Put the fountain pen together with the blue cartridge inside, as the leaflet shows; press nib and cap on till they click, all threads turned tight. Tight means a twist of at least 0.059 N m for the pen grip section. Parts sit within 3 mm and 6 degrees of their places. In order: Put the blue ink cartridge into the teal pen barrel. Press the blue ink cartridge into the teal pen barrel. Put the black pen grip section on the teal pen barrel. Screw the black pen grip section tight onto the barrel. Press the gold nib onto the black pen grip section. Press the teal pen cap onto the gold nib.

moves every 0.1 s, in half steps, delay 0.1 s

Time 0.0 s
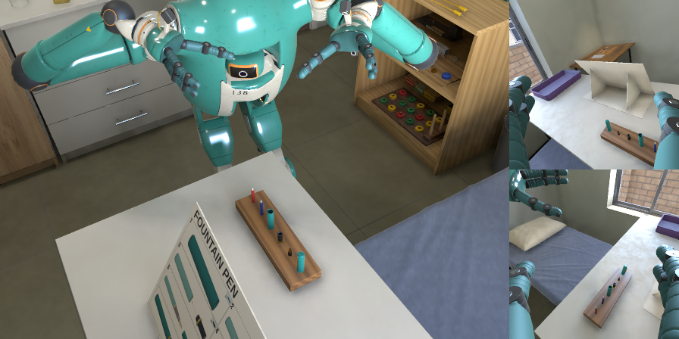C545 R471646470585532457457491410126t500425646i512574647m488574647e357665504 L535643462462511408413530540126t500575645i512426647m488426647e604688544

hold
R500492502 L500492502e503488505
R497476504498500500500e502484498 L499474504498500500500e506464511
R497456504e502470498 L497452506e508442517
R499444504498500500500e502454502 L497442504498500500500e505428521
R499444504498500500500e499446508 L500442502e501430522
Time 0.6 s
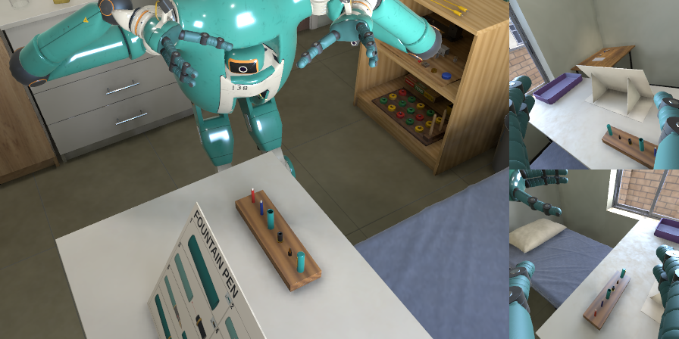C545 R470638471585531457458490410126t500425646i512574647m488574647e357661504 L534635463461510408414531540126t500575645i512426647m488426647e605680546

R500454502e496448514 L502454502500500500500e498440524
R500460500e496450516 L500462500e496448526
R501474496502500500500e493454517 L503476496502500500500e494456529
R501492492504500501500e494466515 L503496492504500501500e494470529
R501508492e499488506 L503512492e495492518
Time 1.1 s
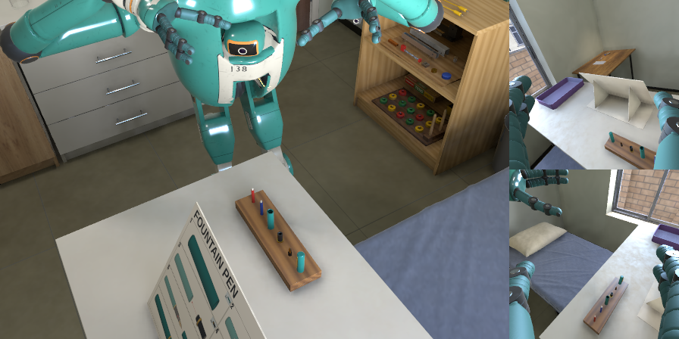C545 R470627471585531457458490410126t500425646i512574647m488574647e356647507 L535624463461510408414531540126t500575645i512426647m488426647e605664552

Re502500500 L501514494
R500502498
hold
hold
R498506498500500502500 L496504501502500500500t500492500i500509500m500509500
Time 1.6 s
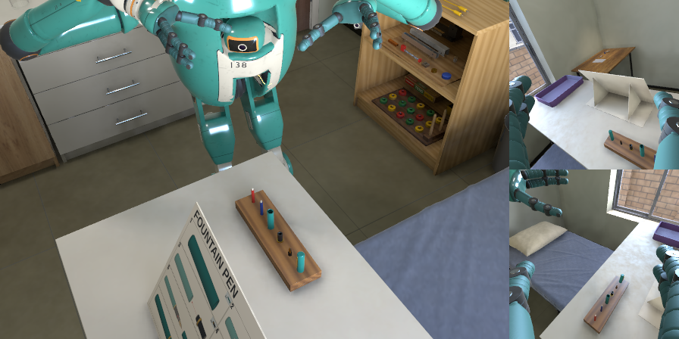C545 R471629470585531457458491410126t500425646i512574647m488574647e356646508 L535626462462511408413530540126t500575645i512426647m488426647e604663555

R495518491502500502500 L488516500504502501500t500488500i500512500m500512500
R488536482504498503500 L476534500508502499500t500489500i500511500m500511500
R483552477503496505500 L467552501512502500500t500491500i500511500m500511500
R478570472505494507500 L455568501516504500500t500493500i500511500m500511500
R474586470507494507500 L447582504518506501500t500494500i500511500m500511500
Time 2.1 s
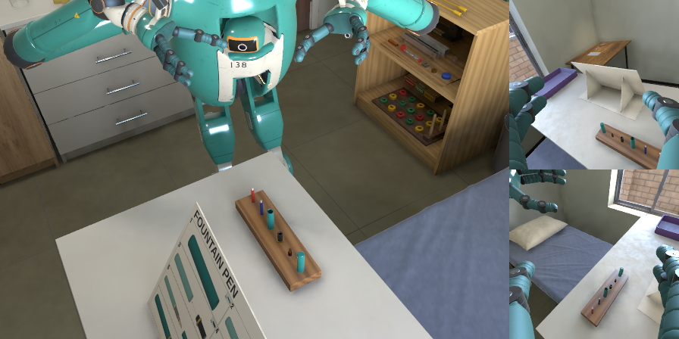C545 R468638466585535460460492409126t500425646i512574647m488574647e356652509 L529636462460518410414527544103t500561646i512441647m488441647e603666553

R472596472507494507500 L442590510520506499500t500494500i500511500m500511500
R471600476507494509500 L439592513520506499500t500494500i500510500m500510500
R470604481507496509500 L439590517520506499500t500493500i500504500m500504500
R471606490507496509500 L440590523520506499500t500492500i500504500m500504500
R472608496507494509500 L441590530520506501500t500491500
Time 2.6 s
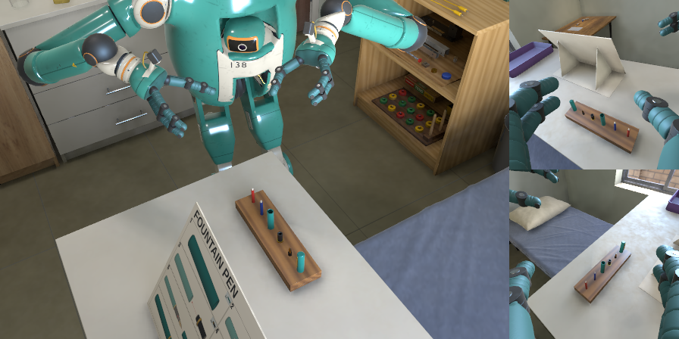C545 R460665460584543467465495406126t500425646i512574647m488574647e355670516 L513661466455534417417518553080t500552646i512454647m488454647e596676549

R474606500507494509500 L440590534520504501500t500498500i500506500m500506500
R473604506507494509500 L442588540520504499500i500502500m500502500
R474598510507494509500 L443584544520506499500t500498500
R478584511505496507500 L445580546518506501500t500495499i500504499m500504499
R484566510505496507500 L451576547518506501500t500486499i500510499m500510499
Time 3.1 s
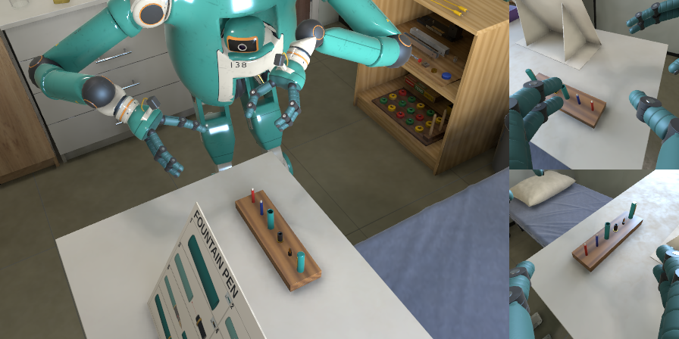C545 R453694461582552475471499404126t500425646i512574647m488574647e354681526 L497685476451549427420508559071t500546646i512458647m488458647e587687547

R489544508 L459564543516504498500t500499500i500500499m500500499
R493528505502498502500 L466550535512504500500t500502500i500495500m500495500
R498512502 L478532525508504501500
R500502502 L487518516506502499500
L493510509
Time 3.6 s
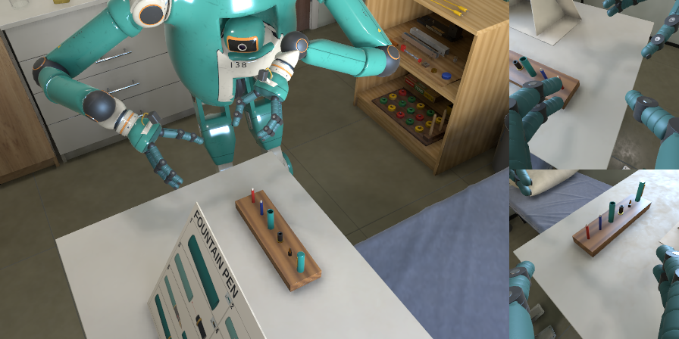C545 R451703462581554477473500404126t500425646i512574647m488574647e354685531 L487699486449556435422501562068t500543646i512458646m488458646e581696549

R500500500
hold
hold
B501501500
B508505499
B520512498
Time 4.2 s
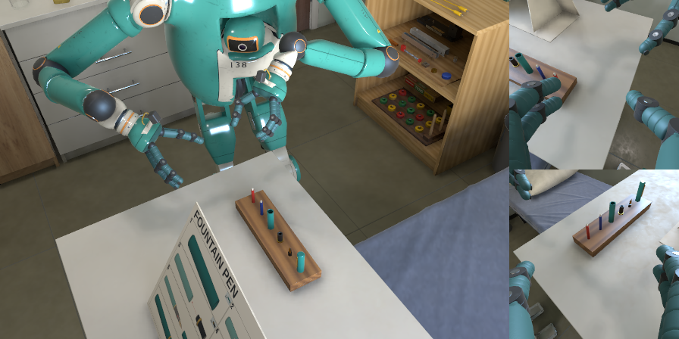C545 R452702462581554477473500404126t500425646i512574647m488574647e355684530 L487700486449557436422501562070t500544645i512457646m488457646e582696548

B533520497
R507502493502500502500 L509502493 B542526496
B545528495
B543527495
B535522496
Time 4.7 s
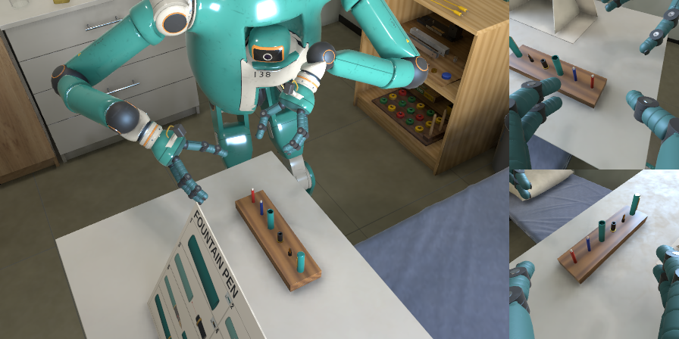C545 R469703448580555476471500404126t500425646i512574647m488574647e370684519 L505700472448557437423500563070t500544645i512457646m488457646e597696535

B523514498
hold
hold
hold
hold
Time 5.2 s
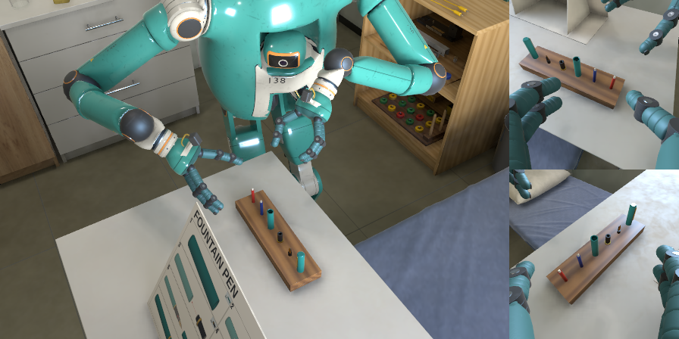C545 R475703443580555476471500404126t500425646i512574647m488574647e380684513 L511700466448557437423500564070t500544645i512457646m488457646e607696527

hold
hold
hold
hold
L497504495496504497500t500492500i500509500m500509500
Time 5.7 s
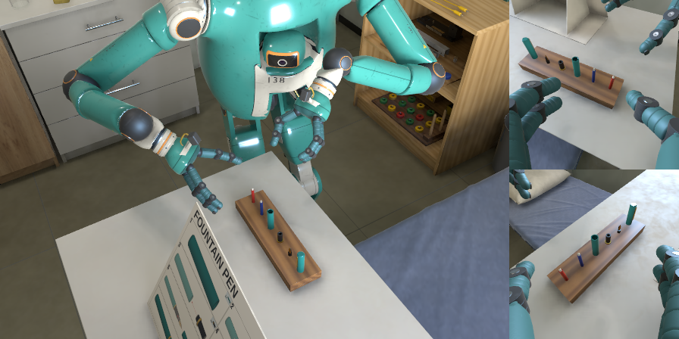C545 R475702443580555476471500404126t500425646i512574647m488574647e380684513 L511700466448557437423500564070t500544645i512457646m488457646e606696527

L490510488493508493500t500488500i500512500m500512500
L483518479490514486500t500488500i500512500m500512500
L476524472485518482500t500488500i500512500m500512500
L472528468483520479500t500488500i500512500m500512500
L470528467483522479500t500488500i500512500m500512500
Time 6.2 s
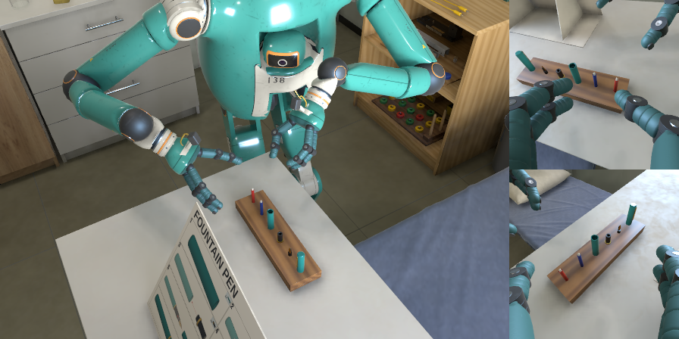C545 R475703443580555476471500404126t500425646i512574647m488574647e380684513 L507704461447557437432515572041t500529646i512471646m488471646e605694524

L470528467481524479500t500492500i500508500m500508500
L470530467481522479500t500493498i500504499m500504499
L470530467481522479500t500497500i500502500m500502500
L470528467483522479500t500495498i500503499m500503499
L472526470483522479500t500488495i500509497m500509497
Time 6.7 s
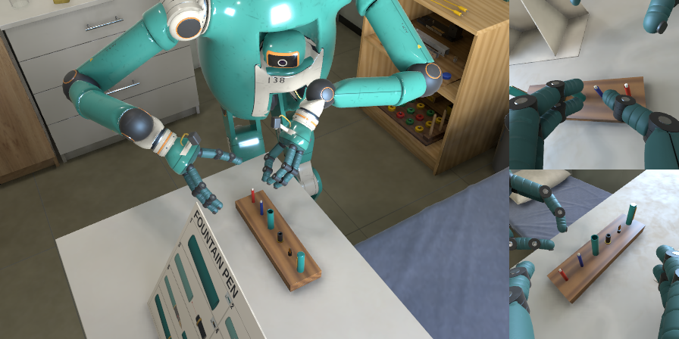C545 R475703443580555476471500404126t500425646i512574647m488574647e380684513 L499712452446557439454541579020t500518645i512481646m488481646e600690516

L474526470483520481500t500499500i500500501m500500501
L481520477488516486500t500494498i500504499m500504499
L488512486491510491500t500506503i500498502m500498502
Lt500499501i500502500m500502500
L498502498t500506502i500499501m500499501
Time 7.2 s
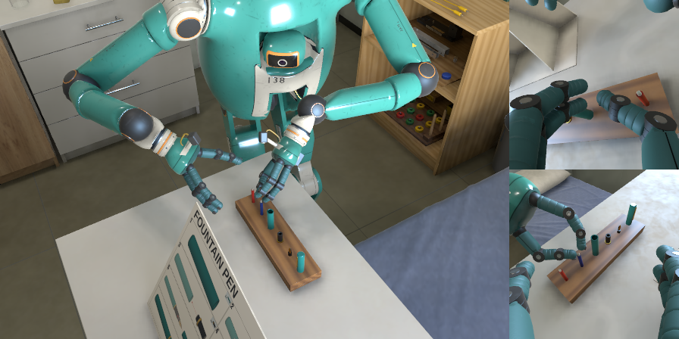C545 R475703443580555476471500404126t500425646i512574647m488574647e380684513 L493718446445557440472555578011t500513644i512485646m488485646e595685510

L500500500
Lt500504501
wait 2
L500502500
L500506500
L500512502
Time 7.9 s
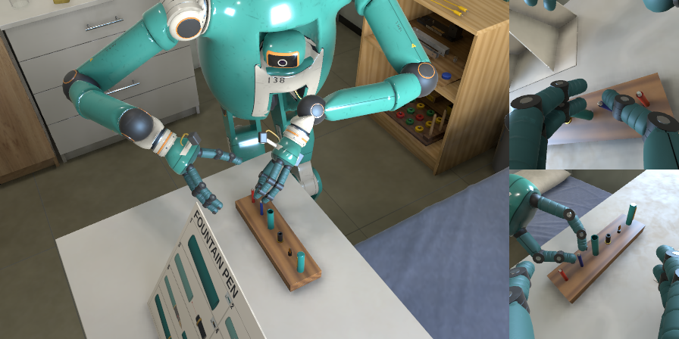C545 R475703443580555476471500404126t500425646i512574647m488574647e380684513 L493718446445557439471555578016t500517645i512485646m488485646e595685510

L500516502
L500518502
L500518500
L500516500
L500512500
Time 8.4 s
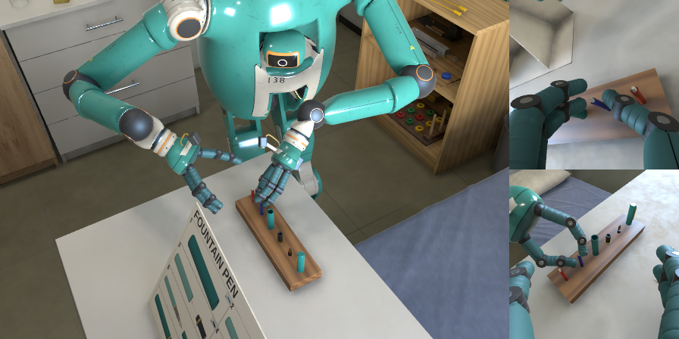C545 R475703443580555476471500404126t500425646i512574647m488574647e380684513 L493722446445557439471555578016t500517645i512485646m488485646e594688512

hold
hold
Lt500496500i500503500m500503500
Li500504500m500504500
Lt500495500
Lt500496500i500504500m500504500
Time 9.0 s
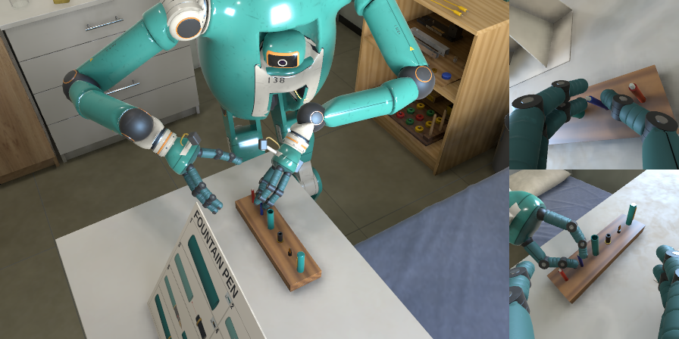C545 R475703443580555476471500404126t500425646i512574647m488574647e380684513 L493723447445557439471555578011t500515645i512486646m488486646e594688512

Lt500496500i500504500m500504500
Lt500496500i500504500m500504500
Lt500496500i500504500m500504500
Lt500501500i500504500m500499500
Lt500499500i500502500m500501500
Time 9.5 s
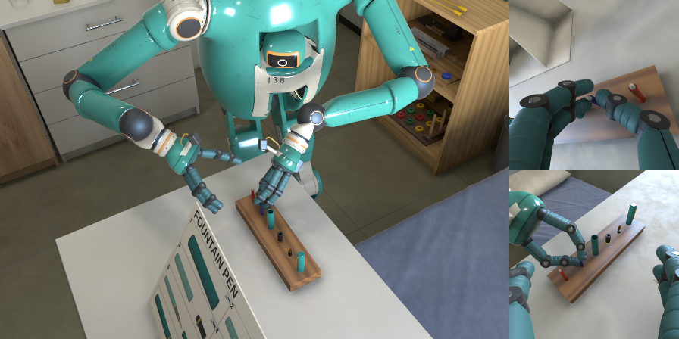C545 R475703443580555476471500404126t500425646i512574647m488574647e380684513 L493723447445557439471555578001t500509646i512492646m488491647e594688512

Lt500496498i500501499m500503498
Lt500492497i500503498m500506498
Lt500491496i500504498m500508497
hold
Lt500494497m500508497
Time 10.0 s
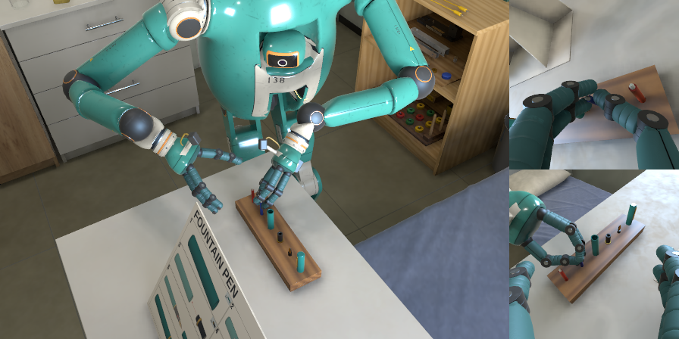C545 R475703443580555476471500404126t500425646i512574647m488574647e380684513 L493723447445557439471555578000t500507645i512496645m488490647e594688512

hold
Lm500509497
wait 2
L500492500
L500484500
L500468498
L503456494
L506442489
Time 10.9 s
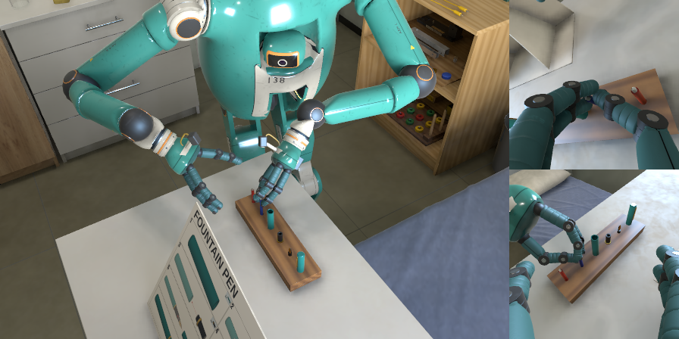C545 R475703443580555476471500404126t500425646i512574647m488574647e380684513 L493718446445557439471555578000t500507645i512497645m488491647e595685510

L508438485
L509438479
L512446473
L517464470
L517482470
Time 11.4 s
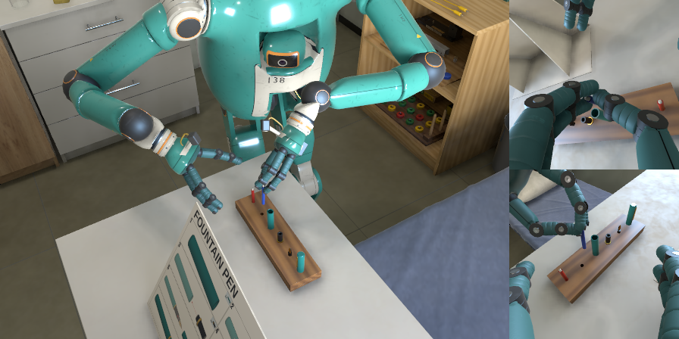C545 R475703443580555476471500404126t500425646i512574647m488574647e380684513 L496703441445557439471555578000t500507645i512497645m488491647e597674506

L512494475
L509498483
L505500493
hold
hold
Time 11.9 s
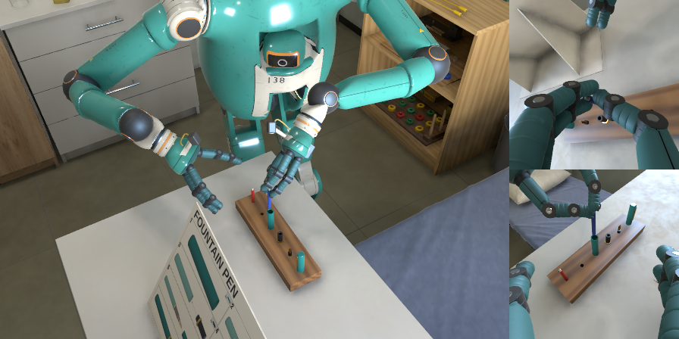C545 R475703443580555476471500404126t500425646i512574647m488574647e380684513 L498702436445557440472555578000t500507645i512497645m488491647e598672505

L500500500
hold
L500502500
L500506500498500500500
L500512500496500499500
L500514502496500499500
L500516502
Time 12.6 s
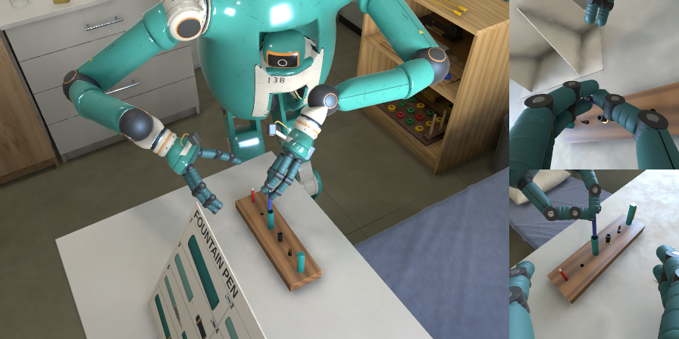C545 R475703443580555476471500404126t500425646i512574647m488574647e380684513 L498703436445556439472557577000t500507645i512497645m488491647e598673506

L500514500
L500512500
L500510500t500494498m500509496
hold
hold
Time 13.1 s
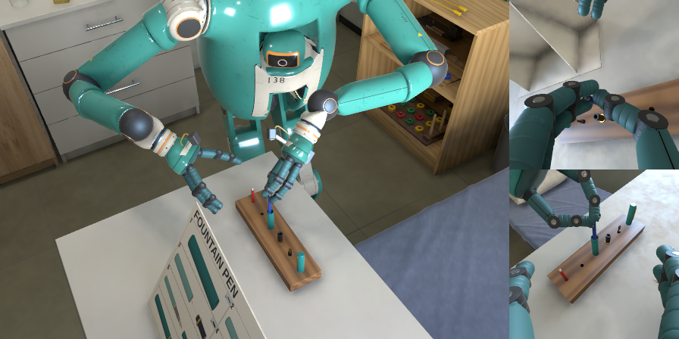C545 R475703443580555476471500404126t500425646i512574647m488574647e380684513 L498707436445556438472557577000t500507645i512497645m488491647e597675507

L500500500
hold
L500502500
L500510500
L500520500
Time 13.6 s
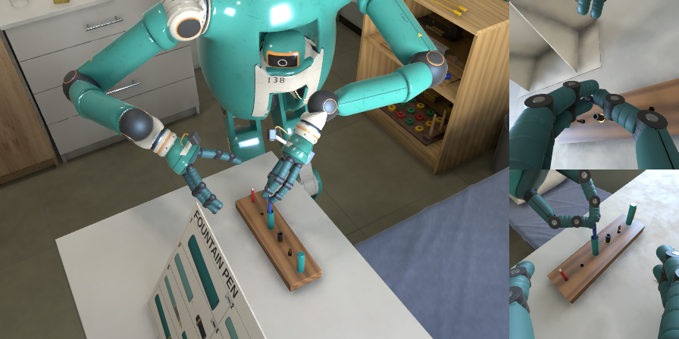C545 R475702443580555476471500404126t500425646i512574647m488574647e380684513 L498708436445556438472557577000t500507645i512497645m488491647e597676507

L500530500
L500538500
L500536500
L500526500t500495498m500507497
L500514502t500498499i500501500m500502499
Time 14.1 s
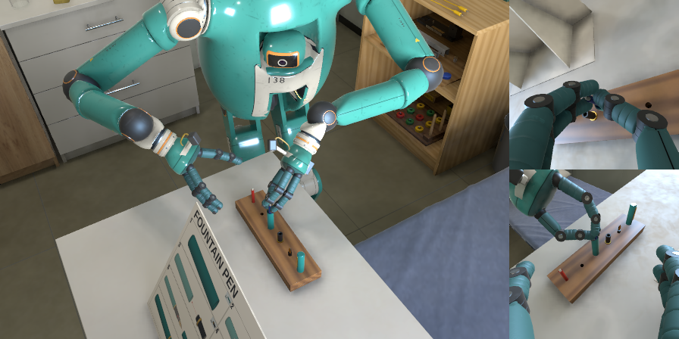C545 R475703443580555476471500404126t500425646i512574647m488574647e380684513 L498715436445556438472557577000t500507645i512497645m488491647e596680508

Lt500501500i500499500m500499500
Lt500503500i500498500m500498500
Lt500504500i500496500m500497500
Lt500506500i500495500m500497499
Lt500514500i500486501m500489499
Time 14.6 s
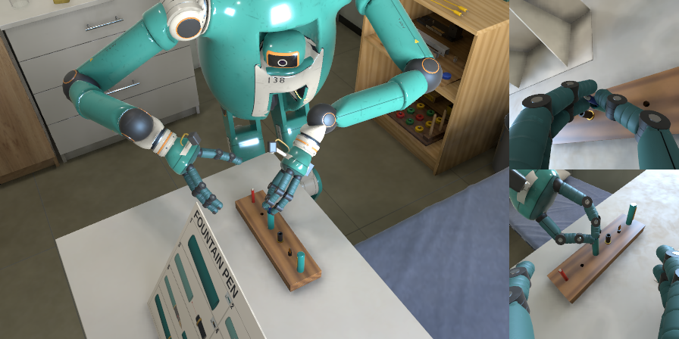C545 R475703443580555476471500404126t500425646i512574647m488574647e380684513 L498717437445556438472557577003t500511645i512493645m488488647e596681509

Lt500514501i500486502m500490500
Lt500509500i500488501
Lt500503500i500493501
Lm500499500
hold
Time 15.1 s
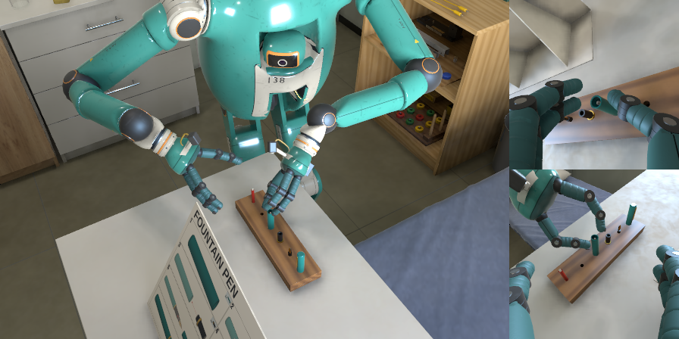C545 R475703443580555476471500404126t500425646i512574647m488574647e380684513 L498716437445556438472557577028t500523645i512479646m488478647e596681509

hold
R503500496495494505500t500508500i500492500m500492500 L500500500499498504500t500498500i500502500m500502500
R509502495488486510500t500512500i500488500m500488500 L502500502499496510500t500495499i500504499m500504499
R516502490481476519500t500511500i500489500m500489500 L503500505499492518500t500499500i500501500m500501500
R520502485474466528500t500509499i500490499m500490499 L505502507500486526500i500499500
R527502482464458535500t500507500i500489500m500489500 L502502510499482534500
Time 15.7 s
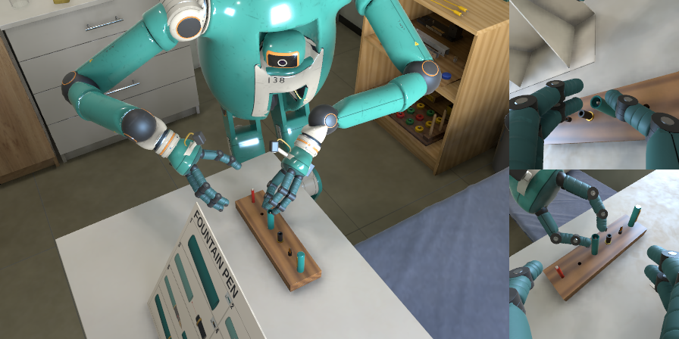C545 R477703442577561480485487402108t500437646i512562647m488562647e381680504 L499716437443550435463554575023t500520645i512481646m488480646e597689514

R531504480462450539500t500506500i500489500m500489500 L502502512498480540500
R531504480464446539500t500506500i500488500m500488500 L502498512498480542500e463606588
R529504480464444537500t500507500i500489500m500489500 L502498512500480542500e427624613
R531504480468440536500t500507500i500489500m500489500 L502500510498478542500e401616621
R531504480471438534500t500508500i500488500m500488500 L505502509498478542500e395588612
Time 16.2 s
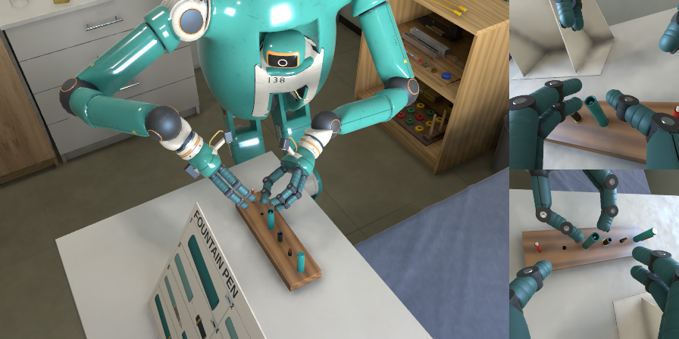C545 R485705437561578488535460415084t500446646i512547647m488547647e389674487 L500716440441530426435536567025t500522645i512479646m488480646e589711533

R531504480475436533500t500508500i500488500m500488500 L507502509498480540500e403560595
R533506481477434533500t500509500i500488500m500488500 L505504509498480538500e413540580
R533504479479432529500t500509500i500488500m500488500 L503508507500482530500e428524562
R531504480484432528500t500509500i500488500m500488500 L501512506498486524500e443514546
R531506482488432527500t500512500i500488500m500488500 L499520504498492516500e463508531
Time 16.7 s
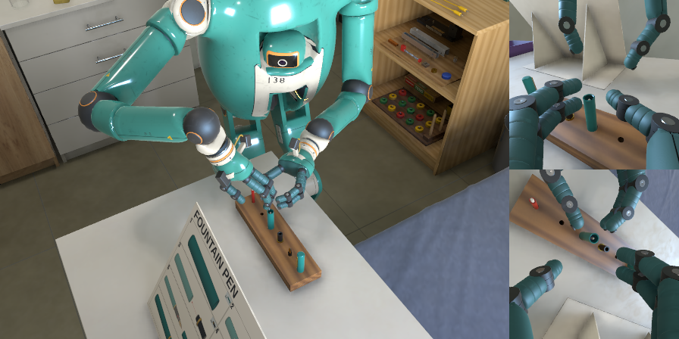C545 R493706432538592498586464464055t500458646i512530647m488530647e407670468 L502717441449510415415510552025t500522645i512479646m488480646e565727557

R531510482490434525500t500512500i500494500m500494500 L500528502501496510500e481504519
R529516482493442521500t500512500i500495500m500495500 L500526500501498506500e488502510
R524522485495452518500t500513500 L500528500499498504500e491500509
R520532489498464512500t500503499i500495499m500495499 L498526500499498504500
R518536488499472508500t500510496i500490497m500490497 L500520500499498504500
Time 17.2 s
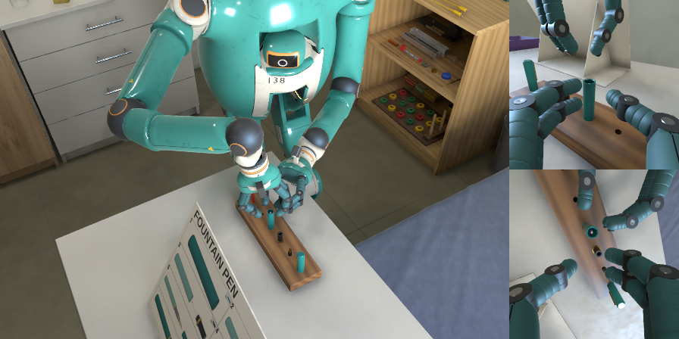C545 R500710427516599506597483520027t500475646i512519647m488519647e426668458 L502723442452505412412502548025t500522645i512479646m488480646e559728562

R518542490499478506500t500503499i500498499m500498499 L500516500
R518540490499480506500t500510497i500495498m500495498 L500510500
R513538492501482506500t500499502i500505502m500505502
R511532492499484506500t500500501i500501500m500501500
R509522493499488504500t500497502i500504501m500504501
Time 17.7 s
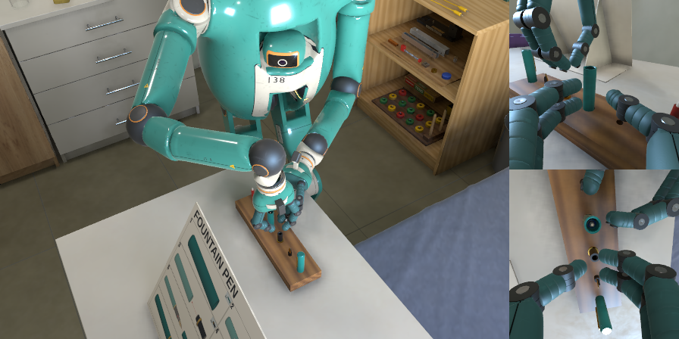C545 R504722424506599509590490542014t500483644i512514646m488514646e436671456 L502727442453504412412501547025t500522645i512479646m488480646e560728562

R507514497
R502508498500498500500
hold
R500500500
hold
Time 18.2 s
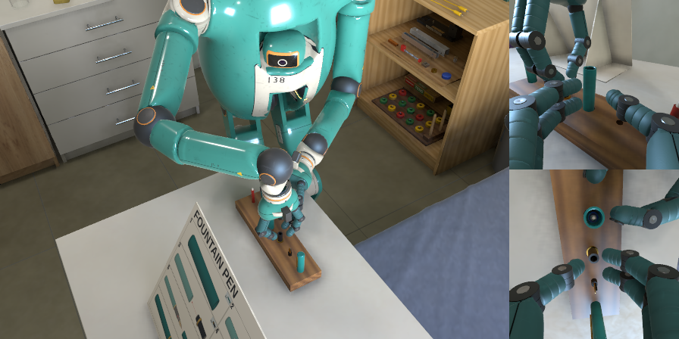C545 R505724423505599509588491546018t500481645i512517646m488517646e438672456 L502727442453504412412501547025t500522645i512479646m488480646e560728562

hold
R500502500
R500504498
R498508498
R498512498
R500516500
R500516500
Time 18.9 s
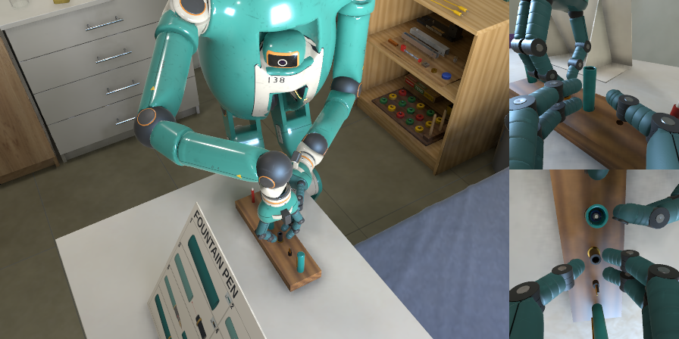C545 R505726423505599509588491546018t500481645i512517646m488517646e438672456 L502727442453504412412501547025t500522645i512479646m488480646e560728562

R500514500
R500510500
hold
hold
Rt500504500i500497500m500497500
Rt500505500
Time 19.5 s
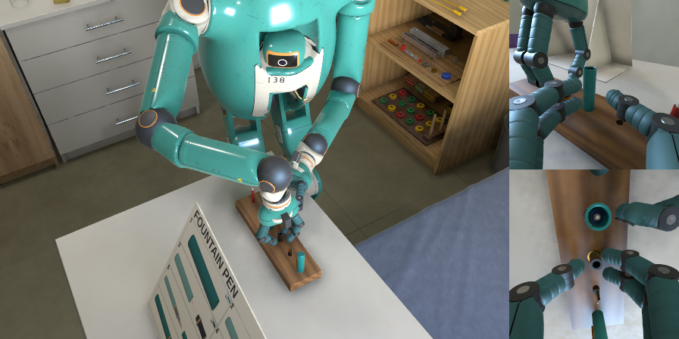C545 R505729423505599509588491546018t500481645i512517646m488517646e438674457 L502727442453504412412501547025t500522645i512479646m488480646e560728562

Ri500496500m500496500
Rt500505500i500496500m500496500
Rt500505500
Rt500505500i500496500m500496500
Rt500499500i500501500m500496500
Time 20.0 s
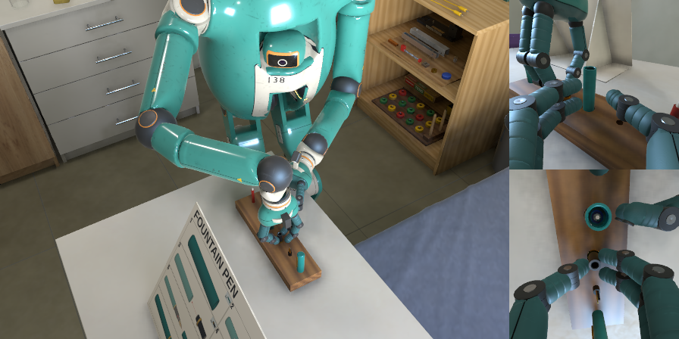C545 R505729423505599509588491546007t500488646i512513646m488512646e438674457 L502727442453504412412501547025t500522645i512479646m488480646e560728562

Rt500499500
Rm500496501
Rm500496501
Rt500501500m500498500
Rt500510496i500493498m500495497
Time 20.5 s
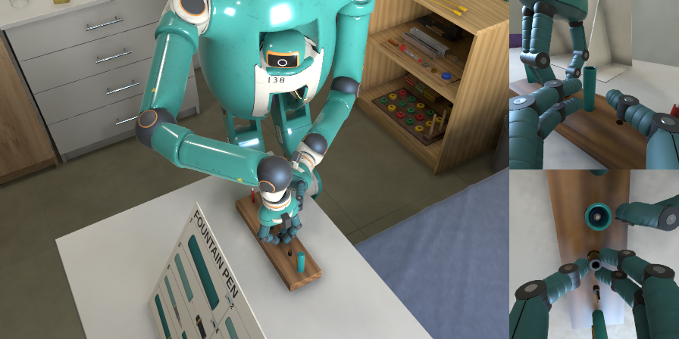C545 R505729423505599509588491546006t500487646i512514646m488507647e438674457 L502727442453504412412501547025t500522645i512479646m488480646e560728562

Rt500518492i500486495m500489494
Rt500523488i500481492m500485492
Rt500519489i500480491
Rt500518490i500479490
Ri500478490
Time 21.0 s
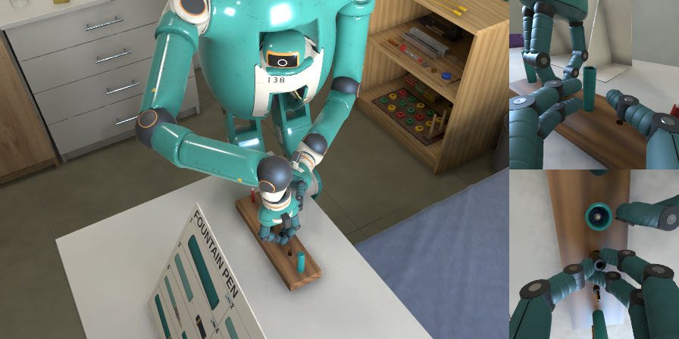C545 R505729423505599509588491546000t500494644i512514647m488500643e438674457 L502727442453504412412501547025t500522645i512479646m488480646e560728562

Rt500517491
hold
hold
R500494500
R500486500
R500474502
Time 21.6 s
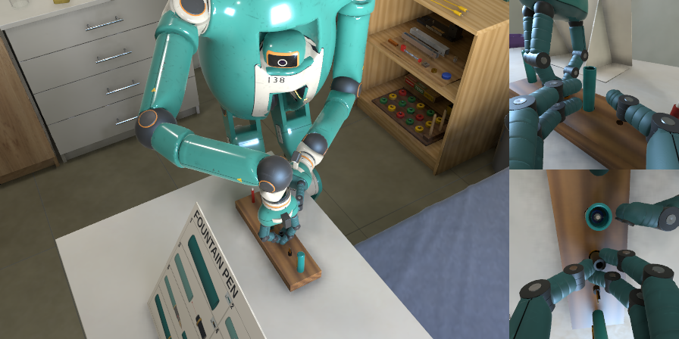C545 R505729423505599509588491546000t500494644i512513647m488499643e438674457 L502727442453504412412501547025t500522645i512479646m488480646e560728562

R497464504500498500500 Le489500504
R495452509500496500500 L498502498
R492446515500494500500 L497502493500498502500
R489450523500494500500 L496502487
R488458527502494500500 L495504481
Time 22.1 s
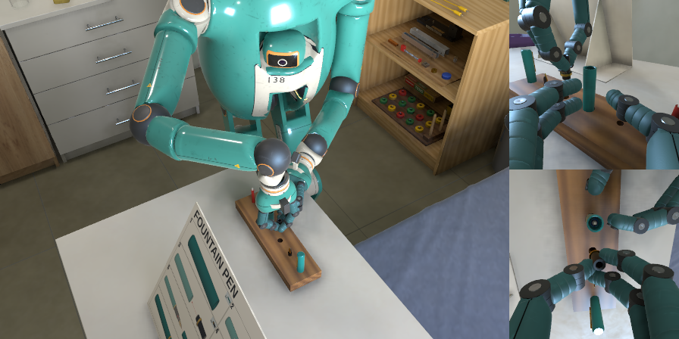C545 R504718425505600509587492549000t500494644i512513647m488499643e436669456 L502727441453503412412500547025t500522645i512479646m488480646e558728562

R486472528502494500500 L495504479e489496480
R486486528500494500500 L495504479t500496500i500504500m500504500
R489494523500494500500 L496502485
R494498515 L497500492t500496500i500504500m500505500
R497500508 Lt500496500i500505500m500505500
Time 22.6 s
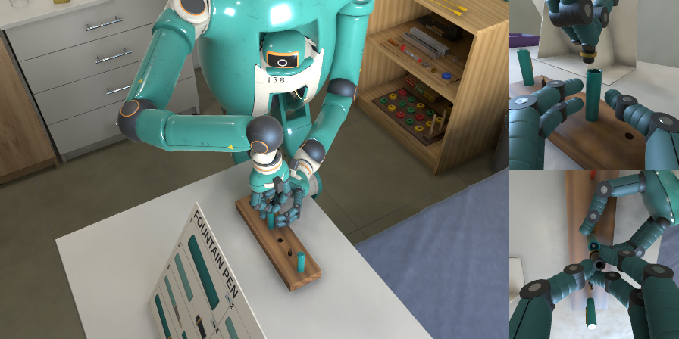C545 R501711432504600509584492553000t500494644i512513647m488499643e430667456 L500728436453503412411500547020t500519645i512481646m488482646e556727557

Rt500516492i500477489 Lt500496500m500505500
Lt500496500i500504500m500505500
Lt500501500i500505500m500499500
Lt500496499i500503499m500504499
Lt500487494i500509496m500511495
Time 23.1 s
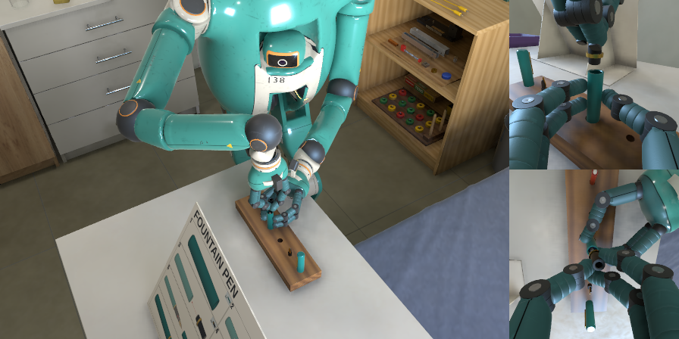C545 R500711433504599509584491554000t500493644i512513647m488499643e430667456 L500728436454503411411500546014t500517646i512486647m488485647e556727557

Lt500478490i500514494m500517493
Lt500477488i500516492m500518492
Lt500478489
Li500517492
Li500517493
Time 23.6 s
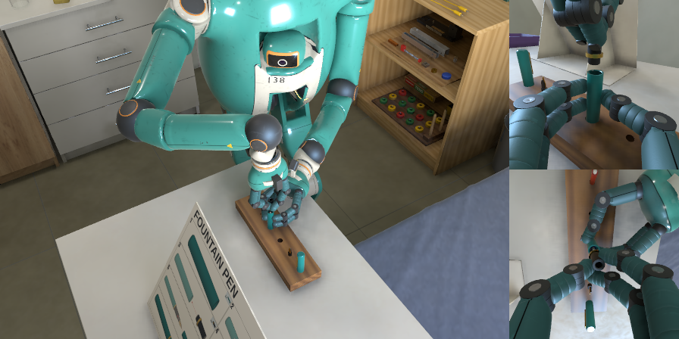C545 R500711433504599509584491554000t500493644i512513647m488499643e430667456 L500728436454503411411500546010t500514644i512487646m488487646e556727557

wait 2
R498502502
R498506502502500498500
R498508502503500496500
R498508500
R498510500500500498500
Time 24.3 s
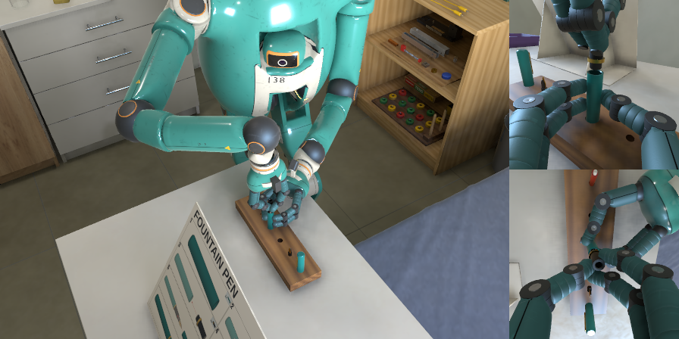C545 R500712433506599511584489554000t500493644i512513647m488499643e429668457 L500728436454503411411500546010t500513644i512487646m488487646e556727557

R500512500
R500508500
R500506500
hold
Ri500477488m500491495
hold
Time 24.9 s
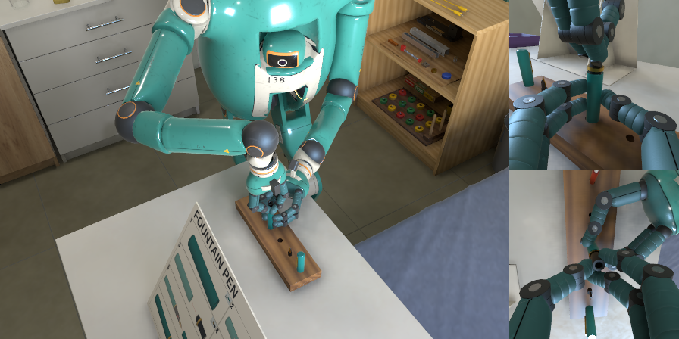C545 R500714433506599511584489554000t500493644i512513646m488499643e428669457 L500728436454503411411500546010t500514644i512487646m488487646e556726557

hold
R496502501500548500500
R493502505498598500500
R491502507498618500500
R493502507500620500500
R495502507500620498500
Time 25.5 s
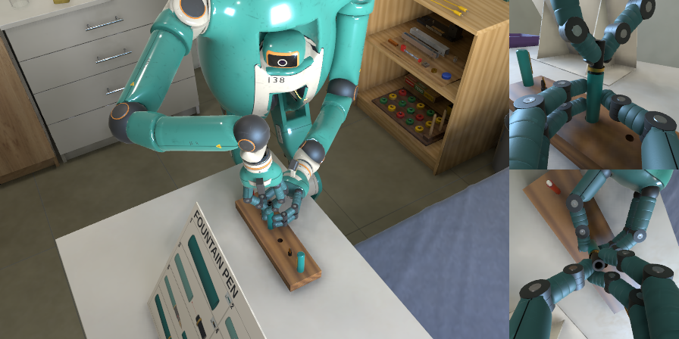C545 R498714434512599503599488489000t500493644i512513646m488499643e424671460 L500728436454503412411500547009t500514644i512487646m488487646e556727557

R497502508498618500500
R499504510498620500500
R502502510498620500500
R503504508498618500500
R505504509498618500500
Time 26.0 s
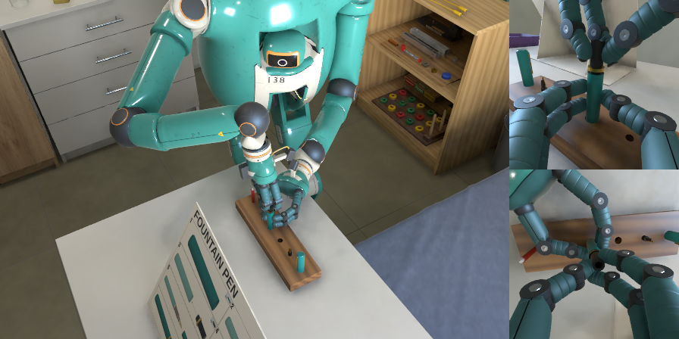C545 R498714436510599489534486407000t500493644i512513646m488499643e422677462 L500728436454503412411500546009t500514644i512487646m488487646e556727557

R505502507500620500500
R507504505500620500500
R510504503498616500500e536502489
R510502503498610500500e520460475
R508502499498612500500e513432468
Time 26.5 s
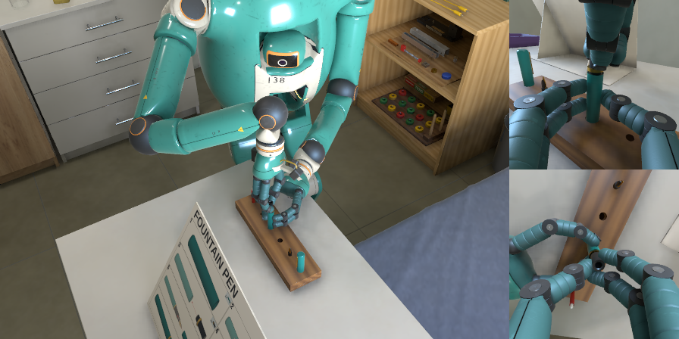C545 R500714437496599485434486426000t500493644i512513646m488499643e432682461 L500728436454503411411500546009t500513644i512487646m488487646e556727557

R508502497498614500500t500514494i500480491m500492496e515424468
R505502497500576500500t500506498i500491497m500497499e509444479
R500502500500522500500t500499500i500501500m500501500
R496502501500462500500t500498500i500502500m500502500
R493502503502414500500t500497500i500503500m500503500
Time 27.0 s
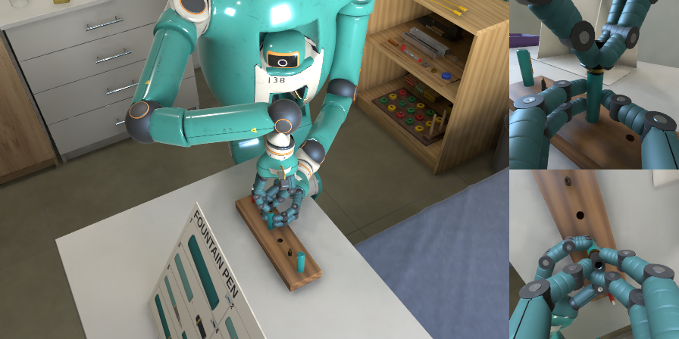C545 R501714437488599489404486477000t500492645i512514647m488500644e435668455 L500728436454503411411500546009t500513644i512487646m488487646e556727557

R492502501502390500500t500496500i500503500m500504500
R490500499502384500500t500490500i500509499m500513501e456476508 Lt500480490i500518492m500518492
R490500497502384500500t500490500i500509499m500516502e456472508
R493498495502384500500i500505500m500515502
R495500495502386500500i500499501
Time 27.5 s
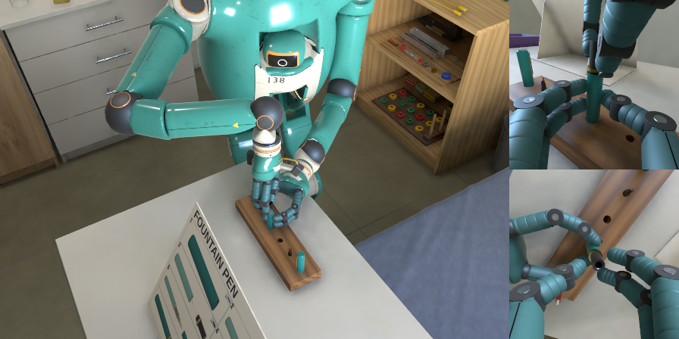C545 R499715437501599485471486406019t500481645i512523646m488513645e425662457 L500728436454503412411500546009t500514644i512487646m488487646e556727557

R495498493502386500500m500505501
R495500491502384500500t500499501i500497500
R497500492502384500500
R501500492502384500500
R501500490502386500500
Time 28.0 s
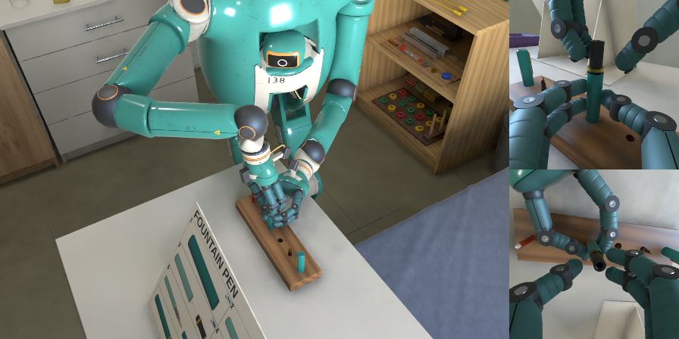C545 R498715435512599494569487429024t500479646i512521647m488520646e418659459 L500728436454503411411500546009t500514644i512487646m488487646e556727557

R503500490502384500500e513490492
R505500493500384500500
R507500495500384500500
R508500497502386500500
R508500497502384500500
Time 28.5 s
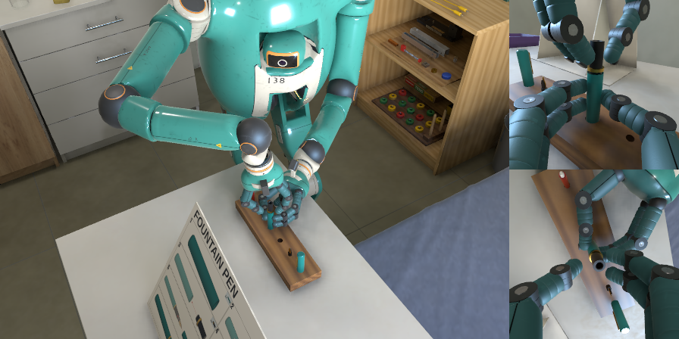C545 R499715434510599508595488527024t500479646i512521646m488520646e423658457 L500728436454503411411500546009t500514644i512487646m488487646e556727557

R510500499500384500500
R510500501500384502500e538492487
R508500503500384502500e536488489
R507500505502386500500
R507500507502384500500t500501499i500498500m500499500
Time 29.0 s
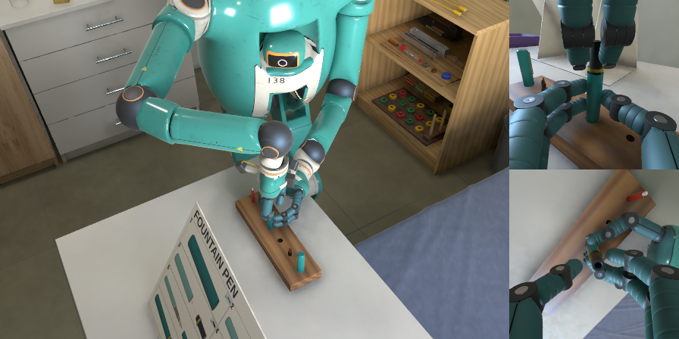C545 R501715434494599512510489599024t500479646i512521646m488520646e434656453 L500728436454503411411500546009t500514644i512487646m488487646e556727557

R505502507500384500500t500504499 L500502500
R503500508500386500500t500501500
R501500508502386502500e507486497
R501500508502388502500e502484498
R499500506500424500500
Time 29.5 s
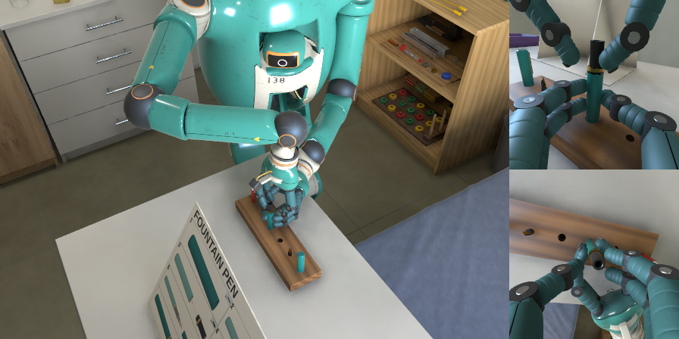C545 R502715436485599500418487556022t500480646i512519646m488519646e438654452 L500728436454503411411500546009t500514644i512487646m488487646e556727557

R500500502500470500500
hold
R500500500500500500500
hold
hold
R500498500
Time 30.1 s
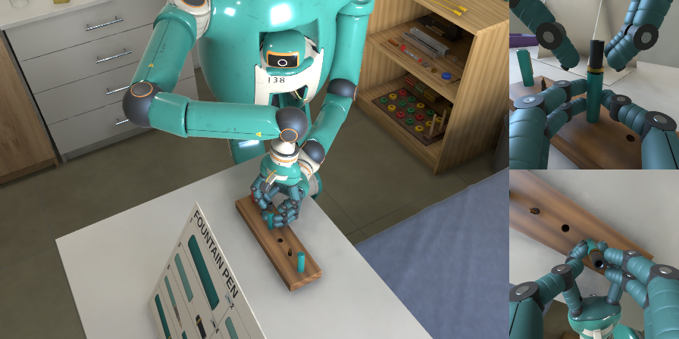C545 R502715436485599498411487545022t500480646i512519646m488519646e437654452 L500728436454503411411500546009t500514644i512487646m488487646e556726557

R498496500t500503500i500498500m500499500
R498496500t500505500i500495500m500496500
Rt500505500
Rt500505500i500495500m500496500
Rt500505500i500495500m500496500
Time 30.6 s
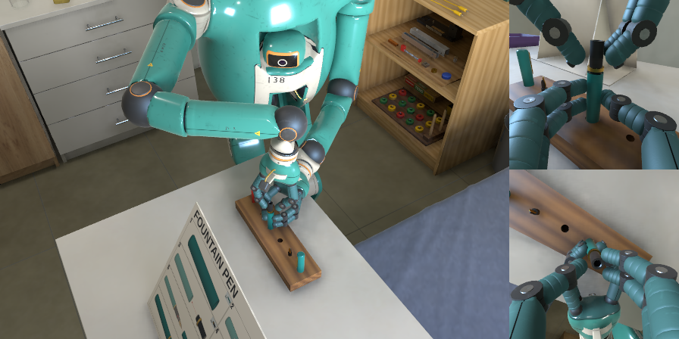C545 R501714436485599498411487545014t500485646i512515647m488516646e437653452 L500728436454503411411500546009t500513644i512487646m488487646e556726557

Rt500505500i500499500m500496500
Rt500505500i500501500m500496501
Rt500505500m500496501
Rt500500499m500495500
Rm500494500
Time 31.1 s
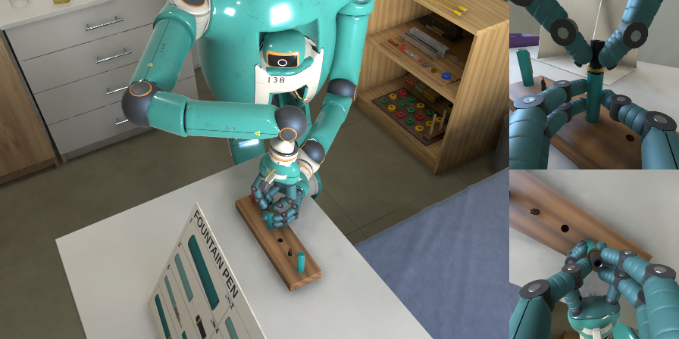C545 R501714436485599498411487545005t500491646i512516647m488511647e437653452 L500728436454503412411500546009t500514644i512487646m488487646e556727557

Rt500503499i500498499m500498499
Rt500510497i500493498m500495498
Rt500516493i500488495m500491495 Lt500480491i500519491
Rt500517491i500485494m500489494
R500500500500502500500m500492496
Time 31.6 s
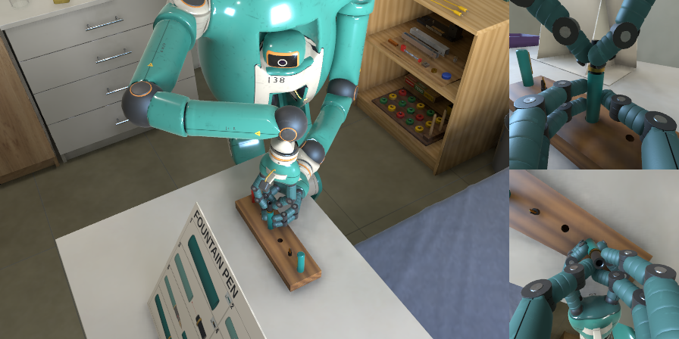C545 R501714436485599498411487545000t500494645i512515647m488503644e437653452 L500728436454503412411500546010t500514645i512487646m488487646e556727557

R500500498500538500500t500514493i500484494
R501500494500584500500
R501500490500610498500
R499500490500614498500
R497500492500614500500
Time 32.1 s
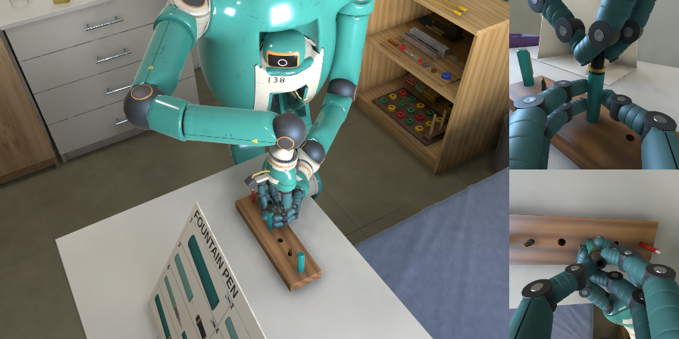C545 R502714435488599507454488588000t500495644i512515647m488502644e437655452 L500728436454503411411500546010t500514645i512488646m488487646e556727557

R495500493500614500500e481502503
R495500493498616500500
R493500495498616500500
R491500495500614500500
R490500497500614500500t500509496i500486495m500497499
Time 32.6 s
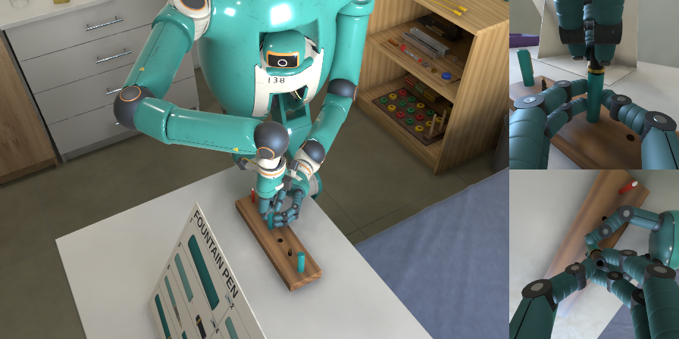C545 R501714433501599513556488582000t500495644i512515647m488502644e431657454 L500728436454503411411500546009t500514645i512488646m488487646e556727557

R492498499500614500500t500506498i500489496m500499500e462496513
R492500501500616500500
R492500503500616500500t500505498i500491497m500501500
R493500505498616500500
R495500505498614500500t500506497m500499499
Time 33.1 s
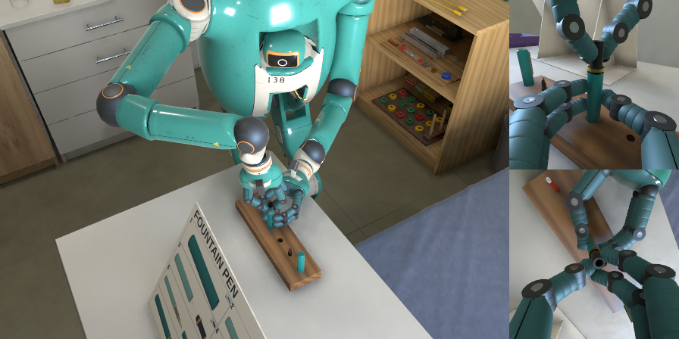C545 R498714433513599504599488490000t500493645i512515647m488503645e422657457 L500728436454503412411500546009t500514645i512487646m488487646e556726557

R497500508500614498500t500508496i500490496m500497499
R497500508500616498500t500509496i500489496
R499502508500616500500t500510495m500496498e500500500
R501500508500616500500t500511495i500487495m500496498
R503500507498616500500t500513493i500486494m500495497
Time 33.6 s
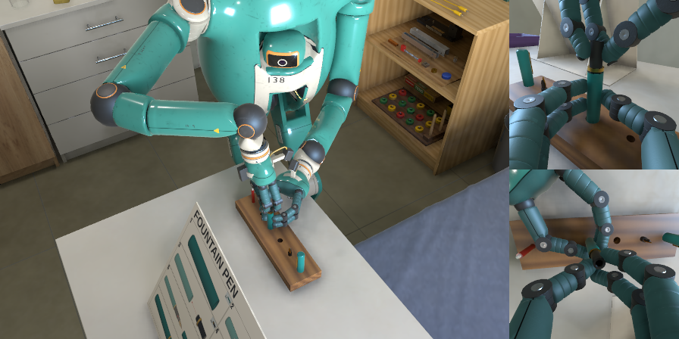C545 R498714435511599490538486408000t500494645i512515647m488502644e418658459 L500728436454503412411500546009t500514645i512487646m488487646e556726557

R505502507498616500500t500514493i500484494m500494497
R507500505500614500500
R507500505500614500500
R508500503498616500500i500484493
R508500501498616500500e540516490
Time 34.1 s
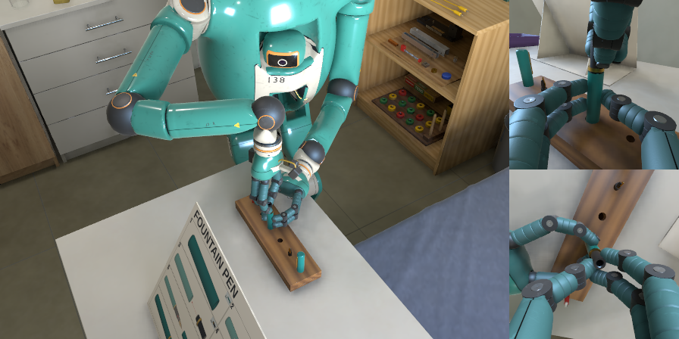C545 R499714437497599485437486424000t500494645i512515647m488501643e426663457 L500728436454503412411500547010t500514645i512487646m488487646e556726557

R508500499500612500500t500512494i500486494m500495498e538514491
R506500499500574500500t500505498i500494498m500498499
R502500500498520500500t500499500i500501500m500501500
R496500501500462500500t500498500i500502500m500502500
R492502501500414500500t500497500i500503500m500503500
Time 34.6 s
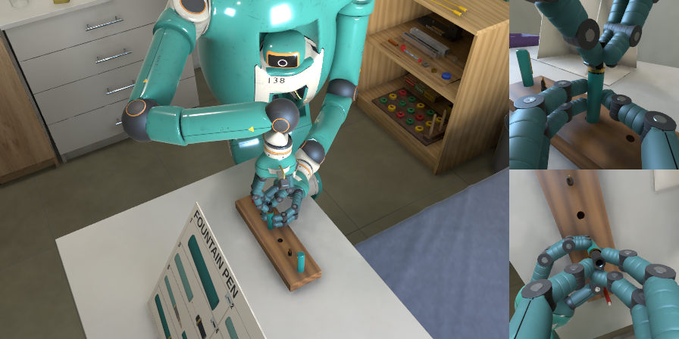C545 R500714437490599488405487472000t500493645i512516647m488502644e433666455 L500728436454503412411500547010t500514645i512487646m488487646e556727557

R490502499500392500500t500497500i500504500m500504500
R490500497500384500500t500487500i500509500m500513502e458476508
R490500497502384500500t500485500i500505500m500514502e460474508
R493500495502384500500t500489500i500501499m500513502e464478511
R495500493502386500500t500496500e470482510
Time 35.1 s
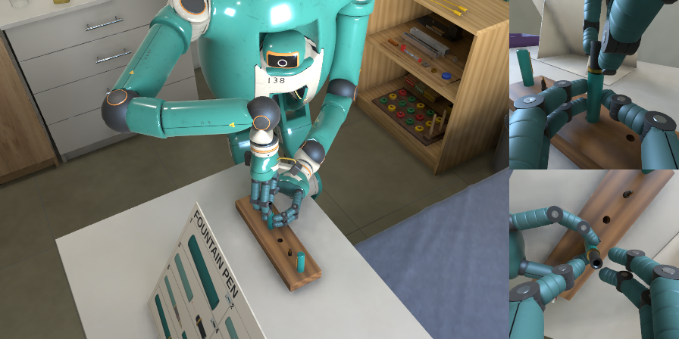C545 R498714436505599485485486402025t500478645i512523647m488516646e421660458 L500728436454503411411500546010t500514645i512487646m488487646e556727557

R495500491500386500500t500501500i500498500m500504501
R498502490500384500500
R499498490500384500500i500499500
R503498490502384500500
R505500493502384500500
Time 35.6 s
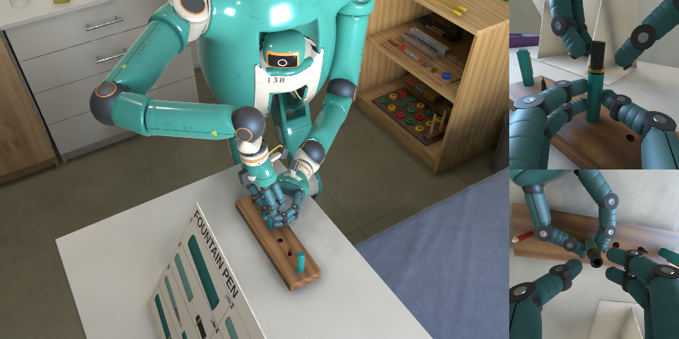C545 R498714434514599497579487440025t500479645i512521647m488520646e418658459 L500728436454503411411500546010t500514645i512487646m488487646e556727557

R507502493500384500500
R507500495500384500500
R507500495500384500500e532494487
R508500497500384500500
R510498499500384500500
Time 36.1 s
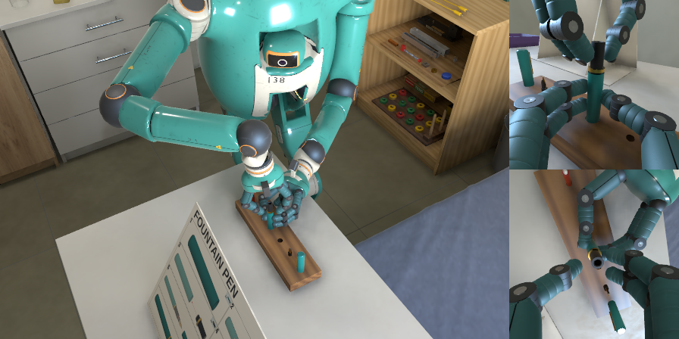C545 R499714433510599510594487532024t500479645i512521647m488520646e423657456 L500728436454503411411500546010t500514645i512487646m488487646e556727557

R510500503500384502500
R510500503500386500500
R507502505500386500500
R505500505500384500500e530488490
R505500507500386502500t500501500i500498500m500499500
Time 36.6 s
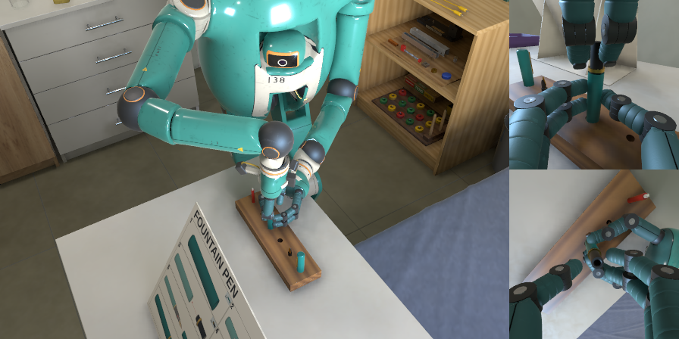C545 R501715434495599513516488598024t500479645i512521647m488520646e433657453 L500728436454503411411500546010t500514645i512487646m488487646e556726557

R503500508500386500500t500502499m500498499
R501500510502384500500t500501500m500499500
R499500508500386500500t500503499i500498499m500498499
R499500508500388500500t500506499i500496499m500496499
R497500506500426500500t500500501i500501500m500500501e496486499
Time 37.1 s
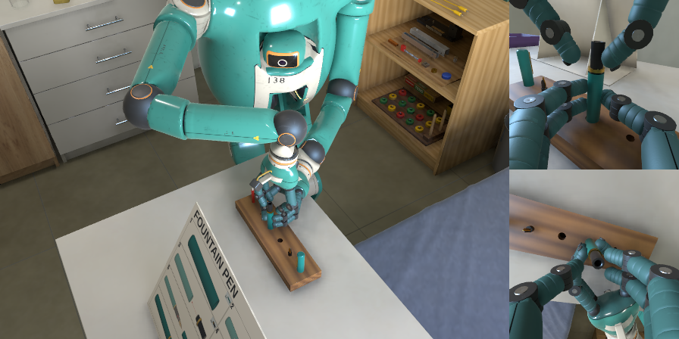C545 R501714436485599501421488560020t500481645i512518646m488518646e437655452 L500728436454503411411500546010t500514645i512487646m488487646e556727557

R500500502500470500500t500498501i500501501
Rm500502501
Rm500501500
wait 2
R498500500t500502500i500497500m500497500
Rt500505500i500494500m500495500
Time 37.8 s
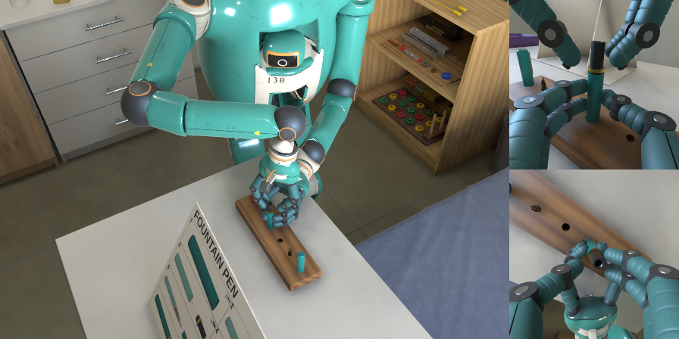C545 R501714436485599497409488540022t500480645i512519647m488519647e436653452 L500728436454503411411500546010t500514645i512487646m488487646e556727557

Rm500495500
Rt500505500i500494500m500495500
Rt500505500i500494500m500495500
Rt500505500i500499499m500495500
Rt500505500m500495500
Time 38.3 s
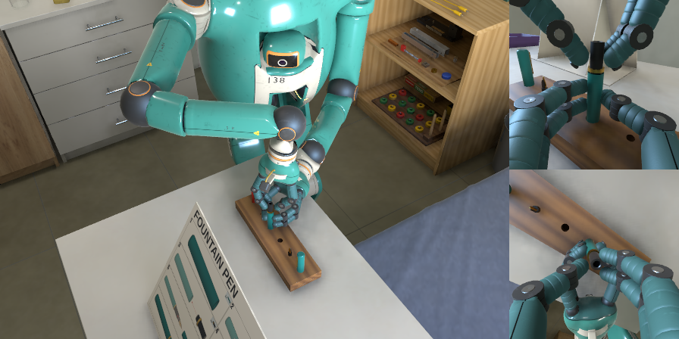C545 R501714436485599497409488540009t500486645i512513647m488513647e436653452 L500728436454503411411500546010t500514645i512487646m488487646e556727557

Rt500501500m500495500
Rt500499500m500495500
Rt500505498i500495498m500497498
Rt500512495i500490497m500494496
hold
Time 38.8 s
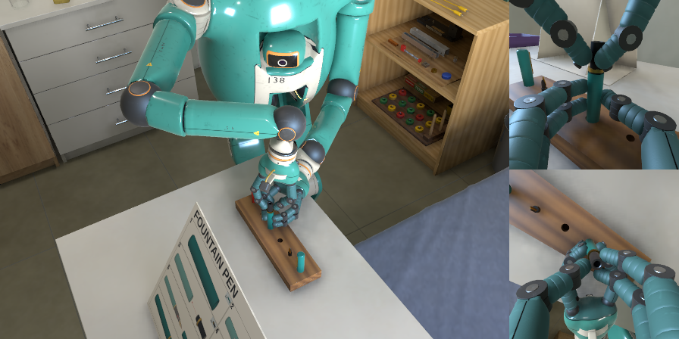C545 R501714436485599497409488540002t500490645i512514646m488505646e436653452 L500728436454503411411500546010t500514645i512487646m488487646e556727557

R500500500500504500500t500506497i500492497m500498499
R500500498500540500500t500505498i500491497
R503500494500584500500
R503500492500608500500m500499500
R501500492500614500500t500507497i500490497m500498500
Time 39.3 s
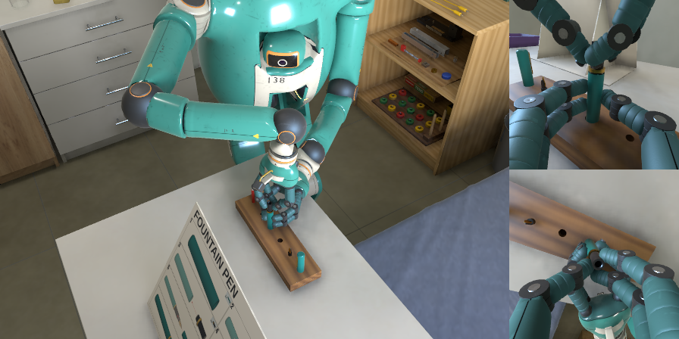C545 R501714436486599502426488566000t500492645i512514647m488503644e437654452 L500728436454503412411500546009t500514645i512487646m488487646e556727557

R497500492500614500500t500509496i500489496m500497499 Lt500479490i500518491m500517493
R495500491500616500500t500511495i500488495m500496498e481504505
R493500491500616500500t500512494i500486494m500495497e475502506
R493500493500616500500t500513493i500485493m500494497e469504507
R493500495500614500500t500513493i500484493e464504509
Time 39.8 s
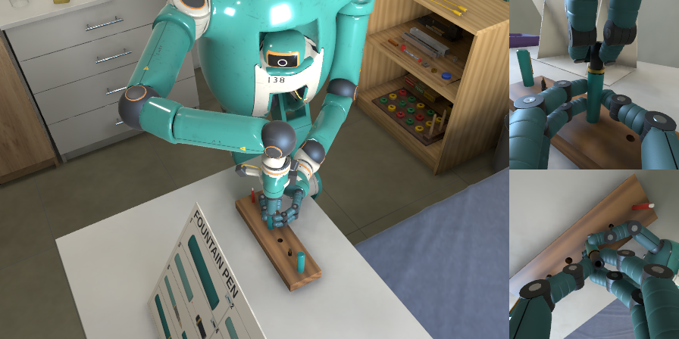C545 R501714434496599513524488596000t500492645i512513647m488501644e433657453 L500728436454503411411500546009t500514645i512487646m488487646e556726557

R492500497500614500500e462502513
R490500499500614500500e459500514
R490500501500616500500
R492500503500616500500
R493500505498614500500
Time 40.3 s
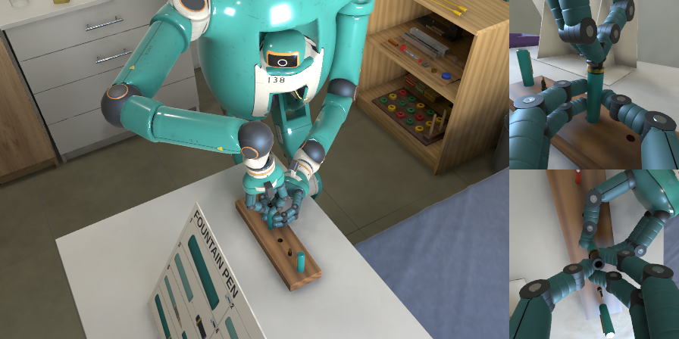C545 R499715433512599508598487514000t500493644i512513647m488500643e421657457 L500728436454503412411500547010t500514645i512487646m488487646e556726557

R493500505498616500500
R495500507500618500500
R497500508500614498500
R499500508500612498500e498500502
R501500508500612500500e508502497
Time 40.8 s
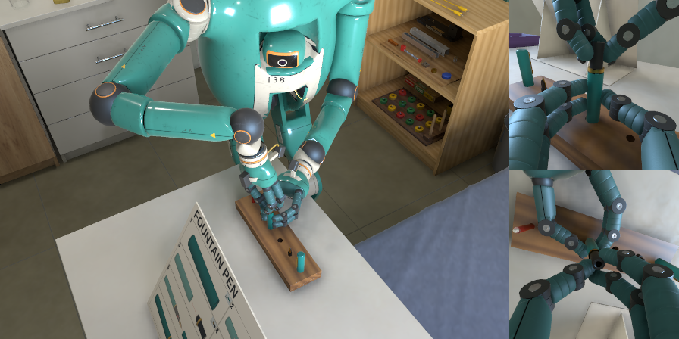C545 R498715435514599494567486427000t500493644i512513647m488500643e417658459 L500728436454503412411500547010t500514645i512487646m488487646e556726557

R503500508500616500500e517510492
R505502509500616500500e526516490
R505500507500616500500e532518489
R507500505500616500500
R508502503500616500500
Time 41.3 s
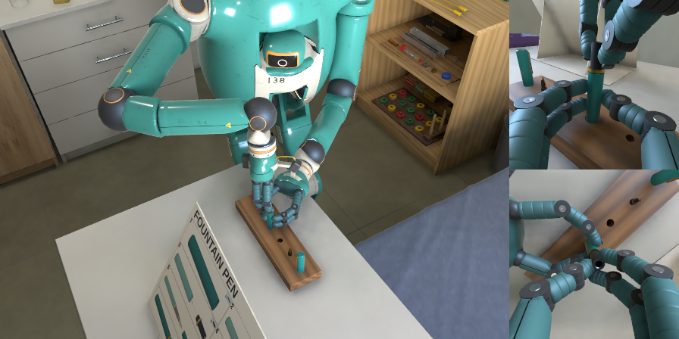C545 R498715437503599484468486406000t500493644i512513647m488500643e422661457 L500728436454503412411500547010t500514645i512487646m488487647e556727557

R508500501500616500500t500512494i500483492
R508500501500614500500t500511495i500484493e539516494
R506500501500580500500t500505498i500493497m500498499
R502500500500528500500t500499500i500501500m500501500
R496502499500468500500t500499499i500502500m500502500
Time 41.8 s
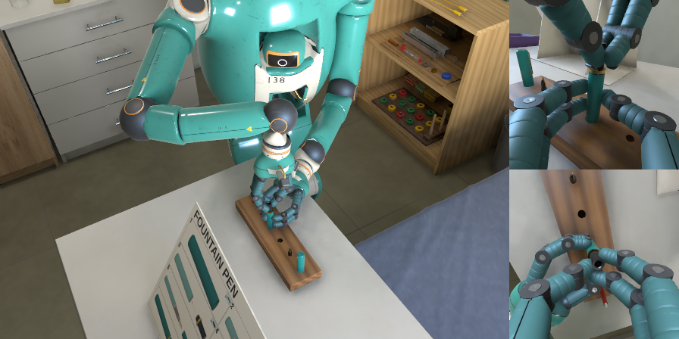C545 R500715437489599489404487476000t500492645i512513647m488500643e433666455 L500728436454503411411500546009t500514645i512488646m488487647e556726557

R492502501500418500500t500498499i500503500m500503500
R490500499500392500500t500497500i500504500m500504500
R490500497500384500500t500490501i500509500m500514502e456476508
R492500497500386500500t500488501i500506500m500515503e458474508
R495500495500386500500i500502500m500513503
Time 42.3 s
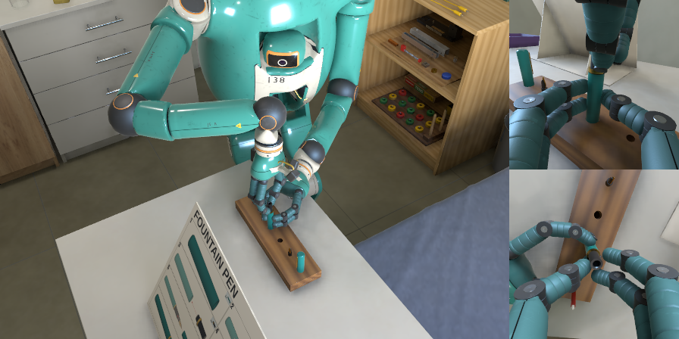C545 R498715437499599484444486418008t500487645i512518647m488506644e425662457 L500728436454503411411500546009t500514645i512488646m488487647e556727557

R495500493500384500500t500496500m500508501
R495500491502386500500m500504501
R498498490502384500500
R499500490500384500500
R501500492500386498500m500501500
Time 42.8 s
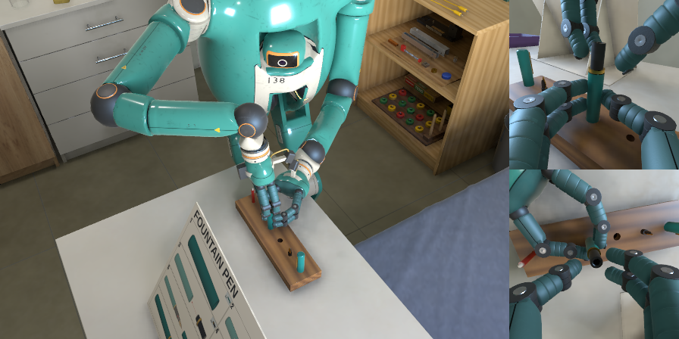C545 R497715435513599492555486417025t500478645i512521647m488520647e417658459 L500728436454503411411500546009t500514645i512488646m488487647e556727557

R503500492500384500500e509490495
R505498491500384500500
R507500493500384500500
R508502497500386500500
R508500497500384500500
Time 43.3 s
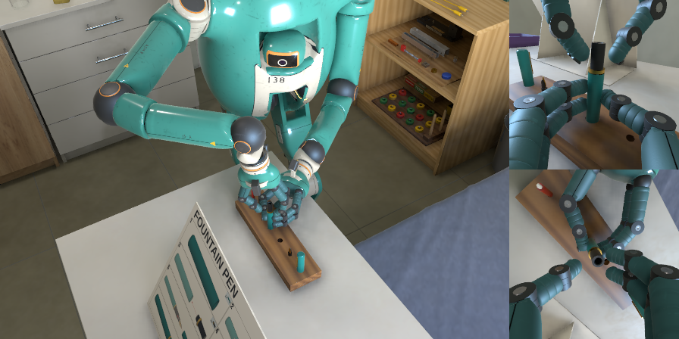C545 R499715433513599507599487508025t500478645i512521647m488520647e422657457 L500728436454503411411500546009t500514645i512487646m488487647e556726557

R510500499500384500500
R510500501500386500500
R510500503500386502500e538492487
R507500505498384502500t500501500i500499500m500499500e536488489
R507500505500386500500t500502499i500497499m500498499e529492492
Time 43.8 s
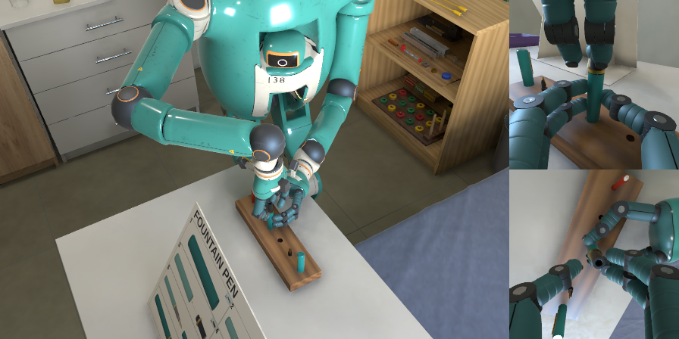C545 R501715434500599514549487586025t500478645i512521647m488520647e431657454 L500728436454503411411500546009t500514645i512488646m488487647e556727557

R505500507500386500500t500500501i500499500m500499500e525494494
R503500508500386500500t500502499i500498499m500498499
R502500510500386500500t500505499i500496499m500496499
R501500506500418500500t500501500i500500501m500500501
R500500502500466500500i500501501m500501501 Li500517492
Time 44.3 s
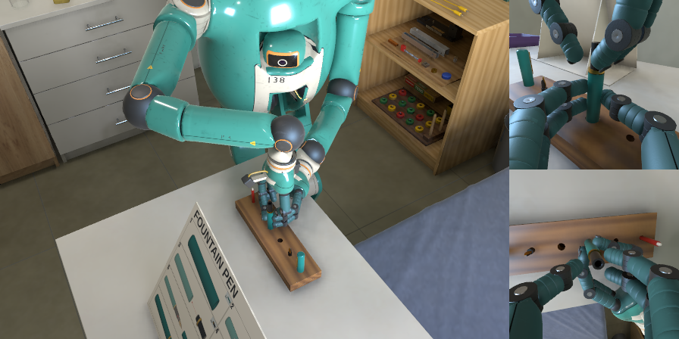C545 R501715435487599506447488584020t500480645i512518646m488518646e437655452 L500728436454503411411500546009t500514645i512488646m488487647e556726557

hold
Ri500501500
hold
R500506500
R500512500t500501500i500498500m500498500
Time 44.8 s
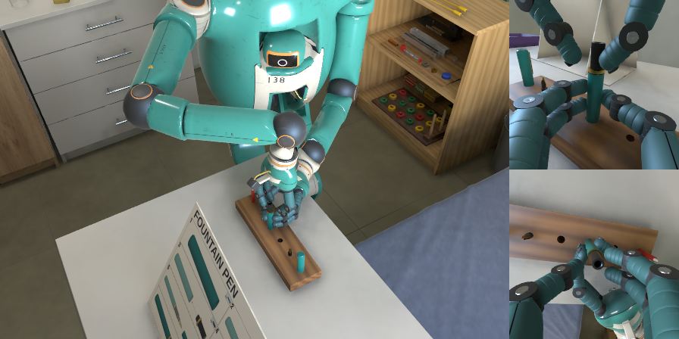C545 R501715436486599504436488575021t500480645i512519647m488519647e437655452 L500728436454503411411500546009t500514645i512487646m488487647e556726557

R500512502t500504500i500494500m500495500
Rm500495500
Rt500504500i500494500m500495500
Rt500504500i500494500m500494500
Rt500504501i500499500m500495500
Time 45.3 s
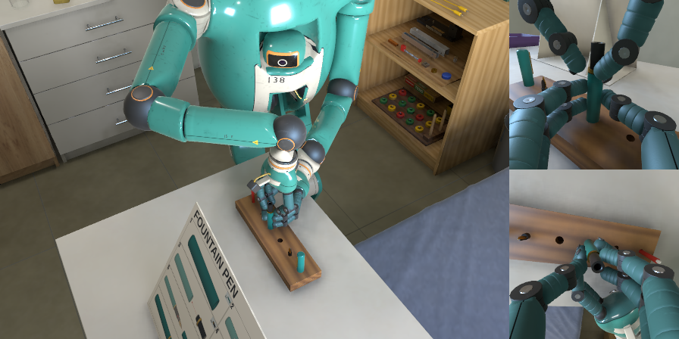C545 R501717436486599504436488576012t500484645i512514647m488514647e437656452 L500728436454503411411500546010t500514645i512487646m488487647e556726557

Rt500504500i500500499m500494500
Rt500505500m500494500
Rt500500499m500494500
Rt500506497i500492497m500496497
Rt500514493i500485494m500491494
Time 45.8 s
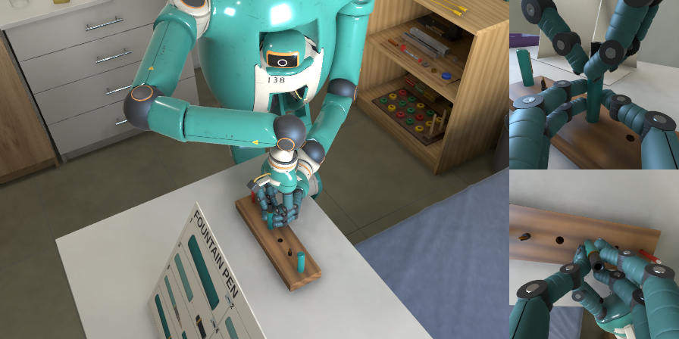C545 R501717436486599504436488576004t500488645i512514647m488505647e437656452 L500728436454503411411500546010t500514645i512487646m488487647e556726557

Rt500522489i500479492m500487492
Ri500480491
R501498496500534500500t500518490i500479491
R499498494500580500500i500478490m500492496
R497500492500608498500e486502502
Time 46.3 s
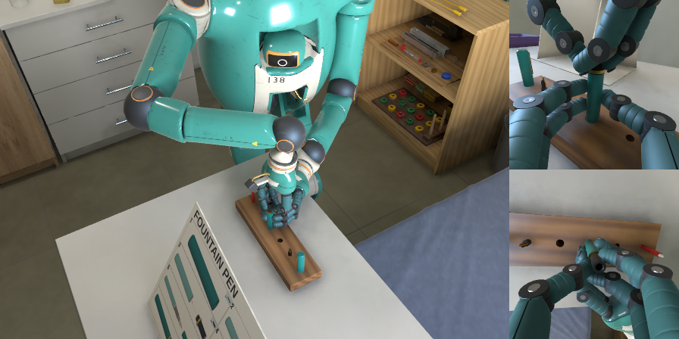C545 R501717435487599507451488586000t500493644i512513647m488499642e437656452 L500728436454503411411500546010t500514645i512487646m488487647e556726557

R495500491500614498500
R493498493500616498500
R493498493500614498500
R493500495498614500500
R492500497498614500500
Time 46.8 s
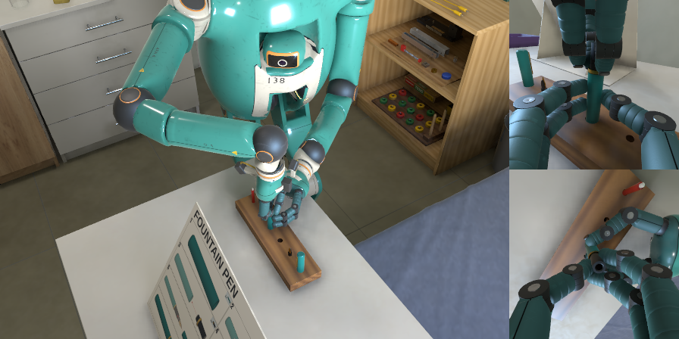C545 R500717434502599513551488585000t500493644i512513647m488499642e431658454 L500728436454503412411500547010t500514645i512487646m488487647e556727557

R490500499500616498500e459496514
R490500501500616498500
R490500502500614498500
R491500505500614498500
R493498505500616498500
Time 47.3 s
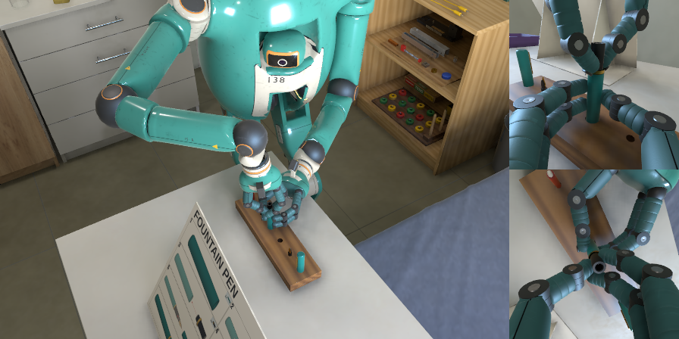C545 R498717434514599503599486496000t500493644i512513647m488499642e421658458 L500728436453503412411500547010t500514645i512487646m488487647e556726557

R495500507500616498500
R497504508500616500500
R499508510500616500500
R499512510500614498500
R501516508500616498500e519518495
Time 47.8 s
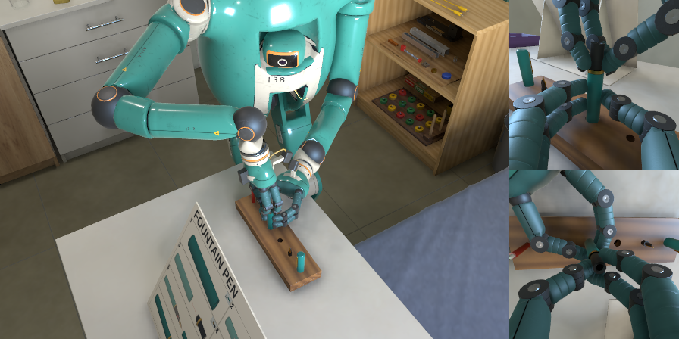C545 R498717435512599488543484411000t500493644i512513647m488499642e417660460 L500728436454503412411500546010t500514645i512487646m488487647e556726557

R503518508500616500500
R503516507500616500500t500516492i500477489
R505516505502616500500
R505516505502616500500
R506516503502616500500e546528493
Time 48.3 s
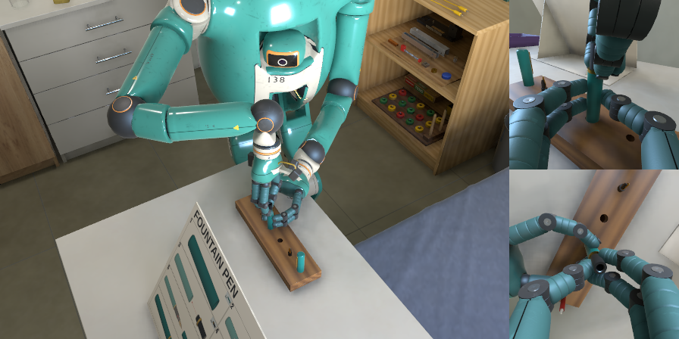C545 R499717437498598482441484421000t500493643i512513647m488499642e425666458 L500728436454503411411500546010t500514645i512487646m488487647e556726557

R506516501502614500500e543526494
R504508501502582500500
R500500500502536500500
R498498500502510502500 Lm500518492
R500498500
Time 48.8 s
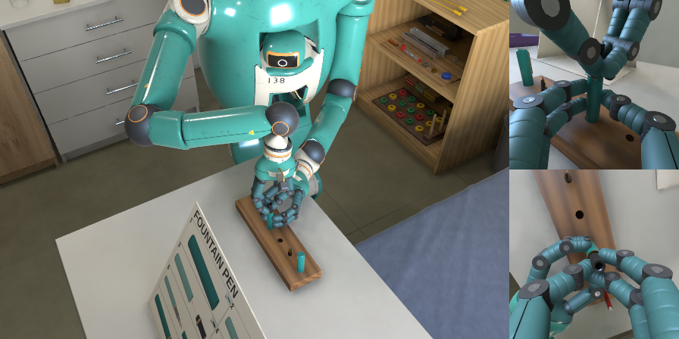C545 R500717437488599488404485477000t500493644i512512647m488499642e434670456 L500728436453503412412500547009t500514645i512487646m488487647e556727557

hold
hold
Rt500515493i500480491m500493497
Rt500507497i500491496m500497498
Rt500499500i500501500m500501500
Rt500498500i500502500m500502500
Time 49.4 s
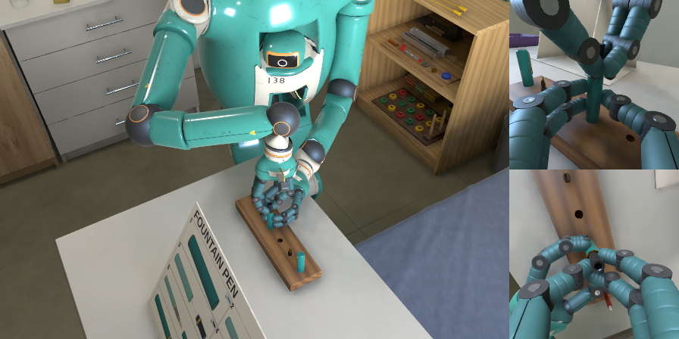C545 R500717437488599488404485476000t500492644i512512647m488499643e434670456 L500728436453503412412500547009t500514645i512487646m488487647e556727557

Rt500497500i500503500m500503500
Rt500497500i500503500m500504500
Rt500490500i500508499m500514502
Rt500488501i500505500m500515503
Rt500492501i500502500m500514503
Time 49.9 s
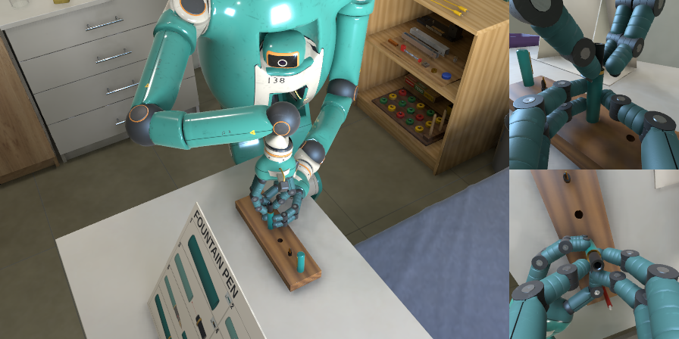C545 R500717437487598488404485477015t500482645i512520646m488510644e434670456 L500728436454503411411500546009t500514645i512487646m488487647e556727557

Rt500497501
Rm500505501
hold
Lt500481491i500515493m500517492
R500496500 Lt500491497i500507498m500508497
R500488500e497482495 Lt500501500i500499500m500499500
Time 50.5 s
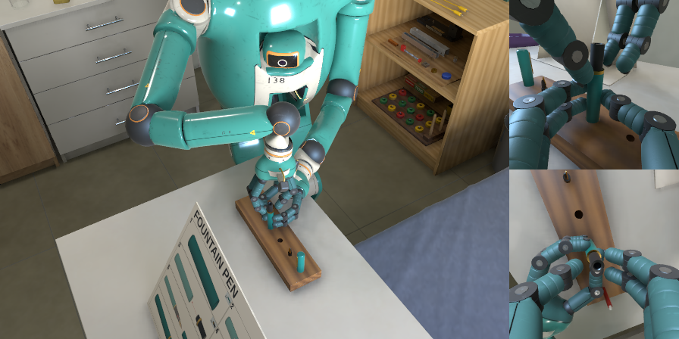C545 R500717437487598488404485477022t500479646i512519647m488519646e434670456 L500728436454503411411500546010t500514645i512487646m488487647e556727557

R500476498e497466492 Lt500502500i500498500m500498500
R503464496500502500500e499454490 Lt500503500i500497500m500497500
R508466485504510501500e512454488 Lt500503500i500497500m500496500
R517474470508516501500e528466486 Lt500503500i500497500
R516486474506514503500 Lm500497500
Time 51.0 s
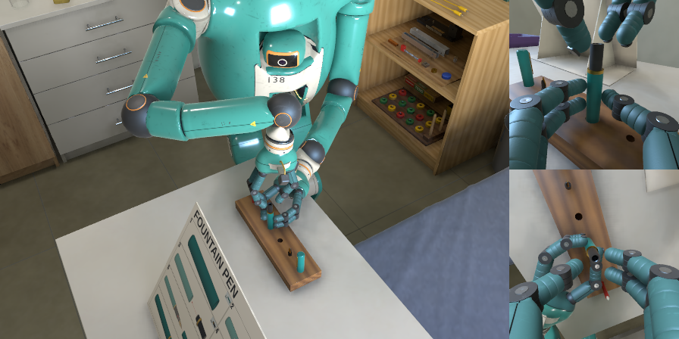C545 R501710436487599489403485480022t500479646i512519647m488519646e435661454 L500728436454503411411500546016t500517645i512484646m488483647e556726557

R508494487 Lt500502500
R500498498500502500500t500501500i500499500 Li500499500e504498499
R506502485504510501500t500505500i500495500m500496501e517488496 L500498502i500499500
R522504459510524503500e546478491 L502496502t500501500
R533512444511534508500e570486490 L505494507e501502508
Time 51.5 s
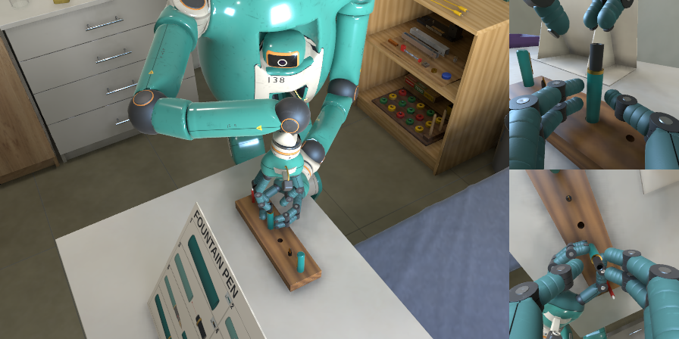C545 R503708431485599494402484488021t500481646i512518647m488519646e440658452 L500728436454503411411500546022t500520645i512481646m488481647e556726557

R533522442511536510500t500506498i500495498m500496498 L506486511e500504514
R527534451511534510500t500501500i500499500m500499500 L506480513502500498500e493504517
R522540459509532509500 L504472513
R516546472507528507500t500498501 L504466511502500498500
R508546485505520505500i500501500 L504464511504500499500
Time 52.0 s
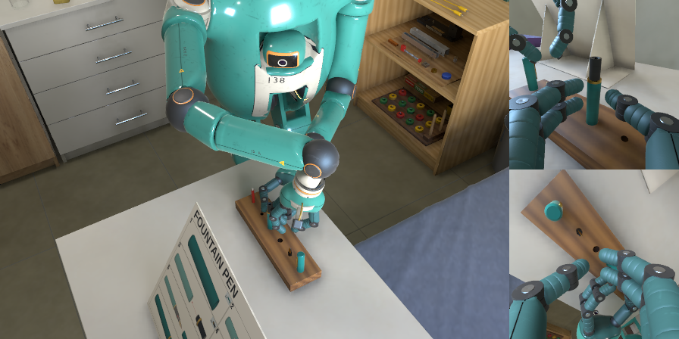C545 R511715418477597511405476517011t500486645i512514646m488514647e461658452 L502723439454505411411500546023t500521645i512481646m488481647e555727560

R501540494503512505500 L504466515e484500514
R500528498500506502500 L509476520502498498500e495502518
R500516500 L510486518e502504516
R500506500500500502500 L506494513500500500500e502502512
L503496508
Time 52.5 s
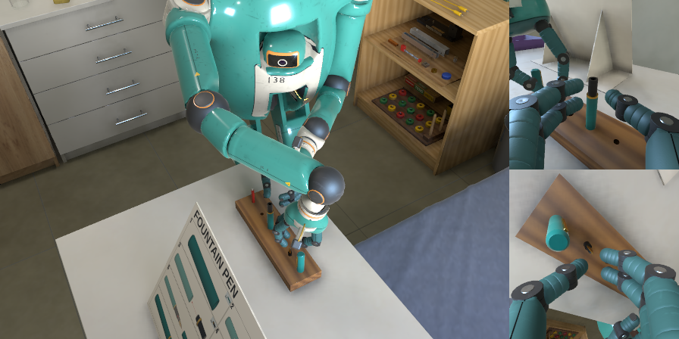C545 R512724416476596517408472527013t500485645i512514646m488515647e468662454 L504716443455507411411500546023t500521645i512481646m488481647e552728565

R502498500500500500500
hold
hold
hold
R500502500
R498506498
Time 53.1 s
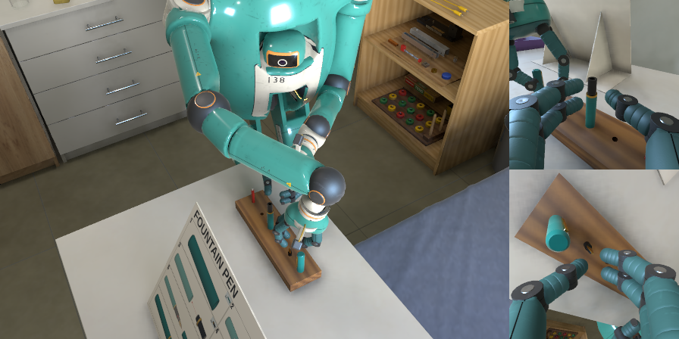C545 R512724416476596517408472527013t500485645i512514646m488515647e469662454 L504715444454507411411500546023t500521645i512481646m488481647e552728566

R498510498
R498512498
R500516498
R500518500
R500516500
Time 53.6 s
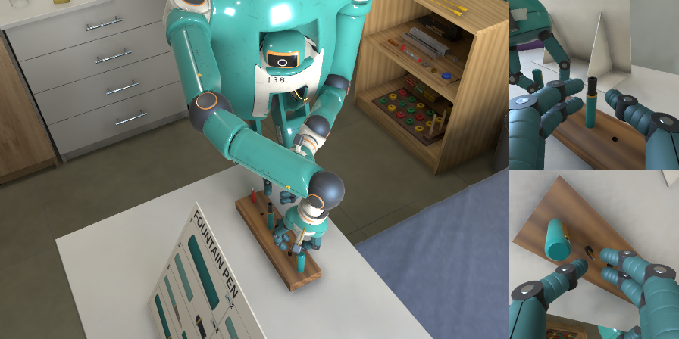C545 R512727415476596517408472527013t500485645i512514646m488515647e470663454 L504715444454507411411500546023t500521645i512481646m488481647e552728566

R498512500
R500508500
hold
hold
Rt500504500i500496500m500495500
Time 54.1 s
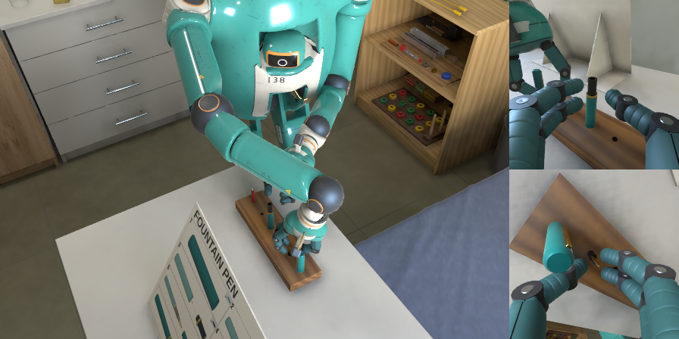C545 R511729415476595517408472527013t500485645i512514646m488515647e470664455 L504715444454507411411500546023t500521645i512481646m488481647e552728566

Rt500505500i500495500m500494500
Rt500505500m500494500
Rt500505500i500495500m500494499
Rt500505500i500495500m500494499
Rt500505500i500495500
Rt500501499i500499499m500499499
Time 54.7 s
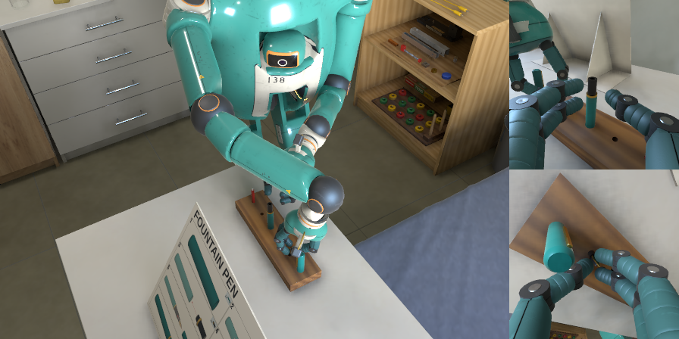C545 R512729415476596517408472527000t500492646i512508647m488507647e470664455 L504715444454507411411500546023t500521645i512481646m488481647e552728566

Rt500504498i500497498m500498499
Rt500507496i500494497m500496498
hold
Ri500493497m500495498
R500498500t500506497
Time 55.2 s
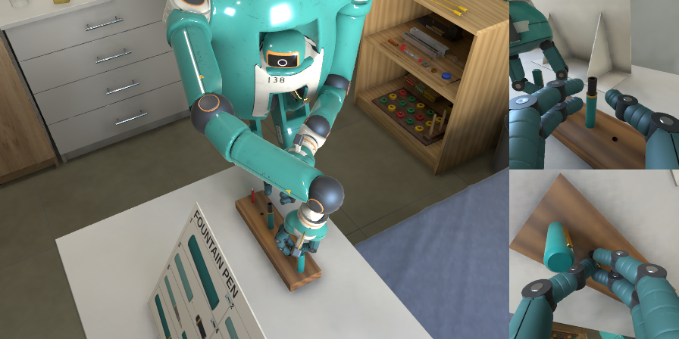C545 R512729415476596517408472527000t500494645i512507646m488504645e470664455 L504716444454507411411500546023t500521645i512481646m488481647e552728566

R500494500
R500486500m500497499
R498472502500496500500
R497460506500490498500i500495498
R492452515498474498500
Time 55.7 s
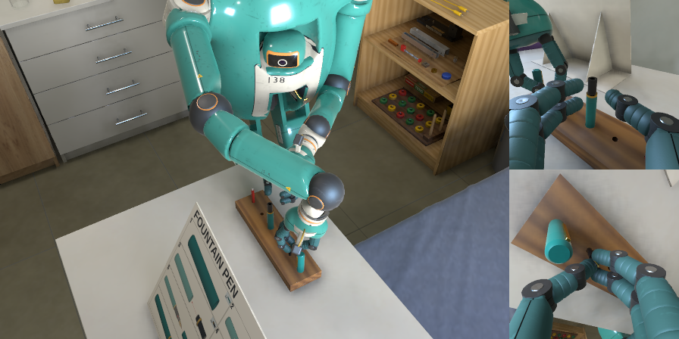C545 R511726415475596517408472526000t500495644i512505645m488503645e469663454 L504716444454507411411500546023t500521645i512481646m488481647e552728566

R486448526499456496500
R481446536499442494500e435470486
R478444541501432494500e433450488
R477442543501428496500e435436490
R477446543499426496500e440438495
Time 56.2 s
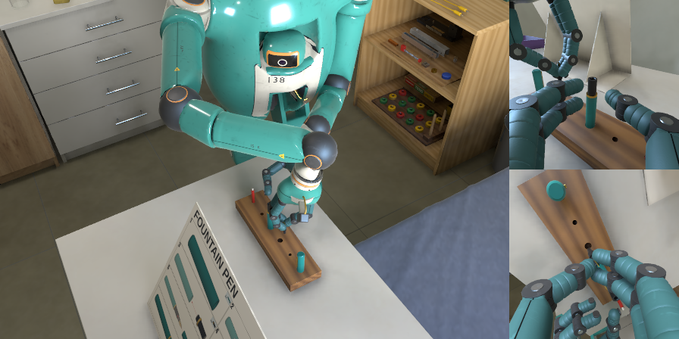C545 R507712423475597504404476484000t500495644i512506646m488503645e454655451 L504715444454507411411500546023t500521645i512481646m488481647e552728566

R477458543500424498500e445456502
R479468543500422500500
R479484543499422506500
R482494542499426508500
R485498530499444506500
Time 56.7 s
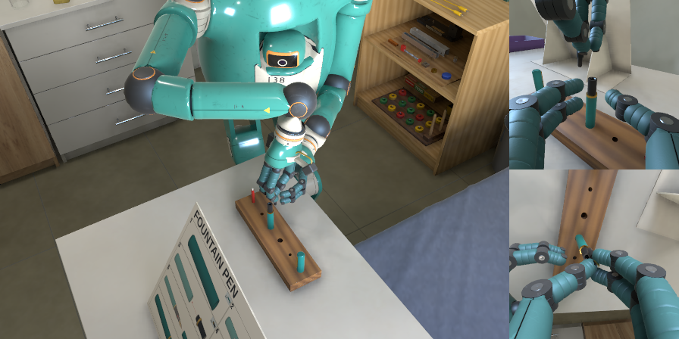C545 R501702435479596483444474421000t500495644i512506646m488503645e438644451 L504716444454507411411500546023t500521645i512481646m488481647e552728566

R491500519499464504500
R495500509500482502500
hold
hold
hold
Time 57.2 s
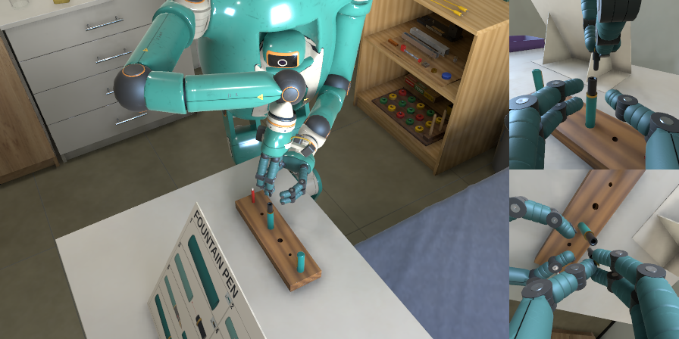C545 R499701439481596477465472410000t500495644i512506646m488503645e435643452 L504715444454507411411500546023t500521645i512481646m488481647e552728566

R501504496
R499506494
R497510492
R498512490
R499512490
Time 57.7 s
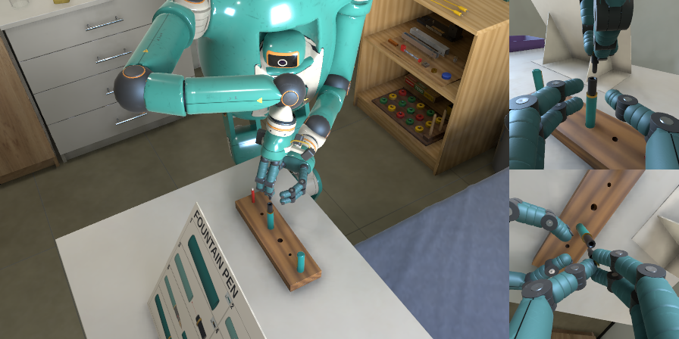C545 R499703438481596478465472411000t500495644i512506646m488503645e435644452 L504715444454507411411500546023t500521645i512481646m488481647e552728566

R499510494
R500512498
R500512500
R500510500
hold
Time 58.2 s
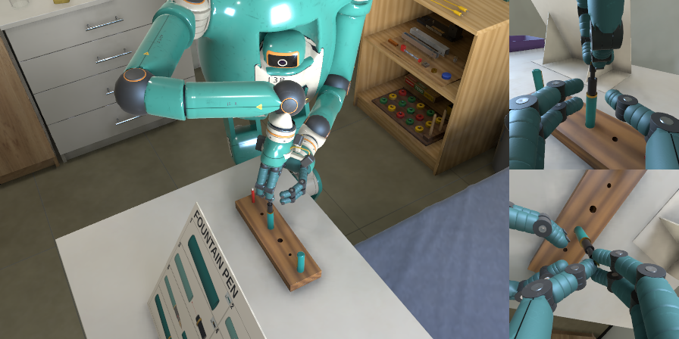C545 R499706436481596478465472411000t500495644i512506646m488503645e435646452 L504716444454507411411500546023t500521645i512481646m488481647e552728566

R500502500
hold
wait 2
R500504500t500505498i500494497
R500510500
R500514500
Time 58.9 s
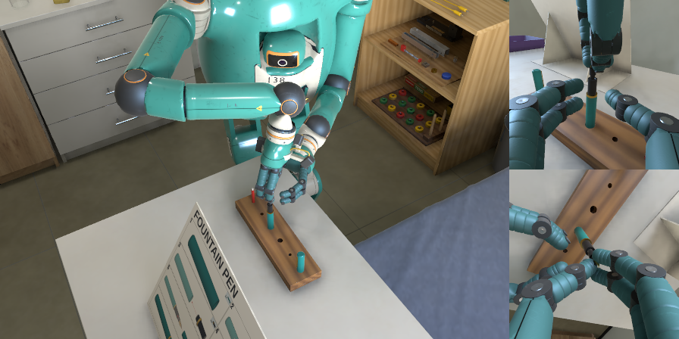C545 R499707436481596478465472411000t500494644i512506646m488503645e435646452 L504715444454507411411500546023t500521645i512481646m488481647e552728566

R500514500
R500514500e500500500
R498518500
R498520500
R498522502
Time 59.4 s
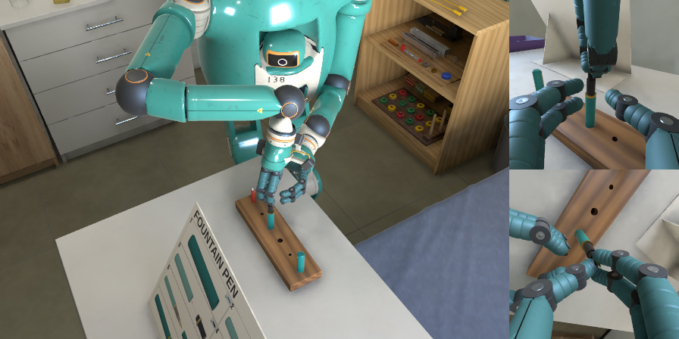C545 R499709436482595477465472411000t500496644i512507645m488503645e435647452 L504716444454507411411500546023t500521645i512481646m488481647e552728566

Rt500505498i500494499
R496516501
R494508499
R494500499
R496496499
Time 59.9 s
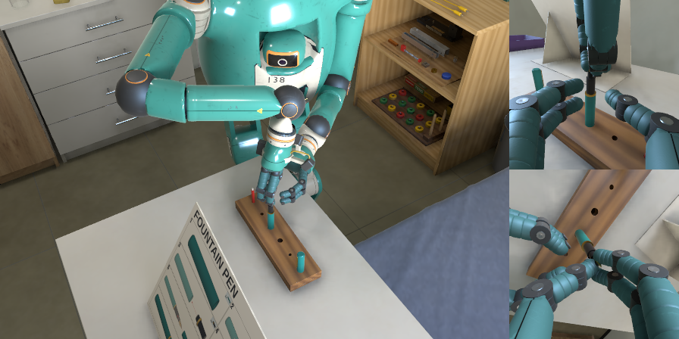C545 R499709436481596477465472411000t500496644i512507645m488503645e435647452 L504716444454507411411500546023t500521645i512481646m488481647e552728566

R500492500
hold
R500496500
hold
hold
hold
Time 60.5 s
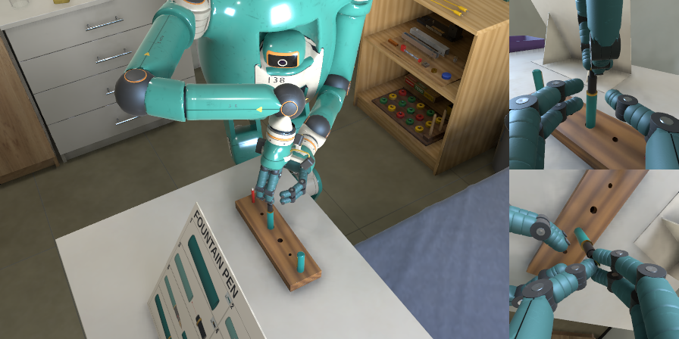C545 R499708436481596478465472411000t500495644i512507646m488503645e435646452 L504715444454507411411500546023t500521645i512481646m488481647e552728566

R500502500t500505498i500496499m500497499
R500504500t500502499i500499499m500499499
Rt500499500i500501500m500501500
R500504500t500498500i500502500m500502500
Rt500496500i500503500m500504500
R500500500t500496500i500504500m500505500
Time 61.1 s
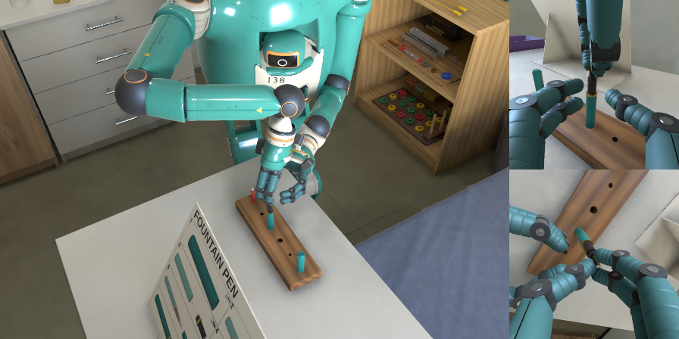C545 R499708436481596478465472411000t500494645i512509647m488504645e435646452 L504715444454507411411500546023t500521645i512481646m488481647e552728566

R500494500t500495500m500505500
R500484500t500488501i500511500m500513501
R502476498500502500500i500509500m500512501
R508472489501510496500
R514474474503522490500t500496500
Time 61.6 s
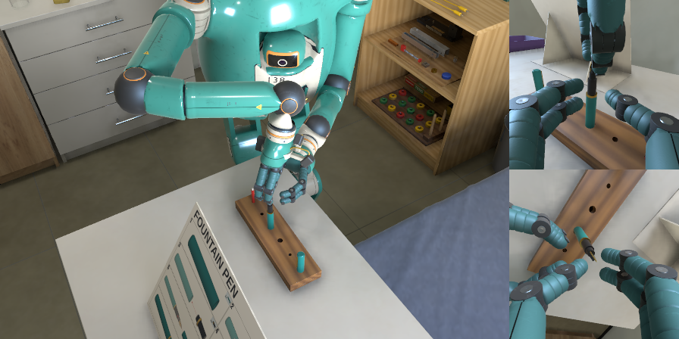C545 R499705436481596478464472411017t500482645i512518646m488515646e435645452 L504715444454507411411500546023t500521645i512481646m488481647e552728566

R523482453509538483500
R532492436511552477500m500501500
R535500430511556477500
R535504430511554479500e535508495
R531514440511546483500
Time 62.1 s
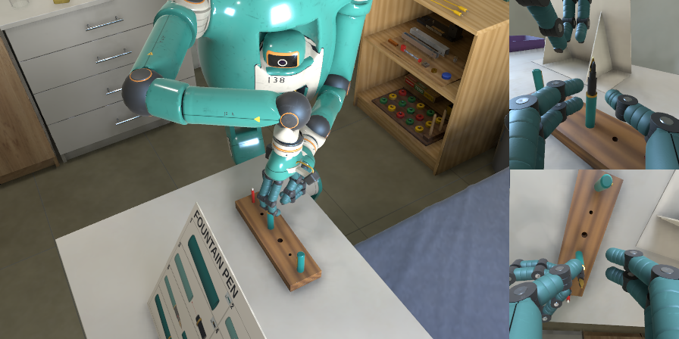C545 R506701423491599491431487429025t500478645i512520647m488520646e440646451 L504716444454507411411500546023t500521645i512481646m488481647e552728566

R528522448506534489500
R523536457503520492500
R517542464501510496500
R515544468500506498500
R514540472500506498500
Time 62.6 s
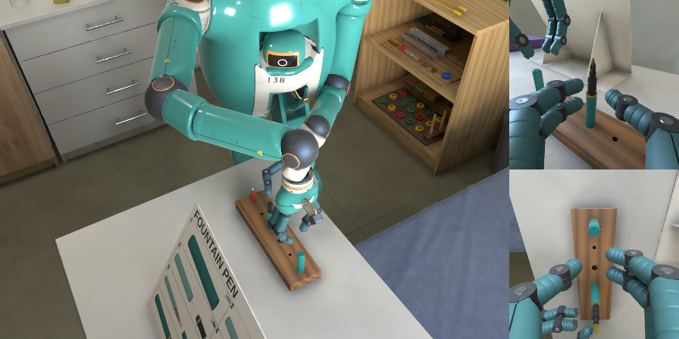C545 R513708410499600499413499451025t500478645i512520647m488520646e450651450 L504716444454507411411500546023t500521645i512481646m488481647e552728566

R513532480
R508520487500502500500
R503508492
hold
hold
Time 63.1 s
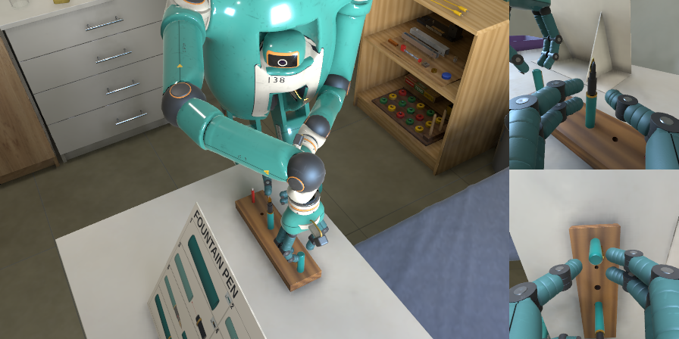C545 R516715405500600500411500454025t500478645i512520647m488520646e457654451 L504715444454507411411500546023t500521645i512481646m488481647e552728566

hold
R500502500
R500504498
R500508498
R500510500
R500514500
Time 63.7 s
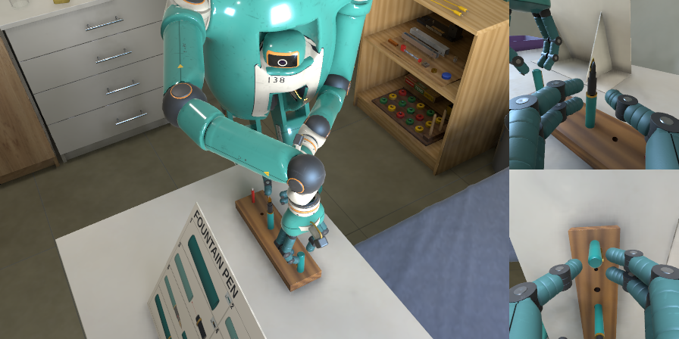C545 R516717404500600500411500454025t500478645i512520647m488520646e457655451 L504715444454507411411500546023t500521645i512481646m488481647e552728566

R502518500
R500518500
R500512500
R500506500
hold
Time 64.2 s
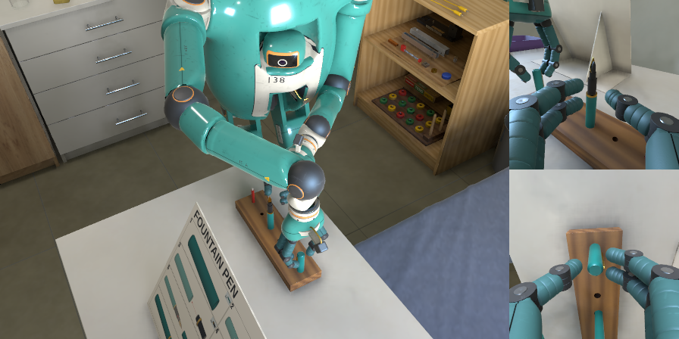C545 R516720404500600500411500453025t500478645i512520647m488520646e458657451 L504716444454507411411500546023t500521645i512481646m488481647e552728566

hold
Rt500505500i500495500m500495500
hold
Ri500495500
Rt500505500i500495500m500495500
Rt500505500i500495500m500495500
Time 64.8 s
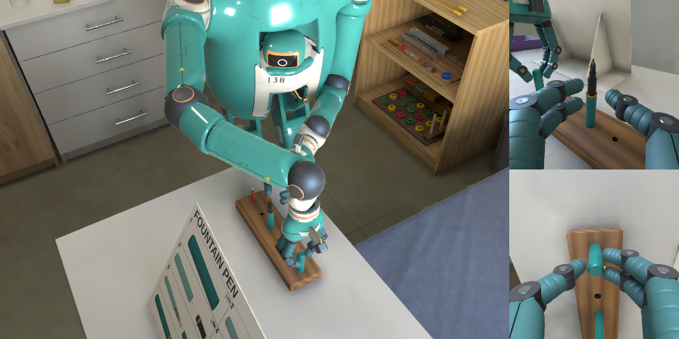C545 R516720404500600500411500453016t500483645i512516647m488516646e458657451 L504715444454507411411500546023t500521645i512481646m488481647e552728566

Ri500495500
Rt500505500i500495500m500495500
Rt500501500i500499500m500499500
Rt500508496i500494497m500494497
Rt500516492i500488495m500488495
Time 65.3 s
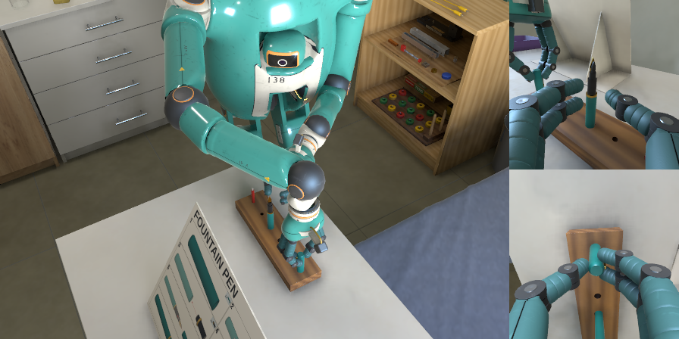C545 R516720404500600500411500454008t500486646i512512647m488512647e458657451 L504715444454507411411500546023t500521645i512481646m488481647e552728566

Rt500521488i500484492m500484492
Rt500519490i500485493
Ri500485493m500484493
hold
hold
R500494500
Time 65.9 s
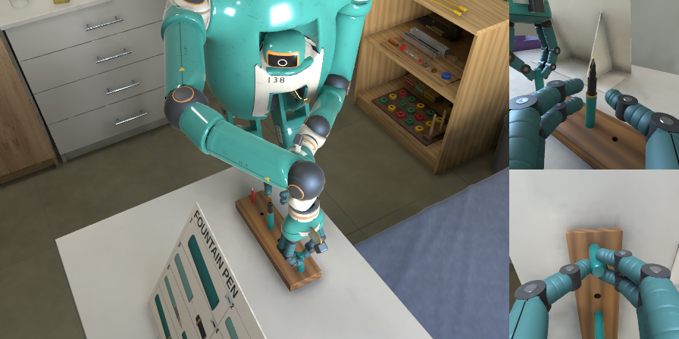C545 R516720404500600500411500454004t500489644i512510646m488511646e458657451 L504715444454507411411500546023t500521645i512481646m488481647e552728566

R500486502
R497474506500496500500
R492464515500492500500
R483452530500486500500
R477444545500482500500e444468498
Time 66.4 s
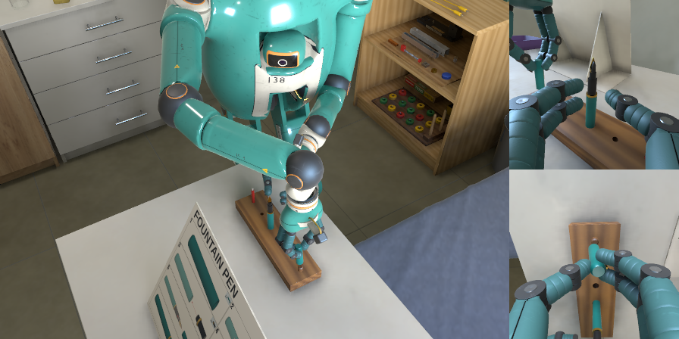C545 R514712408500600499414500448004t500489644i512510646m488511646e452653451 L504716444454507411411500546023t500521645i512481646m488481647e552728566

R472442554500478500500e437464499 L500500500
R469440558502474500500
R467440560502472500500
R469440558502472498500
R472452554502472500500
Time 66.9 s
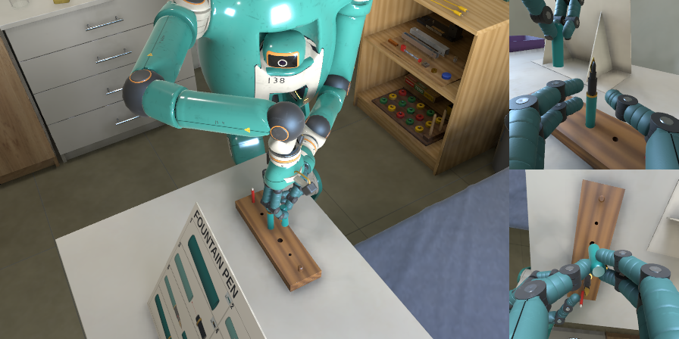C545 R506696423500600499429500430004t500489644i512510646m488511646e436645452 L504715444454507411411500546023t500521645i512481646m488481647e552728566

R475462549502468500500
R478476541502466500500
R481490534502466500500
R488496525502472500500
R494498515502482500500
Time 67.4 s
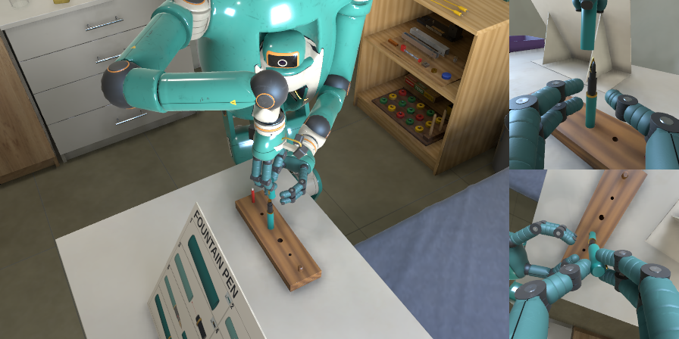C545 R500691433500600499451500413004t500489644i512510646m488511646e429642454 L504716444454507411411500546023t500521645i512481646m488481647e552728566

R497500506
hold
R500500500500500500500
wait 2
R500502500498500502500
R502504502495500503500t500518492m500483493
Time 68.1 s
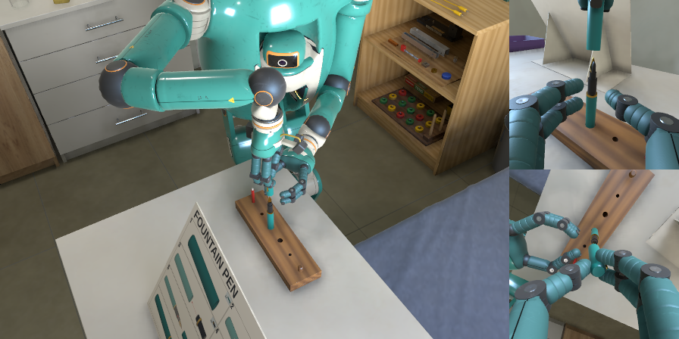C545 R500691435500600500456500410004t500489644i512510646m488511646e428642454 L504716444454507411411500546023t500521645i512481646m488481647e552728566

R503506505491500505500
R503510505489500506500
R501518504493500505500
R500526502
R498530500
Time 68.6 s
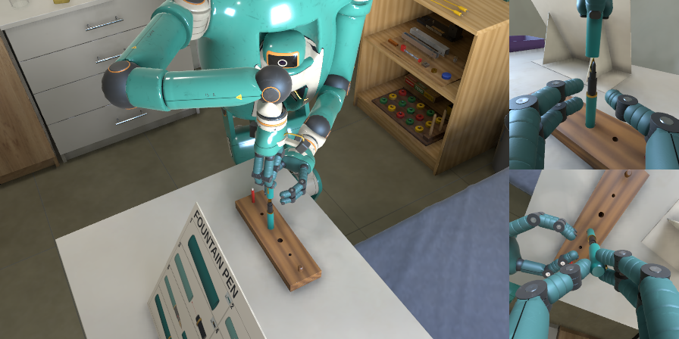C545 R500693436496600493456492411004t500489645i512510646m488511646e429642453 L504715444454507411411500546023t500521645i512481646m488481647e552728566

R500528500498500500500
R500524502
R500520500
R500514500
R500512500
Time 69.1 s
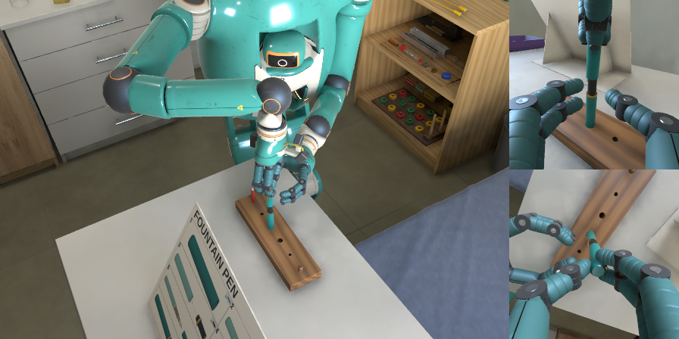C545 R500700436496600492456491411004t500489645i512510646m488511646e429646454 L504715444454507411411500546023t500521645i512481646m488481647e552728566

hold
hold
Rt500517491i500486494m500483491
hold
hold
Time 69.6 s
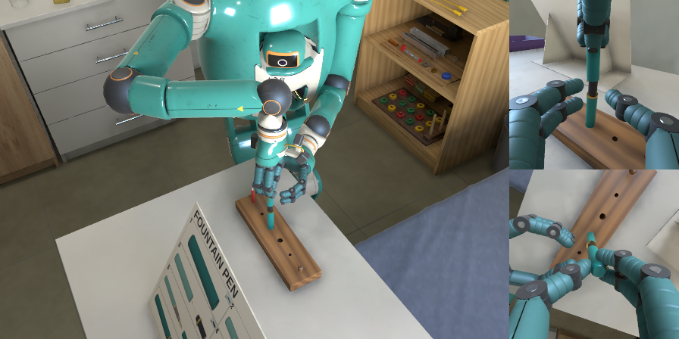C545 R500701436496600492456491411003t500490644i512510646m488511646e429646453 L504716444454507411411500546023t500521645i512481646m488481647e552728566

R498504500
R500490500e500488500
R500484500
R500486500
R500492500
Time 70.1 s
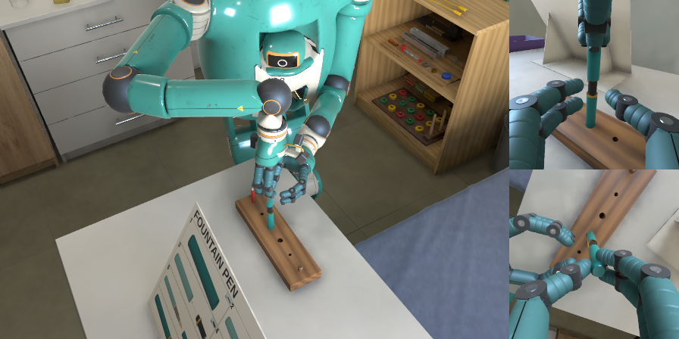C545 R500700436496600492456491411004t500490644i512510646m488511646e429645453 L504715444454507411411500546023t500521645i512481646m488481647e552728566

hold
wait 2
R500502500
R500506500
R500508500
R500508500
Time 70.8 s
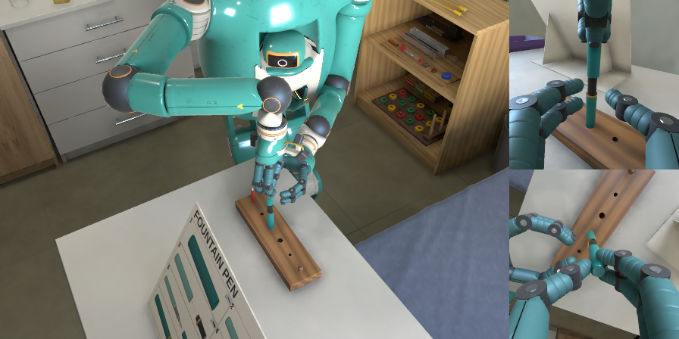C545 R500699436496600492456491411004t500490644i512510646m488511646e429645453 L504715444454507411411500546023t500521645i512481646m488481647e552728566

R502508500
R502508500
R500508500
hold
R500500500
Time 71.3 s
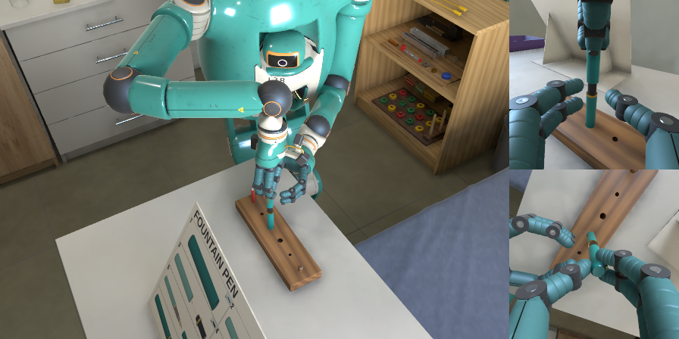C545 R500701436496600493456491411004t500490644i512510646m488511646e429646453 L504716444454507411411500546023t500521645i512481646m488481647e552728566

hold
hold
R500506500
R500512500
R500518500
R500520500
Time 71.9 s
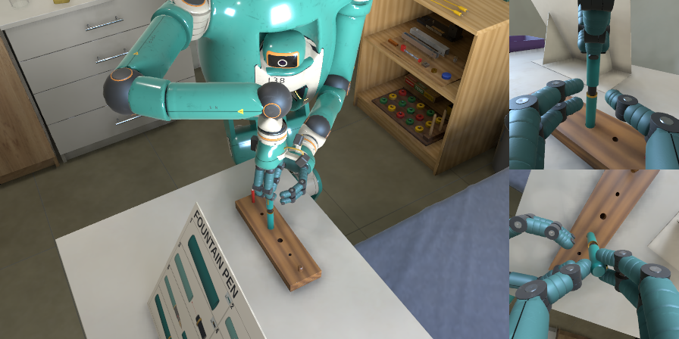C545 R500703436496600493456491411004t500490644i512510646m488511646e429646453 L504715444454507411411500546023t500521645i512481646m488481647e552728566

R500520500
R500518500
R500516500
R498518500
R498518500
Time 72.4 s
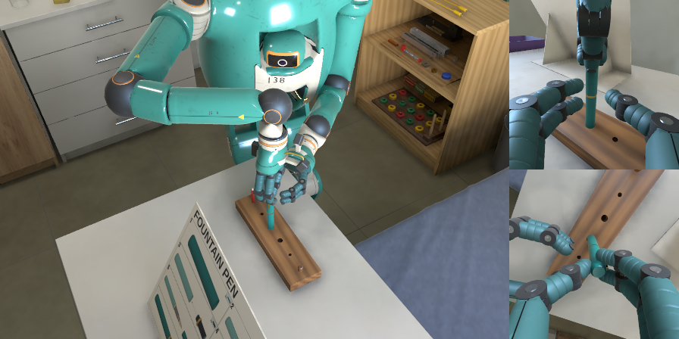C545 R500706436496600492456491411003t500490644i512510646m488511646e429648454 L504715444454507411411500546023t500521645i512481646m488481647e552728566

hold
R496510499
R496502499
R498496500
R498492500
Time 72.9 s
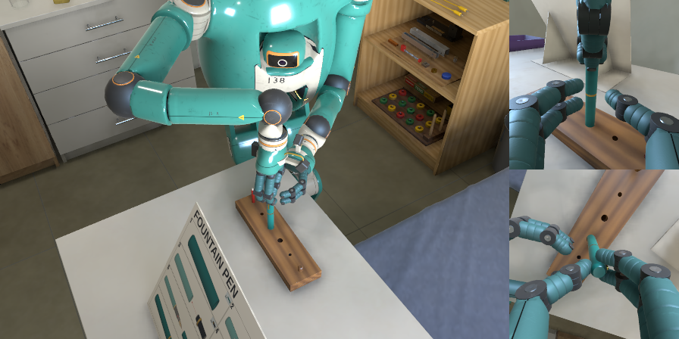C545 R500706436496600492456491411003t500490644i512510646m488511645e429649454 L504716444454507411411500546023t500521645i512481646m488481647e552728566

hold
hold
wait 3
Rt500512494i500489495m500486494
R500502500t500504498i500496498m500495498
R500504500t500499500i500501500m500501500 Lt500504500i500496500m500496500
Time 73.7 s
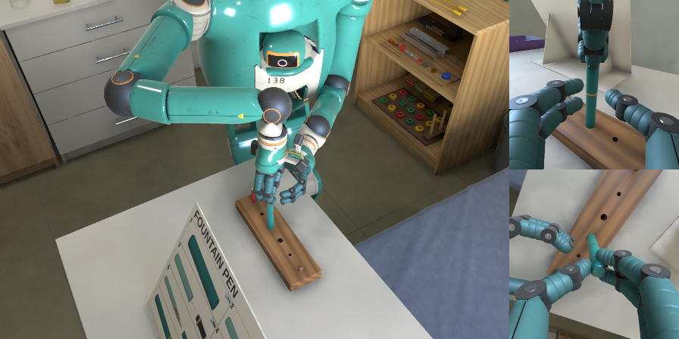C545 R500705436496600493456491411004t500489644i512510646m488511645e429648454 L504715444454507411411500546023t500521645i512481646m488481647e552728566

Rt500498500i500502500m500502500 L503500507t500513500i500487500m500487500
Rt500498500i500503500m500503500 L508498513t500513500i500487500m500487500
Rt500497500i500504500m500504500 L513494524i500490500e500502526
R500498502t500488500i500514500m500513500 L515490533e499502536
R500492502t500488501i500516500m500514500 L519490537e498502540
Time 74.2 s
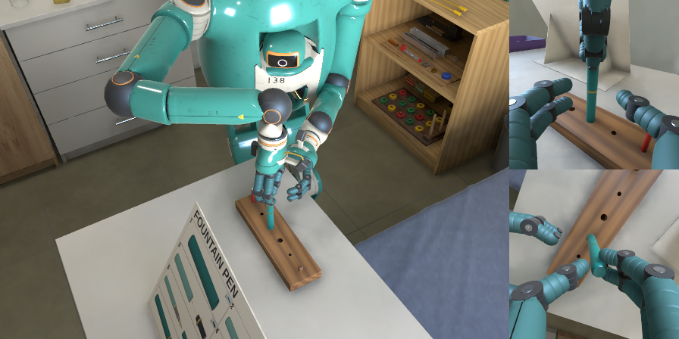C545 R500706435496600493456491411012t500485644i512514646m488516646e429648454 L506714448454507411411500546048t500533645i512468647m488468647e552728569

R500482500t500495500i500510500m500509500 L518492539e500504540
R496466499t500492501i500514500m500513500 L520490539e498502542
R490456502t500490500i500516499m500515499 L520490539e494500542
R475452506i500512500m500512500 L518490539e500498540
R456454510t500494500i500502500m500501500 L517492535e507500535
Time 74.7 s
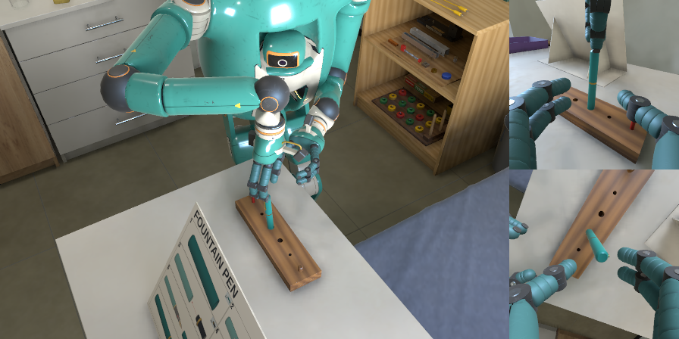C545 R497697436496600492456491411052t500469645i512537646m488538646e426643454 L512712460455507411411500546050t500534645i512467647m488467647e551729582

R443452514i500496501m500496501 L512492526e508500525
R435456517m500495501 L510496518e508500517
R435456515 Le505500509
R441460514m500498500 L502500502
R456470510i500499500
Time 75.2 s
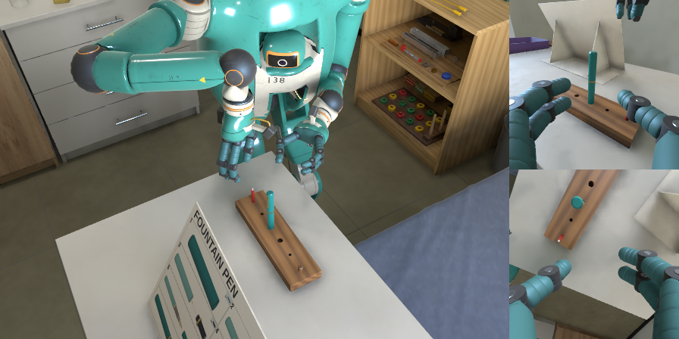C545 R482685440496600492456491411050t500466645i512534647m488534647e414637460 L514710464454507411411500546050t500534645i512467647m488467647e553729586

R471482508
R485490504
hold
hold
hold
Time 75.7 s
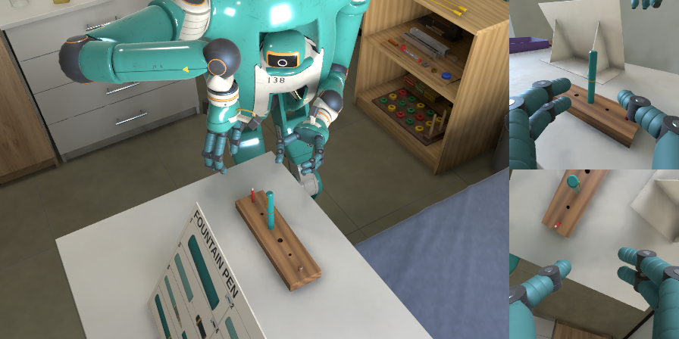C545 R477682441496600492456491411050t500466645i512533647m488533647e408633464 L514711464454507411411500546050t500534645i512467647m488467647e553729586

hold
hold
hold
hold
hold
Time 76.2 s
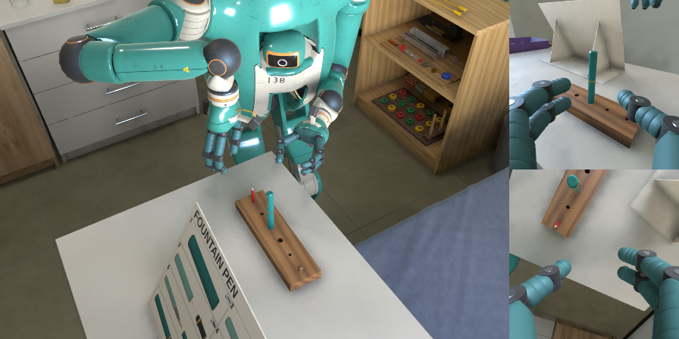C545 R477682441496600493456491411050t500466645i512533647m488533647e408634464 L514711464454507411411500546050t500534645i512467647m488467647e553729586

hold
hold
hold
hold
hold
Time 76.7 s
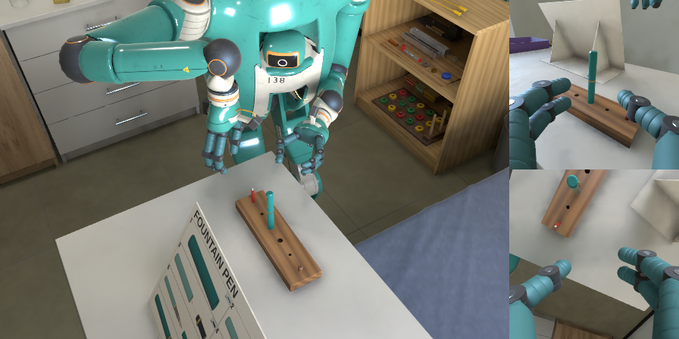C545 R477682441496600493456491411050t500466645i512533647m488533647e408634464 L514711464454507411411500546050t500534645i512467647m488467647e553729586

done
